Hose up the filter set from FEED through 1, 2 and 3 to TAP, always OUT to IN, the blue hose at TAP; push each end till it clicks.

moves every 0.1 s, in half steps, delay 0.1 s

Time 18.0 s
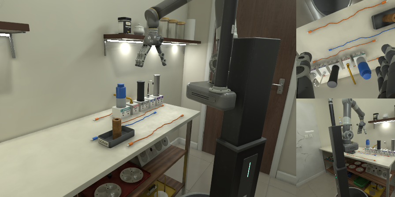C515 R504518546500600500413500450152t500408676i530590678m500590678r470590678e587417503

hold
B495500500
B483500500
B468500500
B455500500
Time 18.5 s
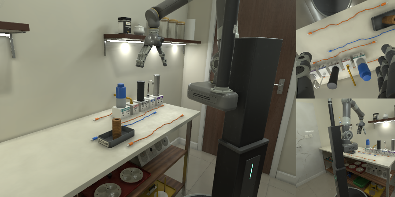C515 R509518538500600500413500450152t500408676i530590678m500590678r470590678e591417497

B449500500
B450500500
B457500500
B469500500
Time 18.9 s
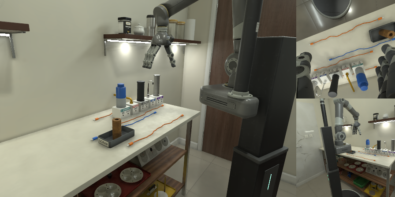C515 R519518521500600500413500450152t500408676i530590678m500590678r470590678e601417478

B485500501
B497500503
B501500510
B500500519
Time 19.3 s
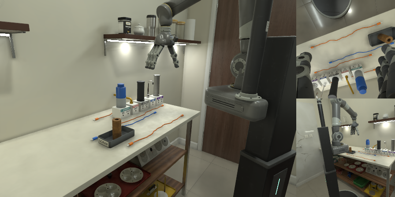C515 R519519516500600500414500449152t500408676i530590678m500590678r470590678e603417474

B500500529
B500500537
R497500500 B500500545
B500500551
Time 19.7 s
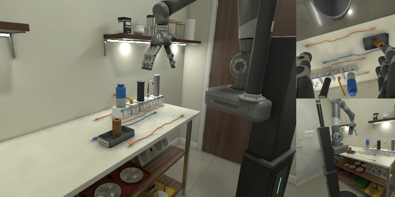C515 R513518505500600500420500440152t500408676i530590678m500590678r470590678e601417472

B500500558
B500500564
B500500569
B500500573
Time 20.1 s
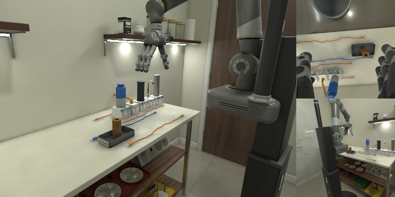C515 R505518483500600500433500426152t500408676i530590678m500590678r470590678e598417468

R502500499 B500500576
B500500578
B500500579
R500500500 B500500579
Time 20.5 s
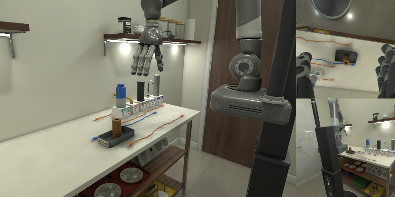C515 R502518450500600500456500410152t500408676i530590678m500590678r470590678e595417462

B500500579
B500500577
B500500574
B500500569
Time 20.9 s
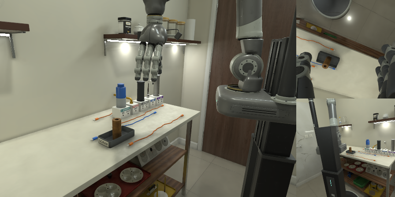C515 R506518425500600500476500403152t500408676i530590678m500590678r470590678e594417455

B500500564
B500500559
B500500552
B500500545
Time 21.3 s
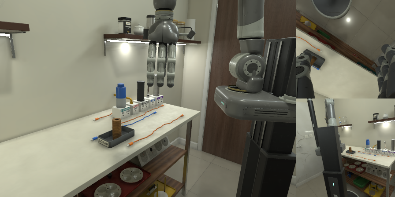C515 R513518404500600500494500400152t500408676i530590678m500590678r470590678e594417450

R500500502 B500500537
B500500529
B500500520
R500500502 B500500512
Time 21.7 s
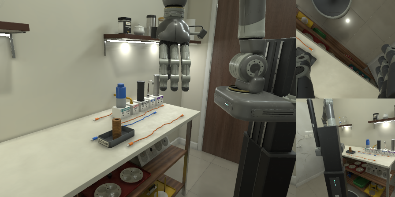C515 R518518395500600500503500400152t500408676i530590678m500590678r470590678e595417448

R497500503 B501500502
B504500490
B508500476
B513499462
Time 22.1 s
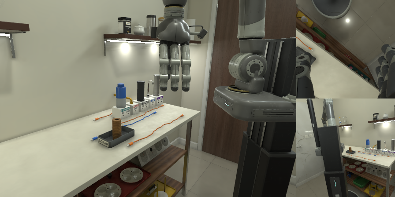C515 R513518399500600500499500400152t500408676i530590678m500590678r470590678e593417448

B518499451
R497500504 B522499442
B524499436
B525498430
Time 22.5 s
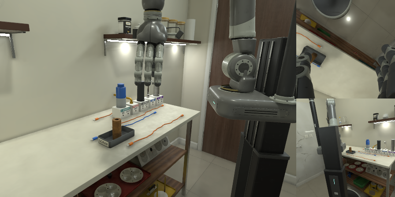C515 R497518418500600500483500401152t500408676i530590678m500590678r470590678e583417454

B526498427
B526498429
B525498433
B524498438
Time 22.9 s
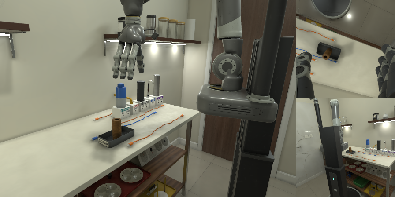C515 R480518447500600500462500408152t500408676i530590678m500590678r470590678e572417463

B521499446
B516499456
B512499466
R503498497 B507499479
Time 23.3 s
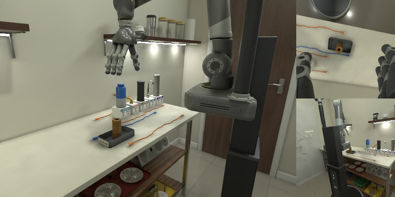C515 R473518468500600500449500414152t500408676i530590678m500590678r470590678e566417470

hold
R500500496
hold
R500500500
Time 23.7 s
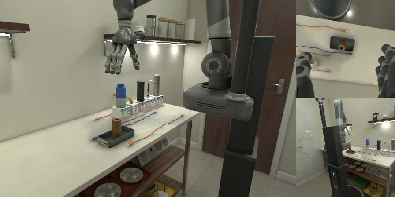C515 R473518469500600500448500415152t500408676i530590678m500590678r470590678e566417471

hold
hold
hold
hold
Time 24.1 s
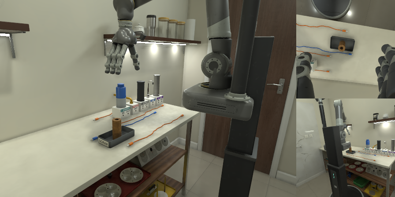C515 R473518469500600500448500415152t500408676i530590678m500590678r470590678e566417471

B500500500
Ri500503499r500503499
Ri500513494r500513494
Ri500520490r500520490
Ri500527483r500527483
Ri500521485r500521485
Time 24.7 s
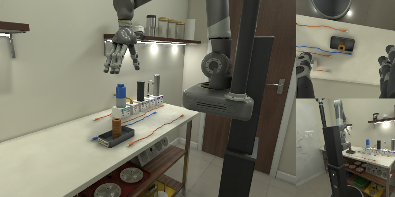C515 R473518469500600500448500415152t500408676i530606671m500590678r470606671e566417471

Ri500513490r500513490
Ri500507494r500507494
hold
Rt500501500m500499500
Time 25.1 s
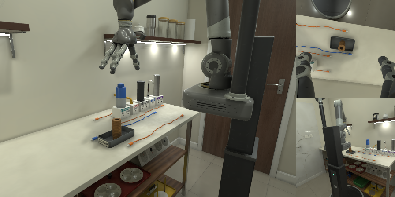C515 R473518469500600500448500415152t500407676i530624657m500590678r470624657e566417471

R489508511501506504500t500509500m500491500
R474522527504512509500t500512500m500488500
R456538542506520515500t500511499m500489499
R445548551506528521500t500509499m500490499
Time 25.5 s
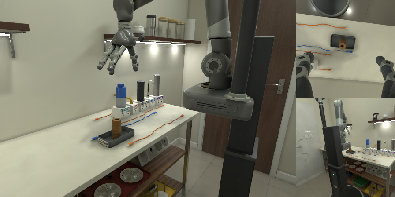C515 R467523474494600503440499420136t500419676i530625657m500578678r470625657e563417473

R438554550503530525500t500507500m500489500
R436558546500530528500t500507500m500488500
R437560543498532529500t500507500m500488500
R442558539494532528500t500507500m500488500
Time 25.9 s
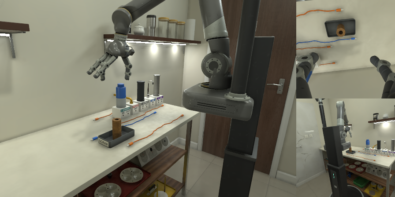C515 R453536485477597507424486437113t500427676i530625657m500564678r470625657e554419479

R449554534492530529500t500508500m500488500
R454552530491528527500t500508499m500488500
R456550530489528528500t500509500m500488497
R460548530488528526500t500509500m500488491
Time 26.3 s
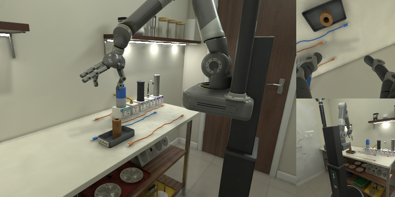C515 R442546491462592507417469454093t500435676i530625657m500551678r470625657e546423483

R466544530488528526500t500510500m500487485
R471542530488526526500t500510500m500488486
R476540533488526524500t500510500m500489491
R478536536488524524500t500510495m500490496
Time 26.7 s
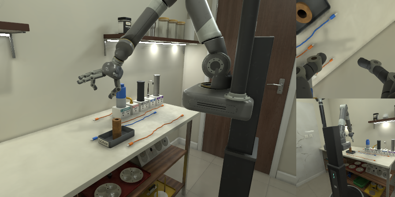C515 R435556498447585508417450476065t500445676i530625657m500534662r470625657e537426484

R483534539490522523500t500512489m500494499
R487532539491522523500t500512485m500495500
R491528538491520523500t500513486m500496500
R495526536493518520500t500510491
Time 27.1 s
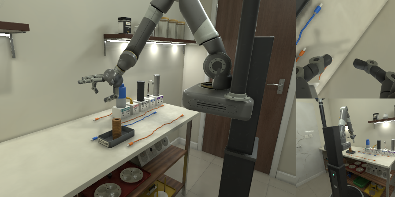C515 R431564506435575512424436494041t500461664i530625657m500525660r470625657e529431484

R498524535493514520500t500507496
R501522530493512520500t500505499
R501520525492510518500t500505501
R499516520491506516500t500503501m500499500
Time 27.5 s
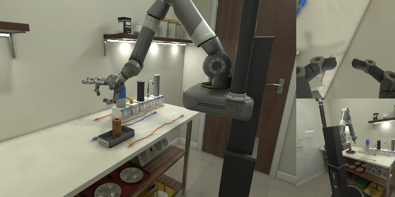C515 R430569514426566515434425506030t500470657i530625657m500523660r470625657e523436490

R498516516491504516500t500506499i500496503m500493497r500496503
R499514513490502514500t500503500i500500501m500500501r500500501
R498514507486500514500t500504498i500498502m500494497r500498502
R498512505484498515500t500500501i500502498m500503501r500502498
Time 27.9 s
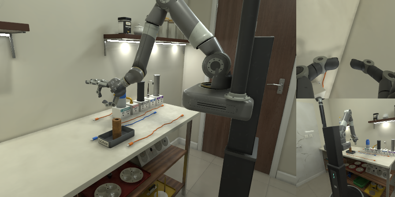C515 R429572517419558512443419514022t500475657i530623658m500520659r470623658e521441498

R497512503483496513500
R497510503483494511500
R496510501480494510500
R496512501475494507500
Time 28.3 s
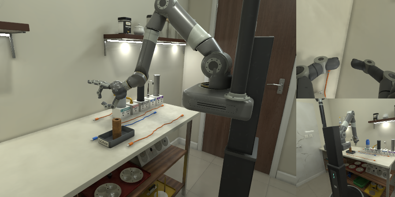C515 R428574517414551501451417525024t500475658i530624657m500522660r470624657e521446509

R499514503474494506500
R501516504474494504500e508528548
R505518502472492500500
R508522503473492495500
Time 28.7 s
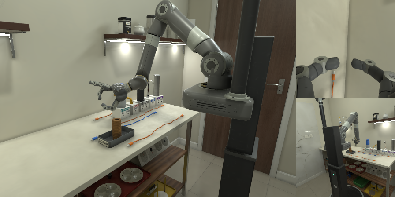C515 R428577517413548489452421538024t500475658i530624657m500522660r470624657e523452521

R513526506471494492500
R517528506470494490500
R522532507473494485500
R524536508473496480500
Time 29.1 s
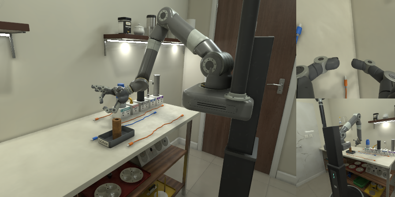C515 R432584518418550473443437553024t500475658i530624657m500522660r470624657e526458530

R528540511475498473500
R531542514478500470500
R534544517482502469500
R538546520485506465500
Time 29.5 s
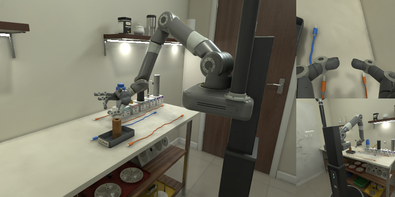C515 R438593520428560464434458562024t500475658i530624657m500522660r470624657e526462533

R536542522488508464500
R533538524493510464500
R526532522497512469500
R518522519500510478500
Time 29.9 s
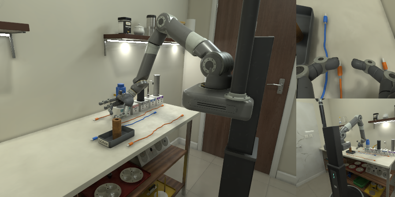C515 R446602526443573463430481569024t500475658i530624657m500522660r470624657e521462529

R511512513501506487500
R504504505
hold
hold
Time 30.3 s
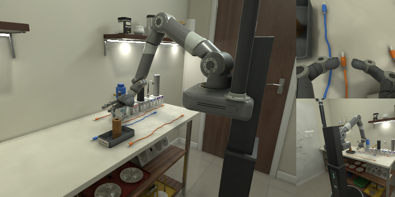C515 R448605528448578465432487572024t500475658i530624657m500522660r470624657e520462528

R500500500500498500500
R500508504501490497500
R499518509502482495500
R497532508504480494500
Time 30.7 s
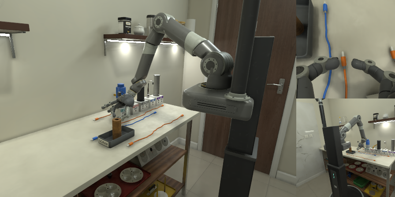C515 R448606529451579463428487568024t500475658i530624657m500522660r470624657e517464527

R495540504505480496500
R496540500503486497500
R497534499
R499520498
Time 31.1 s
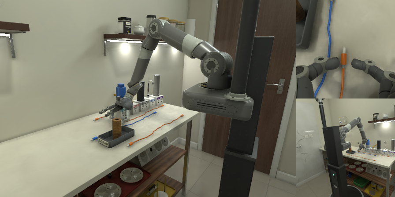C515 R447615529459581459420488558024t500475658i530624657m500522660r470624657e512472527

hold
hold
R499500498
R500504500
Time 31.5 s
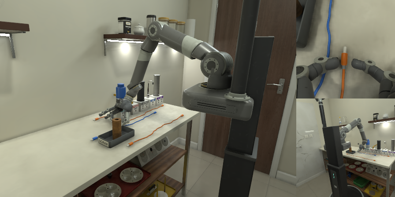C515 R447616529458581459420488558024t500475658i530624657m500522660r470624657e512473527

R500508500
R500510500
R500510500
R500500500
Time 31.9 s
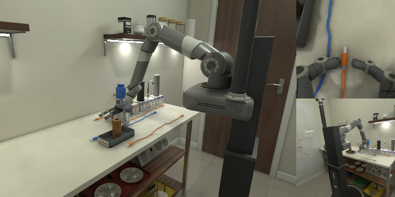C515 R447617529458581459420488558024t500475658i530624657m500522660r470624657e512474528

hold
hold
hold
hold
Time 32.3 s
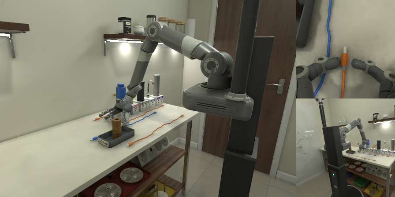C515 R447617529459581459420488558024t500475658i530624657m500522660r470624657e512473527

hold
R500506500
R500510500
hold
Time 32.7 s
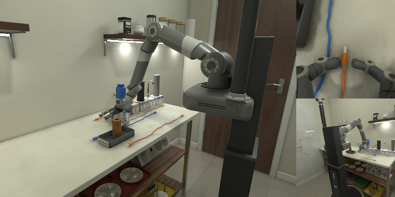C515 R447617529459581459420489558024t500475658i530624657m500522660r470624657e511474528

hold
R500504500t500505500m500496500
Rt500506500
R498504501m500495500
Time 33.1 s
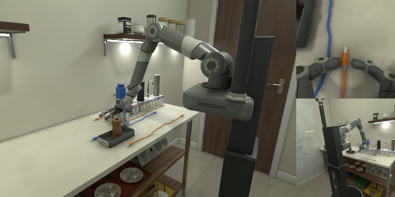C515 R448617529459581459420489558019t500477658i530624657m500520660r470624657e511474527

Rt500499500m500496500
Rm500496500
Rm500496500
Rm500496501
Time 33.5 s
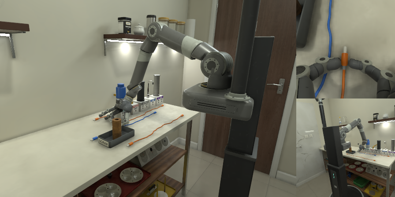C515 R447617529459581459420489558013t500478657i530624657m500514660r470624657e511474527

Rm500496500
Rm500495500
Rm500495500
Rt500503500i500500501m500497498r500500501
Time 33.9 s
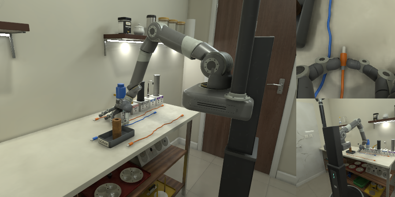C515 R447617529459581459420488558009t500477657i530624657m500510660r470624657e511474527

Rt500511496i500498502m500485491r500498502
Rt500519491i500493506m500475481r500493506
Rt500523487i500493506m500469475r500493506
Ri500492506r500492506
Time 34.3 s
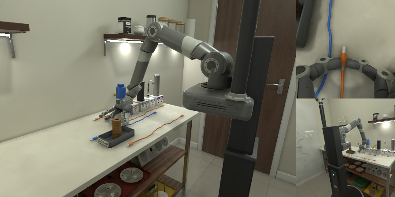C515 R447617529459581459420489558007t500479658i530619661m500510660r470619661e511474527

Rt500523486i500492506m500468474r500492506
Ri500492506m500467474r500492506
Ri500508493r500507494
R500504500i500514489r500516485
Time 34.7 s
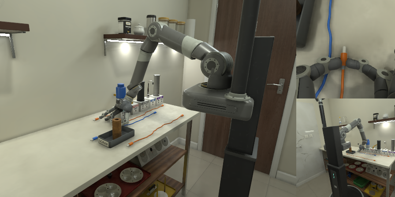C515 R447617529458581460420488558007t500480658i530613666m500510661r470617663e512474528

Rr500516485
Rr500509492
Rr500499501
Rr500496504
hold
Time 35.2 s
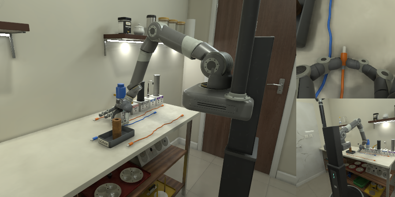C515 R447617529458581459420488558007t500480658i530626655m500510661r470629652e512474528

hold
hold
hold
R493480494501500502500
R482456486500504504500
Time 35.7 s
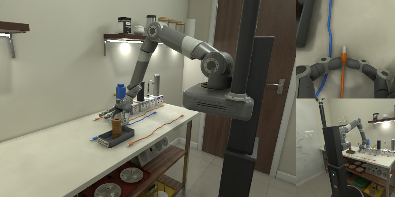C515 R447617529458581459420488559007t500480658i530626655m500510661r470627655e512472527

R456450463499512509500
R440458444499520513500
R450464446498528511500
R474466461497534508500e535468512
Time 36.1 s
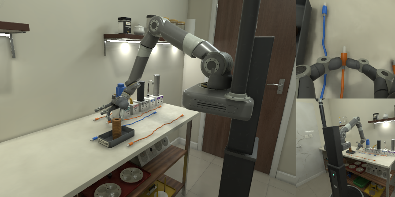C515 R437607520448578464428483568007t500480658i530626655m500510661r470627655e514465523

R494464468496536506500
R521462483494540502500
R543462494493542498500e527444470
R558458506492546495500e522436451
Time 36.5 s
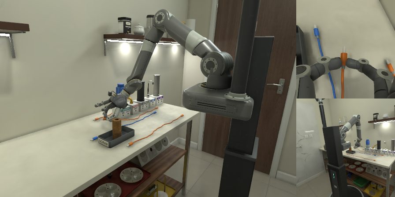C515 R440598515437575481455485588007t500480658i530626655m500510661r470627655e522455522

R567456513489550494500e527434447
R568460517489552494500
R562466517490552495500
R545474513492552495500
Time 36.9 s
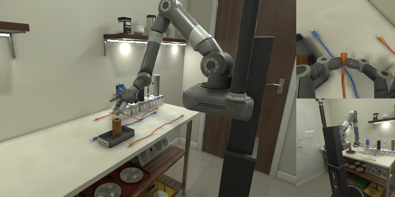C515 R455589518437577500493494600007t500480658i530626655m500510661r470627655e528441511

R530484510491554493500
R515494511493554494500
R506504517496554495500
R509524535500552494500
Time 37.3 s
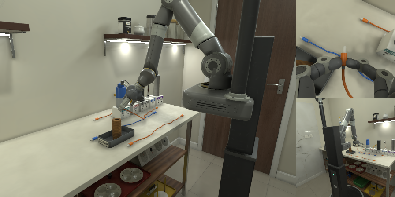C515 R460587521443580517528499596007t500480658i530626655m500510661r470627655e525437498

R517544560506546493500e435534458
R527558577510534494500e434550484
R535564585513520495500e443558513
R535564585510512494500e451562529
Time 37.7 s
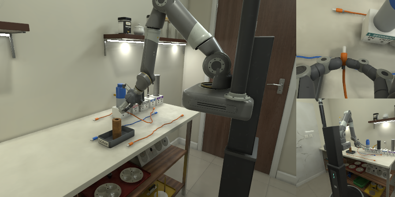C515 R466599538455581538556492582007t500480658i530626655m500510661r470627655e513446495

R526562580510508492500e458562535
R511558562506504493500e465556531
R492550540502502495500e469548520
R486532520500500496500e479532508
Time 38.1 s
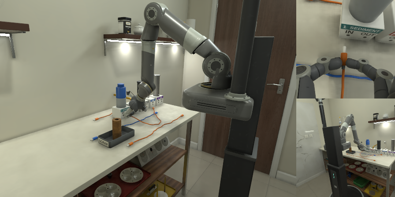C515 R469610551460581543559487580007t500480658i530626655m500510661r470627655e505459503

Re492512501
R500502500
hold
hold
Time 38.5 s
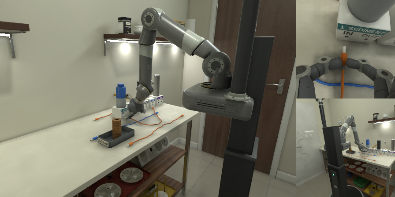C515 R468613552462582543559486580007t500480658i530626655m500510661r470627655e504460503

hold
R490494508500504500500
R481490518500508500500
R482492515
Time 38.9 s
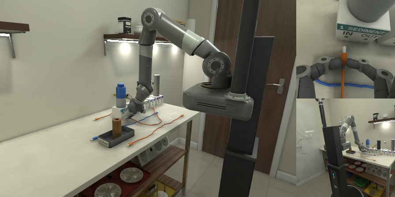C515 R466612554462582544560486578007t500480658i530626655m500510661r470627655e504460502

R490498508
R492500507
R492500507
R490500508
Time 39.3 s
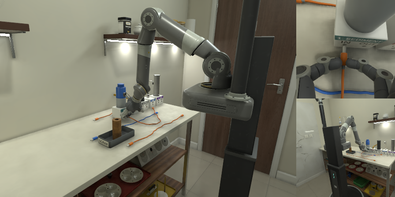C515 R464612556463582544561486578007t500480658i530626655m500510661r470627655e504460502

R490500508
R492498507
R490498508
R486498509501500502500
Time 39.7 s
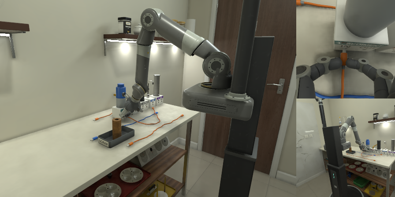C515 R462612557463582544561486578007t500480658i530626655m500510661r470627655e503461502

R486498509
R490498506r500499501
Ri500503497
Ri500504496
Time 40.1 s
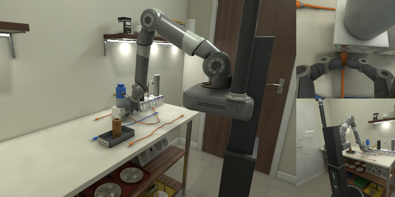C515 R461612558463582544562486577007t500480658i530627655m500510661r470626655e503461502

hold
hold
R490496508i500498502
R486496509
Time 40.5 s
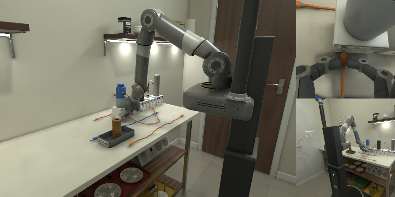C515 R461612558463582544562486578007t500480658i530629652m500510661r470626656e503461502

R483496513
R482496513
Ri500495505
Ri500493506
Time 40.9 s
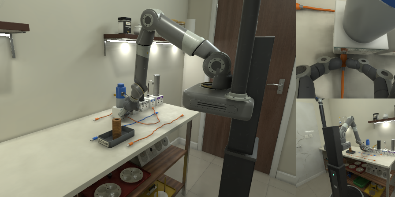C515 R460612559464582545563486576007t500480659i530629653m500510661r470626656e503462502

hold
hold
R491496505t500512493i500498502m500481488
R495496504t500501500m500499500
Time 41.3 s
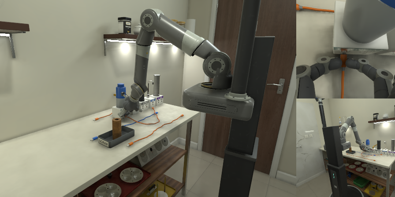C515 R460612559463581545563486576007t500480659i530629653m500510661r470626656e503462502

R496498501t500498500i500499502m500501500
R498498501t500497500m500503500
R500498500t500496500i500500501m500504500
R502498499m500508500
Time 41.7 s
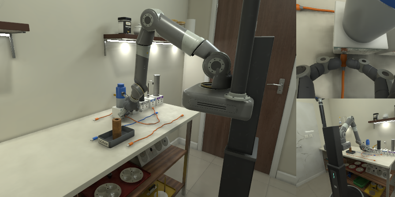C515 R461611558463581545563486577013t500477659i530629653m500513661r470626656e503461502

R507500495t500501499i500499501m500506499
R513502489t500503499i500496503r500499501
R520506484i500496504m500501499
R520510484500496500500
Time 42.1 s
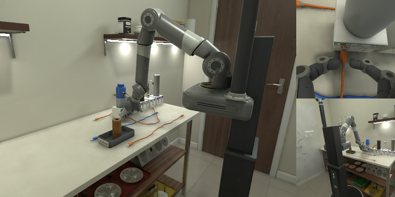C515 R463612556463581544562486578016t500479658i530625656m500518660r470625656e504461502

R517512487500496500500
R512512491500496500500t500501500
R505506496
R502502499
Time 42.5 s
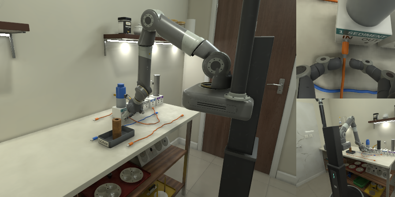C515 R466614554461581543559486579015t500480658i530625657m500518660r470625657e504462504

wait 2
Rt500504500m500496500
Rt500505500m500495500
hold
Rt500504500m500495500
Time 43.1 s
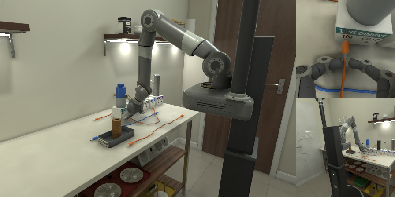C515 R466614554461581543559486579008t500483658i530625657m500514660r470625657e504462504

Rt500504500m500495500
Rt500504500m500495500
Rt500504500m500495500
Rt500501499m500498499
Rt500509494i500498502m500486491r500496503
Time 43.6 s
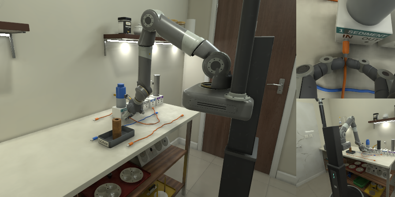C515 R466614554461581543560486579002t500486659i530625657m500511661r470625657e504462504

Rt500517488i500494505m500474481r500493506
Rt500522485i500492507m500467474r500492506
R495500504t500520486i500492506m500469476r500492506
R492498507i500492506r500492506
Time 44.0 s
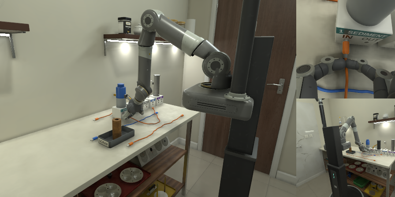C515 R466614555461581543560486579000t500489656i530617663m500507658r470616663e504462504

R488496509i500492506r500492505
R487496511500500500500i500492505r500492505
R483498513i500492505r500492505
R482498513t500518488m500471478r500492505
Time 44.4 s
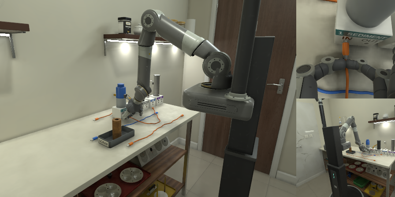C515 R465614555462582543560486579000t500489656i530606671m500507658r470605671e504462504

R478496515t500516490i500494503m500473482r500492504
R477496517t500514491m500476484r500493504
R477496517t500512493m500479487r500497501
Rt500511494m500482489r500502499
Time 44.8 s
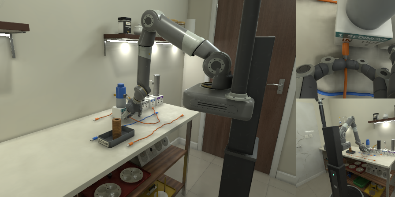C515 R464614556462582543560486579000t500489656i530601673m500507658r470598674e503462504

Rt500509496i500502498m500485492r500505497
Rt500507497i500505497m500489494r500507496
R483496513t500505498i500507496m500491496r500507497
R488498509t500500499i500509495m500497498r500508496
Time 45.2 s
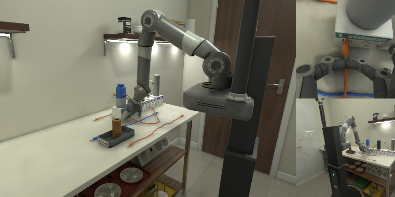C515 R464614556462582543560486579000t500488656i530606670m500507658r470607670e503462504

R493498505t500492502i500513491m500508501r500512492
R497500503t500486503i500515489m500516502r500515488
R498500501t500486502i500512490m500516502r500514489
Ri500508494m500511501r500508494
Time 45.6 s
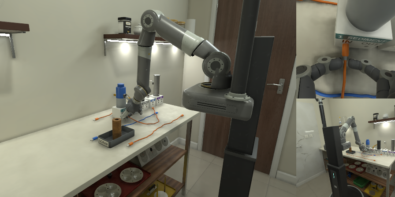C515 R464614556461581544560486579020t500477658i530621660m500521660r470621660e503462505

R503498497t500496500m500504500r500504497
R510478494e508482486
R523456498500504500500
R540450526501512497500
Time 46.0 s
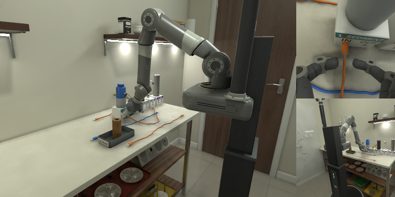C515 R468608556463581544561486578028t500473658i530625657m500525660r470625657e506458502

R553460555501520497500
R561472575501522497500
R566482584501522497500
R569490585498518501500
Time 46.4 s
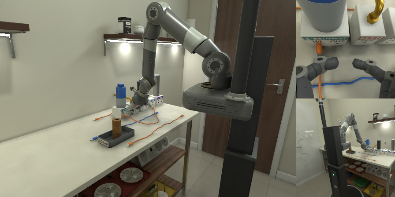C515 R482602573472582550573484567028t500473658i530625657m500525660r470625657e512453506

R571496584496516501500
R575502585497514503500e547502568
R574504583500510504500
R574506581502510506500
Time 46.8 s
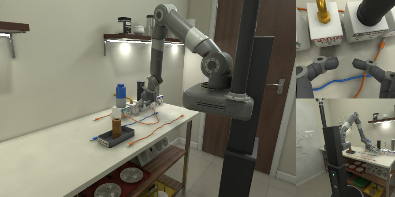C515 R496603589474582551579487560028t500473658i530625657m500525660r470625657e523453522

R573508579505510507500
R568508577507510506500
R561508569510510505500
R549504554512508504500
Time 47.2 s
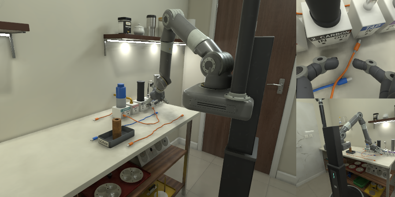C515 R513605608475577558584488552028t500473658i530625657m500525660r470625657e534457535

R535502540510506505500
R519502521e499512509
R505500507e491506499
R497500499502500499500e495502498
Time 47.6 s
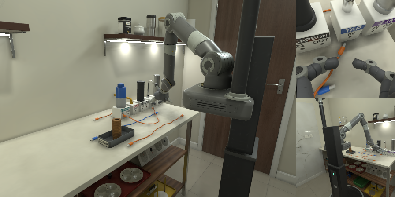C515 R516605612475575561585487550028t500473658i530625657m500525660r470625657e535459538

hold
hold
R489514515500502500500
R478530528500504500500
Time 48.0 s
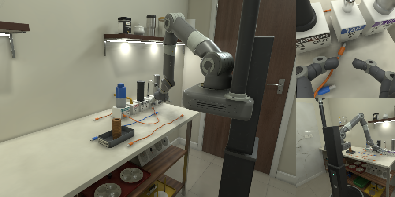C515 R515606613475575562586487550028t500473658i530625657m500525660r470625657e534461538

R477542530
R482546526500502500500
R489540517
R494530507
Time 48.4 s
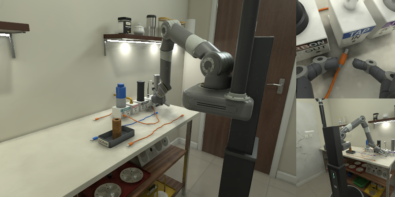C515 R511616619477575562587487548028t500473658i530625657m500525660r470625657e530471542

R496516501
R500504500
hold
hold
Rt500506501m500495500
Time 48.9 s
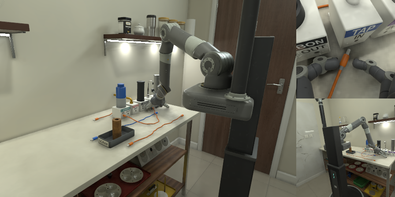C515 R511617619476575562587487548027t500474657i530625657m500525660r470625657e530473543

hold
Rm500495500
Rt500503500m500495500
Rt500502500m500495500
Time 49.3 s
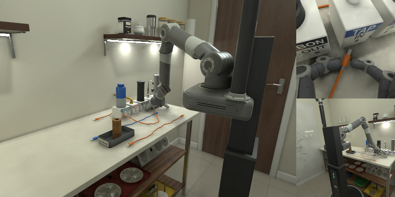C515 R511617619476575562587487548015t500480658i530625657m500518660r470625657e530473543

Rt500502500m500495500
Rt500503500m500498500
Rt500506496i500498501m500488493r500497503
Rt500513492i500495504m500477485r500493506
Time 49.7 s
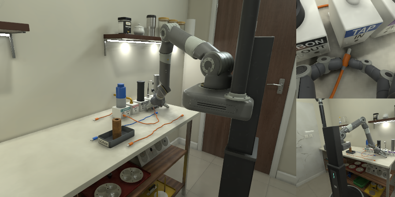C515 R511618619476575562587487548008t500482657i530622660m500514659r470624658e530473543

Rt500515490i500492507m500474481r500493506
Rt500512493i500492506m500479486r500492506
Ri500493505m500478487r500492506
R497502499500500500500t500514492m500475485r500492506
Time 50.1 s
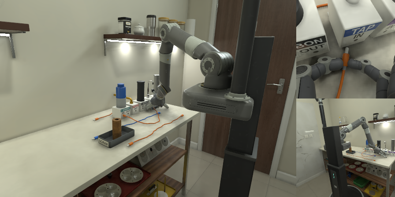C515 R511617620477575562587487548008t500483657i530612668m500514659r470619662e530473543

R497502499t500516490i500494504m500472481r500492506
Rt500518489i500495503m500470478r500492506
Rt500518488i500513490r500511490
Rr500517484
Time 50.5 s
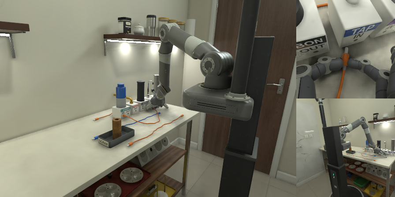C515 R511617619477575563587486548008t500483657i530614666m500514660r470621660e529473542

Ri500514489r500516484
Ri500509492r500505495
Rr500496504
Ri500503497r500496505
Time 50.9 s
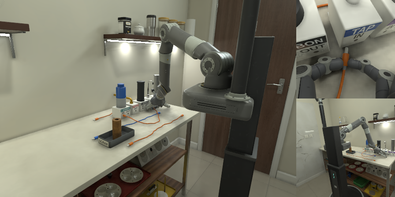C515 R511617619477575562587487548008t500483657i530626656m500514660r470627654e529473543

Rr500497503
hold
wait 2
R499474492
R500450478499496498500
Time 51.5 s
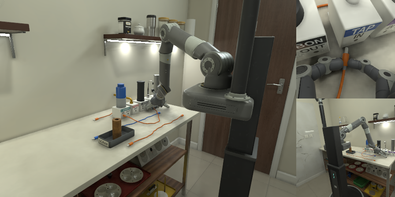C515 R511614618477575562586487549008t500483657i530626655m500514660r470626656e530471542

R504452443499490496500
R509472405496484495500e499452464
R502488388497480493500e488462464
R489494387500478494500e485472465
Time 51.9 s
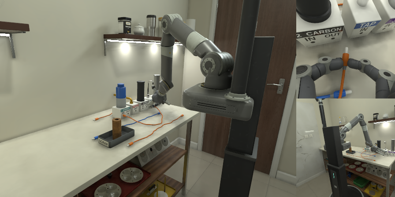C515 R512608600473577558580484558008t500483657i530626655m500514660r470626656e530460534

R456490408503474497500e479482467
R421486434505470502500e476490471
R408494445500470506500e485496482
R414506449494472507500e492504497
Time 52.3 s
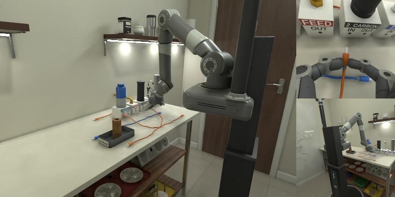C515 R495606582459575551564484575008t500483657i530626655m500514660r470626656e525457528

R439522474496482506500e489520511
R463536499
R481528507
hold
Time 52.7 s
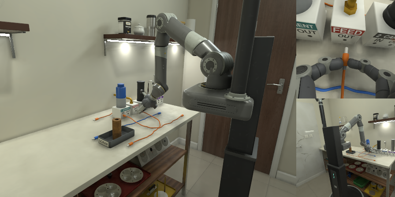C515 R487612580455575548560486578008t500483657i530626655m500514660r470626656e522462530

hold
hold
hold
R487502505
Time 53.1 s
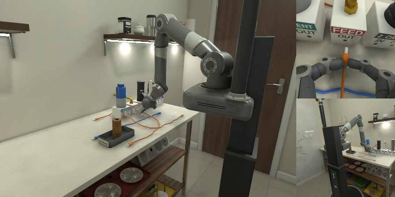C515 R487612580455575548560486578008t500483657i530626655m500514660r470626656e522462530

R478502509499502498500
R478502509
R486500508
R493498509
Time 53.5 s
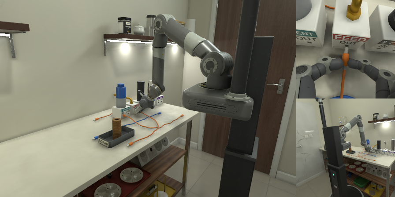C515 R483612582456576548561486578008t500483657i530626655m500514660r470626656e520463529

R493500509
R490500506
R490498506
R488498509
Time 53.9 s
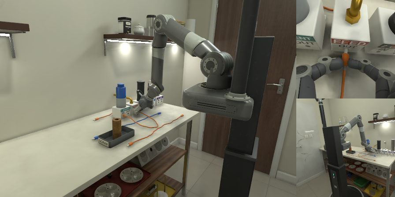C515 R482612583456576548561486578007t500483657i530626655m500514660r470626656e520463529

R485498510
hold
hold
hold
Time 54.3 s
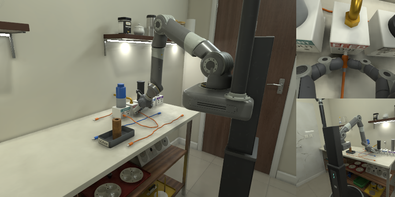C515 R481612584456576548562486578007t500483658i530626655m500513660r470626656e520464529

hold
R491498504
R487498505i500499501
hold
hold
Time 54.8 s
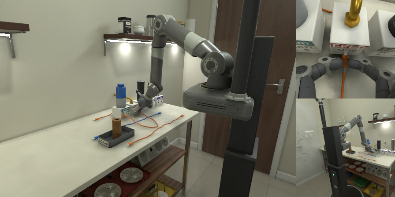C515 R481612585457576549562486577007t500483658i530627655m500513660r470626656e520464529

R492498501t500514491m500477485
R494498500t500505497m500491495
R496498500t500499500i500500499m500501500
R497498497t500498500i500500499m500502500
R499498496t500496500i500501500m500503500
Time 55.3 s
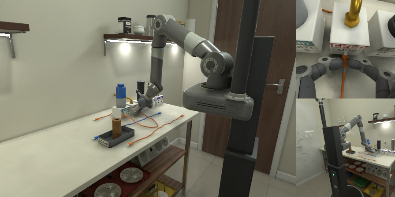C515 R480612584456576549562486577009t500482657i530627654m500514660r470626656e520464529

R502498495500498500500t500497500i500501499
R510500492
R517502489i500499501m500501500
R522506490
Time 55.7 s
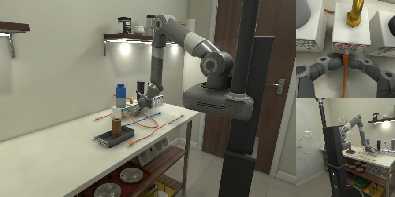C515 R482612583456576548561486578013t500480657i530627654m500516660r470626656e521463529

R524508489500498500500i500499502
R521510492i500498502
R516508496500498500500t500501501r500499501
R509506496
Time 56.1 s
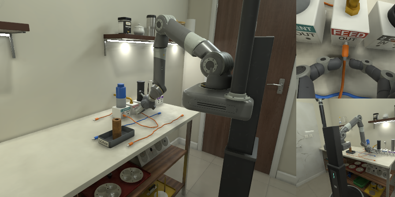C515 R486614581455576548560486579014t500479657i530625656m500517660r470626656e522464531

hold
hold
hold
Rt500505500m500495500
hold
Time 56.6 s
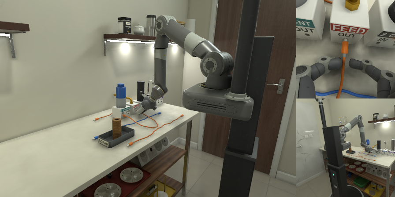C515 R487614581455576548560486579013t500480658i530625657m500517660r470625657e522464532

Rt500505500m500495500
Rt500504500m500495500
Rt500504500m500495500
Rt500504500m500495500
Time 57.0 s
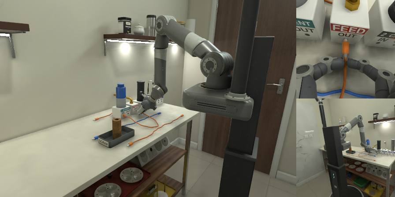C515 R487614581455576548560486579002t500486659i530625657m500511661r470625657e522464532

Rt500500499m500494499
Rt500508495i500497503m500487492r500498501
Rt500517489i500494505m500475482r500495504
Rt500523484i500493506m500468473r500493506
R496500501i500492506r500492506
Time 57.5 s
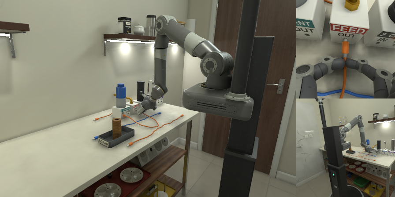C515 R487614581455576548560486579000t500487658i530620661m500509660r470620661e522464532

R491498505t500520486i500492506m500469476r500492506
R490498508t500517489i500492506m500473481r500492506
R486498509t500514491i500492505m500477485r500492505e494502496
R485498510t500516489i500492505m500474482r500492505e494502496
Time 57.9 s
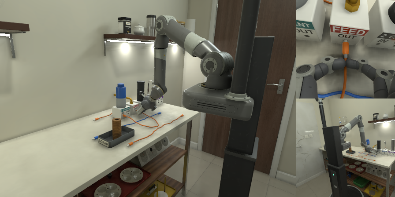C515 R486614581455576547560486579000t500488658i530610668m500509660r470610668e522464531

R482498513t500518488i500492505m500471479r500492505e497502499
R480496514t500520486i500492505m500469476r500492505e497502497
R477496517t500521485i500492504m500468474r500493504e495502498
R475496518i500493503r500496502e495502498
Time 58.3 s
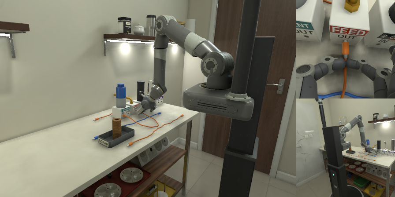C515 R486614581456576547560486579000t500488658i530600674m500509660r470600674e521465531

R473496519i500495502m500468475r500498501e495504498
R471496520i500497502r500498501e497502499
Ri500498501e497502499
hold
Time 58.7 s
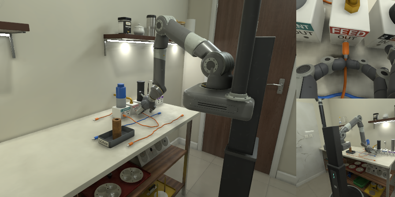C515 R486614582456576547560486579000t500488657i530596676m500509659r470598675e521465531

R479498517
hold
R483496513501498502500t500518488i500503499m500471479r500502499
R490498508t500505495i500515492m500488491r500512493
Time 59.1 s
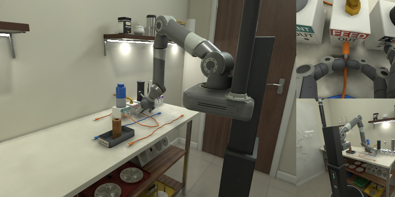C515 R485614582456576547560486579000t500488657i530594676m500509659r470598675e521465531

R495500504t500490499i500521487m500509499r500516490
R498500501t500485501i500521486m500517501r500522485
R500502500t500484502i500515489m500519502
Rt500490502i500509493m500512502r500511491
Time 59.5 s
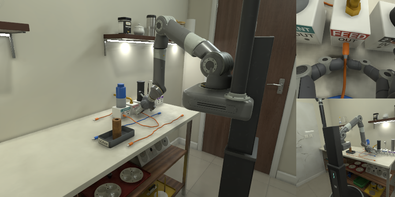C515 R485614582455576547560486579024t500476657i530618662m500523660r470621661e522465532

R503488492t500496500i500506495m500503500r500504496
R507464478501502502500i500504497
R497452452506510504500m500499500r500502498e483462449
R478454425509518507500r500505496e452468420
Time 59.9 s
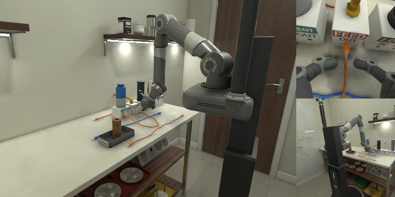C515 R486609579455575549561486578031t500472657i530625657m500526660r470621660e521459526

R456464414512524508500e438482406
R445476418512526508500r500502498e432498400
R441484424514526508500
R427490432513526506500
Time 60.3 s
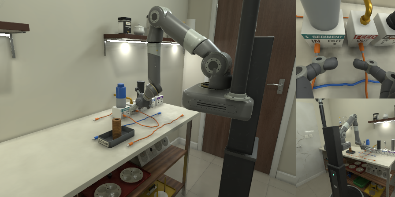C515 R476602561460568562575485565031t500472657i530625657m500526660r470625657e507457505

R416498438512528504500
R407504446510528503500
R400508452509528501500e454544419
R394510459507528502500e462552450
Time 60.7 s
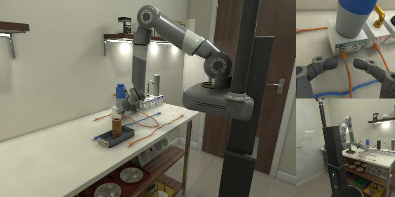C515 R457601549472561574587483547031t500472657i530625657m500526660r470625657e496464484

R393512466504526500500e467558487
R400512474504528499500e468566501
R411510480500528500500
R416510483498526501500
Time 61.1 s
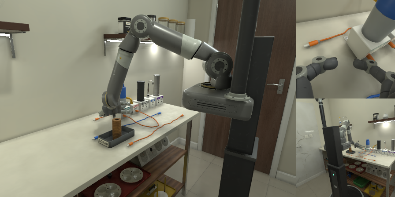C515 R435603542489558581595481526031t500472657i530625657m500526660r470625657e489478482

R422506487499526503500
R434504491497526503500
R440502493495524504500
R445500495495524504500
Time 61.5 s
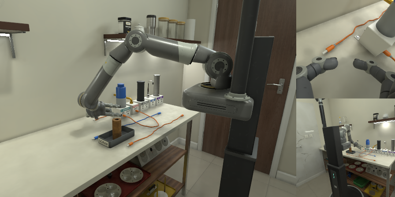C515 R419605539506560580598482506031t500472657i530625657m500526660r470625657e484495482

R454498496493524505500
R465496498493520505500
R482496503
hold
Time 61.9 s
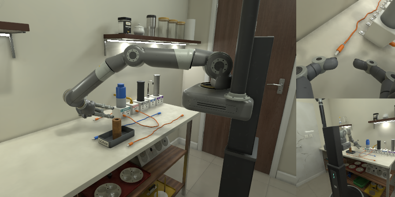C515 R411605538518564575598484490031t500472657i530625657m500526660r470625657e483509483

hold
R500498500501500502500
hold
hold
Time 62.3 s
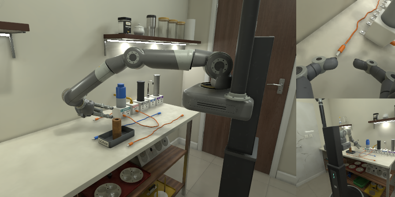C515 R410604539517564575598485490031t500472657i530625657m500526660r470625657e483508483

R500510517
R501520536
R503528546500498500500
R501532547
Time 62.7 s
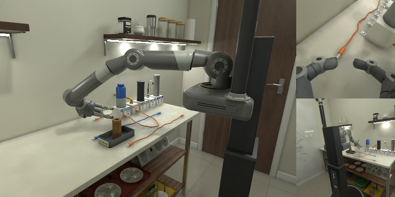C515 R410608545517564575598485491031t500472657i530625657m500526660r470625657e483513486

R502536540
R501536530
R500530517
R501524508
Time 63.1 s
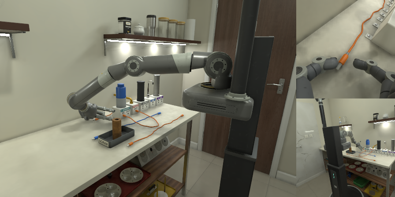C515 R411615552517564575598485491031t500472657i530625657m500526660r470625657e484522489

R501514502
Rt500500501
hold
hold
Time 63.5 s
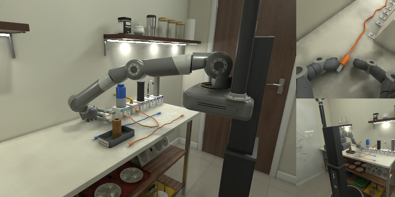C515 R411617552516564575599486491030t500473657i530625657m500526660r470625657e484523489

Rt500504501m500495500
hold
Rm500495500
Rt500503500m500495500
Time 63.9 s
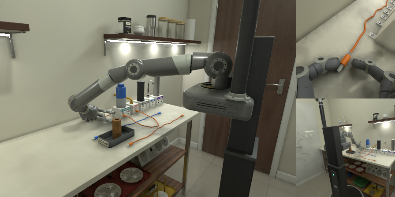C515 R410617552516564575599486491022t500476657i530625657m500521660r470625657e484523489

Rt500503500m500495500
Rt500503500m500495500
Rt500503500m500495500
Rt500504500m500495500
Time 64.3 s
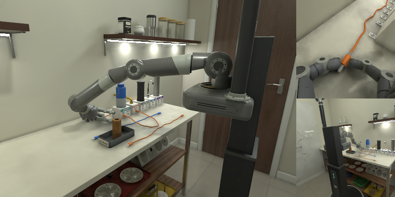C515 R410617552516564575599486491014t500478657i530625657m500515660r470625657e484523489

Rt500499500m500499499
Rt500501499i500497502m500496497r500497502
Rt500503499i500496504m500495497r500496504
Ri500495504r500496504
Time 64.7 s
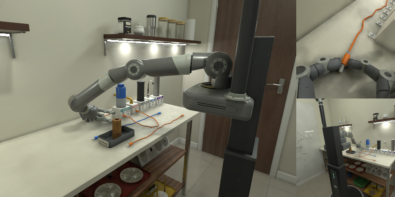C515 R411617552516564575599486491011t500479657i530623659m500513659r470623658e484523489

Rm500496499r500496504
Ri500499501r500499501
Rr500499501
Ri500507494r500505495
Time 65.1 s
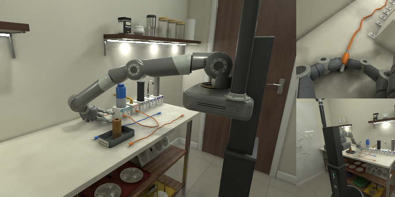C515 R411617552516564575599485491009t500480657i530620662m500513659r470622660e484523489

Ri500508493r500508492
Rr500510490
Rr500504496
Rr500500501
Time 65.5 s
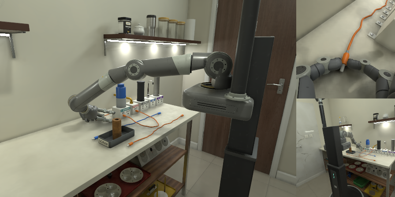C515 R411617552516564575599486491009t500480657i530626656m500513659r470627655e484523489

hold
hold
hold
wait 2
R504478494500496500500
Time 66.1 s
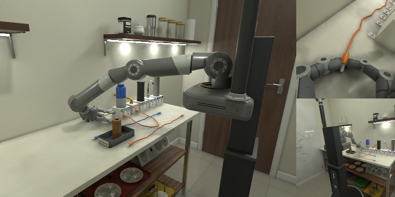C515 R411617552516564575599486491009t500480657i530626656m500513659r470625656e484523489

R509450484502492499500
R515440473503488501500r500498502
R523450459503486501500
R524454457503484501500
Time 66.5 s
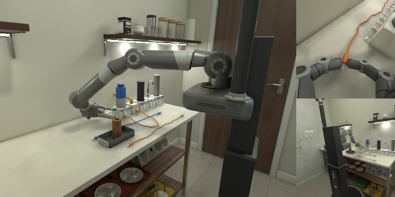C515 R413608548510563577599486499008t500480657i530626656m500512659r470625657e484500486

R529452453503482501500r500501500
R538446447503478501500
R540444442503474503500
R547442444503472503500
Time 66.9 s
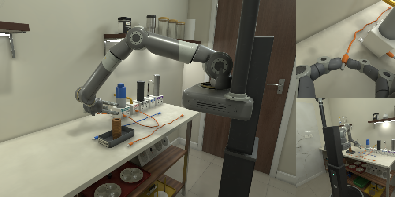C515 R421595535492560579598489518008t500480657i530626656m500512659r470624657e489477479

R555442449503470501500
R562442461502468499500
R575444482499466498500
R582450503497464499500
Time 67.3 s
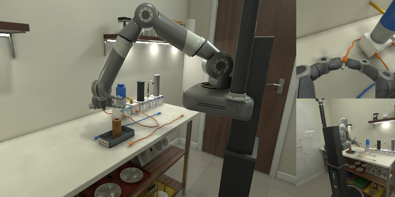C515 R434581526471559575590490542008t500480657i530626656m500512659r470624658e502454474

R588462533494468496500
R589474560493472492500e572436560
R586486580492476490500
R583494588494478490500
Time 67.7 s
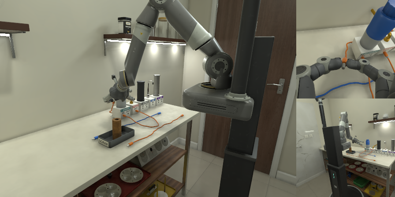C515 R451575535459564565579489560007t500481657i530626656m500511659r470624658e518439485

R582500591494480490500
R579502590495482491500r500502498
R566504573497484493500
R533502535
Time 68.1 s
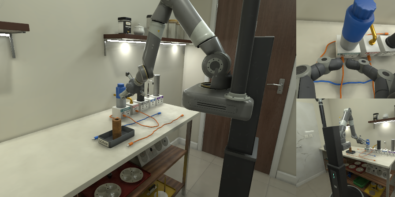C515 R469575554455569556568486572005t500482657i530626656m500510658r470624658e530435500

R505500507
hold
Rr500503497
hold
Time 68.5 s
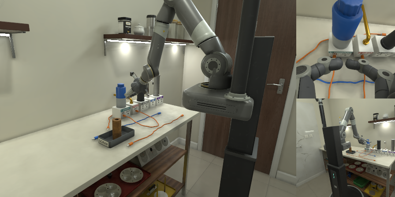C515 R471576557454570555567486573004t500482657i530626656m500510658r470624658e531434501

hold
R497502497500502500500t500501501i500498501m500504501r500502498
R487514483497508499500t500493501m500513502
R472526466496516500500i500500499
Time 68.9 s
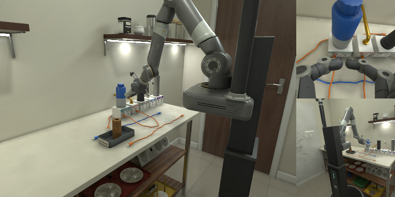C515 R471576556455570556568486572006t500482657i530624658m500512659r470624658e529435500

R457538450495524498500i500505496
R447544441494530496500i500505496
R447544439494532496500i500505496
R450542442494530496500i500502498
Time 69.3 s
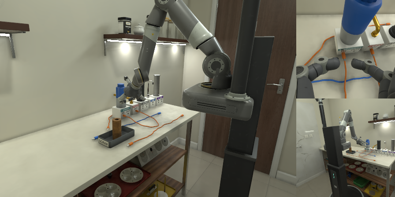C515 R460586544470574560582488556024t500475657i530625657m500522660r470623658e514443488

R450540442492528497500
R451540446492530497500e457544482
R453540445492530497500i500502498e463546516
R454542447490532497500e463552521
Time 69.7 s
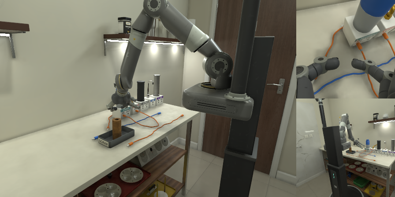C515 R450594532483577561591488540024t500475658i530623659m500522660r470623658e503453483

R453542443490534497500e459560509
R456540446490532497500i500503497e462560508
R467532457492526497500e471552509
R483520477495516498500e483532506
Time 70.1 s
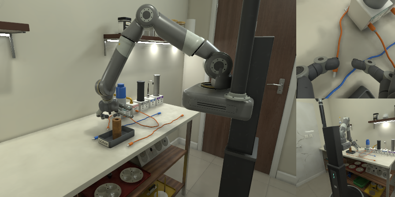C515 R440603520500581558598488517024t500475658i530623659m500522660r470623658e495466485

hold
R499500498
hold
hold
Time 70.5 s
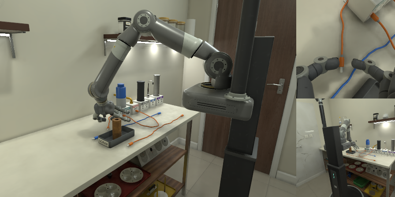C515 R439605518503582557598487512024t500475658i530622659m500522660r470623658e494468485

R497508514501498502500
R494522534501494502500
R494536547500490500500
R494546547498492501500
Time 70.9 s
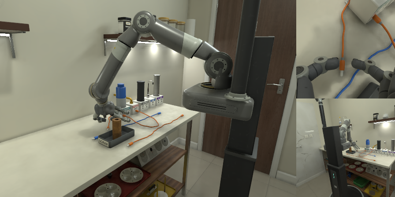C515 R438608523501582557598488515024t500475658i530622659m500522660r470623658e493471488

R496546536498494501500
R496538519
R498524507
hold
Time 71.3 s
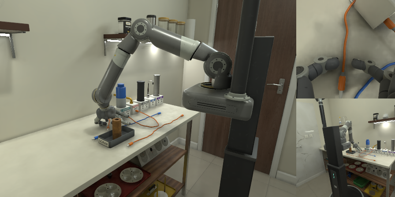C515 R437618530499583556597488519024t500475657i530622659m500522660r470623658e491477491

hold
Rt500504501i500502498m500495500r500501499
hold
Rm500495500
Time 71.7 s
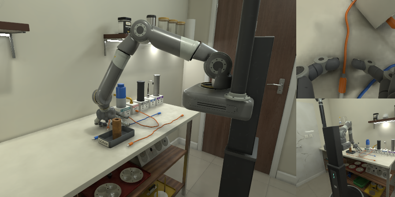C515 R437618530499583556597488519020t500477657i530622660m500520660r470623659e491477491

R503504501t500503501i500503497m500495500r500502498
Rm500495500
Rt500503501m500495500
Rt500503501m500495500
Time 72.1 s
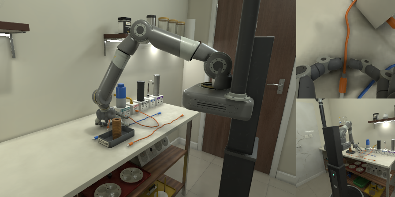C515 R437618530498583556597489519010t500481657i530621660m500514660r470622659e491477491

Rt500503501m500495500
Rt500503501m500495500
Rt500504501m500496500
Rt500504500m500495500
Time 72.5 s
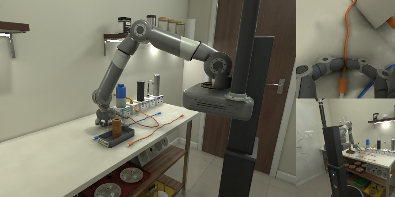C515 R437618530498583556597489519001t500484658i530621661m500509660r470622660e491477491

Rt500504500m500494499
Rt500505500m500494499
Rt500505497i500503497m500491494r500502498
Rt500514491i500499500m500478484r500499501
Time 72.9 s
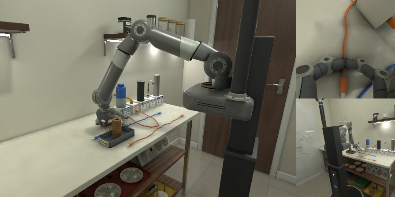C515 R437618530498583556597489519000t500486659i530620661m500507662r470622660e491477491

Rt500521485i500496503m500468473r500495504
Rt500522485i500494504m500466472r500492506
Ri500495503r500491507
Ri500497502m500466471
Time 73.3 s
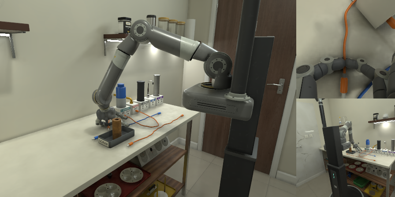C515 R437618530499583556597488519000t500487658i530610669m500507661r470618663e491477491

Rr500492506
Ri500502499r500491506
R500504500t500500499i500508495m500488493r500508493
Rt500500499m500499500r500513488
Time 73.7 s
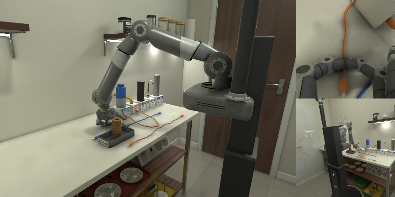C515 R437618530500583556597487519000t500487658i530606671m500507662r470616664e491478491

Rt500501500i500508494
Rt500501500i500507494r500504496
Ri500507494m500499500r500498503
Ri500508494r500495505
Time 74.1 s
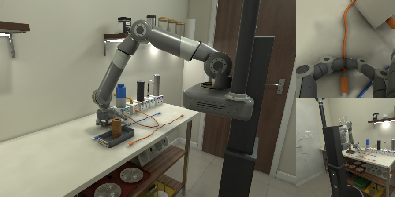C515 R437618530499583556597488519000t500486658i530612668m500508662r470627655e491477491

Rr500498502
Ri500507494
Ri500508493
Ri500507494
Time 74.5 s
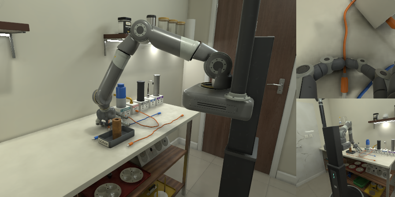C515 R437618530499583556597488519000t500486658i530618663m500508662r470623658e491477491

hold
Ri500506495
hold
R500496500
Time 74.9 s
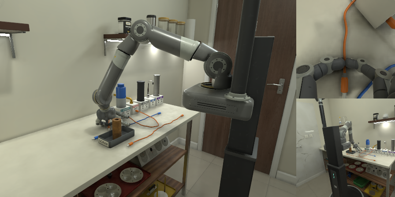C515 R437618530499583556597488519000t500486658i530625657m500508662r470623658e491477491

R504472499501498502500
R509442501503492501500
R526418501504478505500
R543410505505466507500r500503497
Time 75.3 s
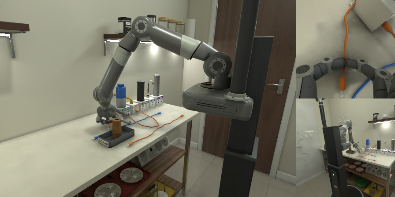C515 R438609530494582557596489524000t500486658i530625657m500508662r470623658e496465489

R549426511504464505500e556408472
R548446518503468503500e545430461
R545454522503470503500t500501500e542442471
R546462525503474501500r500503497e543452501
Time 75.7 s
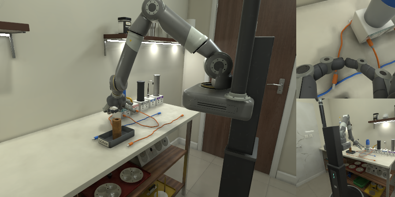C515 R448594533476580556587492549000t500486658i530625657m500507662r470624658e508448483

R531482518502486499500e526476512
R508496510500496500500e507496506
hold
hold
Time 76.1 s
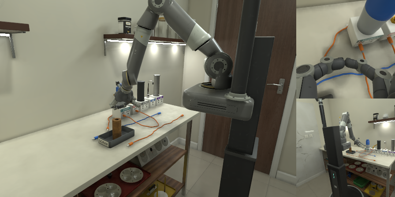C515 R453590536470579553582492557000t500486658i530624657m500507662r470624658e511445484

hold
hold
hold
R491510482496500495500t500497499i500501499m500507498r500502498
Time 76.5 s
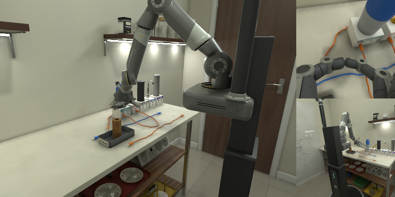C515 R453590536470579554582492557000t500486658i530624657m500507662r470624658e511445484

R483522461492500490500t500488501m500515498
R470532445489500487500t500487499m500516498
R465538436485502484500t500489500
R465540436486502486500
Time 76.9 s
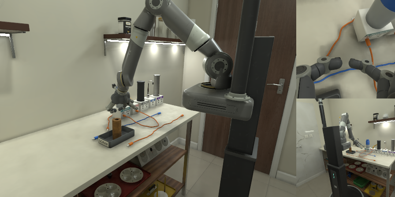C515 R448597525478586547581489557024t500475658i530624658m500523660r470623659e506449480

R467538442487502488500t500498500
R473530451488504490500t500499500
R479520463488506492500
R491510482
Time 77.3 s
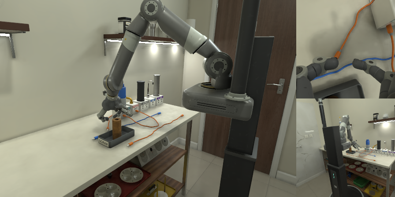C515 R442603513487591540582488555029t500473658i530624658m500525660r470623659e502456485

hold
R502500499
hold
R498500501
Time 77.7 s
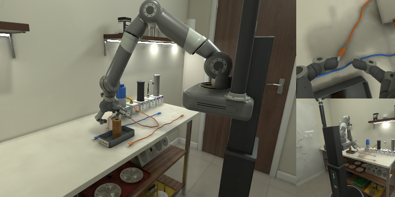C515 R441604513487591539582488555029t500472658i530624658m500525660r470623659e501456485

R497508503497508497500
R495516508494516496500
R492524512492520497500
R490532512490522495500
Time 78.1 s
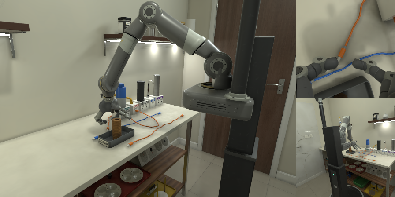C515 R440607514493593536587488547029t500472658i530624658m500525660r470623659e499461490

R492540512492520495500
R492542512492516497500
R494538507496510500500
R499530503
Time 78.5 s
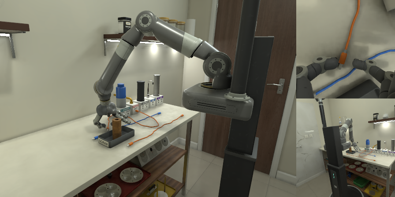C515 R439615516500595532592487537029t500472658i530624658m500525660r470623659e496470496

R500516500
R500504500500500500500
hold
hold
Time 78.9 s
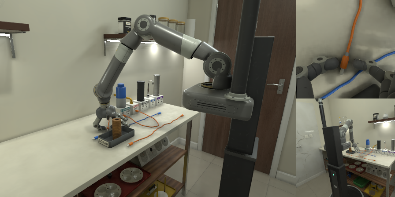C515 R438618516500595531593488536028t500473657i530624658m500525660r470623659e495471496

Rt500505501i500501499m500495500r500502498
hold
hold
Rt500503500m500495500
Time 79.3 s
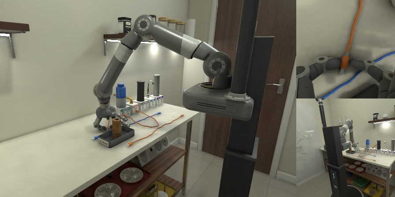C515 R438618516500595531593488536019t500478657i530623659m500520660r470622659e495471496

Rm500495500
Rt500503500m500495500
Rm500495500
Rt500503500m500495500
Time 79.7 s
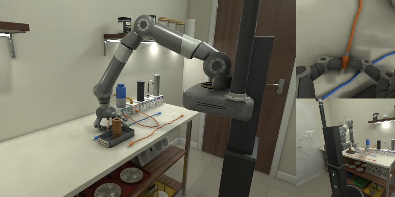C515 R438618516500595531593488536012t500480657i530623659m500515660r470622659e495471496

Rt500499501m500499500
Rt500506497i500499500m500488493r500500499
Rt500514492i500496503m500477484r500497503
Rt500520488i500493505m500470477r500494505
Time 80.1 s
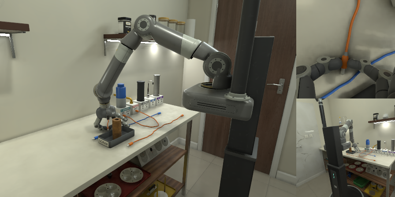C515 R439618516500595531592488536008t500481657i530618662m500512659r470619662e495471496

Rt500519488i500494505r500493505
Rt500518490i500495504m500472481r500491506
Rt500515492i500494504m500477485r500492506
Rt500511494m500481489r500492505
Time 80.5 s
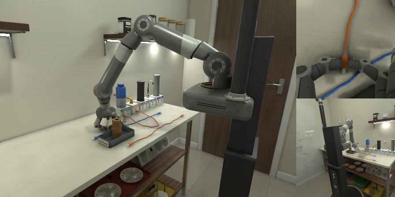C515 R439618516500595531592488536007t500482657i530609670m500513660r470610668e495471495

Rt500512493m500479487r500492505
Rt500515491m500475483r500497502
Rt500517490m500472480r500501500
Rt500519488m500469477
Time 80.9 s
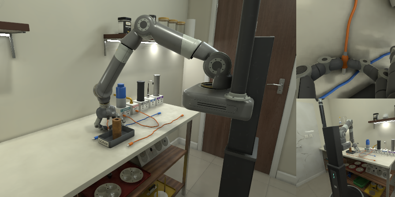C515 R439618516501595532592487536007t500482657i530606672m500513660r470607671e495472496

Rt500520487m500468475
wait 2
Ri500511492r500513490
Ri500512491r500518485
Ri500513490r500518485
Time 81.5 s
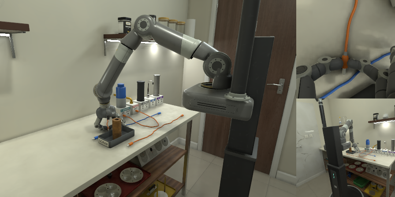C515 R439618516501595532592487536007t500483657i530614666m500513660r470618663e495471496

Ri500513489r500508493
Rr500500501
Rr500498502
hold
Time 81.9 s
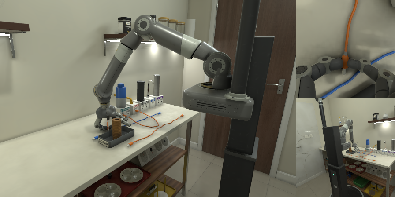C515 R439618516501595531592487536007t500483657i530625656m500513660r470625657e495471495

hold
hold
R501474502505498502500
R505446509513494506500
R517434523525486510500
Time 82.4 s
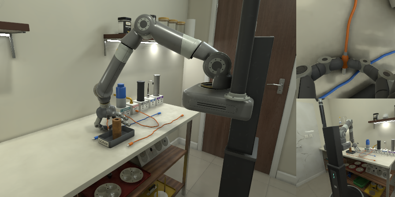C515 R439612517498593536592488537007t500483657i530626656m500513660r470625657e497466492

R529438538533478513500
R532452539528478511500
R533468537518482508500
R533478537513484506500e509482450
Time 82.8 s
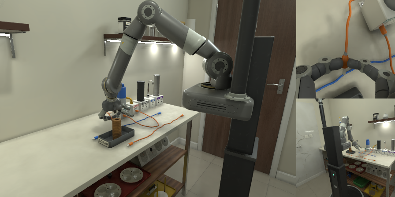C515 R445602525485585550587487548007t500483657i530626655m500513660r470625657e501455477

R533480535512484504500
R534480534512484504500
R544480541510484503500e522476535
R549484545505484502500e531472570
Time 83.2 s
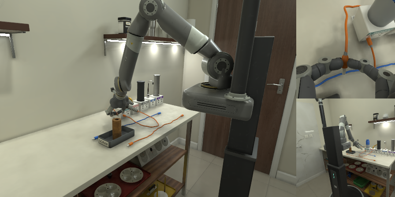C515 R452597533475580555580485558007t500483657i530626655m500513660r470625657e504451475

R551484549505484502500e534474573
R560484552504480500500
R572484558504476499500
R581488566501474497500
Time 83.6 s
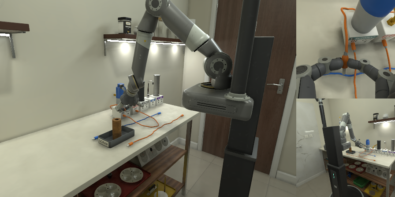C515 R465594544467578554572483568007t500483657i530626655m500513660r470625657e514445493

R583492565501474497500
R586494562503474497500
R587496559503472497500
R589500558503470497500
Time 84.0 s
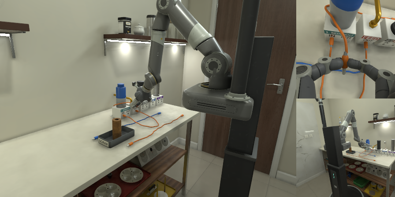C515 R486592559458578547554480582007t500483657i530626655m500513660r470625657e529441513

R590506558505470496500
R592510555506470498500
R593514552506468498500
R593514554506466498500e583518565
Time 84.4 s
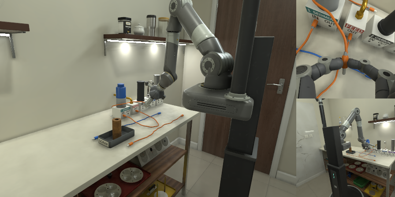C515 R504593570451577540535476590007t500483657i530626655m500513660r470625657e547443529

R590516551504464499500e577522556
R586520546502464499500e566526550
R584520545502466499500e533532541
R585522544501462497500e499542537
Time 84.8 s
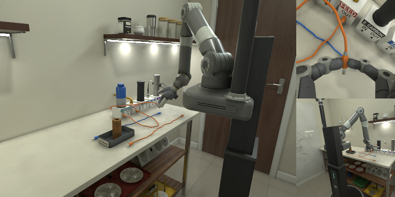C515 R526598582441576526507472596007t500483657i530626655m500513660r470625657e560449540

R585528544498454494500e499552543
R585532544493450492500e512560549
R584532545491448488500
R573536539490448485500
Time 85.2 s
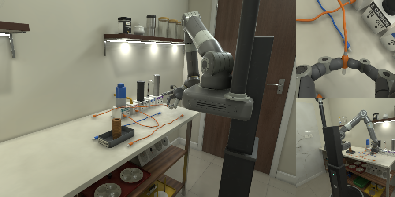C515 R545604591440580500469477592007t500483657i530626655m500513660r470625657e562462550

R559538531491452482500
R542542520495464482500
R522548513501478487500
R508540505503490490500
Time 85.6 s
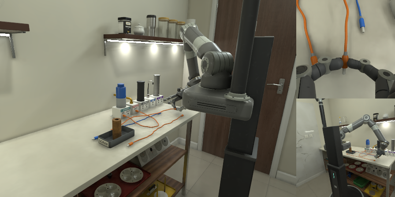C515 R555614596453586481442486580007t500483657i530626655m500513660r470625657e559475557

hold
R498502501502500499500
hold
R500500500502500499500
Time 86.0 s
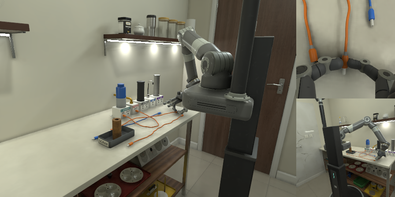C515 R556617596455587481441486579007t500483657i530626655m500513660r470625657e558477557

hold
hold
R500498500t500510494m500482489
Rt500500501m500499500
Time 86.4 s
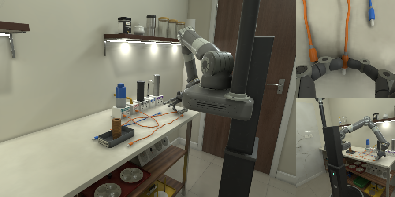C515 R555616596455588482441486579007t500483657i530626655m500513660r470625657e558477557

Rt500498500m500501500
Rt500497500m500503500
Rt500495500m500506500
Rt500489500i500499501m500513500
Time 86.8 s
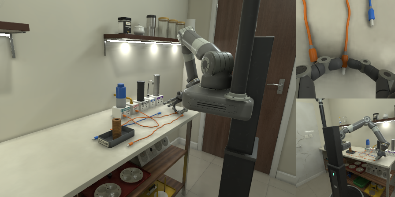C515 R555616596455588482441486579015t500479658i530626655m500517661r470625657e558477557

Rt500483502m500519500
Rt500482508m500524512
Rt500473518i500499501m500522516
Rt500471516m500526514
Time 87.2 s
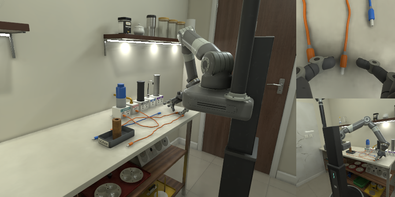C515 R556615597455588482441486579058t500464666i530625656m500545674r470625657e558476557

Rt500458512m500526507
Rt500445504m500527502
Rt500440499m500520500
Rt500440493
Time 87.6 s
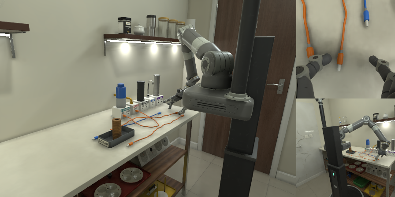C515 R555612598457588481441488579104t500446677i530625657m500574679r470625657e557474556

Rt500444488
Rt500461486m500501500
R499524492t500483492
Rt500498498
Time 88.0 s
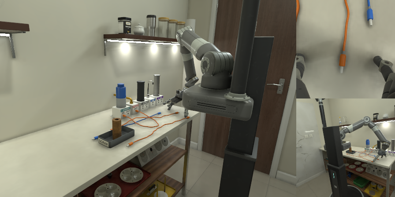C515 R555615597458588478441491580152t500392666i530625657m500578678r470625657e556477557

Rt500506503
Rt500512506
R495500491t500515507
R484478480508498510500t500520509
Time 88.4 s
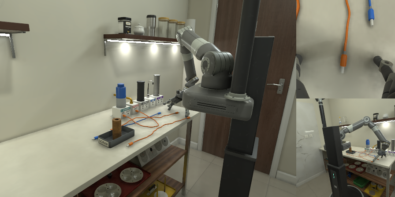C515 R556614596459588478440491580152t500395667i530625657m500578678r470625657e556476556

R462464461504496511500t500523509
R439464436499494509500t500519506
R424472420494494507500t500512503
R420478413491492505500t500506501
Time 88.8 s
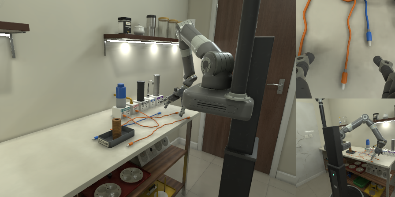C515 R543607583455586476438489578136t500418675i530625657m500578678r470625657e551466550

R419482411491492505500
R418482409491492504500
R418484409491492504500
R418484409491492504500
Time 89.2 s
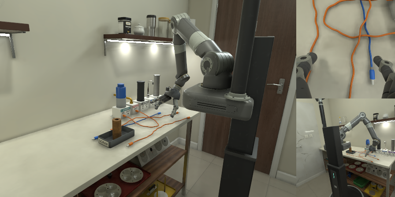C515 R525603562454583468434492574134t500421676i530625657m500578678r470625657e542458541

R419484411491492504500
R419484411491492505500
R418484409491492505500
R421486410491492505500
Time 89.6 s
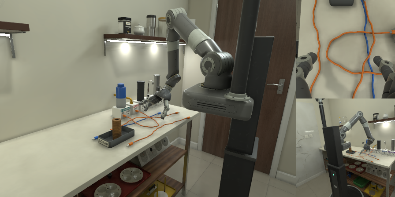C515 R506599542453579460430494571134t500421676i530625657m500578678r470625657e535453532

R420484408491492505500
R420484408493494505500
R420484408493494503500
R422484408491492504500
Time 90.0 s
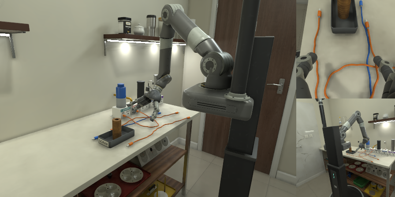C515 R486595518454575452425497566134t500421676i530625657m500578678r470625657e529450524

R423484412491490504500
R427484416491492504500
R436486428491494504500
R451490444493494503500
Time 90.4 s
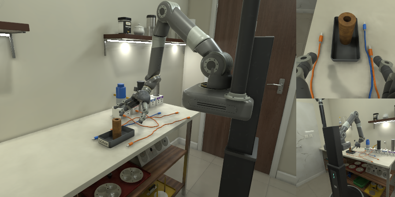C515 R472592502456571445422499562134t500421676i530625657m500578678r470625657e523449517

R469494465
R488496485498498501500
hold
hold
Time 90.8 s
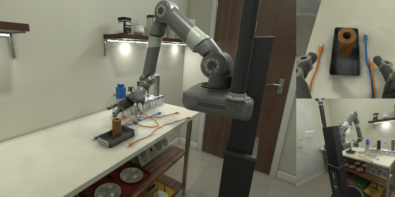C515 R468591497457570443421500561134t500421676i530625657m500578678r470625657e521450515

hold
R489518489
R479536478
R471550470
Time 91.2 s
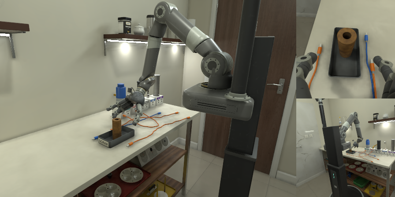C515 R466595495456569443420500561134t500421676i530625657m500578678r470625657e518453516

R470556466
R473554469
R477550474
R485542482
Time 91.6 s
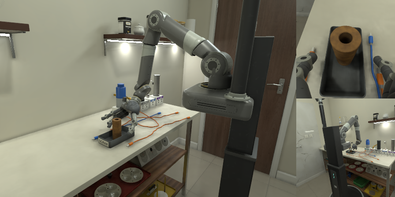C515 R460608488457569442420500560134t500421676i530625657m500578678r470625657e510464518

R493532488
R497516497
R500504500
hold
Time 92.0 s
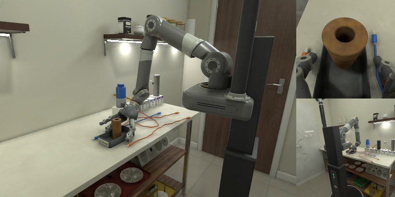C515 R458612487456569443420500561134t500421676i530625657m500578678r470625657e508467518

hold
Rt500503500m500496500
Rt500504500
Rm500496500
Rt500503500m500495500
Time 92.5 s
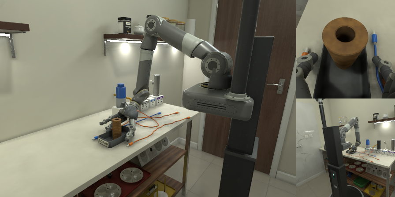C515 R459612487456569443421500561125t500425676i530625657m500573678r470625657e508467518

hold
Rt500502500m500495500
Rt500503500m500495500
Rt500503500m500495500
Rt500503500m500495500
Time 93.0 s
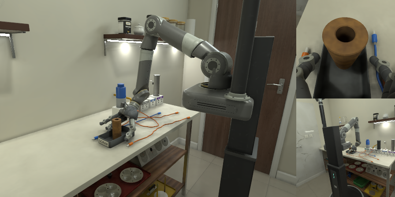C515 R459612487456569443421500561116t500428676i530625657m500567678r470625657e508467518

Rt500503500m500495500
Rt500504500m500495500
Rt500504500m500495500
Rt500504500m500495500
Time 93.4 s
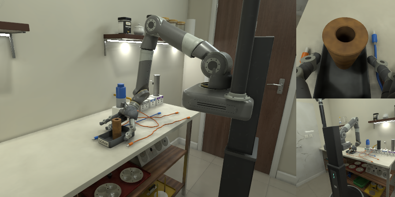C515 R459612487456569443421500561105t500432676i530625657m500560678r470625657e508467518

Rt500504500m500495500
Rt500504500m500495500
Rt500505500m500495500
Rt500505500m500495500
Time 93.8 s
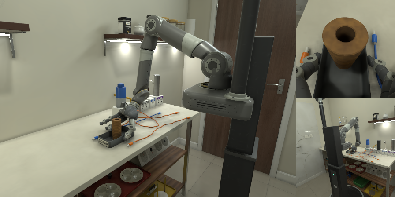C515 R459612487456569443421500561097t500435676i530625657m500556678r470625657e508467518

Rt500503500m500494500r500499501
Rt500509500i500496503m500484499r500496503
Rt500516500i500492507m500475497r500492507
Rt500517500i500493506m500474497r500493506
Rt500519500i500492506m500472497r500492506
Ri500492506r500492506
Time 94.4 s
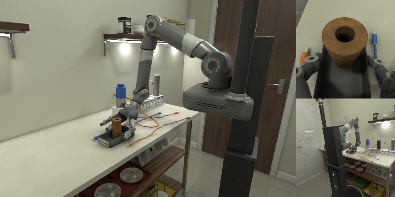C515 R459612487456569443421500561094t500437676i530616664m500554678r470617664e508467518

Ri500492506r500492506
Ri500492505m500472496r500492505
Ri500503497r500506495
Ri500506495r500509493
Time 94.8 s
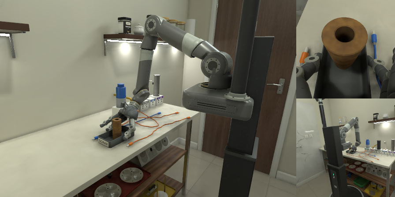C515 R459612487456570443420499561094t500437676i530608670m500554678r470613667e508467518

Ri500509494
Ri500509493r500508493
Ri500508493
Ri500506495
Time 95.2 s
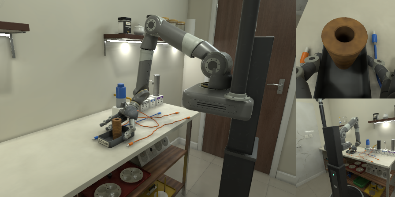C515 R459612487456569443421500561094t500437676i530620661m500554678r470623659e508467518

Ri500506495r500502498
hold
hold
hold
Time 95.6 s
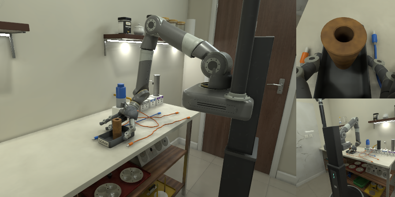C515 R459612487456569443421500561094t500437676i530625656m500554678r470623659e508467518

R500484500
R497468499
R490452497
R476448494
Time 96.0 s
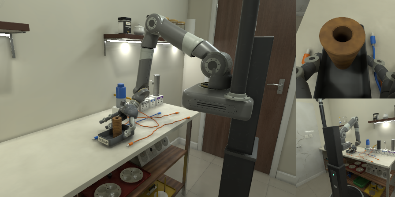C515 R458606487456570443421500561094t500437676i530625656m500554678r470622659e511462516

R447462486
R421480477500498500500
R401494471
R397502471
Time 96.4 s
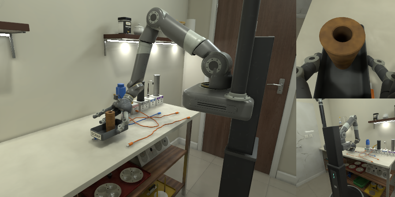C515 R441600482457570442420500560094t500437676i530625656m500554678r470622659e507461510

R399502470501502502500
R397500471501506502500
R396498469501510502500
R396494469501514502500
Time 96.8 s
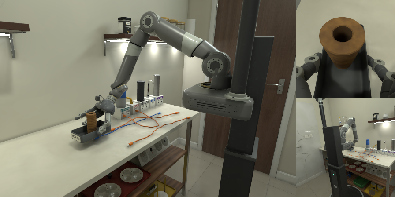C515 R418601475455570444422500563094t500437676i530625656m500554678r470622659e499468503

R399490466501520502500
R401490461501528502500
R403494458501536502500
R404498457501540502500
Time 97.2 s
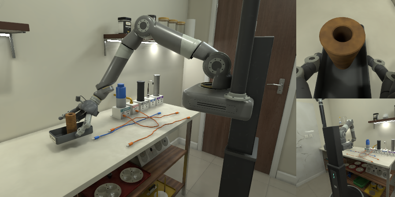C515 R395599467445570454436500577094t500437676i530625656m500554678r470622659e494473494

R413510458501540502500
R430524462500536500500e474536450
R457540478500524500500e475542458
R480550493501512502500
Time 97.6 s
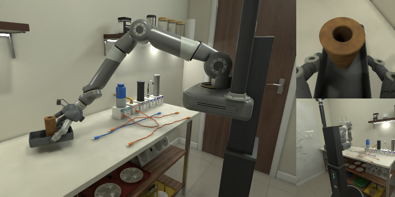C515 R380603459436570467455501589094t500437676i530625656m500554678r470622659e488481484

R495544504
R500532504
R501516502
hold
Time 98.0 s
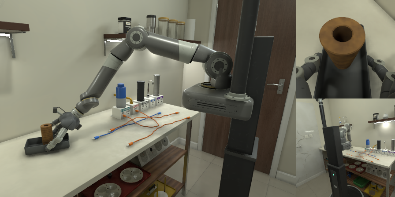C515 R379612459435569470458500591094t500437676i530625656m500554678r470622659e486487483

hold
hold
hold
R500502500t500509500m500486499r500501499
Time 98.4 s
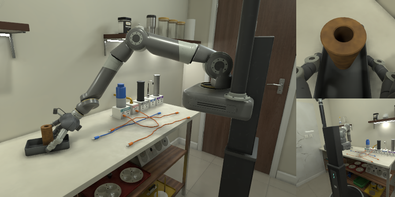C515 R379612459434569470458500591094t500437676i530625656m500554678r470622659e486487483

Rt500499500m500499500r500501500
Rt500498500m500501500
Rt500497500m500502500r500501500
Rt500497500m500503500r500499502
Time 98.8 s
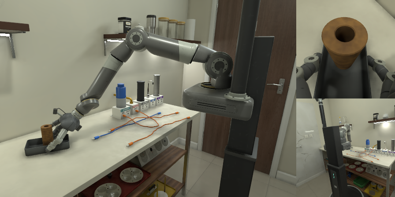C515 R379612459434569470458500591099t500435676i530625656m500557678r470623658e486487483

Rt500493500m500510500r500501500
Rt500486500m500517500r500501499
Rt500486500i500499500m500518500
Rr500501499
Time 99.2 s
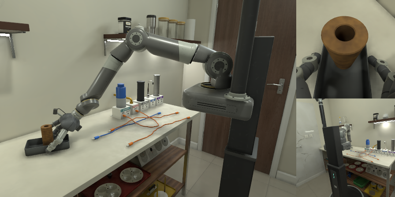C515 R379612459434569470458500591121t500426676i530625656m500570678r470623659e486487483

Rt500496500m500505500r500502498
Rt500499500i500501500r500503497
Rt500501500i500500501
Ri500500501
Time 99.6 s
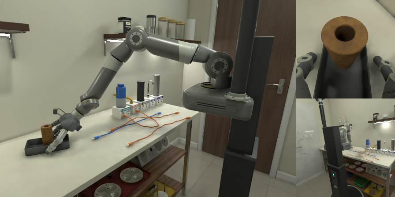C515 R379612459434569470458500591135t500420676i530626656m500578678r470622659e486487483

Rr500504496
hold
hold
hold
Ri500502498
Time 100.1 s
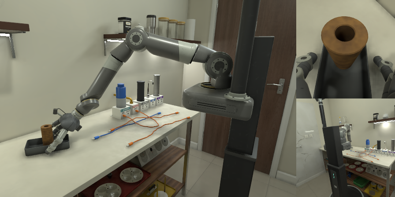C515 R379612459434569470458500591134t500421676i530623658m500578678r470622659e486487483

R503492501
R508480503
R516464509
R528452511
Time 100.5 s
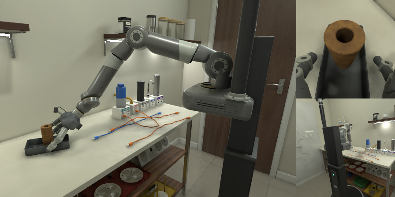C515 R381606460434569470458500591134t500421676i530623659m500578678r470622659e487483483

R536446516e524438501
R544442520
R543446518
R536458516
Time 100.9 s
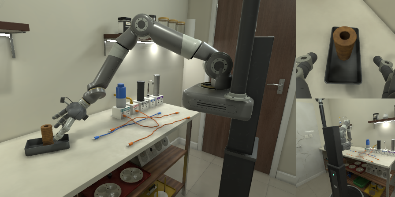C515 R389595464434569470458500591134t500421676i530623659m500578678r470622659e494468484

R523474510
R510490505
hold
hold
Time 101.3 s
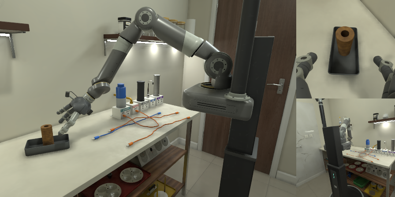C515 R393592465434569470458500591134t500421676i530623659m500578678r470622659e496464486

hold
R521490509t500508500i500502498m500492500r500503498
R543486522502496499500t500512500m500489500
R559498537504486499500m500489500e520478529
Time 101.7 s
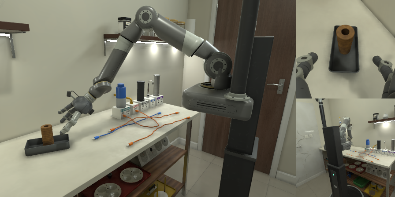C515 R397590468435569470457499590121t500427676i530622659m500571678r470623658e498461487

R571518546503476497500t500507500m500489500e516492543
R577530550505468496500t500505500m500488500e513502546
R582534552507466497500t500505500m500488500
R587534554510470498500t500507500m500488500
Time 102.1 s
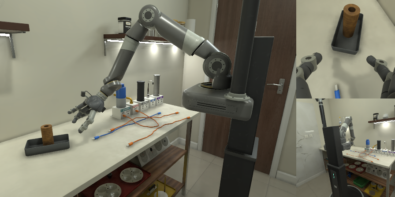C515 R414596478444572460439496579100t500434676i530622660m500557678r470624657e502460496

R586532553511472502500t500509500m500488498
R579528549510476503500t500509500m500488493
R570526542510482503500t500509500m500488487
R557522532507488502500t500509500m500488485
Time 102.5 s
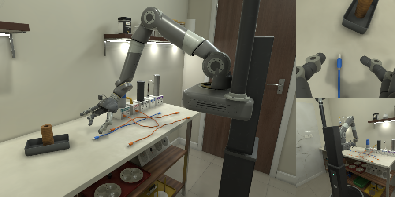C515 R433603490450575457425487565071t500444676i530622660m500538668r470625657e504460503

R541518523503492501500t500509499m500489489
R520510514t500511492m500490495
R506504504502498499500t500512487m500491498
Rt500513484
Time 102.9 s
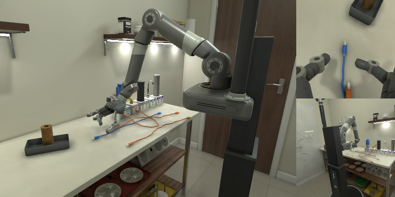C515 R437605492450575456423486563044t500459667i530622660m500526660r470625657e505461506

Rt500511489m500495500
Rt500508494
Rt500506498
Rt500505500
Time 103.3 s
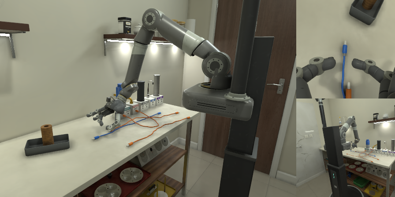C515 R437605492451575456423486563030t500469657i530622660m500523660r470625657e505461506

Rt500505501
R497502499t500504500m500497499
R488514490498502501500t500503500m500500499
R474528478498504501500t500503499i500502498m500495498r500499501
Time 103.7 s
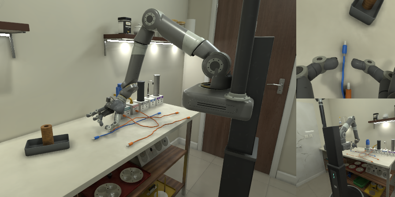C515 R435607491450575456424487564025t500473658i530622660m500521659r470625657e504463506

R468540472500504500500t500502500i500504497m500501500r500501500e471534485
R470546473500504500500m500502501
R480544482i500502498
R493536492i500501499
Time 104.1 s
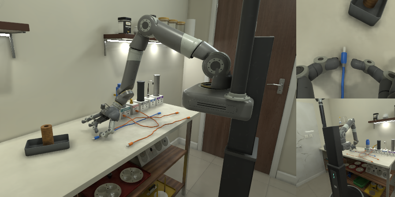C515 R430615486449575457425487565024t500475658i530624657m500522660r470625657e498471504

R499520498
hold
hold
Rt500504501m500495500
hold
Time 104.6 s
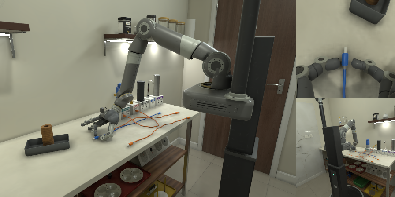C515 R430617485449575457425487565022t500476657i530625657m500522660r470624658e497473505

Rm500495500
Rt500503501m500495500
Rm500495500
Rt500502501m500495500
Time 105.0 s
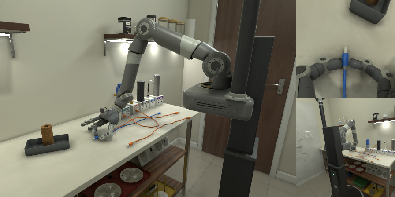C515 R430618485449575457425487565012t500480657i530625657m500516660r470624658e497473505

Rt500503501m500495500
Rt500501500m500496498
Rt500509495i500495505m500484489r500497502
Rt500516490i500493506m500473480r500494505
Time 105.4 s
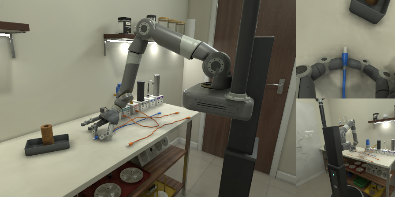C515 R430618485449575457426487565008t500482657i530624658m500513660r470623659e497473505

Rt500519488i500493506m500469476r500491507
Rt500521487i500492506m500468475r500492507
Ri500492506m500467476r500492506
Ri500492506m500467475r500492506
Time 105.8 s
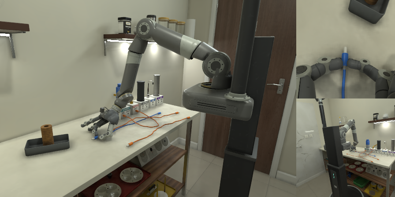C515 R430617486449575458426486565007t500482657i530615665m500513660r470617663e497473504

Ri500492505
Ri500514488r500510491
Ri500515488r500514487
Ri500515488r500515486
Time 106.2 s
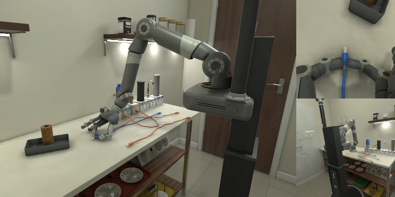C515 R430617486449575458426486565007t500483658i530620661m500513661r470624658e497473504

Rr500507494
R502504499499500498500r500498502
Rr500495505
hold
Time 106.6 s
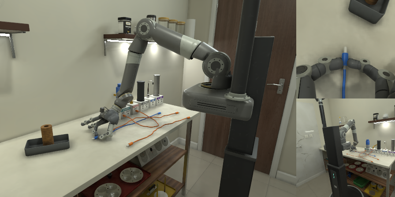C515 R430617486449575457426487565007t500482658i530626656m500513661r470628654e497473504

hold
hold
hold
R499482485501496504500
R497462469501490508500
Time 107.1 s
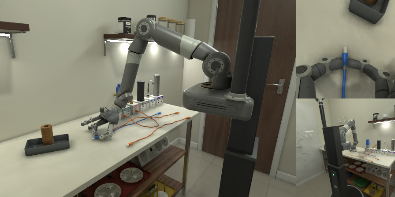C515 R430616485449575457425486565007t500482658i530626656m500513661r470626656e498472504

R491458443501480515500
R489468421503472518500
R484476412503470520500e490496468
R482480408500468517500e487502466
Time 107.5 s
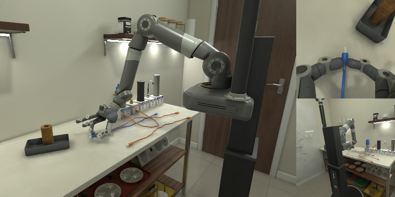C515 R427608469449569449417474549007t500482658i530626656m500513661r470626656e497469499

R482482408500470511500e487502466
R481484411500472506500e485504461
R478486410501474502500
R476490409502478495500
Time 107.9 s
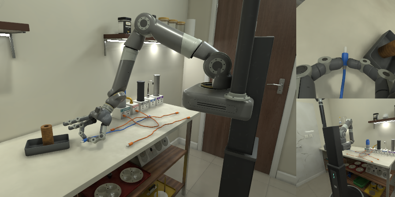C515 R423605448458566438409469529007t500482658i530626656m500513661r470626656e494470490

R474494409503484492500
R475498407503488490500
R477502406503494490500
R476508409503502490500
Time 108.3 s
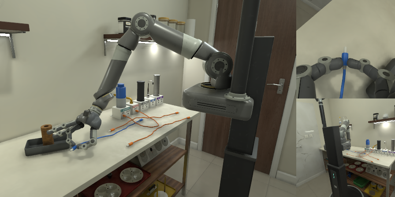C515 R418604429468570436405475520007t500482658i530626656m500513661r470626656e491472476

R476512409503508490500
R478514408503512492500
R480516409502514493500
R478518410500518494500
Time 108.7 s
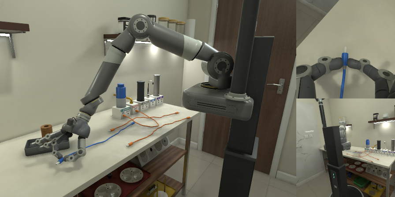C515 R413607409469573439405482525007t500482658i530626656m500513661r470626656e489476462

R479524412500520494500
R481528417498518494500
R486532441499514496500
R490534468500510500500
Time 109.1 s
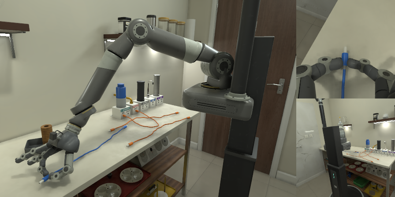C515 R408613390466575443408487538007t500482658i530626656m500513661r470626656e488484451

R495522487
hold
hold
hold
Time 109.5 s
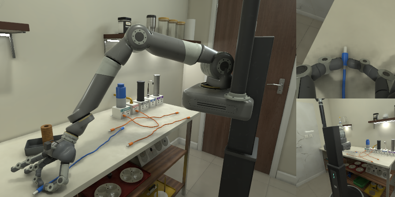C515 R407617387464575444410487541007t500482658i530626656m500513661r470626656e487487450

hold
Rt500511494m500481489
Rt500501500m500499500
Rt500498500m500501500
Rt500497500m500503500
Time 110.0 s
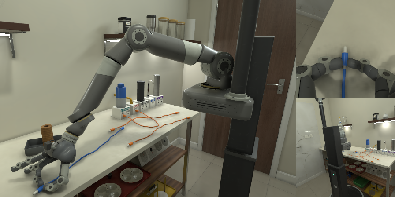C515 R407617387464575444410487541009t500481658i530626656m500514661r470626656e487487450

R500500500t500496500m500504500
Rt500492500m500509499
Ri500499501
Rt500494500
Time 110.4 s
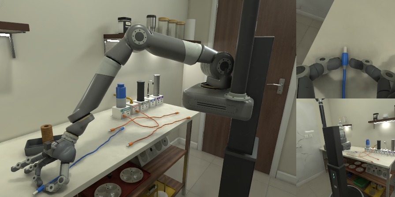C515 R407617387464575444410487541022t500476658i530626656m500521660r470626656e487487450

Rt500496500r500499501
hold
hold
hold
R502486506t500499501
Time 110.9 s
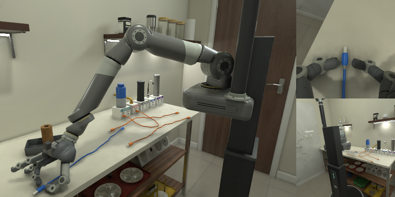C515 R407617387464575444410487541027t500473657i530625657m500523660r470625657e487487450

R506464517502500499500
R515452544504500499500t500502501
R525456576505502496500t500503500
R533466599505502496500t500503500e519440538
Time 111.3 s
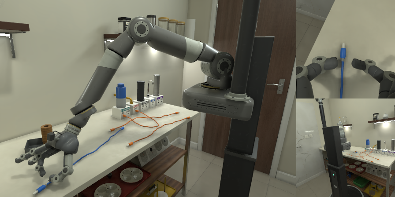C515 R411609397464576446410487541026t500473658i530625657m500523660r470625657e490476454

R537474608505500496500e520444542
R538478612505500496500
R537482614505502496500
R537488614
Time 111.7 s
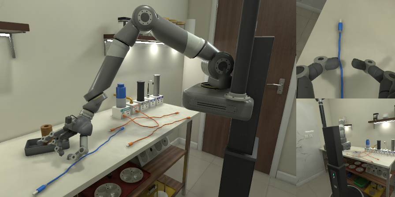C515 R419603421465579450410487542025t500475658i530625657m500523660r470625657e494465465

R539490614504502499500
R540492615
R539494614501502497500
R539498614
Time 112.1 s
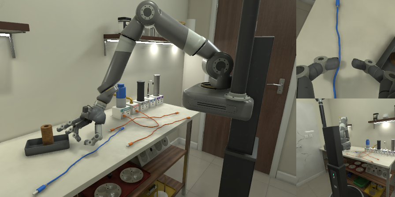C515 R427601447464580452411487544025t500475658i530625657m500523660r470625657e498459478

R539500614499502498500e514490548
R539502614500504500500
R538502612500504500500
R539504614499504498500
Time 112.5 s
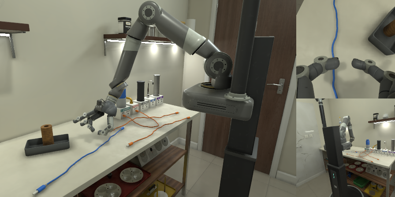C515 R436601472463580453412487546025t500475658i530625657m500523660r470625657e502457489

R539506614497506499500
R539508614498508501500
R540508611498508501500
R540508609498508501500
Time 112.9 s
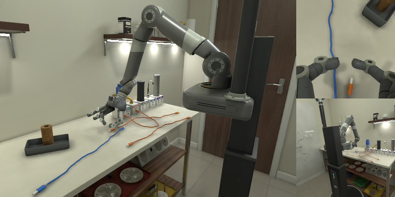C515 R446603501460579454415487551025t500475658i530625657m500523660r470625657e505459503

R537508603498510501500
R534508588498510501500
R526506567498508501500
R514504542
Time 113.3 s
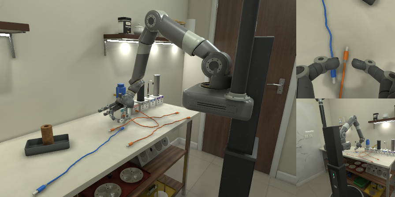C515 R453604519456578455419487557025t500475658i530625657m500523660r470625657e509462514

R506502517
hold
R500500500
hold
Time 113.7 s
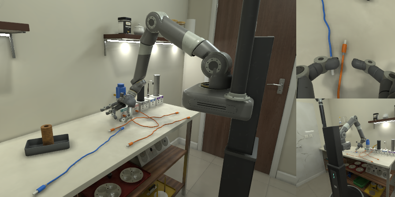C515 R453605520457578455419487557025t500475658i530625657m500523660r470625657e510462515

R493506494500506500500
R483520479500516500500
R477534468500520500500
R476546464502520499500
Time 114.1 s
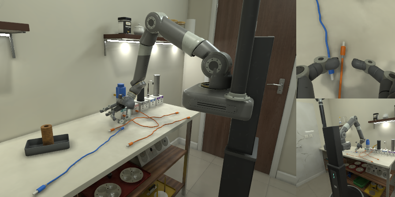C515 R450609516453578459424488564025t500475658i530625657m500523660r470625657e508464514

R479546474502516499500e477526491
R487540483500510500500e480530497
R493528494
R499512498
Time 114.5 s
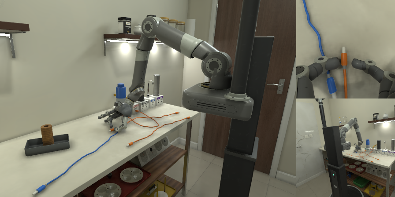C515 R447617512450578463430488570024t500476657i530625657m500523660r470625657e504470514

hold
hold
hold
hold
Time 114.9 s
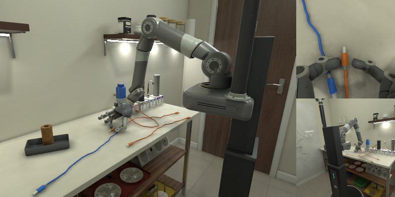C515 R447617512450579463430489571024t500476657i530625657m500523660r470625657e504470514

Rt500503501m500495500
R498504501
R498502501t500504501m500495500
Rm500495500
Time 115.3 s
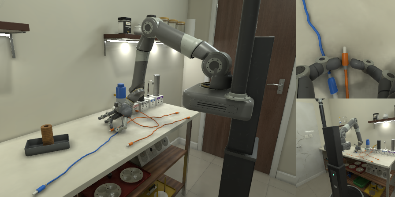C515 R447617512450579463430489570016t500478658i530625657m500518660r470625657e504470514

Rt500503500m500495500
Rt500504500m500495500
Rt500504500m500495500
Rt500504500m500495500
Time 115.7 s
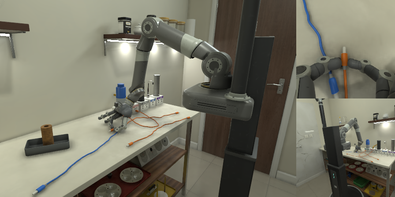C515 R447617512450579463430488570009t500481658i530625657m500513661r470625657e504470514

Rt500499500m500499499
Rt500507496i500497503m500487493r500498502
Rt500516491i500493506m500476483r500495504
Rt500522486i500493506m500468475r500492507
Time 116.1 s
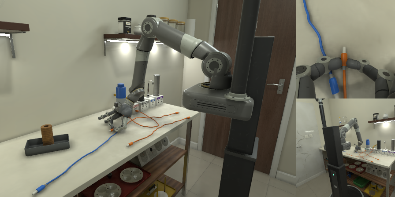C515 R447617512450579463430488570007t500481658i530621661m500511660r470621660e504470514

Ri500492506r500492506
Rt500523485i500492506m500468475r500492506
Ri500492506m500467475r500492506
Ri500492505r500492506
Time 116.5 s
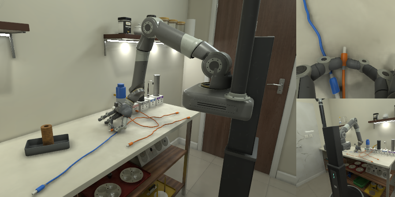C515 R446617512450579464430488570007t500481659i530612667m500511660r470617664e504470514

Rt500523485i500492505m500467474
Ri500508494r500505496
Ri500518486r500515487
Ri500518486r500517484
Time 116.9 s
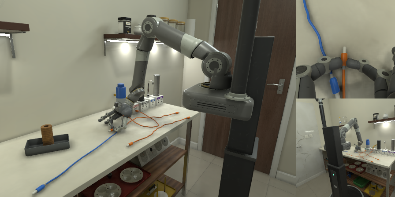C515 R446617512450579464430487571007t500481659i530616664m500511661r470621661e504469514

Rr500511489
Rr500501500
Rr500495505
Rr500494506
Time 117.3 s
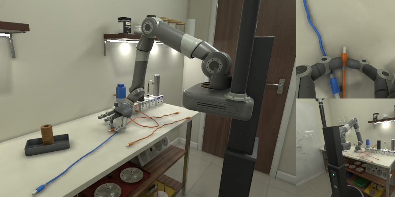C515 R446617512450579464430488570007t500481659i530626655m500511661r470629653e504470514

hold
hold
hold
R499476496501502502500
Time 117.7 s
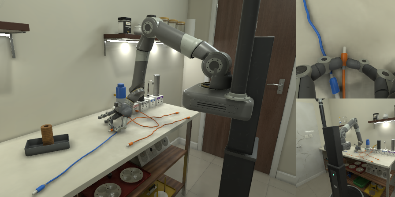C515 R447617512450579464430488571007t500481659i530626655m500511661r470622659e504470514

R498448490500506500500
R495432470499522498500
R497432454497540497500
R524442474493548498500e535432463
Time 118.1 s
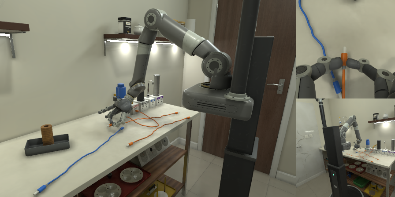C515 R446604506445579472444489582007t500481659i530627655m500511661r470622659e510456507

R553454510487550501500e540448487
R570470548484552502500e542466516
R573488573484552502500e537484535
R566504584485552501500e526500541
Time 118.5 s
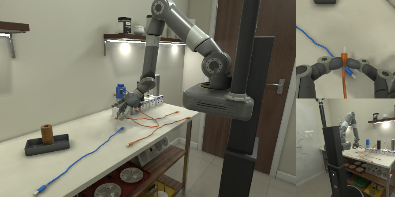C515 R459597515436576488480499598007t500481659i530626655m500511661r470622659e518448508

R558516589489552500500e515510539
R549522595493554498500e508516533
R543524597495554498500e504516526
R540522598496554495500e498516518
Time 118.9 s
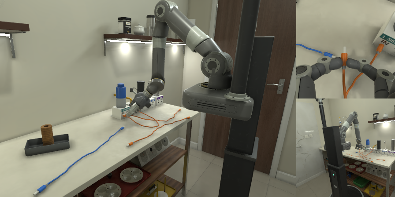C515 R471601536436577510522506597007t500481659i530626655m500511661r470622659e521450516

R534522600498554494500e491516510
R523526598500550494500e483522506
R511530590500544494500e476528505
R495536564500528496500
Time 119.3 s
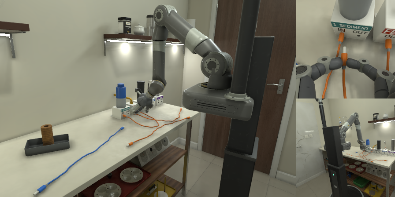C515 R477608560448580531559506581007t500481659i530626655m500511661r470622659e519455519

R482536537
R484522515502502499500
hold
hold
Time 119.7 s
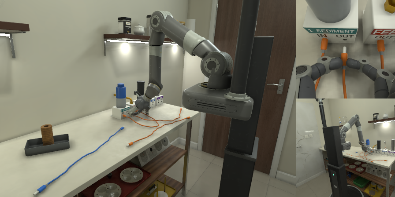C515 R475612564449580533561506579007t500481659i530626655m500511661r470622659e515460521

hold
R490498508502504499500
R482498513503506501500
R481498512
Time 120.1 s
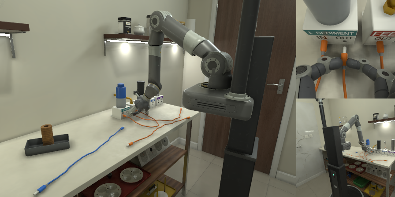C515 R472612565450579535563505578007t500481659i530626655m500511661r470622659e514461520

R486498509
R490500508
R490500508
R490500508
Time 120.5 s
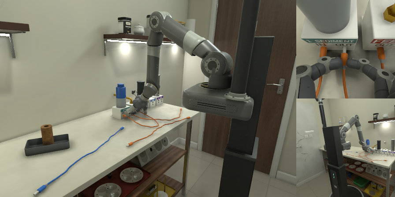C515 R470612567450579535563505578007t500481659i530626655m500511661r470622659e514461520

R490498508
R486498509
R485498512
hold
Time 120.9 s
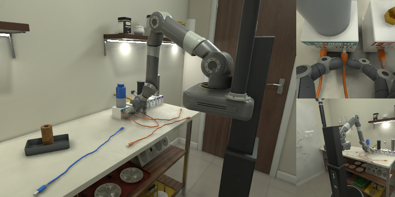C515 R469612568450579535563505578007t500481659i530626655m500511661r470622659e514462520

hold
hold
R495498504t500514492m500478486r500501499
R497498503t500503499m500496498
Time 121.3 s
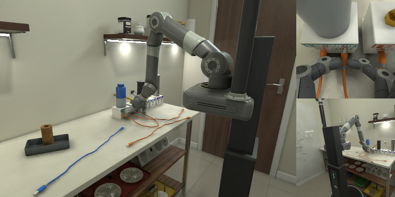C515 R469612568450579535563505578007t500481659i530626655m500511661r470622659e514462520

R498498501t500499500m500501500r500501500
R498498501t500497500m500503500r500501499
R500498500t500496500m500504500
R504500499t500496500m500506500
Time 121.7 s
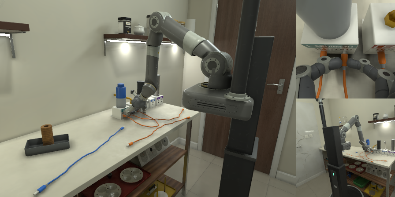C515 R468612568450579535563505578011t500479659i530626655m500513661r470622659e514461520

R510502494t500500499i500499501r500502499
R515502490t500502499m500503499e495500491
R517504487503500497500m500501499r500501499e487502483
R513508484505498496500i500499501e483506483
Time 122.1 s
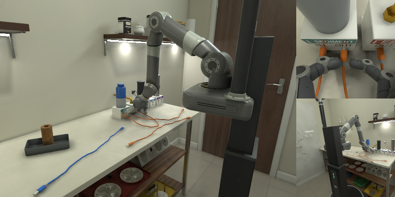C515 R472612565451579536562503578015t500479658i530626656m500518660r470623659e513461519

R513510489507496495500t500501500r500502498
R510510492506496493500
R507508495
R503504497502500499500
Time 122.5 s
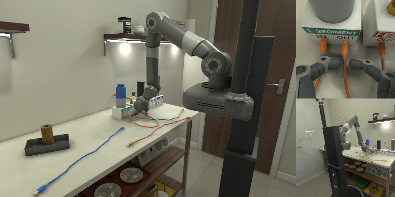C515 R473614564452579538561499579014t500480658i530625657m500518660r470622659e510463516

R502502499
hold
Rt500504500m500496500
Rt500505500m500495500
Rm500495500
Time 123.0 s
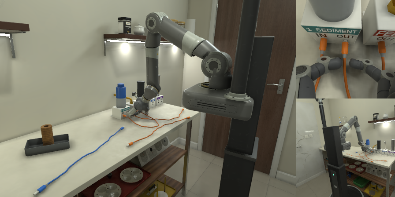C515 R473614564452579538561499579011t500482658i530625657m500516660r470622659e509463516

Rt500504500m500495500
Rt500504500m500495500
Rt500504500m500495500
Rt500505500m500494500
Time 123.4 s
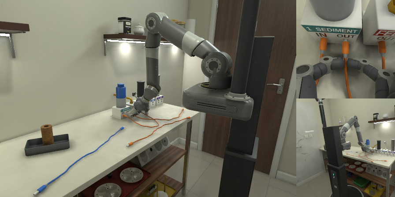C515 R474614564452579538561498579003t500485659i530625657m500512661r470622659e509463515

Rt500504497i500499501m500493496r500502498
Rt500513492i500496503m500480487r500499501
Rt500520485i500493506m500469476r500495504
R498500501t500522485i500493506m500467474r500492506
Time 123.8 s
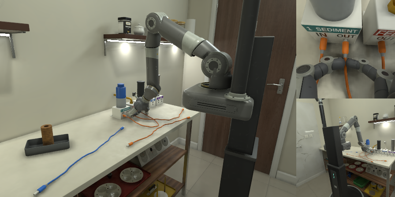C515 R474614564452579538561498579000t500487658i530622659m500510660r470621660e509463515

R493500505t500521485i500492506r500491507
R490498508i500492506r500492506
R486498509i500492506m500469476r500492506
R483500511i500492505r500492506
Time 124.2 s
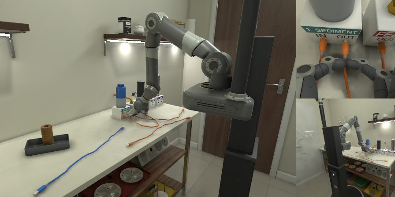C515 R473614564453580538561498579000t500489657i530613667m500508659r470615665e509463515

R479498512i500493504
R476498516t500519487m500469477
R475498518t500517489i500495503m500472481r500494504
R471498520t500515491i500495503m500475484r500495503
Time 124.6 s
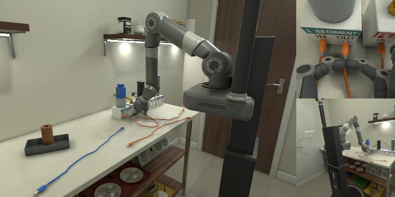C515 R473614565454580539561497579000t500489656i530604672m500508658r470614666e509463515

Rt500513493i500497502m500478487r500497502
Rt500511494i500500499m500481489
Rt500509496i500503498m500484492r500496503
Rt500507498i500505497m500488495r500498501
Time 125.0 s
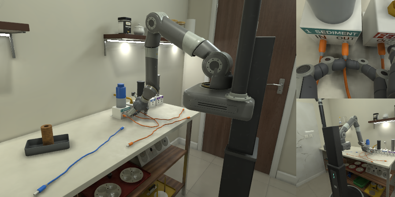C515 R473614565454580539561497579000t500488656i530602673m500508658r470614666e509463515

Rt500505499i500507496m500491497r500500499
R469498520t500503500i500507495m500495499r500501499
R465498522i500508495m500496500r500499500
Ri500507495r500501500
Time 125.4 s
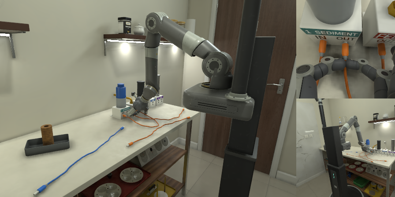C515 R472614565454580538561497579000t500488656i530609669m500509658r470615664e509463515

Ri500506496r500501500
Ri500504497r500501499
Rr500503497
hold
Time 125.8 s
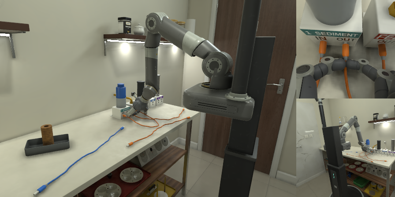C515 R472614565453580538561498579000t500488656i530616664m500509658r470616664e509463515

R466496524
R463496527
hold
hold
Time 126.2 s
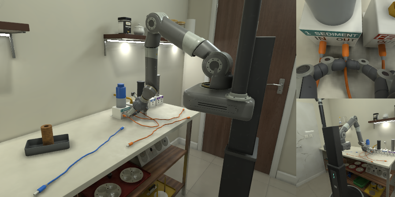C515 R472614565454580539561497579000t500488655i530617663m500509658r470616664e509464515

R459496528
R458494529
R458494529
R458494529
hold
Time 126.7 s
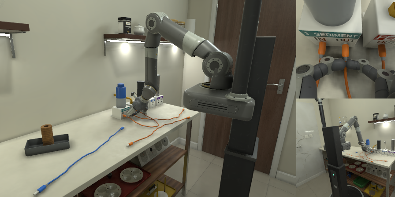C515 R472614566454580539562497579000t500488655i530617663m500509657r470616664e509464515

hold
R454494530
R450492532
hold
Rm500492500
hold
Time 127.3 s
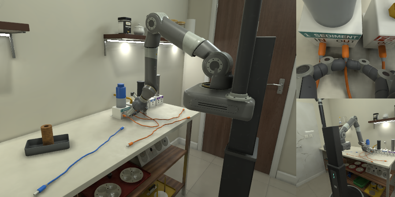C515 R471614566454580539562497579000t500487655i530617663m500510657r470617664e509464515

Rt500505500i500499501m500491499r500503498
hold
R454496530t500506500i500498502m500490498r500502498
R454498530i500498502m500489498r500501499
Rt500507498m500488496
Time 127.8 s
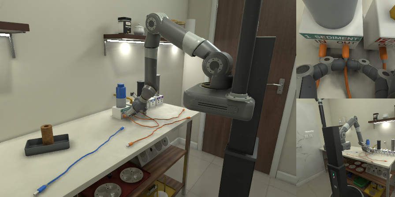C515 R470615566454580538561497579000t500487656i530616665m500510658r470618663e508464516

Ri500501499m500487496
Rt500508498i500502498m500486495r500499500
hold
R463496527i500500499r500500501
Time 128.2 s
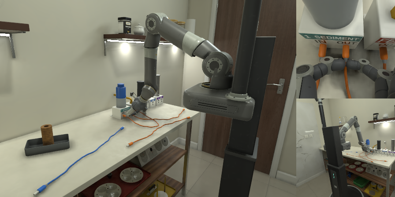C515 R470615566454580538561497579000t500487656i530616664m500510658r470618663e508464515

R473498519t500504499i500501499m500492497r500502498
R485498510t500495501i500506496m500504500r500502498
R491498505t500489503i500508493m500512502r500504497
R496500501t500488502i500506495m500513502r500505495
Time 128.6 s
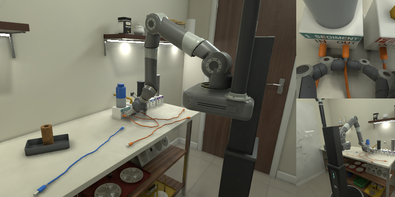C515 R470614566453579539561498579006t500485655i530621660m500514658r470621660e509464516

R497500499t500487504i500504497m500510502r500504496e496500495
R499498496t500488504m500504501e496498491
R507476491501502502500t500489503e509480490
R525454486503506507500t500489503m500499500e522462491
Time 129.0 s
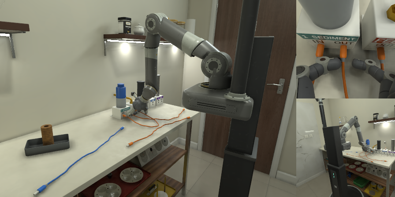C515 R472611566451578539562499579027t500473658i530625657m500523660r470624657e510462515

R554448496505514519500t500493502e528470506
R578454513510522532500t500502500e529494532
R590462523517532534500t500505499e527512548
R597470529522540530500e516532554
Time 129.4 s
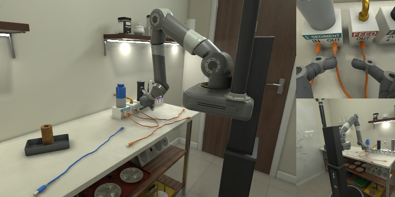C515 R487602568445565553573506568027t500472659i530625657m500522660r470625657e516459520

R603480535526544522500t500503499e501546547
R606490541526546512500e489552534
R603498544523550500500e486544520
R601504547519552488500e481534505
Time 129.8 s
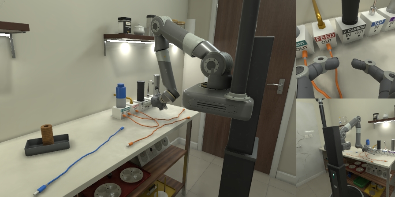C515 R510598578464549579592503540025t500475658i530625657m500522660r470625656e516468528

R600506550513552482500e484520498
R601510551505552479500
R604512553495550481500
R603514551486548486500
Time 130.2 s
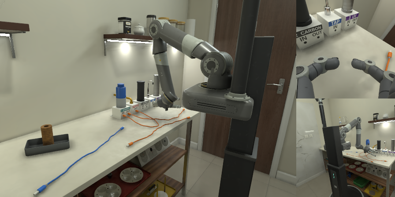C515 R533600589502548588599488504025t500475658i530625657m500522660r470625656e515469528

R605512552479546491500
R605512550473542497500
R600510548470538505500e580460536
R594508543469532510500e584462534
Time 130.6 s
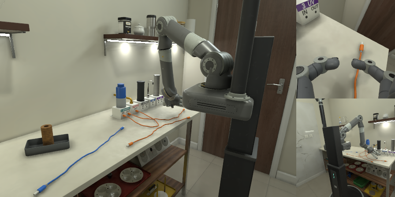C515 R556603600530562572595484475025t500475658i530625657m500522660r470625656e528463535

R577506535475524512500e571470524
R557504525481518512500e556480517
R533500513490510506500e531488509
Re510494503
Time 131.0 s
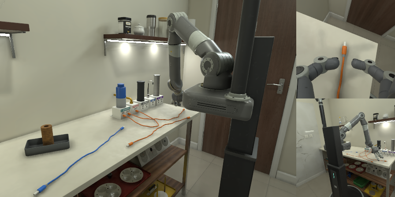C515 R570604606534574558592487464025t500475658i530625657m500522660r470625656e540458540

R500500500498500501500
hold
hold
R506518515500502500500
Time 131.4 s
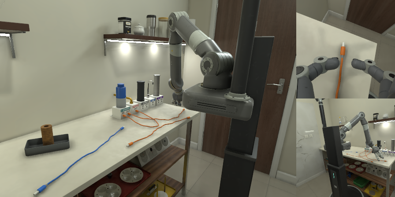C515 R570605606533575557592487464025t500475658i530625657m500522660r470625656e541458540

R511534530500504500500
R513544534500504500500
R513546529
R508540516
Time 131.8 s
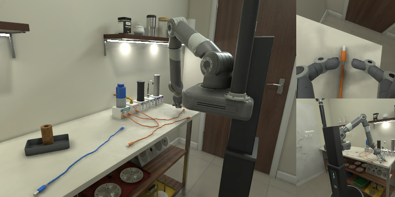C515 R573615613535575556591486461025t500475658i530625657m500522660r470625656e541467546

R503532507
R501518502
hold
hold
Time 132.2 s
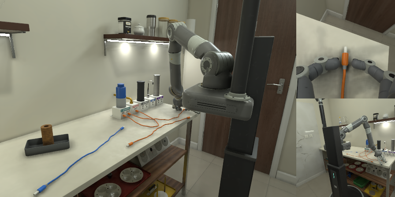C515 R573617614534575557591487462024t500476657i530625657m500522660r470625656e541471548

Rt500503501m500495500
hold
Rt500503501m500495500
R504504499499502498500t500503501m500495500
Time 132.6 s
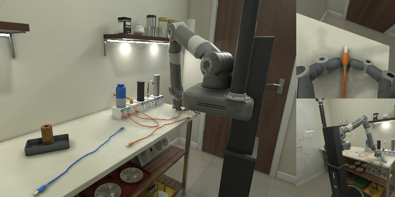C515 R572617614534575557591487462017t500478657i530625657m500518660r470625656e541471548

Rt500503501m500495500
Rt500503501m500495500
Rt500503501m500495500
Rt500499501m500499500
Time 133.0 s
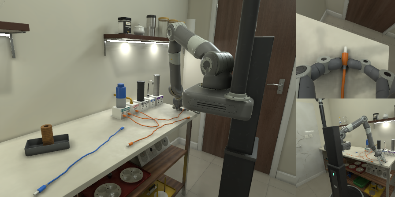C515 R573617614535575557591487461009t500481658i530625657m500513661r470625656e541471548

Rt500506497i500498502m500488493r500497503
Rt500514491i500495505m500477483r500495504
Rt500520487i500492507m500469476r500493506
R501504497i500492507r500492506
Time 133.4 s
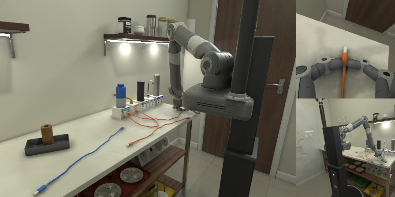C515 R573617614535575557591487461008t500482657i530620661m500513660r470620660e540471548

Rt500521487i500492506m500467475r500492506
Ri500492506r500492506
Ri500493505r500492505
Ri500493504r500492505
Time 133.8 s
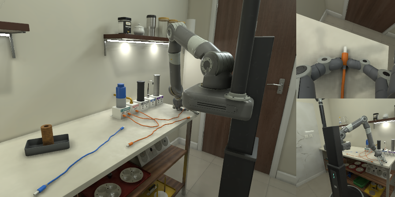C515 R573617614535574557591487461007t500482657i530611668m500512660r470614665e540471548

Ri500496502r500492505
Ri500513490r500513490
Ri500518487r500517486
Ri500517487r500516486
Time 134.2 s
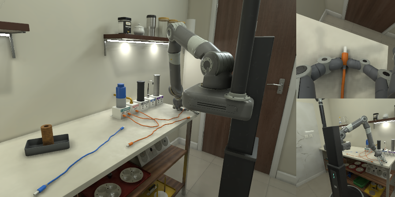C515 R573617614536574557591486461007t500482657i530618663m500513660r470623659e540471548

Rr500508493
Rr500500501
Rr500497503
Rr500496504
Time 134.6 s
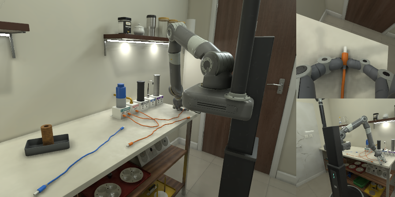C515 R573617614535574557591487461007t500482657i530625657m500513660r470628654e540471548

hold
hold
hold
R494476496500496500500
R481452490500490500500
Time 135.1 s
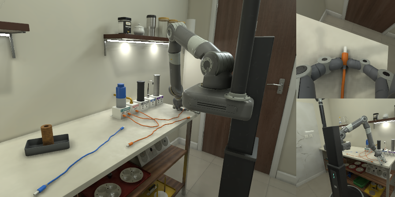C515 R572616613535574557592487462007t500482658i530625657m500512661r470624658e541469547

R450456474504474500500
R415474457508456499500
R399486455511446500500
R396490456510444503500
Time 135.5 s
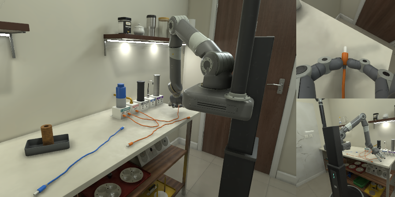C515 R553608605512571570599487495007t500482658i530625657m500512661r470624658e542462543

R399484459506442504500
R400478468504442505500
R399480476503442503500
R396486484501440502500
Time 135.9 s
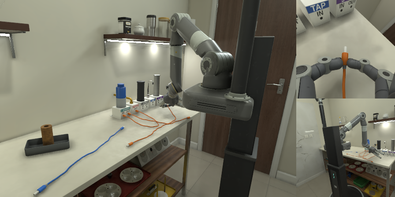C515 R532604599484569571594489532007t500482658i530625657m500512661r470624658e544458542

R399494487497442497500
R403502488493442494500
R408512490492446490500
R419522496494452490500
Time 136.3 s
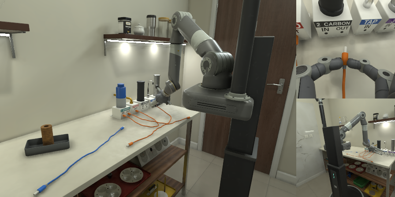C515 R510605596460573556571487569007t500482658i530625657m500512661r470624658e545457542

R438534505495468493500
R462538512497486497500
R482526509
hold
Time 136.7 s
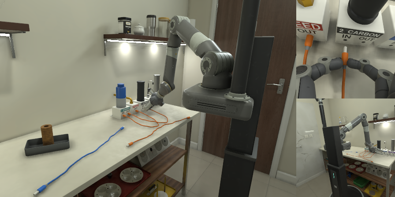C515 R500612597454575548559486579007t500482658i530625657m500512661r470624658e543464545

hold
hold
R490500506500504500500
R481500512500508500500
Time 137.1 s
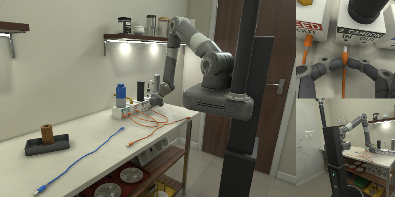C515 R499612598455575548561486578007t500482658i530625657m500512661r470624658e543464545

R483500511
R488500509
R492500507
R490500508
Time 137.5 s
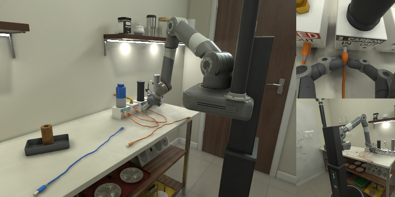C515 R496612600456575549562486577007t500482658i530625657m500512661r470624658e540465544

R490500508
R490498508
R488498509500500500500
R486498509
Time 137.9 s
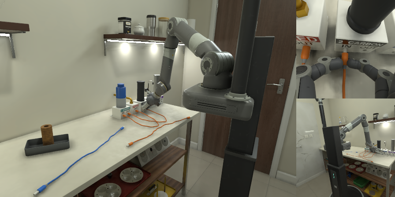C515 R495612601456575549562486577007t500482658i530625657m500512661r470624658e540465544

R488498509
hold
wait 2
R495498504t500511494i500501499m500481489
R496498501t500499500i500501500m500499500r500501500e494500496
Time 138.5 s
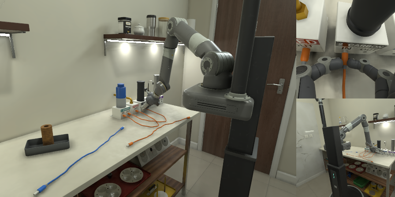C515 R494612601456576549562486577007t500482658i530625657m500512661r470624658e540465544

R498498501t500498500m500501500e494500496
R500498500t500497500m500503500
R501500497t500496500i500501499m500504500r500498502
R503500497t500498500
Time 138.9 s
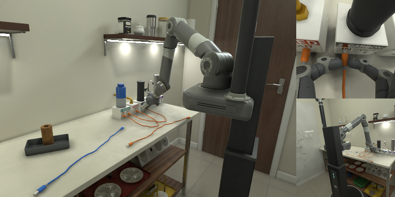C515 R494612601456575549562486577011t500480658i530623658m500514661r470624657e539465544

R509502495t500501500m500503500r500500501
R514502491t500501500m500502499r500502499
R517504489500498500500t500501500
R518506491
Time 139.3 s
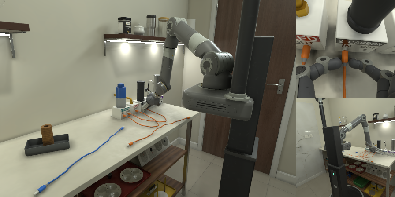C515 R496612599456575549562486577015t500480658i530623659m500517660r470623658e540465544

R516510492500496500500i500502498r500501499
R511510496
R506506498
Ri500503497
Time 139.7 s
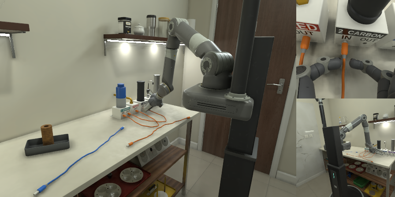C515 R499614598455575548560486578015t500480658i530622659m500518660r470624657e542466546

hold
hold
Rt500505500i500503498m500495500
hold
Rm500495500
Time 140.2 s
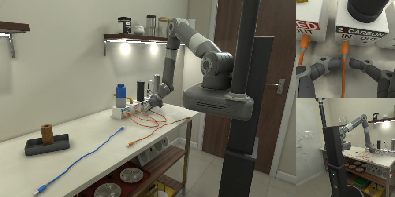C515 R500614598455575548560486578011t500482658i530623658m500516660r470624657e542466546

Rt500504500m500495500
Rm500495500
Rt500504500m500495500
Rt500505500m500494500
Rt500501499m500498499
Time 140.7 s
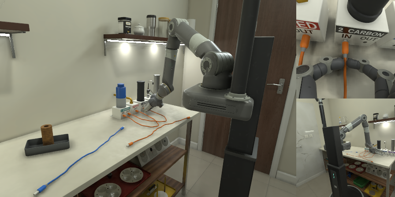C515 R500614598455575548560486578002t500486659i530625657m500511662r470624657e542466546

Rt500509494i500496503m500485491r500497503
Rt500517488i500493506m500473480r500493506
Rt500522485i500492506m500467473
Ri500492506m500468475r500492506
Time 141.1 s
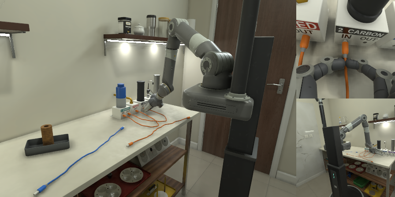C515 R499614598455575548560486578000t500488657i530618662m500507659r470619662e542466546

R498498501t500517489i500492506m500473481r500492506
R493498505t500514491i500492505m500478485r500492506
R490498506t500510494i500492505m500482489r500492505
R488496507t500511494i500492505r500492505
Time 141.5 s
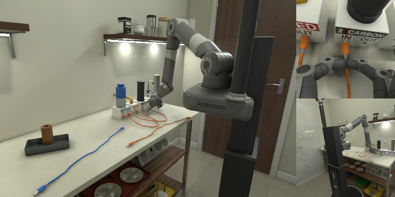C515 R499614599455576548561486578000t500488657i530609668m500507659r470610669e542466546

R485496510t500513492i500492505m500479486r500492505
R481496512i500492504r500492505
R480496514t500511494i500493504m500482489r500496502
R478496515t500509496i500500501m500485492r500501499
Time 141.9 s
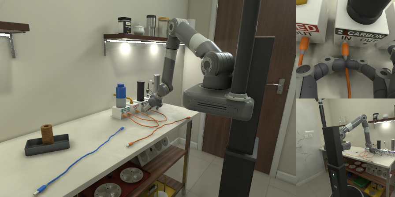C515 R499614599456576548561486578000t500488656i530599674m500507658r470600674e542466546

R474496516t500506497i500505497m500489495r500505497
R473494519t500504499i500509495m500492497r500507495
R471494520t500502500i500510494m500496499r500508495
Ri500510494m500496500r500509494
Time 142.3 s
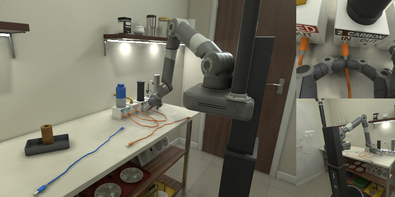C515 R498614599456576548561486578000t500488656i530607670m500508658r470607670e542466546

Ri500508495r500508495
Ri500506496r500506496
Ri500504497r500504497
R473494519m500493499
R469492520i500500499
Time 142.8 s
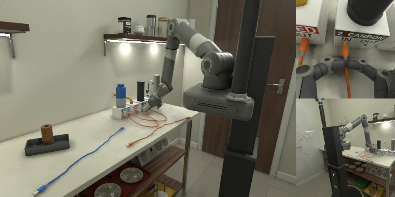C515 R498614599456576548561486578000t500487656i530616664m500509658r470616664e541466546

R467492521t500504500i500499500m500492498r500499500
Ri500499501m500491498r500499501
Rt500505499i500499501r500499501
Rm500490497r500499501
Rt500506499i500498501m500489497r500498501
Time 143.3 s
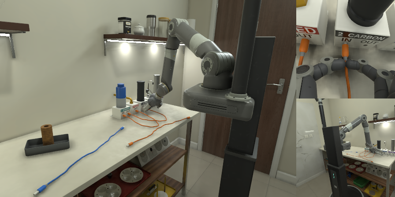C515 R498614599456576548561487578000t500487656i530614665m500509658r470614665e541466546

R468492523i500498501m500489496r500498501
R464490524t500507499m500488496r500498501
R462490525t500507498i500499501m500487495r500499501
Ri500499501r500499501
Rt500508498i500498502m500486495r500498501
Rm500485494r500498502
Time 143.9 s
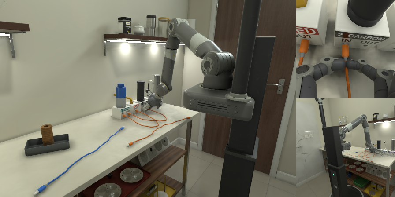C515 R498614599456576548561487578000t500488655i530612667m500509657r470612667e541466546

R464490524t500509497i500498501r500498501
R464492524i500498501m500484493r500498501
R462492525t500510496i500498501m500483492r500498501
R461494526r500499501
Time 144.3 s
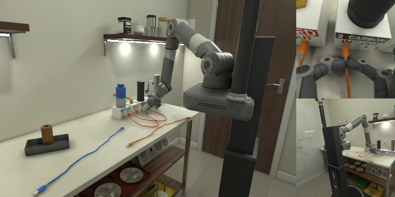C515 R497615600456576548561487578000t500487656i530610668m500509658r470609668e541467546

Rt500511496i500498501m500482492r500499501
Rm500481491r500498501
Rt500511496i500498501r500498501
hold
R470492522t500510496i500501500m500483492r500501500
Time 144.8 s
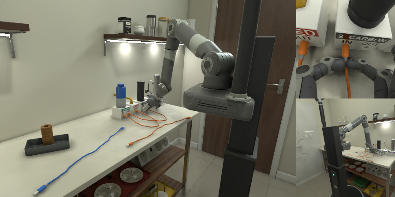C515 R497615600456576548561487578000t500488655i530607669m500509657r470607670e541467546

R483494513t500501500i500508495m500495498r500508495
R490496508t500491502i500513491m500509502r500514490
R495500504t500488503i500514489m500514503r500515489e494498496
R496500501t500487504i500510492m500514503e492500497
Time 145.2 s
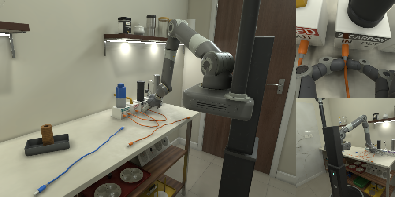C515 R496614600454575548560486578011t500481656i530619662m500515659r470620661e541467546

Rt500492502m500509502
R511488494500502500500t500497500m500503500
R524466484500508500500i500501499
R543454477501520502500t500501500m500499500
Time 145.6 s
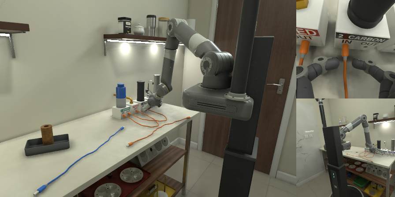C515 R499611599456575549563486577026t500474657i530624657m500523660r470624657e541463544

R564462471502536506500
R580474474504550509500
R583480477505556509500e480484476
R582484475507556506500e471490475
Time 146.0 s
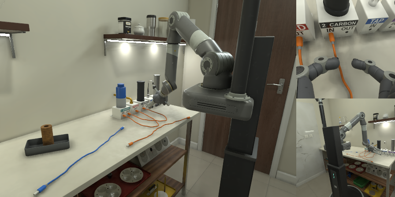C515 R516604593471572564586489551024t500475658i530625657m500523660r470624657e540457538

R579488472506556504500
R576492469505558502500
R573494466504558500500
R569496461502558499500
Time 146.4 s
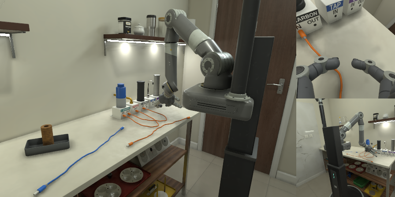C515 R533602587499569572599491510024t500475658i530625657m500523660r470624657e534455533

R565498456500558500500
R561500453497558499500
R559504452497558497500
R555506453495558498500
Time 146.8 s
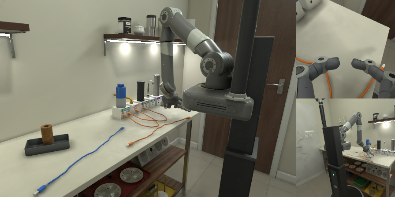C515 R548602576529570565594491467024t500475658i530625657m500523660r470624657e527455527

R553508454493558498500e494500496
R551510459492556501500e508500510
R550510464490554502500e516500515
R542510471492546501500e520502518
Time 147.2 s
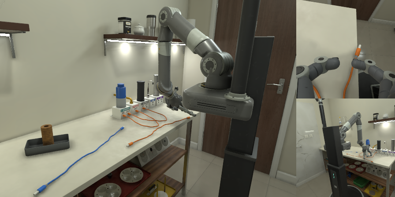C515 R561604566554574541570488429024t500475658i530625657m500523660r470624657e528454528

R533508479494536502500
R522506490496524501500
R509502496
hold
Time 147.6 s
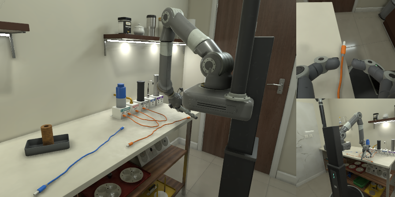C515 R565605563558575531559487420024t500475658i530625657m500523660r470624657e531455530

hold
hold
R516516513500504500500
R528534523498506501500
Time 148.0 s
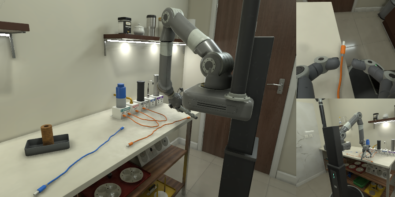C515 R566606564559575531558487420024t500475658i530625657m500523660r470624657e531456532

R532544526498506501500
R528546523500506500500
R518542514
R509532507
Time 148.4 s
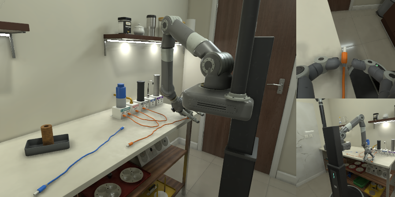C515 R572616569560575527554486417024t500475658i530625657m500523660r470624657e531466539

R503518501
R499506498
hold
Rt500498502
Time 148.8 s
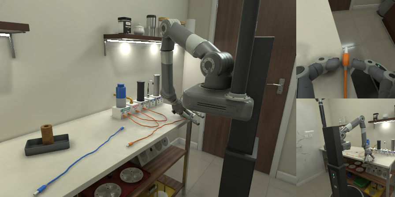C515 R573617570560575528555487417023t500476657i530625657m500523660r470624657e530467540

Rt500502502m500496500
Rt500503501m500495500
Rt500503501m500495500
Rt500503501m500495500
Rm500495500
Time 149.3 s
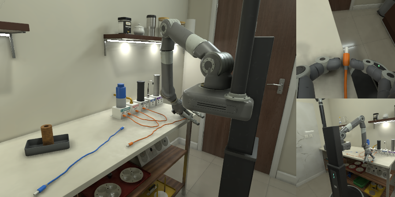C515 R573618570560575528555487417015t500479657i530625657m500517660r470624657e530467540

Rt500503501m500495500
Rt500503501m500495500
Rt500503501m500500499
Rt500505497i500497503m500488493r500497502
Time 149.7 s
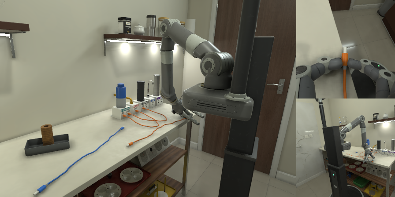C515 R572617570560575528555487417009t500482657i530625657m500514661r470624657e530467540

Rt500513492i500493506m500476484r500494505
Rt500518488i500493506m500468476r500493506
Ri500492506r500492506
Rt500520487i500492506m500467475r500492506
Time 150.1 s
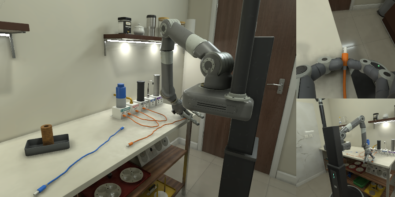C515 R573618570560575528555487417008t500482657i530618662m500513660r470618662e530467540

Ri500492506r500492506
Ri500492505r500492505
Ri500509493m500467475r500509493
Ri500516487r500517487
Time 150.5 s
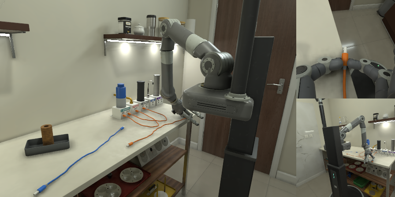C515 R573618570560575528555487417007t500482657i530611668m500513660r470610668e530467540

hold
hold
hold
hold
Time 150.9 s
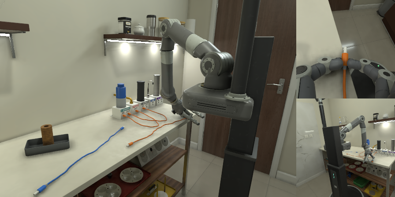C515 R573618570560575528555487417007t500482657i530626656m500513660r470626656e530467540

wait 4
R501474502499496498500e510478494
R500448511502490499500e516452479
R493442537510474498500e506454470
R486450563516456496500e496470474
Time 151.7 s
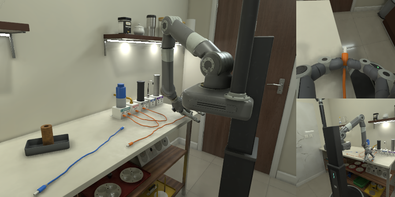C515 R573610572558574533560488421007t500482658i530626656m500513661r470626656e532460536

R481462578516448496500e501484487
R479472585516446498500e515492505
R478478588514444497500e529500519
R478484588511442496500
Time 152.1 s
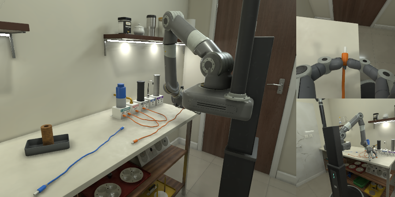C515 R568602590541568561586494449007t500482658i530626656m500513661r470626656e535458536

R479490590507442497500
R482492588504442494500
R491492589503442490500
R497494587501444491500
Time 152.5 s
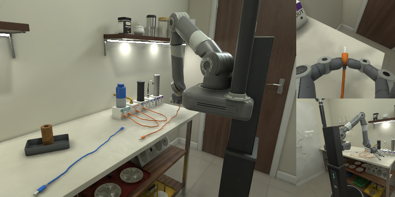C515 R563600610514563576599490490007t500482658i530626656m500513661r470626656e547459543

R501494581499446492500
R504494573499448492500
R499496565496450491500e588504524
R488502558495450491500e607506521
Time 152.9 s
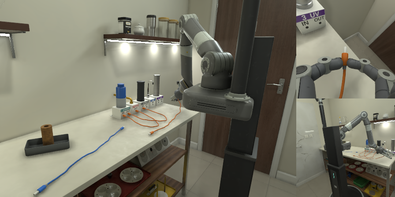C515 R561599629485565575592482534007t500482658i530626656m500513661r470626656e564460549

R475506552493452494500e610512520
R453514539490456497500e596520517
R436518529488458496500e587530516
R426524520488462496500e569540519
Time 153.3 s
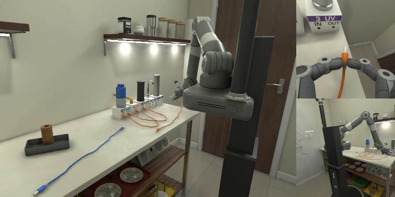C515 R551602638464571561574482565007t500482658i530626656m500512660r470626656e584464553

R421530513489468498500e562552521
R427536511490476497500e557560521
R447536514493486498500e529556521
R468530510e506542517
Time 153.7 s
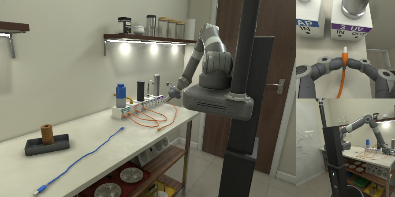C515 R537609640456575549561485578007t500482658i530626656m500512660r470626656e593476558

R484516504e501522508
Re499506503
hold
R500500500
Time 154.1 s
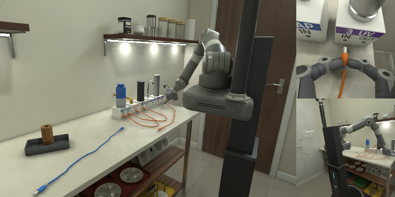C515 R534612641455575548560486578007t500482658i530626656m500512660r470626656e593479559

R496502501500498500500
R488500507
R483498511
R483498511
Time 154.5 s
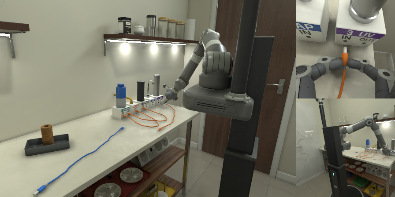C515 R532612642455575548560486579007t500482658i530626656m500512660r470626656e594480560

R488500509
R490500508
R490500506
R491500505
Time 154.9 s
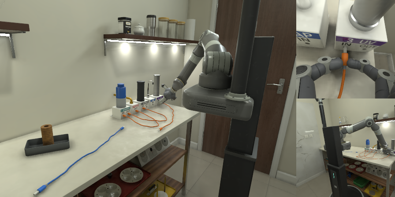C515 R529612644455576548560486579007t500482658i530626656m500512660r470626656e593482560

R490498508
R488496509
R486496509
hold
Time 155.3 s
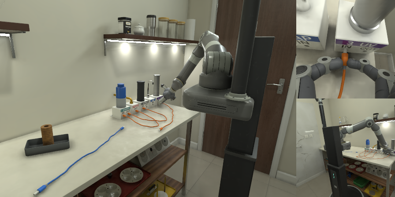C515 R528612645455576548560486579007t500482658i530626656m500512660r470626656e593483561

R493498505
hold
hold
R494498502t500514492m500477485
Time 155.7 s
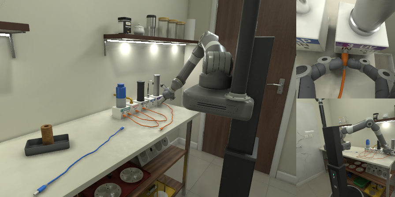C515 R528612645455576547560486579007t500482658i530626656m500512660r470626656e593483561

R496498501t500503498m500494497
R498498501t500499500m500501500
R500498500t500497500m500502500
R501498497t500496500m500504500
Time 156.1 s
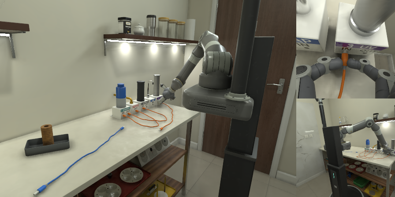C515 R527612645455575548560486579010t500481658i530626656m500514660r470626656e593483561

R505500496
R509500495t500499500i500500501m500504500r500499501
R514502491t500501500m500502500
R517506487i500499501
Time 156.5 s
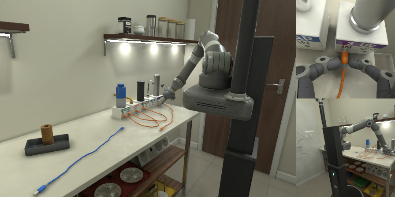C515 R529612644455575548560486579015t500479658i530626656m500517661r470626656e593481560

R517508487
R514510491t500501500e500500500
R510510494e498502501
Re500500500
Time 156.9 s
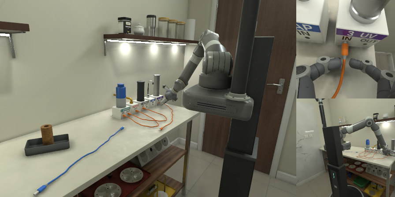C515 R533614642455575548560486579014t500480658i530625657m500517661r470625656e593481560

R502502499
hold
hold
Rt500504500m500495499
Rt500505500m500494499
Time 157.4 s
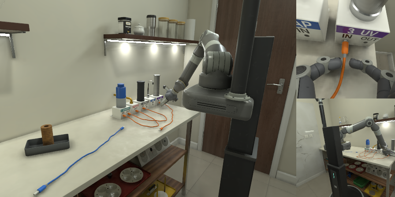C515 R533614642455575548560486579013t500481658i530625657m500517660r470625657e593481560

hold
Rt500504500m500495500
Rt500504500m500496500
Rt500504500m500495500
Rt500500499m500495500
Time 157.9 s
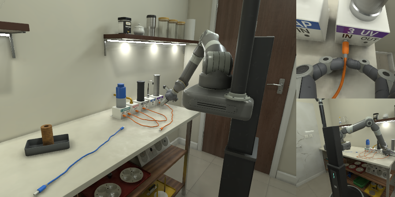C515 R533614642455575548560486579003t500485658i530625657m500511660r470625657e593481560

Rt500504497i500499501m500493496r500499501
Rt500513492i500494505m500480487r500496504
Rt500521486i500493506m500471477r500492507
Rt500521486i500492506m500469475r500492507
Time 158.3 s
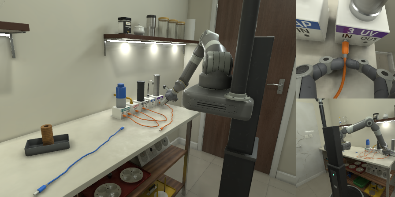C515 R533614642455575548560486579000t500486657i530622659m500508659r470623659e593481560

R494498502t500520487i500492506r500492506
R491498505t500518488i500492506m500472479r500491506
R488498507t500516490i500492505m500475483r500492506
R484496508i500492505r500492505
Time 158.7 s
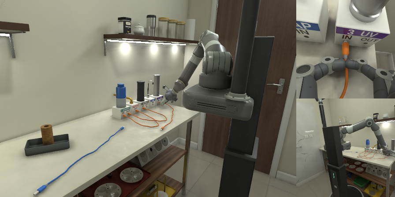C515 R532614642455576548560486579000t500488656i530612667m500507658r470612667e593482560

R482496509i500492505r500492505
R478496510t500514492i500492505m500478486r500498501
R475494512t500512494m500481489r500499501
R471494513t500509495i500499501m500484491r500500499
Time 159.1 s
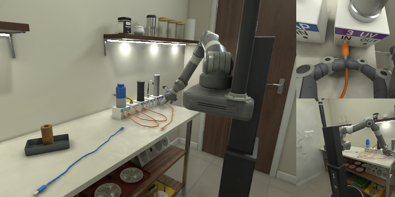C515 R532614643455576548560486579000t500488656i530602673m500507658r470605672e593482560

R467494515t500507497i500503498m500487494r500502498
R465492515t500505498i500506497m500491496r500504497
R465492515t500503500i500507496m500494499r500505497
Rt500501501i500508495m500497501r500506496
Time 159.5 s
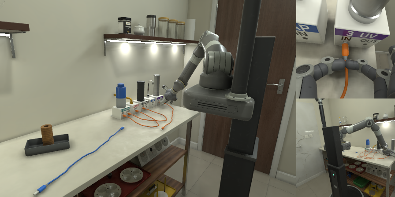C515 R532614643456576548561486578000t500488655i530606671m500508657r470607670e592482560

Ri500507495r500506496
Ri500507495r500506496
Rt500503501m500495500r500505497
R468492517m500494500r500502498
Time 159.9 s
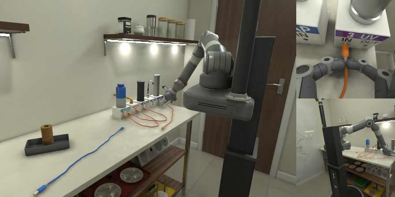C515 R531614643455576548560486579000t500487655i530614665m500509657r470615665e592482561

R464490518t500504500m500493499
Rm500492499
R464490518t500505500i500499501r500500501
Rm500491498r500499501
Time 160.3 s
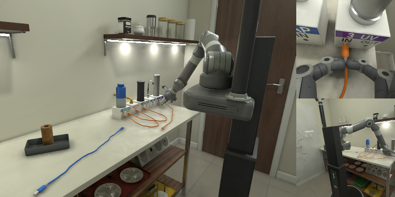C515 R531614643455576547560486579000t500487655i530616664m500509657r470615664e593483561

hold
Rt500506499i500499501m500489497r500501499
R460494519
R457496521
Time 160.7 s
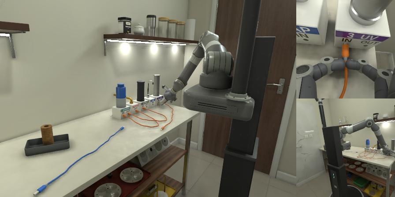C515 R531614643455576547560486579000t500487655i530615665m500509657r470612668e592483561

R456494519t500507499i500501499m500488496
Rt500508498m500487495r500503497
R463490516t500508498i500500499m500486495
Ri500498501r500502498
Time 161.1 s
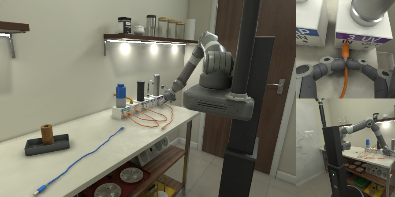C515 R530615644455576548560486578000t500487655i530615665m500509657r470613667e591483561

R465490515i500497502r500505496
R476494511t500504499i500501499m500492497r500505496
R487498505t500495501i500507495m500504501r500513490e496498500
R493500503t500489503i500511491m500513503e496498500
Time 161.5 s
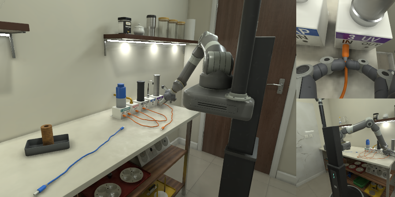C515 R530615644455575548560486579000t500487655i530614665m500509657r470613667e592483561

R494502502t500488503i500509492m500514503r500509492e498502501
R500504500m500512503r500505496e500502500
R507496497t500496501i500503498m500505501r500505496e505492496
R513474484502498499500i500501500m500501500r500503497e505470490
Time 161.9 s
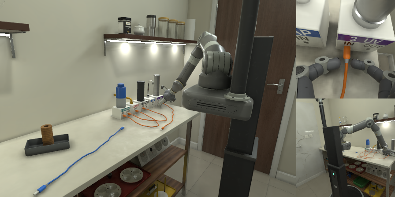C515 R530615643455575548560486579025t500475658i530625656m500524660r470621660e592483561

R518454468505492496500m500499500r500503497e502442478
R522450440512478491500i500499501e493426471
R523456414519464488500e492426467
R516470396519452488500
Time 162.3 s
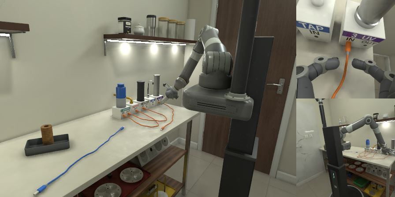C515 R535605631452574547546475585025t500475658i530625657m500523660r470624657e590468555

R510480387515446490500
R505486385509444495500
R500492382501444497500e521476481
R495498380497442499500e499478485
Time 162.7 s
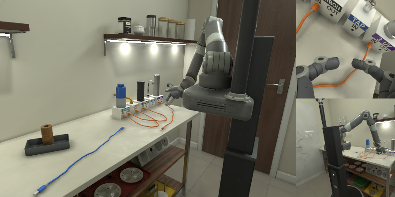C515 R536601609441573534512466593025t500475658i530625657m500523660r470624657e595460549

R490500380495442498500e483482489
R487502381492442495500e470484494
R487502383489442494500
R487504383489442494500
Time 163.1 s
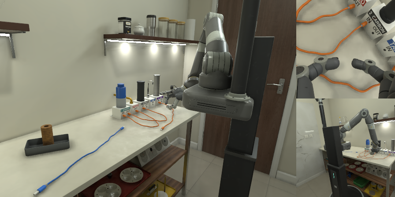C515 R534601582435576505470469590025t500475658i530625657m500523660r470624657e590455547

R487506381489442494500
R485508382488444492500
R486510384488444492500e435500499
R488512389488446492500e435502499
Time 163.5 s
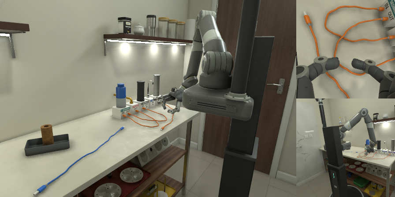C515 R531602555444578473434477571025t500475658i530625657m500523660r470624657e577454546

R491512397489450489500e431504499
R491510416492458490500
R492508439493470494500
R498504467495484498500
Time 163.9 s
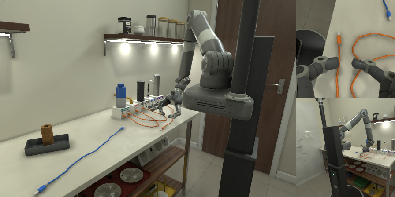C515 R530604535462579451412486546025t500475658i530625657m500523660r470624657e565454546

R500502489497494499500
hold
hold
R488514481
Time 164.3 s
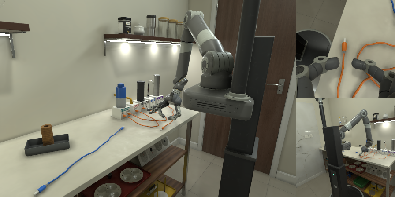C515 R529605532465578448410487542025t500475658i530625657m500523660r470624657e563455546

R479530463
R475542458
R478546464e494538524
R486542475502502499500e502536523
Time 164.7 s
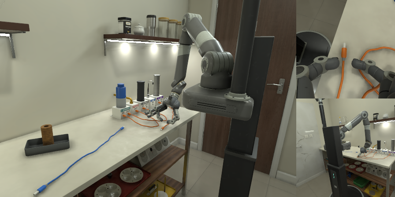C515 R525612524465578448410487542025t500475658i530625657m500523660r470624657e561462550

R495532487
R499518496500500500500
hold
R498504501
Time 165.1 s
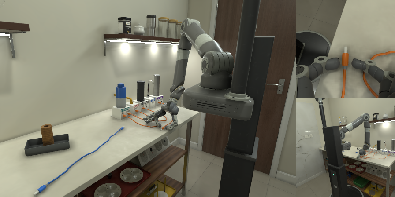C515 R524618522465578448410488543024t500476657i530625657m500523660r470624657e560466552

hold
Rt500502501m500496500
Rt500503501m500495500
Rt500503501m500495500
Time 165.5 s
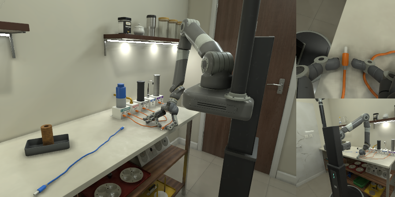C515 R524618522465578448410488543018t500478657i530625657m500519660r470624657e560466552

Rt500503501m500495500
Rt500503501m500495500
Rm500495500
Rt500503501m500495500
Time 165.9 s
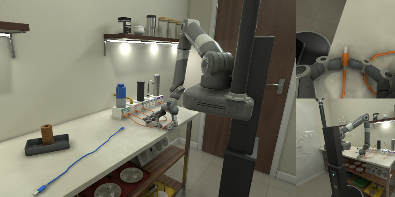C515 R524618522465578448410488543011t500480657i530625657m500514660r470624657e560466552

Rt500503501m500499500
Rt500502499i500499501m500494496r500499501
Rt500510494i500496503m500481487r500494505
Rt500516489i500493506m500471478r500493506
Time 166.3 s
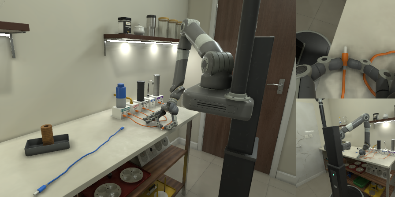C515 R524618522465578449410488543008t500482657i530623659m500513660r470623659e560466552

Rt500518488i500493506m500469476r500492506
Rt500520488i500492506m500467476r500492506
Ri500492506r500492506
Ri500492506r500492506
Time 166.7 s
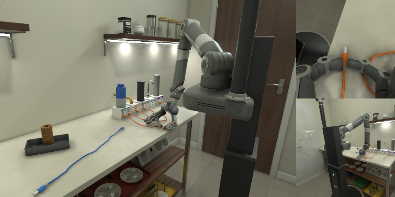C515 R524618522464578449410487543007t500482657i530613666m500513660r470618662e561466552

Rt500520487i500492505m500467475r500492506
hold
Ri500509493r500507494
Ri500517488r500516485
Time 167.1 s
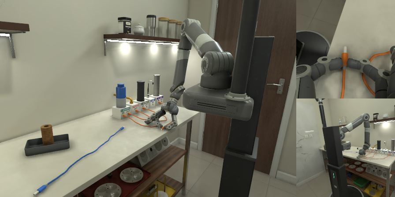C515 R524618522464578449410486543007t500482657i530608670m500512661r470617663e561466552

Ri500517487r500516485
Ri500511491r500509491
Rr500499502
Rr500495505
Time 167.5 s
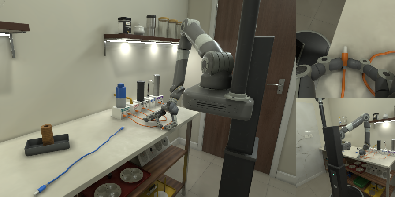C515 R524618522465578449410487543007t500482657i530626656m500513661r470631651e561466552

Rr500495505
hold
hold
hold
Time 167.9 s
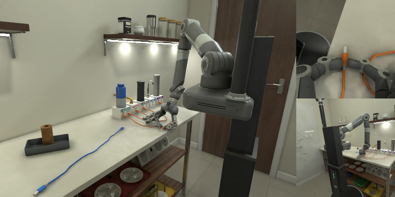C515 R524618522465578449410487543007t500482657i530626656m500513661r470623658e561466552

R500474504500504500500
R499448515499510498500
R498446546498526494500
R495458577495544491500e532468483
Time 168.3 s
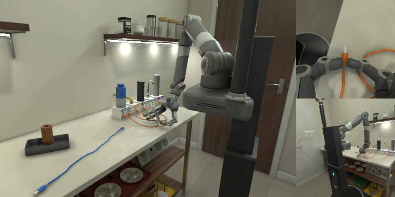C515 R523608529460579454418491556007t500482657i530626656m500512661r470623658e562457547

R495470594491554493500e536480493
R496476596491556493500e528488496
R491476595491556493500e526488494
R488474592492556495500
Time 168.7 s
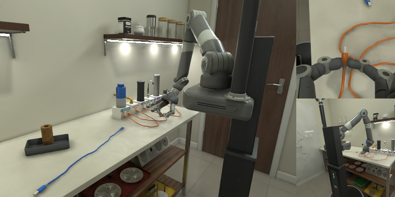C515 R521602551448579468449500586007t500482657i530626656m500512661r470623658e569454546

R483478590494556496500
R478484583495556498500
R472492577497556499500
R468502572500556500500
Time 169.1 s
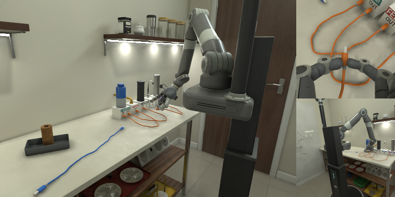C515 R515599570440579490490505599007t500482657i530626656m500512661r470623658e571452545

R468508574502558499500e521510509
R474514576502558499500e520514514
R485516583502558499500
R490520592502556499500
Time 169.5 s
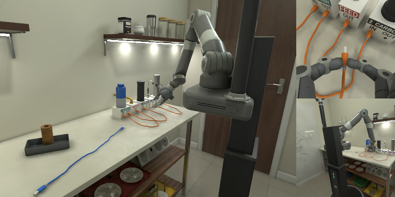C515 R511602586441580514528505596007t500482657i530626656m500512661r470623658e574455547

R495526594500554500500
R497532589501548502500
R490540564501532502500
R482540537502514499500
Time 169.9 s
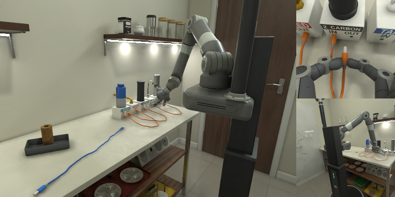C515 R510609605448579532559507580007t500482657i530626656m500512661r470623658e569463552

R487526516
hold
hold
R499500498
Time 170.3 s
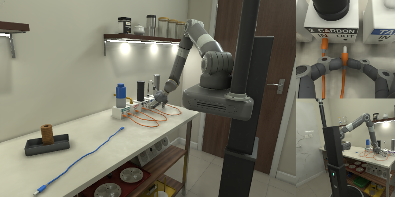C515 R508612607449579533560505580007t500482657i530626656m500512661r470623658e566466554

hold
hold
hold
R491498505500504500500
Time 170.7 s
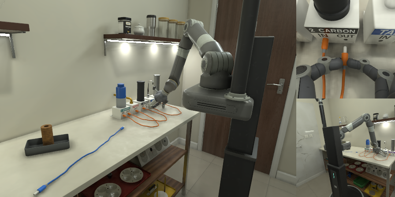C515 R508612607449579534561505579007t500482657i530626656m500512661r470623658e566466554

R481498512500508500500
R481500512
R488500509e487502499
R493498509
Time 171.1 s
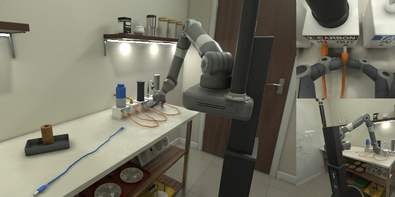C515 R504612610450579535563505577007t500482657i530626656m500512661r470623658e562467553

R490498508
R490500506
R490500508
R488498509
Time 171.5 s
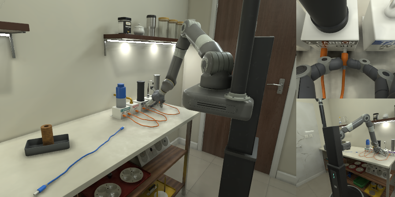C515 R503612611450579535563505578007t500482658i530626656m500512661r470623658e562467554

R486496509
hold
R493498505
hold
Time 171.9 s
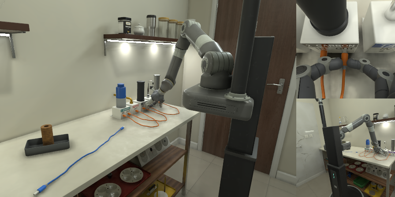C515 R502612611450579535563505578007t500482658i530626656m500512661r470623658e562468554

hold
R495498504t500511494m500482489r500502498
R496498501t500500501i500501500m500499500r500501500
R498498501t500498500m500501500
Rt500497500m500503500
R501500497t500496500m500505500r500499501
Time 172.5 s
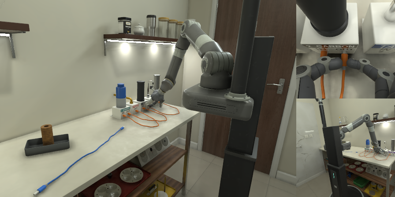C515 R502612612450579535563505578011t500480658i530626656m500514661r470623658e562468554

R505502496t500498500m500506500r500501500
R510502492t500501500i500499501m500504500
R513502489m500501499r500501499
R517504487503498497500
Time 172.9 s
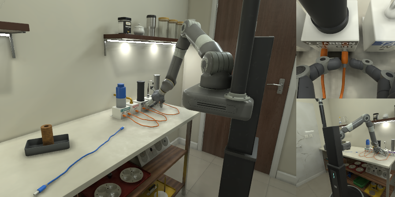C515 R504612610450579535563505578015t500479658i530625656m500518661r470623659e562467553

R517508489507496495500
R514510491507498495500r500503497
R510510492506498493500
R507506495
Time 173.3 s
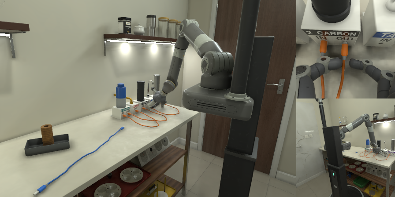C515 R507614608452579538561499579014t500480658i530625657m500517660r470622659e557466552

hold
Rr500504496
hold
Rt500504500m500496500r500503497
Rt500505500m500495500
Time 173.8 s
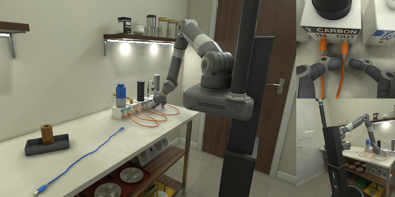C515 R507614608453580538561499579014t500480658i530625657m500517660r470622659e557466552

Rm500495500
Rt500504500m500495500r500503497
Rt500504500m500495500
Rt500504500m500495500
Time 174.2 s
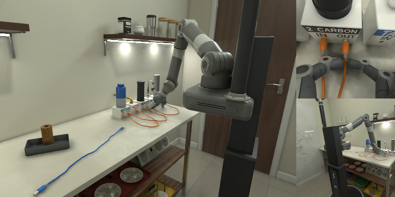C515 R507614608453580538561499579002t500485659i530625657m500511661r470621661e557466552

Rt500505499m500494499
Rt500501499m500498499
Rt500509494i500498502m500486491r500502498
Rt500517488i500494505m500474481r500499501
Rt500522484i500491507m500467473r500495504
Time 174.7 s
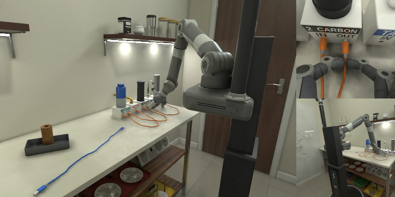C515 R507614608453580538561498579000t500487657i530623659m500508659r470620662e557466552

R495500504t500520486i500492506m500469476r500493505
R490498506t500518488i500492506m500472479r500491507
R484498508t500520486i500492505m500469476
R480498510i500492505r500492506
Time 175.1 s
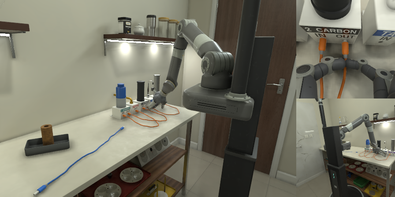C515 R507614608454580538562498579000t500488657i530610668m500508659r470616665e556466551

R478498510i500492505
R475498514i500492505r500493505
R472496515i500492505
R468496517i500492504r500493505
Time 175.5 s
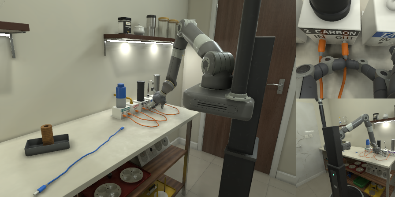C515 R506614609455580538562497578000t500488657i530601674m500508659r470614666e555466551

R465496520e497508503
R460496519t500519488m500471479
Rt500517490m500474482r500494504
Rt500515492i500501499m500476485r500495503
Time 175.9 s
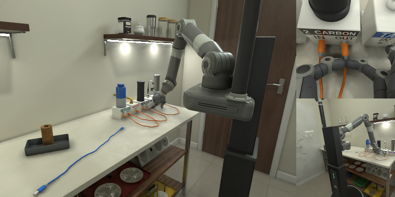C515 R506614609455581539562497578000t500488656i530597675m500508658r470614666e553467551

Rt500512493i500503498m500479488r500497502
Rt500510495i500506497m500482491
R462496519t500508496i500507497m500486493r500496503
R458494520t500506498i500508496m500489496r500497502
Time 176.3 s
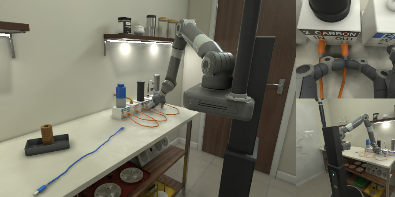C515 R506614609455580539562497578000t500488656i530602673m500508658r470615665e554467551

R454494520t500504499i500508496m500493498r500499500
R451494519t500502500i500508495m500495499r500501499
R454494520i500507495m500495500r500499500
Rt500503500i500506496r500499500
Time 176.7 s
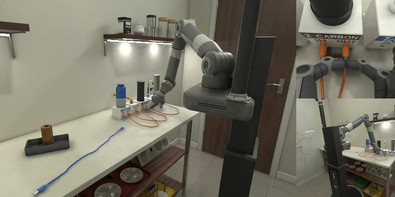C515 R504614609455580538562498578000t500487656i530612667m500509658r470616664e553467551

Ri500504497r500499500
R466494517i500503498r500500501
R476496511t500500501i500503498m500498500
R488498507t500493501i500506495m500506501r500503497
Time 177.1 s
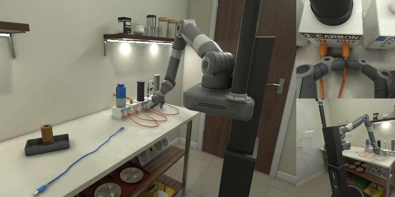C515 R504614609454580538562498579000t500487657i530618663m500510659r470618663e554467551

R493500503t500489502i500507494m500512501
R498502501t500489501m500512501r500504497
Rt500489501m500509501r500506494
R497500493t500490502i500504496m500504501r500507493
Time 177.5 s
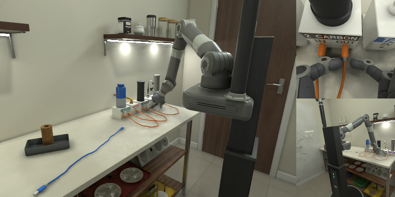C515 R505614610453580538561498579020t500479656i530623659m500523660r470618663e555467552

R499478481501502502500t500490502m500501500r500507494
R502454465503506503500r500508493
R492450452507512506500t500492502i500504496r500506495
R483460449510520509500t500500501
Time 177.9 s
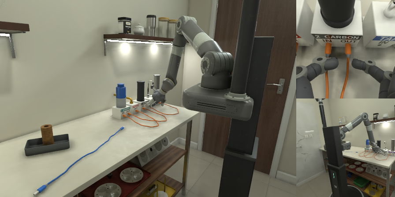C515 R504606603453577543565498576029t500471658i530622660m500523660r470625657e552460546

R478468448510524509500t500504500e432472451
R475470445512524508500
R469472437514526508500
R466476434513528506500
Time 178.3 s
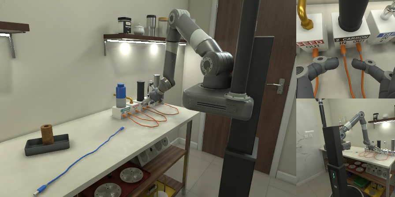C515 R498599590459569559580497560025t500475658i530622659m500523660r470625657e537454535

R463478431512530504500
R459482426511530502500
R457488420509528501500
R453492417506528500500
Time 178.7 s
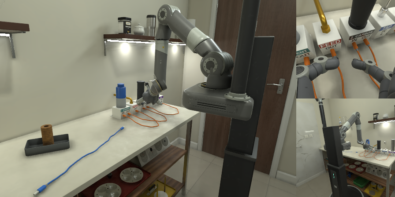C515 R491595576470564571590495543025t500475658i530622659m500523660r470625657e521453519

R449496412504530499500
R445502407501530497500
R444508404499528496500
R444510404496528495500
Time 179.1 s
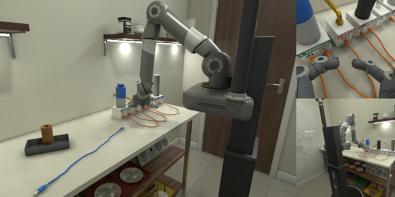C515 R480595556487564576597493522025t500475658i530622659m500523660r470625657e508454500

R443512402494530496500e466522449
R443516400492532497500e469528469
R444520397490534497500e466536472
R442522392488536496500e463542471
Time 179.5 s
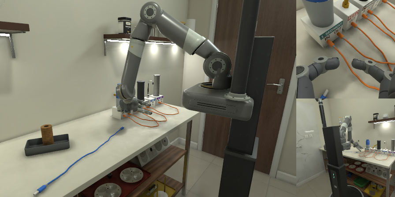C515 R469598534507568573600491498025t500475658i530622659m500523660r470625657e500460490

R443524391486540497500e464550479
R449524395487542499500e463558482
R459522411489540500500e467554481
R470518428494532500500e474546482
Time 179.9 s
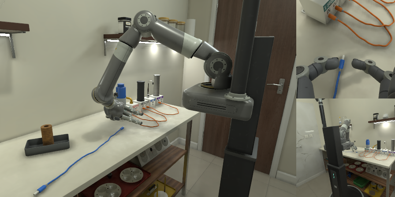C515 R458604509531574560593488466025t500475658i530622659m500523660r470625657e492471485

R482512453496522500500e483534489
R492506479e493514494
R497500499498502501500
hold
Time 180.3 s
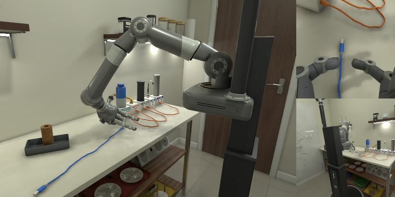C515 R456605504536575556591487460025t500475658i530622659m500523660r470625657e490476483

hold
hold
R508514521
R513530540500502500500
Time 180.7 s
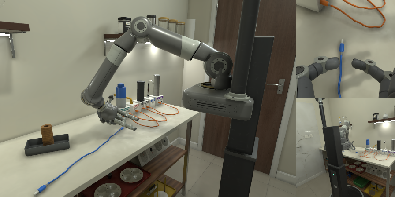C515 R457606506535575556591487460025t500475658i530622659m500523660r470625657e490476485

R515542546
R513546540
R510542526
R505534513
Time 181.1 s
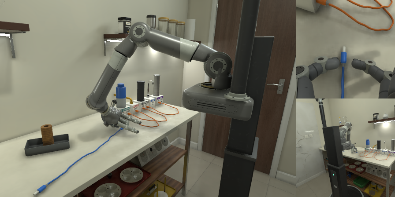C515 R459616515536575556590487459025t500475658i530622659m500523660r470625657e489482489

R501518504
R502506499
hold
hold
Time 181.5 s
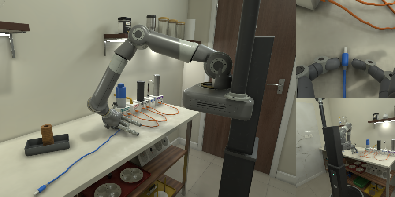C515 R459617515536575556590487459024t500476657i530622659m500523660r470625657e488483489

Rt500503501i500503497m500495500
hold
hold
Rt500503500i500503497m500495500
Rt500503501
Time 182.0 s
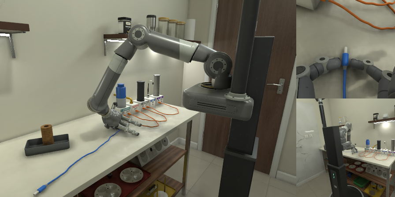C515 R459617515535575556591488459016t500479657i530621660m500518660r470625657e488483489

Rm500495500
Rt500503501m500495500
Rt500503500m500495500
Rt500502499m500495497r500499501
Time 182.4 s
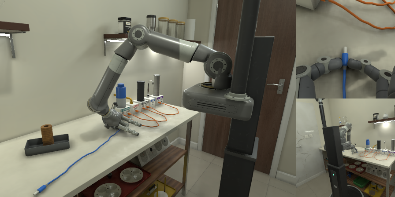C515 R459617515535575556591487459009t500481658i530621661m500513660r470625657e488483489

R502504499t500510494i500501499m500483489r500496503
Rt500517490i500497502m500473480r500493506
Rt500519488i500494505m500469476r500493506
Rt500521487i500494505m500468475r500492506
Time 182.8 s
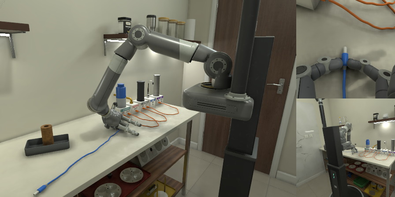C515 R459618515536575556590487459008t500482657i530616664m500513660r470621660e488484489

Ri500495503m500467476r500492506
Ri500496503r500492506
Ri500496503m500467475r500492506
Ri500495503
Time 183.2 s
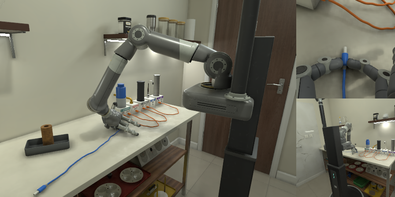C515 R460617515536575555590486460007t500482658i530610669m500512661r470617663e488484489

Ri500510493r500511491
Ri500511492r500517484
Ri500512491r500517484
Ri500508493r500505495
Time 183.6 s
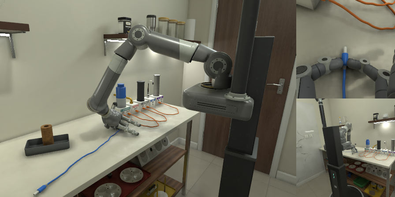C515 R459617515536575556590487460007t500482658i530617664m500513661r470629653e488484489

Ri500508493r500496504
Rr500493507
Ri500505495
hold
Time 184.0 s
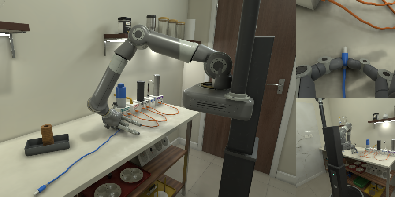C515 R459617515536575556590487460007t500482658i530624657m500513661r470627654e488484489

hold
hold
R506476504500496500500
R514452510500490500500
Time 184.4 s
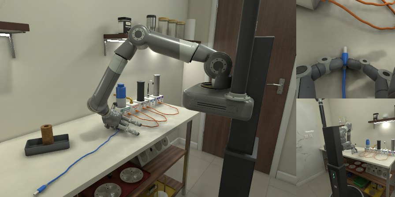C515 R460616515535575556591487461007t500482658i530622659m500512661r470626655e489481489

R535452530502474499500
R557468549501458497500e536432522
R567480562500450496500
R568486566499448496500
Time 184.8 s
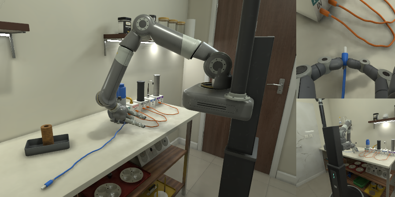C515 R470608526519574565598486488007t500482658i530622660m500512661r470626655e497467493

R566486567499454498500e539446517
R562482566497460499500
R557480570497462499500
R558478579496464500500
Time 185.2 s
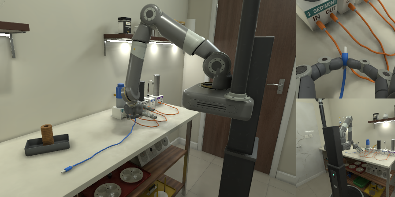C515 R482605539500575566597485518007t500482658i530622660m500512661r470626655e506456499

R559478582496468500500e568464571
R560484584498470501500
R561494588498470501500
R563502592498470501500
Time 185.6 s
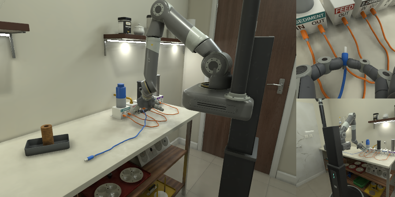C515 R496601557484577562590485541007t500482658i530622660m500512661r470626655e521450516

R565506597501472502500
R561508603501474502500
R554508608501474502500
R548506610501476502500
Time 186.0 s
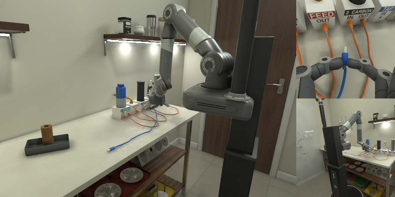C515 R511603582470577557578485561007t500482658i530622660m500512661r470626655e541452534

R543504614501478504500
R538504616501478504500
R535504615501478502500
R529512609501480502500
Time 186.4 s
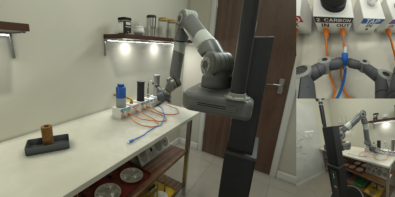C515 R519604603461576552568486572007t500482658i530622660m500512661r470626655e562457547

R520520602501484502500
R506530577501490502500e547554538
R490536547
R484526521503498501500
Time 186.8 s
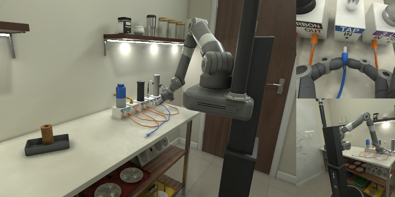C515 R523610622456576547561487578007t500482658i530622660m500512661r470626655e573468555

R490508506
hold
hold
hold
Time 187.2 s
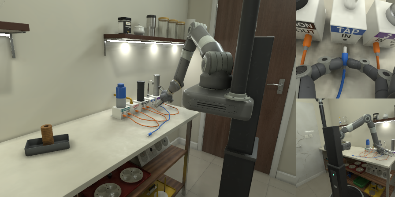C515 R521612624455575548560486578007t500482658i530622660m500512661r470626655e572469556

hold
hold
hold
R490500506500502500500
R479500512500504500500
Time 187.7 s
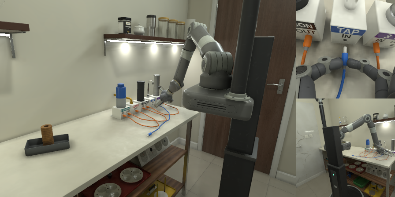C515 R521612624455575548561486578007t500482658i530622660m500512661r470626655e571470556

R481500512
R486500509
R490500508
R490500508
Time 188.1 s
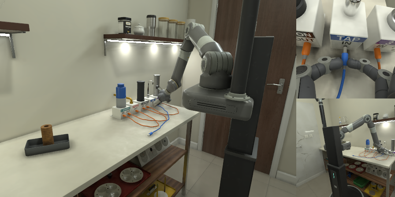C515 R517612627456575549562486577007t500482658i530622660m500512661r470626655e569471556

R490500506
R490498508
R488498509500500500500
R485496510
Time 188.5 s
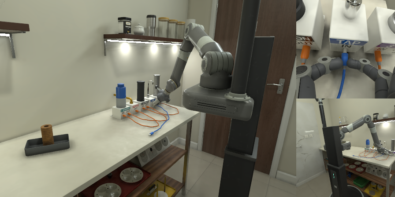C515 R516612627456576548562486577007t500482658i530622660m500512661r470626655e568471556

hold
hold
hold
R495498504t500511494i500502498m500482489
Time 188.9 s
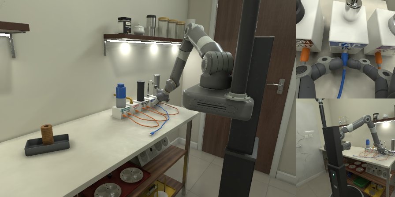C515 R515612628456576549562486577007t500482658i530622659m500512661r470626655e568471556

R497498503t500501500i500501500m500499500
R496498501t500498500m500501500
R498498501t500497500m500503500
Rt500496500i500503497m500504500
R503500497t500496500i500505496m500504500
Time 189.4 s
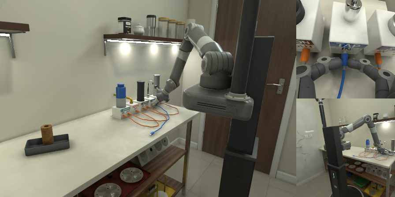C515 R515612628456576549562486577012t500479658i530623658m500514661r470626655e568471556

R508500493t500499500i500505496
R514502491t500501500i500497503m500503500
R519506488i500497503m500501500r500499501
R519508488500498500500t500502500
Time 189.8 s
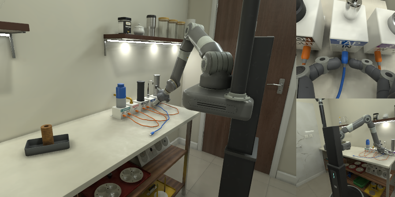C515 R517612626456576549562486577016t500479658i530623658m500518661r470626656e569471556

R516508492500496500500i500501499m500500499
R510510494500496500500
R505506496
Ri500502498
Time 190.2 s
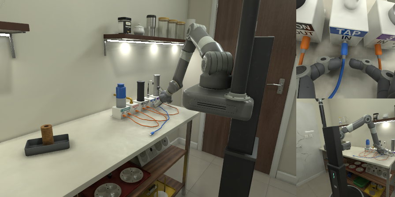C515 R520614625455575548560486579015t500480658i530623659m500518660r470625656e572472557

hold
hold
Rt500505500i500502498m500495500
hold
Rt500505500m500495500
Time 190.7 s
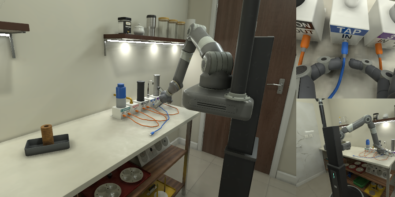C515 R520614625455575548560486579007t500483658i530622659m500514660r470625656e572472557

Rt500504500m500495500
Rt500504499m500495500
Rt500504499m500495500
R500500500t500500499m500494499
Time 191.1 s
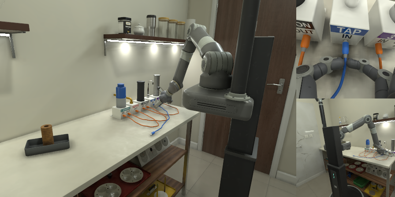C515 R520614625455575548560486579003t500485659i530622659m500511661r470625656e572472557

Rt500505497i500502498m500492496r500498502
Rt500513492i500499501m500480487r500494506
Rt500521486i500495504m500471477r500493506
R496500501t500522485i500492506m500469475r500493506
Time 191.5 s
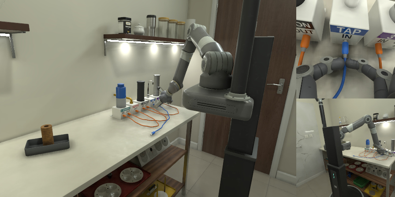C515 R520614625455575548560486579000t500487657i530620661m500508659r470620661e572472557

R493498505i500491506r500492506
R488498507t500517489i500492506m500474481r500492506
R484496508t500515491i500492505m500476484r500492506
R483496511t500515491i500492505r500492505
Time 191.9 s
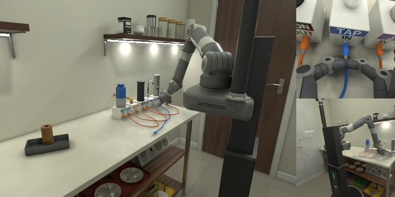C515 R519614625455576548561486578000t500489656i530609669m500507658r470611668e572472557

R481496512t500513492i500495503m500479487
R477494513t500511494i500497502m500482490r500498501e489502500
R474494516t500509495i500499500m500485492r500498501e487502501
R470494518t500507497i500502499m500488495r500499500e487504501
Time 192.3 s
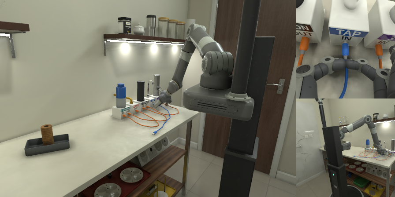C515 R519614626456576548561487578000t500488656i530603672m500507657r470606671e571472557

R467494519t500505498i500505497m500492497r500502499e487504501
R463492521t500502500i500507496m500495500r500505497e487504501
R461492521t500502501i500507495m500496501r500507495e487506501
R461492521t500502501i500507495r500507495e487506501
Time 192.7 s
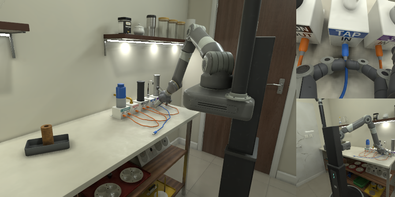C515 R518614626456576548561487578000t500487655i530610668m500509657r470610668e571473557

Re487504501
R463492521i500504497m500494500r500504497
hold
R465492522t500504500i500501499m500493499r500501500
hold
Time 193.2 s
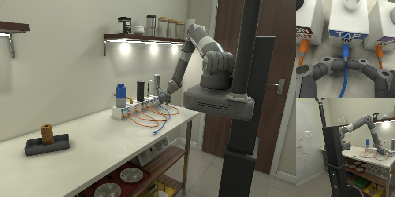C515 R518614626456576548561487578000t500487655i530616664m500509657r470616664e571473557

Rt500505500i500499501m500491499r500498501
R464492522i500498501m500490498r500502499
R458492525t500506499r500501499
R456492525i500498501m500489497r500498501
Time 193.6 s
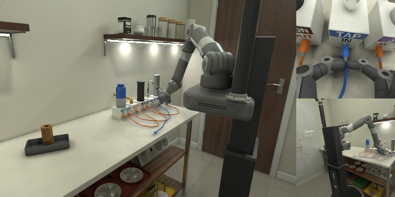C515 R518614626456576547561487578000t500487655i530614665m500509657r470616664e571473557

hold
Rt500507499i500499501m500488497r500496503
hold
Rt500508498i500498502m500486496r500498502
R456490525
R453488529t500509498i500497502m500485495
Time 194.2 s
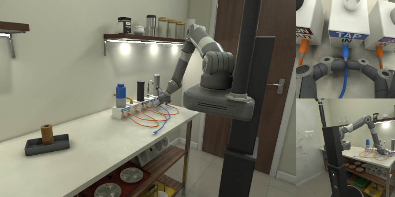C515 R518614626456576547561487578000t500487655i530612667m500509657r470612667e571473557

R451486529
Rt500510497i500498501m500484494r500500499
R453486529503496501500
Ri500499501m500483493r500499501
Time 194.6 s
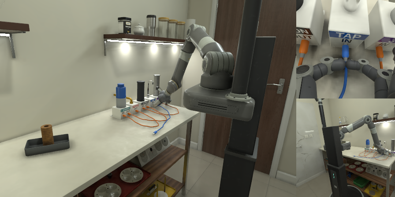C515 R518614626456576547561487578000t500487655i530609669m500509656r470611668e571473558

Rt500511497i500498501m500482493r500497502
hold
R453488529t500512496i500498501m500481492r500498501
R451492529i500499501m500480491r500497501
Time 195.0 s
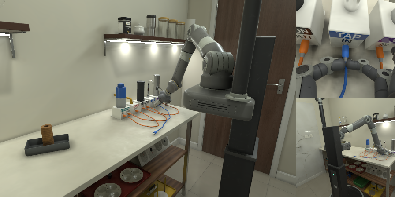C515 R518614626455576547561487578000t500488655i530607670m500509656r470608669e571473558

R451494529
R453492529t500513495i500498501m500479490r500497502
hold
Ri500497501m500478489r500498502
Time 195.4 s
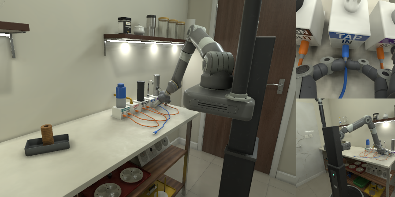C515 R517615627455576547561487578000t500488654i530606671m500509656r470606670e571474558

hold
R465490520t500512496i500500501m500480491r500499500
R479494512t500502499i500505497m500493497r500507495e489498498
R488498507t500492502i500511493m500508502r500515489e493498498
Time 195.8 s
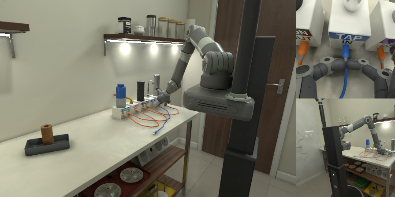C515 R517615627455576548561487578000t500488655i530606671m500509656r470606671e570474558

R493500503t500488503i500516489m500514503r500515489
R494500502t500487504i500515489m500515504r500511491
R503504501t500492502i500506495r500507495
R510488492t500497501i500504496m500503501
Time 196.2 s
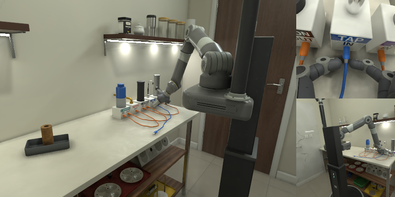C515 R516615627454575547560486579023t500476658i530623659m500522660r470622659e570474558

R517464478502498499500i500503497m500499500
R528456455508486499500i500505496
R540464425516470498500
R542476403519456499500
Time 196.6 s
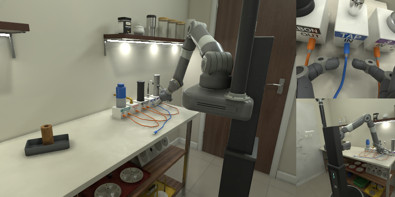C515 R521608620452574547553482583025t500475658i530623659m500523660r470625657e575465554

R529484391515448501500e551478487
R513490384510444503500e541484491
R502492382505444502500
R494494383501444502500
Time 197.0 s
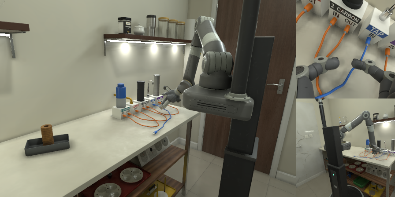C515 R526604595436569533519472594025t500475658i530625657m500523660r470625657e584460551

R487496383496444500500
R484496384493446498500
R479496384493446498500
R479498384493444498500
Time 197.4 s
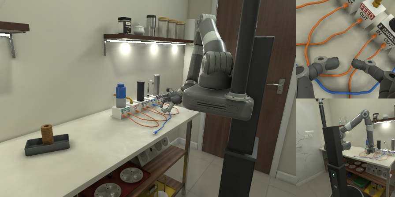C515 R523603569428570504479473594025t500475658i530625657m500523660r470625657e581458549

R481500383492444497500
R481500383492444495500
R483502382492442495500
R486506385493444494500
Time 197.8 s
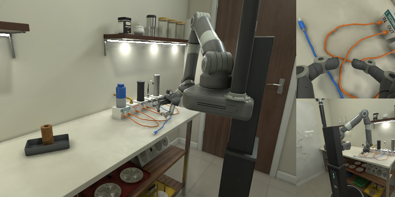C515 R519603539437571467437479575025t500475658i530625657m500523660r470625657e569456548

R489508393493448492500
R495506410493454492500
R499506430493464494500
R502506454497476497500
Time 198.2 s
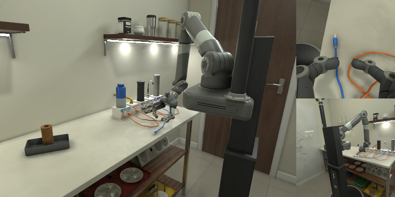C515 R517604520454572448417485553025t500475658i530625657m500523660r470625657e555457545

R501504480
R500500496
hold
hold
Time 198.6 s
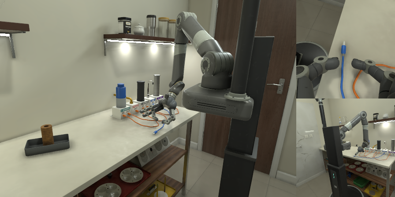C515 R518605516458571444413486547025t500475658i530625657m500523660r470625657e553457544

R489516483499500498500
R478532465
R474542461498502501500
R479546467
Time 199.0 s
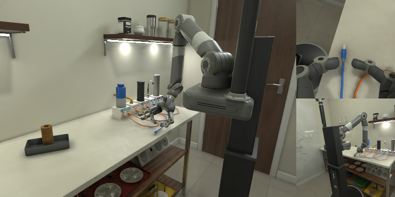C515 R514611510458571443413487547025t500475658i530625657m500523660r470625657e550463547

R488542479500502500500e499542524
R496532489
R499516496
R500506500
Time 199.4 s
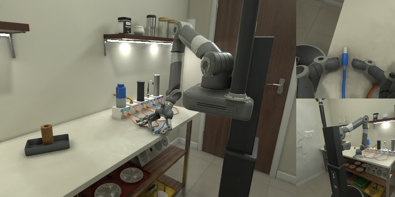C515 R512617507458571444413487548024t500476657i530625657m500523660r470627655e549470551

Rr500498502
Rr500497502
Rt500503501m500496500r500497502
Rt500504501m500495500r500498502
hold
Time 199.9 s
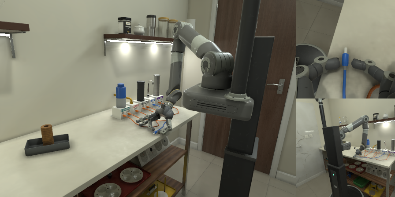C515 R512617507458571444413487548021t500477657i530625657m500521660r470626655e549470551

Rt500503501m500495500
Rt500503501m500495500
Rm500495500
Rt500503500m500495500
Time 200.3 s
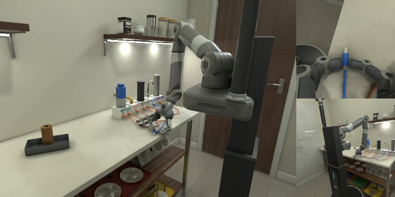C515 R512617507458571444413487548011t500481657i530625657m500515660r470627655e550470551

Rt500500501m500500501
Rt500507496i500498502m500488493r500496503
Rt500515492i500494505m500476484r500493506
Rt500521487i500492506m500468476r500492507
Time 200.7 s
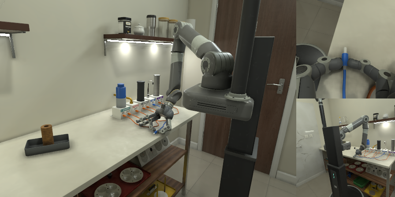C515 R512617507458571444413486548008t500482657i530624658m500513660r470626656e550470551

Ri500492506r500493506
Rt500521486i500492506m500467475r500493506
Rt500522486i500492505r500493506
Ri500492505r500493506
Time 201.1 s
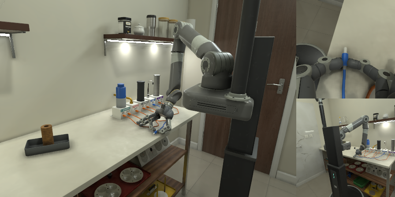C515 R512617507457571444413486548007t500482658i530613666m500513660r470625657e550470551

Ri500509493r500502498
Ri500515489m500466474
Ri500514489
Ri500508493
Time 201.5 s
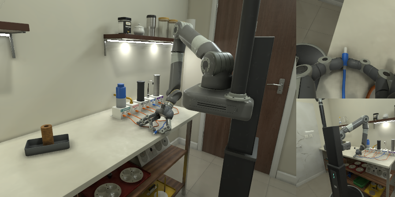C515 R512617507458571444413486548007t500483658i530622659m500513661r470626656e550470551

hold
hold
hold
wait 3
R500478506499502498500
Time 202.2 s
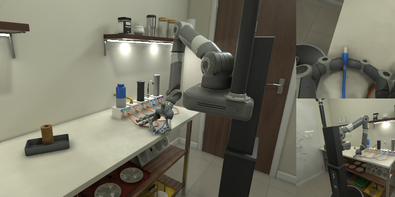C515 R512617507458571444413486548007t500483658i530626656m500513661r470626656e550470551

R503452520501508497500
R513450551501522497500
R522462586501534497500
R527474605503540497500
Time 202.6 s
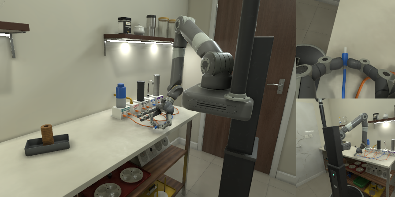C515 R514609515453573450419487558007t500483658i530626656m500513661r470626655e556459547

R528484612502544495500e558480501
R526488612500546496500
R526488612501544497500
R524488613501544497500
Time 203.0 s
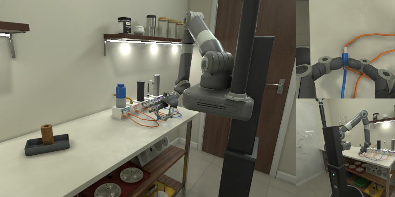C515 R520605544440575471446489584007t500483658i530626656m500513661r470626655e567455547

R523488611501544497500
R523490611499542498500
R524490613497542499500
R524490613497542499500e527504505
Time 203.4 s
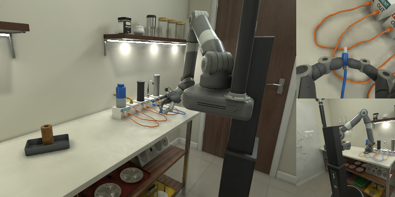C515 R526602570436576491476491597007t500483658i530626656m500513661r470626655e573455547

R522490614496542500500e526508507
R522492614494542500500
R520494614494540502500
R520496614493540503500
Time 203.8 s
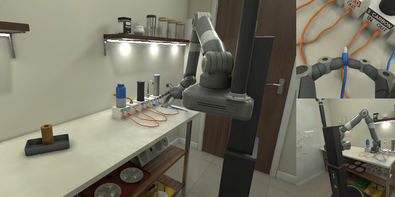C515 R530600596435576508508497600007t500483658i530626656m500513661r470626655e577458549

R521500612493540505500
R521506612495538504500
R526514612495538504500
R528520611498536505500
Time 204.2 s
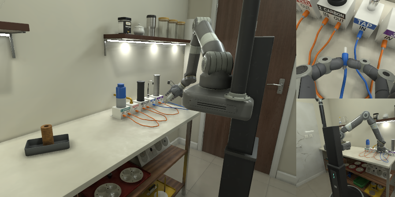C515 R535601618437575520533503594007t500483658i530626656m500513661r470626655e579466554

R529526609501534504500
R528528601501532504500
R524530591503528503500
R511532569503518501500
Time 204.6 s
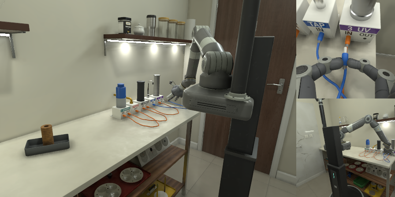C515 R541607642441573534556506583007t500483658i530626656m500513661r470626655e580478560

R497532544
R493520520
R496506506
hold
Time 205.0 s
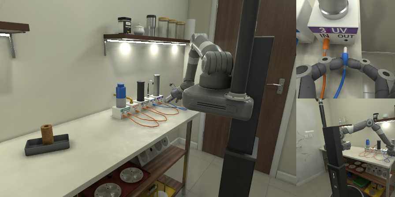C515 R541612651443573538560506580007t500483658i530626656m500513661r470626655e579485562

hold
R490500506502502499500
R481500512504502499500
R482500509
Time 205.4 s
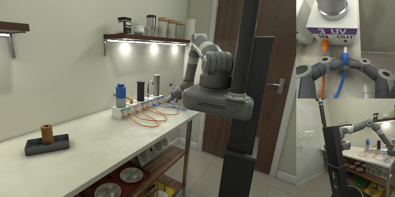C515 R540612652443572539561505579007t500483658i530626656m500513661r470626655e578485562

R486500508
R490500508
R490500508
R492498507
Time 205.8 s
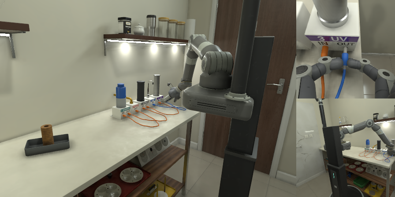C515 R537612654444572540561504579007t500483658i530626656m500513661r470626655e576486563

R492498507
R488498509
R485498510
hold
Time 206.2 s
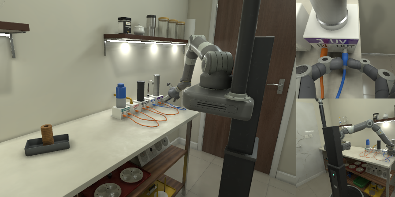C515 R536612655444572540561504579007t500483658i530626656m500513661r470626655e575487563

hold
hold
hold
R494498502t500517489m500473481
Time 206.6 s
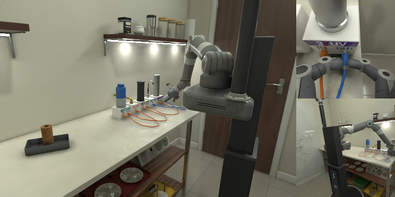C515 R535612655444572540561504579007t500483658i530626656m500513661r470626655e575487563

R496498501t500506497m500490495
R497498499t500499500m500501500
R499498498t500498500m500502500
Rt500496500m500504500
R503500497t500495500m500504500
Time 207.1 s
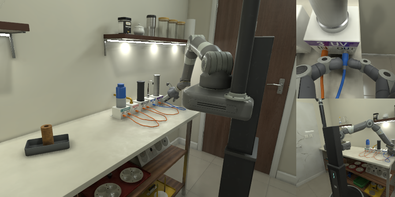C515 R535612655444572540561504579011t500481658i530626656m500515661r470626655e575487563

R508502493t500497500m500504500
R514502491t500500499i500499501m500502499r500499501
R517504489502500499500e518494497
R518508487505500496500t500502500e518492497
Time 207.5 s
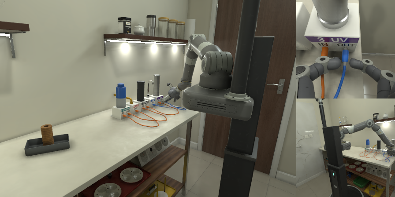C515 R538612653444572540561503579016t500479658i530625656m500518661r470626656e577486563

R515510490507500495500
R510510492505500496500t500502500
R507508495503500497500
R503504497501500497500r500499501
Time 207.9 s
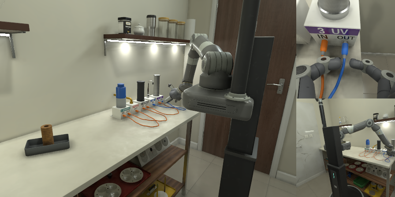C515 R540614652446572543561498579014t500480658i530625656m500518660r470625656e579485562

hold
hold
Rt500504500m500495500
R502502499
Rt500504500m500495500
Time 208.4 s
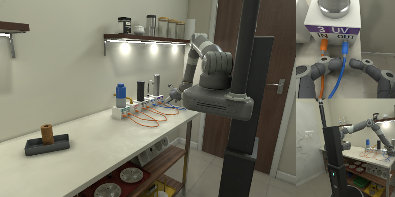C515 R540614651446572543561498579009t500483658i530625656m500515660r470624657e579485562

Rt500504500m500495500
Rt500504500m500495500
Rt500505500m500494500
Rt500505499m500494499
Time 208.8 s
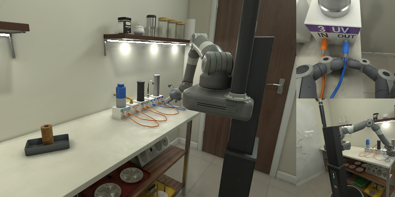C515 R540614651446573543561498579003t500485659i530625656m500511661r470624657e579485562

Rt500501498m500497498
Rt500510493i500496503m500485490r500497503
Rt500517488i500494505m500473480r500493506
R498500501t500522484i500492506m500467473r500493506
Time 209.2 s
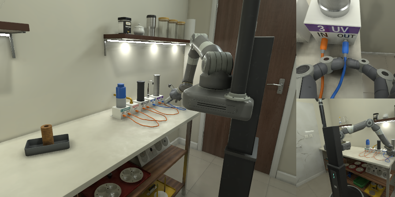C515 R540614651446573543561498579000t500486658i530623658m500510660r470623658e579485562

R494500502t500521485i500492506m500467474r500492506
R490498506t500518488i500492506m500471479r500492506
R486498508t500515491i500492505m500475484r500492506
R482498509i500492505r500492505
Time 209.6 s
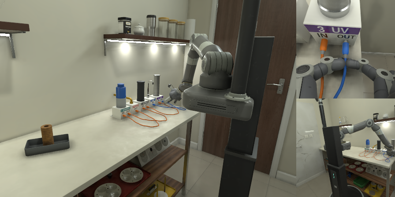C515 R540614652447573543561498579000t500487657i530613665m500509660r470613666e578485562

R480498510t500517490i500492505m500472481r500492505
R476496511t500518489i500494504m500472479r500492505
R475496512t500520487i500494504m500469476r500492504
R470494511i500494504r500495503
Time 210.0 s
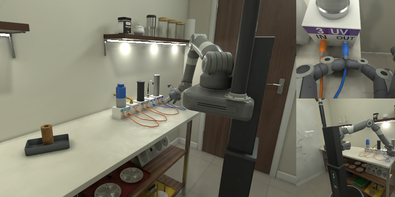C515 R539614652447573543562498579000t500488656i530604671m500508659r470604673e577486562

R466494513t500519488i500493504m500470478r500497502
R465492515t500517490i500493503m500473481r500497501
R462492517t500514492i500497501m500476485r500500499
R460492518t500512494i500502499m500479488r500502498
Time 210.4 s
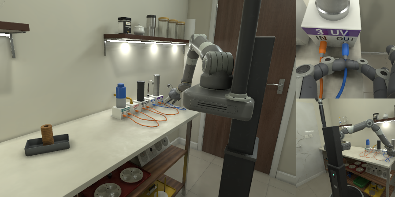C515 R539615653447573543562498578000t500489655i530596675m500507657r470598675e577486563

Rt500510496i500505498m500482491
R460492518t500508497i500507497m500485493r500504498
Rt500506499i500507496m500489496r500506497
Rt500504500i500508496m500492498r500508496
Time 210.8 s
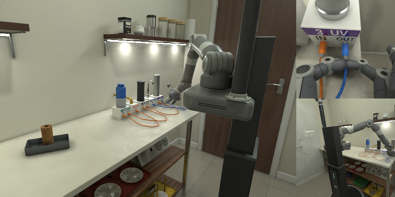C515 R539615653447573544562498578000t500489655i530603672m500507657r470603672e577486563

Rt500502502i500508495m500496501r500508495
R456488519t500501502i500508495r500508495
R454486520i500507495r500507495
R454486520
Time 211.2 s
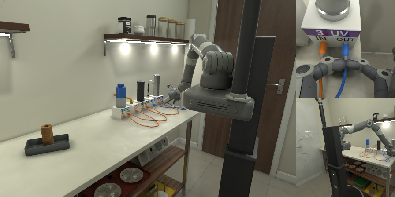C515 R538614653447573544562498578000t500488655i530612667m500509657r470612667e576486563

Rt500503501i500504497m500494500r500504497
hold
Ri500501500m500492499r500501500
hold
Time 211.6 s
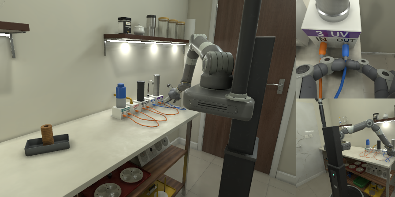C515 R538614653447573544562498578000t500488655i530617663m500509657r470617663e576486563

R454490520t500505500i500498501m500491498r500498501
R455494522i500502499m500490498r500501499
Ri500501499m500489497r500502499
Rt500506499i500498501r500498501
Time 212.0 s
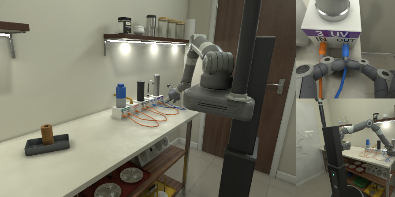C515 R538614653447573544562498579000t500488655i530617663m500509657r470618663e576486563

Rm500488496r500498501
Ri500496503r500501499
R456494519
R456496519t500507499i500498502m500486496r500506496
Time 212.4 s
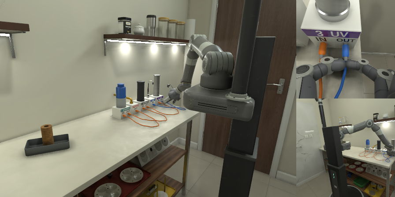C515 R538615653447573544562498579000t500488654i530613666m500509657r470613667e576487563

R456498519
R456498519t500508499m500485495r500502498
hold
Ri500501499m500486495r500498501
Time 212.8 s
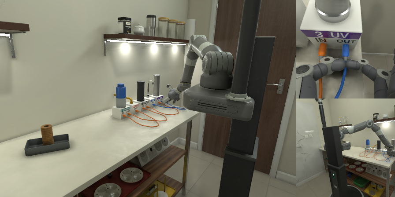C515 R537615653447573543561498579000t500488655i530612668m500509657r470616664e576487563

Rt500506500m500490497r500496503
R463496516t500504501i500502498m500492499
R474496510t500492510i500504497m500506510r500501499
R485498506t500461521i500509493m500540521r500508494
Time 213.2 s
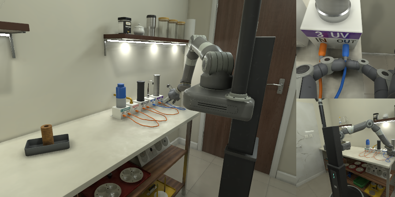C515 R538615653446572543561498579000t500487657i530614666m500509659r470613666e577487563

R491502504t500441520i500511491m500565519r500511491
R494508496t500437512m500556509r500509492
R484508485t500439500m500533500
R475506475t500438491
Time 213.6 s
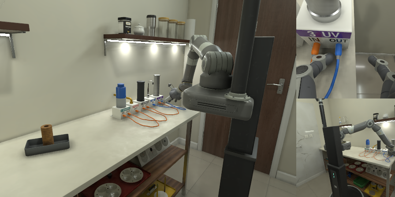C515 R542613656447572544562498578103t500449680i530624657m500575679r470624657e578487563

R474486467499496496500t500439485
R475458452500492494500t500440481
R466420427500484489500t500444479
R455388410499478485500
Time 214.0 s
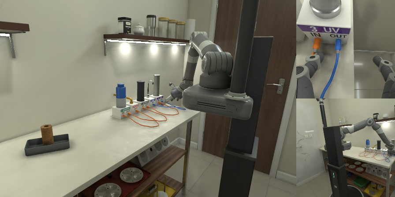C515 R543608652452576544560492580119t500434680i530624657m500577678r470625657e575476559

R456378391496474484500
R497488482503498503500t500447480m500499500
R503506507511492511500
Rt500440479
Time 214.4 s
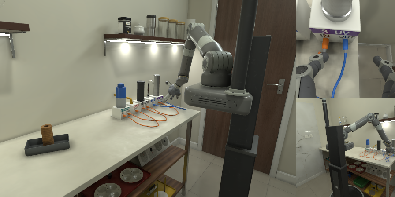C515 R547608652463581545567489574126t500427679i530624657m500576678r470625656e570467555

hold
R465470475t500460482
R475472484
hold
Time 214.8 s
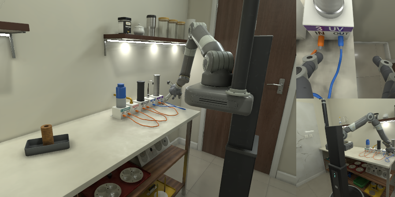C515 R545607649464581547567487573119t500434678i530624657m500576678r470625656e570467554

R479482502t500453483
Rt500460484
hold
R502514510t500479490
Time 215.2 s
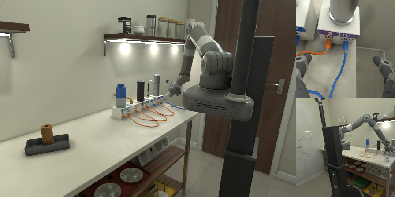C515 R543604650459578547559484579151t500402669i530624657m500576678r470625656e572471557

R493500494t500490495
Rt500498499
Rt500507503
R504504505t500519508
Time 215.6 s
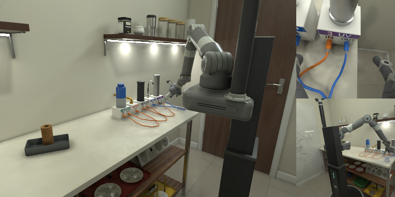C515 R542605649456578545559487580152t500398667i530624657m500576678r470625656e572472557

Rt500524509
Rt500521507
Rt500513504
R498500501
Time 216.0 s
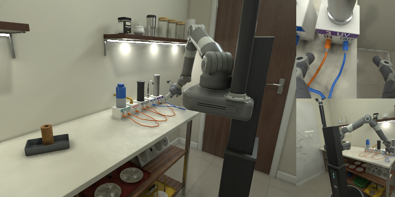C515 R542605649456578545559487580133t500420675i530624657m500576678r470625656e573472557

Rt500503501
hold
hold
hold
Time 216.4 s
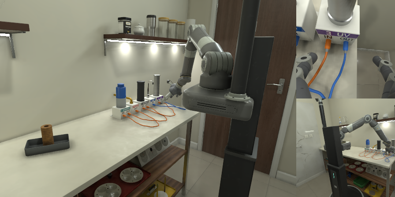C515 R542604649456578545559487580131t500421676i530624657m500576678r470625656e572472557

hold
hold
hold
R495494498502500499500t500508500m500492500
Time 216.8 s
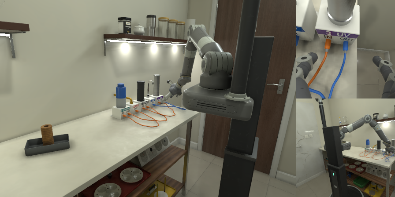C515 R542604649456578545559487580131t500422676i530624657m500576678r470625656e572472557

R487488494t500511500m500489500
R478488493502500499500t500510500m500489500
R475492490504500499500t500507500m500489500
R473494491504502500500t500505500m500489500
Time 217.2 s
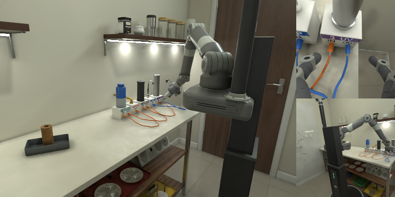C515 R537602647457577547559484579106t500432676i530624657m500561678r470625656e571470556

R473494491504502500500t500506500m500489500
R472498489504500499500t500508500m500489500
R470500490504500499500t500509500m500489497
R473502491504500500500t500509500m500488492
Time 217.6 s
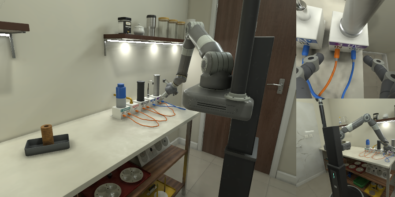C515 R531602645457575550559482578083t500440676i530624657m500547677r470625656e568468555

R482504492t500509500m500488486
R490502495502500499500t500509500m500488485
Rt500509497m500489490
Rt500512490m500490496
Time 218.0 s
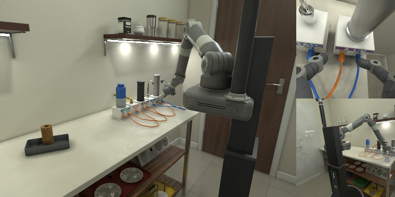C515 R529602644457575551559480578057t500451674i530624657m500531661r470625656e565468554

Rt500512486
Rt500512485m500494499
R500500500t500510490m500495499
Rt500507495m500497500
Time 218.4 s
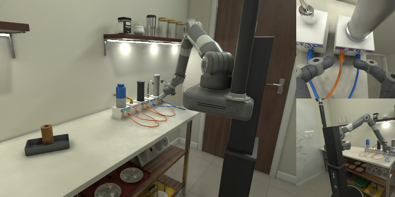C515 R529602644457575551559481578036t500466659i530624657m500524660r470625656e565468554

Rt500506499m500498500
Rt500505500
Rt500505501
R500500500t500504500i500499501m500496499r500499501
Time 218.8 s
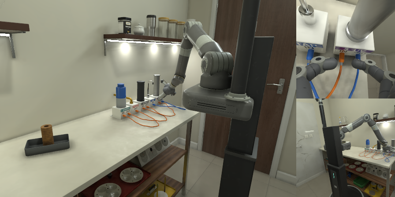C515 R529602644457575551559481578028t500472657i530624657m500523660r470625656e565468554

R496508501t500502500i500501500m500499500r500500501
R493518505t500503499i500499501m500494498r500498502
R491522505t500502500i500499500m500502500r500501500
R492522507i500501499
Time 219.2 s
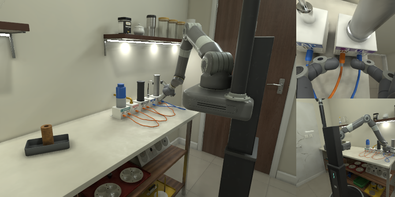C515 R528605645457575551559481578021t500475657i530622660m500519659r470624658e565471556

R493524505i500505496r500501499
R495524504i500505496
R496522501i500502498
R498518501
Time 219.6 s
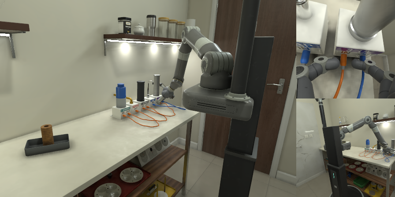C515 R526611646457575551559481578024t500475657i530625657m500522659r470625657e564476558

R498510501m500500501
Ri500502498
hold
Ri500503497
Rt500503501i500502498m500496500
Rt500505501m500495500
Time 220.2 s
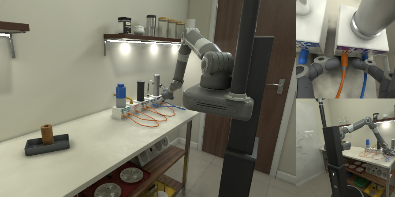C515 R526612646457575551559481578024t500476657i530622659m500522660r470625657e563477558

Rm500495500
Rt500504500m500495500
Rt500504500m500495500
Rt500500499m500495500
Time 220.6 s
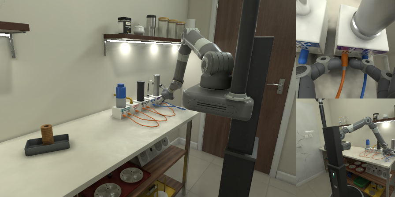C515 R526612646457575551559481578012t500481659i530622660m500515660r470625657e563477558

Rt500498500m500495500
Rm500498500
Rt500506497i500501499m500491495r500497503
Rt500511494i500497502m500485490r500493506
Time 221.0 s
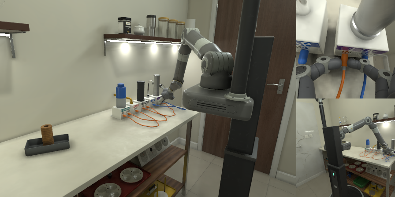C515 R526612646457575551559481578010t500479658i530622660m500513661r470625657e563477558

Rt500511494i500493506r500493506
Rt500511495i500492506m500484491r500492506
Ri500494504r500492506
Ri500496503m500484490r500492506
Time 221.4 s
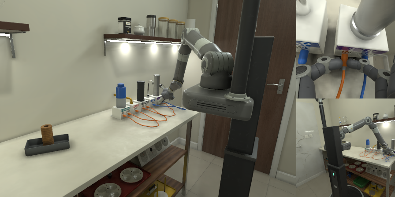C515 R526612646457575551559481578007t500482658i530611668m500512660r470615665e563477558

R500500500i500494504r500492505
Rr500492505
Ri500498501r500492505
Ri500498501r500492505
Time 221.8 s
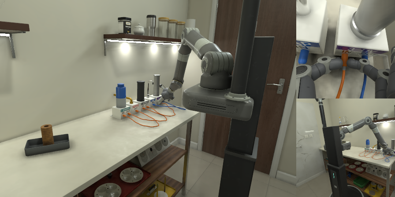C515 R526612646457575551559481578007t500482658i530606671m500512661r470606671e563477558

hold
Ri500497502
hold
hold
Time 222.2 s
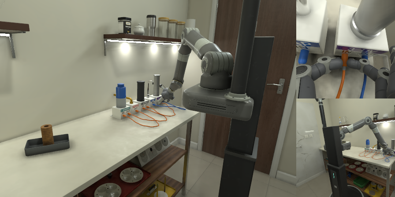C515 R526612646457575551559481578007t500482658i530604673m500512661r470599675e563477558

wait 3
R502500499
R505500496
R507500495
R508500493t500512493i500501499m500480487
Rt500514491m500477484
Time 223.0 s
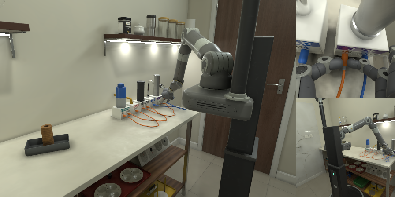C515 R526612646457575551559481578007t500482658i530603673m500512661r470599675e564477558

R509500495t500516490i500500499m500474481
Rt500518488i500498501m500471478
Rt500520486i500496502m500468474
Rt500516490m500474481
R505500496t500506497i500500499m500490495
R504500499t500499500i500503499m500501500
R502500499t500497500m500502500
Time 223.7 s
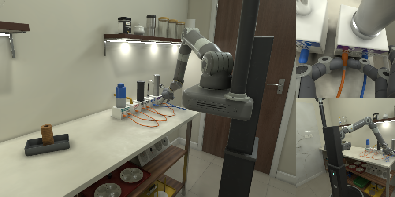C515 R526612646457575551559481578007t500482659i530602673m500512661r470599675e564477558

R500500500t500496500m500504500
Rt500495500i500499500m500505500
R498500501t500492499i500508494m500509499r500512492
Rt500496499i500515489r500515491
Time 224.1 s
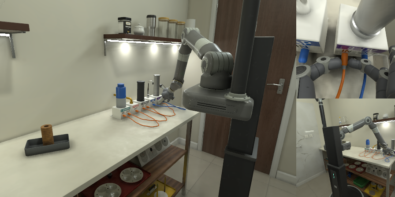C515 R527612646457575551559481578018t500477659i530604672m500518661r470602674e564477558

R499496498i500515490r500516490
R503482492i500513490r500514490
R510462486i500508494r500507494
R517444478r500505496
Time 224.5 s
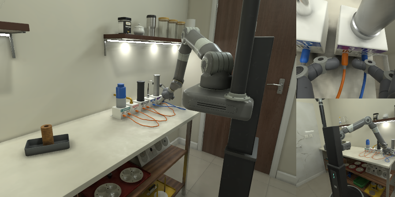C515 R527609645457575551559480578025t500475658i530621661m500523660r470618663e564473556

R523436476i500505496r500505496
R526440477e515446471
R523454481m500499500r500504496
R511476489i500501499
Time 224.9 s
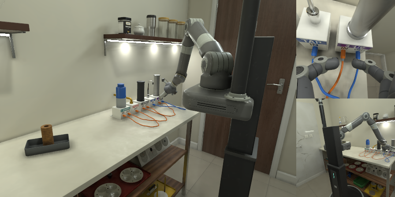C515 R532596640457574551560480578025t500475658i530624657m500523660r470623659e568461550

hold
hold
hold
R493492471490508502500t500496500m500505500
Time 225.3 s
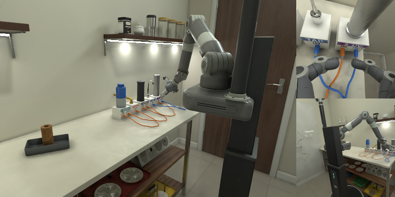C515 R533594639457575551559481578024t500475658i530625657m500522660r470624657e568460550

R485486439480516503500t500488501m500513501
R478480414475520503500t500486507m500520513
R470480398472520504500t500477517m500524517e505448457
R462482390470516505500t500472516m500520512e510452458
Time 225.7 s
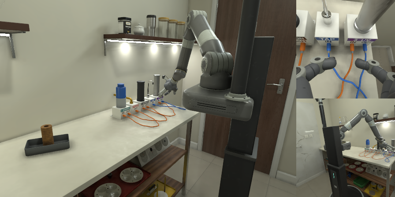C515 R529591625461581544569494572052t500463662i530625657m500539669r470624657e568450542

R457484388472510506500t500470510m500525506e509458462
R453486389477506507500t500471503m500527502
R449490389479502508500t500480500m500521501
R445492388481498507500t500489499
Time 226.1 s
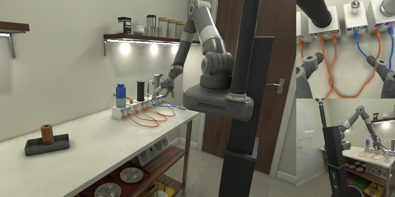C515 R520587600460586532574510566121t500427677i530625657m500571679r470624657e569441534

R443492389483496506500
R440494392485494506500
R436496394490490506500
R432498395491488505500e464488473
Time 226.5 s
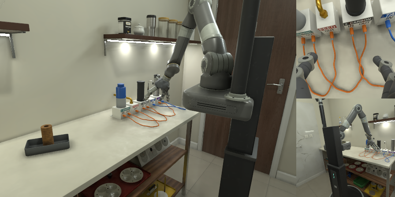C515 R505585573455587520571522567133t500421676i530625657m500577679r470624657e565436527

R431498398493486505500e460490473
R430498400493484505500e458492475
R429498403495484504500
R427500404497482503500
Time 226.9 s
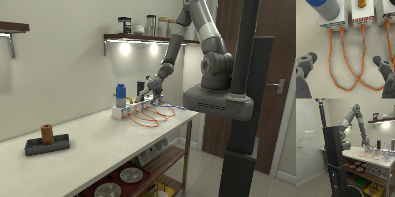C515 R491585553451586512563526573133t500420676i530625657m500577679r470624657e555434520

R425500404500480504500
R423502405500480504500
R422502408501478504500
R419502411504476505500e440508461
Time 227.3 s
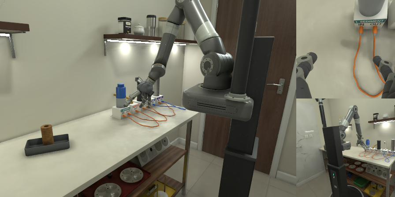C515 R471585529447585503549528582133t500420676i530625657m500577679r470624657e543435514

R417502412504476505500e439510459
R417502412506474504500e441512463
R417504416507474506500e443516464
R413506418507474506500e443520464
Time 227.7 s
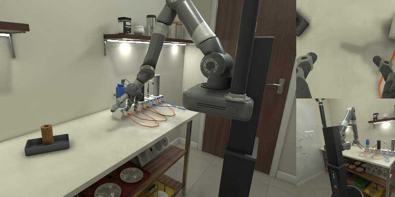C515 R453586509444583496531525592133t500420676i530625657m500577679r470624657e529438505

R411506418507472508500e446524465
R410506421510470509500
R409506424510470509500
R408506426511468511500
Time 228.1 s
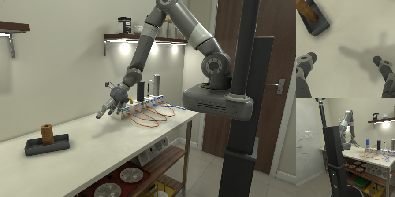C515 R435587493442580490511521597133t500420676i530625657m500577679r470624657e517444498

R406508429511468513500e448538475
R403510430512466515500e446544478
R402510433512466515500e450552487
R405512442511466517500e454556498
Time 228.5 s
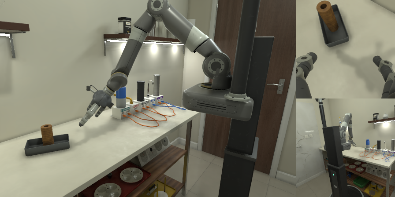C515 R410589475438576480481510598133t500420676i530625657m500577679r470624657e506454494

R410510449509468518500e460558507
R426508462508472514500e468554512
R446506476505480513500e477542513
R472502489503490507500e488522509
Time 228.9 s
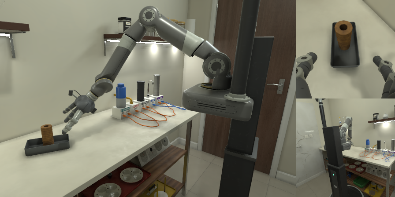C515 R394591466436571471461502592133t500420676i530625657m500577679r470624657e499465496

hold
hold
hold
hold
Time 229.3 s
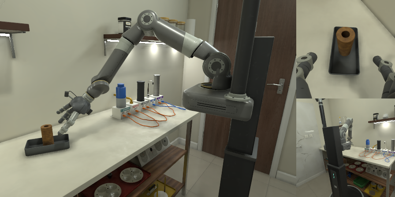C515 R392592465435570470458500591133t500420676i530625657m500577679r470624657e498466496

hold
R485516495
R470534488
R459550482
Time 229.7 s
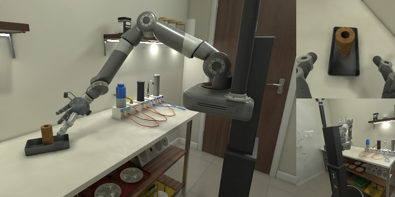C515 R389595464435570470458500591133t500420676i530625657m500577679r470624657e496471496

R457554482
R462554485e470566490
R467550487499500503500e475562490
R477542490e481548490
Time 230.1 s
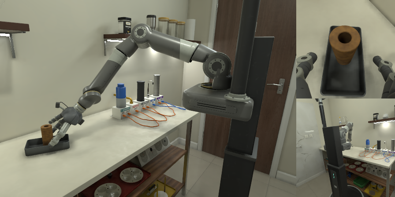C515 R380609459435570469458500591133t500420676i530625657m500577679r470624657e490485496

R485530495e488532490
R494516500500500500500e495514491
Re498504494
hold
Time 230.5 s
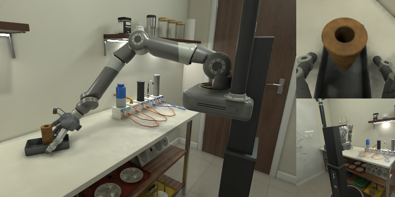C515 R379612459435570469458501591133t500420676i530625657m500577679r470624657e488490494

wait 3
Rt500506500m500496500
hold
hold
Rm500496500
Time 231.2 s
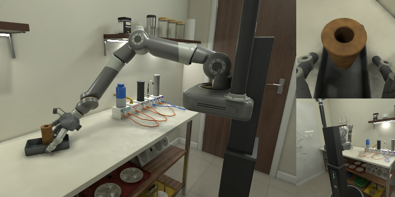C515 R379612459435569469458500591124t500426676i530625657m500573679r470624657e488490494

Rt500501500
Rt500502500m500496500
Rt500503500m500496500
Rt500503500m500496500
Rt500503500m500496500
Rt500503500m500496500
Rt500503500m500496500
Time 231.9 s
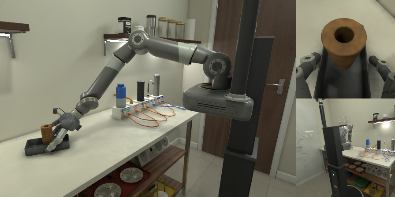C515 R379612459435569469458500591109t500431676i530625657m500563678r470624657e488490494

Rt500504500m500496500
Rm500496500
Rt500504500m500496500
Rt500504500m500496500
Rt500504500m500496500
Rt500504500m500495500
Rt500499500m500495500
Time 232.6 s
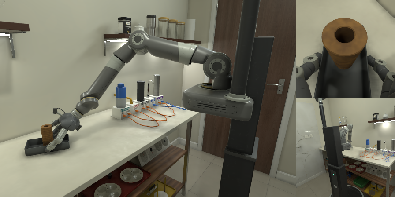C515 R379612459435569469458500591098t500436676i530625657m500558678r470624657e488490494

Rt500499500m500499500
Rt500506500i500497502m500491500r500497502
Rt500514500i500493506m500482499r500493506
Rt500518500i500493506m500475498r500492506
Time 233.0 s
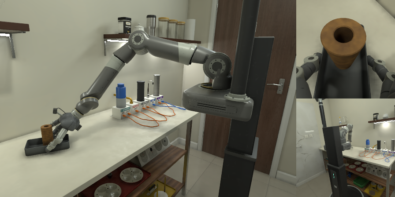C515 R379612459435570469458501591095t500437676i530622659m500555678r470621659e488490494

Ri500492506m500476497r500492506
Rt500519500i500492506m500473497r500492506
Ri500492506r500492505
Ri500492505r500492505
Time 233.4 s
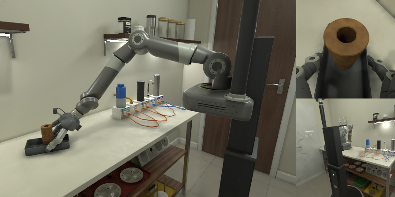C515 R379612459435569469458500591094t500438676i530611668m500555678r470610667e488490494

Ri500492505r500492505
Ri500509494r500509494
Ri500509494r500509494
Ri500509494r500509494
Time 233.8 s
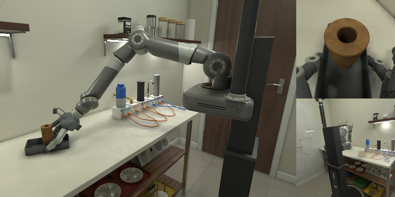C515 R379612459435570469458500591094t500438676i530615665m500555678r470616664e488490494

Ri500506495r500508493
Ri500506495r500508493
Rr500507494
hold
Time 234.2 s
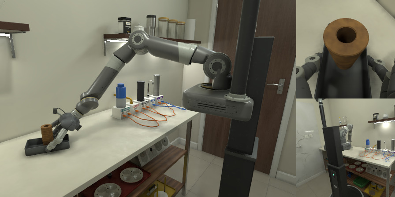C515 R379612459435570469458500591094t500438676i530618663m500555678r470624657e488490494

hold
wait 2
R502484499
R503466501
R512452504
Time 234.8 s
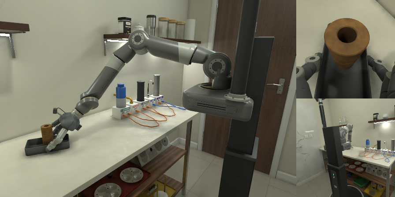C515 R379610459435569469458500591094t500438676i530619662m500555678r470626655e489487495

R528448506
R553458514
R579474523
R595488530
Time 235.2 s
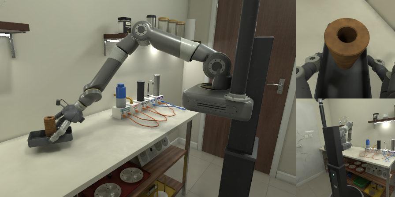C515 R388600461435569470458500591094t500438676i530619662m500555678r470626655e494473494

R600496532500498500500e527446498
R605502533500496500500e526456507
R605504533499494498500e528466522
R603508535499490498500
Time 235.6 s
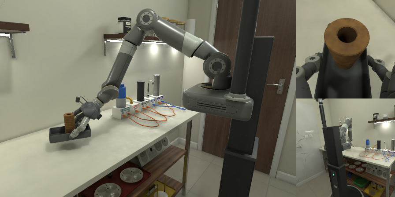C515 R413599470435569468456500590094t500438676i530619662m500555678r470626655e500462495

R603512535500484500500
R604510537500478500500
R602506538499470498500e532492556
R600500539497464499500e533492552
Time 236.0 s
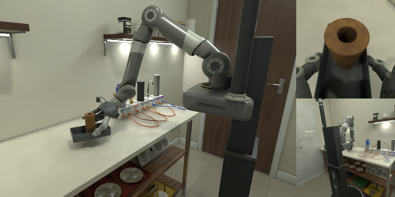C515 R433601477440569461445499583094t500438676i530619662m500555678r470626655e507459506

R600498539499462498500
R591506536499464498500
R578516530499470498500
R550536519499480498500
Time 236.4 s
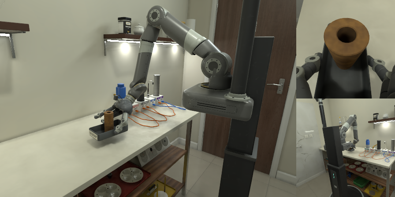C515 R454601484452569446425499566094t500438676i530619662m500555678r470626655e512458514

R523550509499490498500
R507546502
R503532501
R502516499
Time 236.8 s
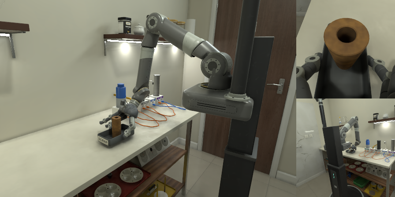C515 R459611486456570443421500561094t500438676i530619662m500555678r470626655e509467518

R500504500500500500500
hold
hold
Rt500514500m500479498
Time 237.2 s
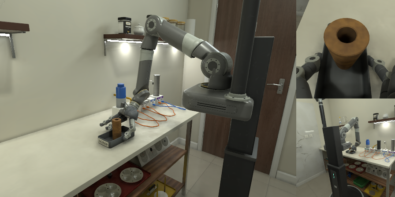C515 R459612486456570443421500561095t500438676i530619662m500556678r470626655e509467518

Rt500505500i500501499m500493500
Rt500499500i500501500m500501500
Rt500498500m500502500
Rt500497500i500501499m500503500
Rt500496500i500500501m500504500
Rt500488500i500503498m500513500r500499501
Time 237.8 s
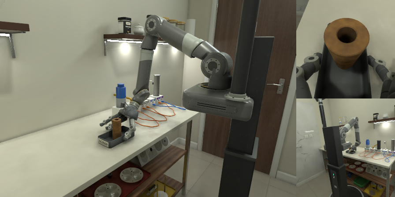C515 R459612486456570443421500561102t500435676i530620661m500559678r470626655e509467518

Rt500485500i500503497m500518500
Ri500504496
Ri500505496
Rt500498500
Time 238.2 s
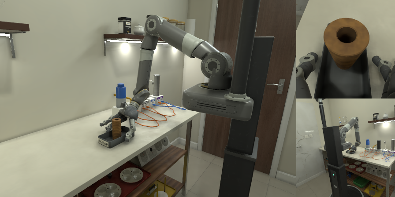C515 R459612486456570443421500561132t500421676i530620661m500577679r470625656e509467518

hold
Ri500504496
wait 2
Ri500504496
hold
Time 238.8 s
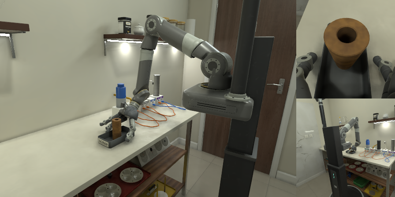C515 R459612486456570443421500561133t500420676i530621660m500577678r470625656e509467518

hold
R500498500
R504486505
R509472512
R516456520
R524442529
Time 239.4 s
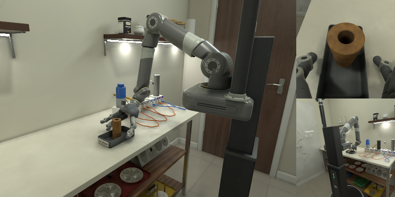C515 R461606489456570443421500561133t500420676i530621660m500577678r470625656e512462518

R529430536
R532424539
R532420544
R530420540
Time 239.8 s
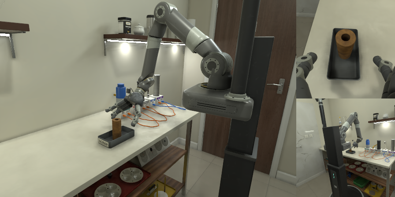C515 R468587499456570444421500561133t500420676i530621660m500577678r470625656e523448515

R527422537
R525426533
R519436527
R513452518
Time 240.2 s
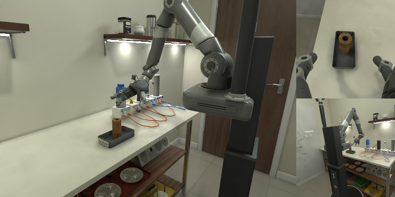C515 R473573505456570444421500561133t500420676i530621660m500577678r470625656e534437510

R505476509
R501494502
hold
R500500500
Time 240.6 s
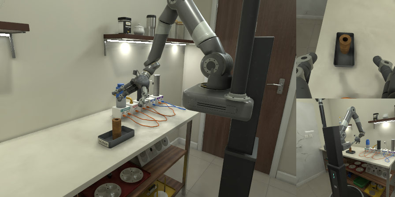C515 R474569506456570443421500561133t500420676i530621660m500577678r470625656e536435509

hold
hold
hold
hold
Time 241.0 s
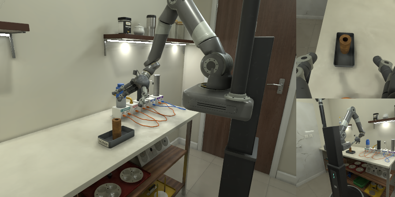C515 R474569506456570443421500561133t500420676i530621660m500577678r470625656e536435509

hold
hold
hold
hold
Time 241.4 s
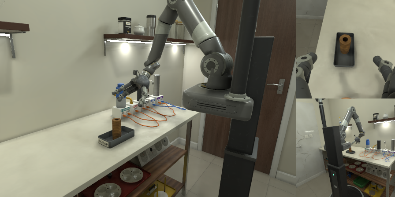C515 R474569506456570443421500561133t500420676i530621660m500577678r470625656e536435509

done
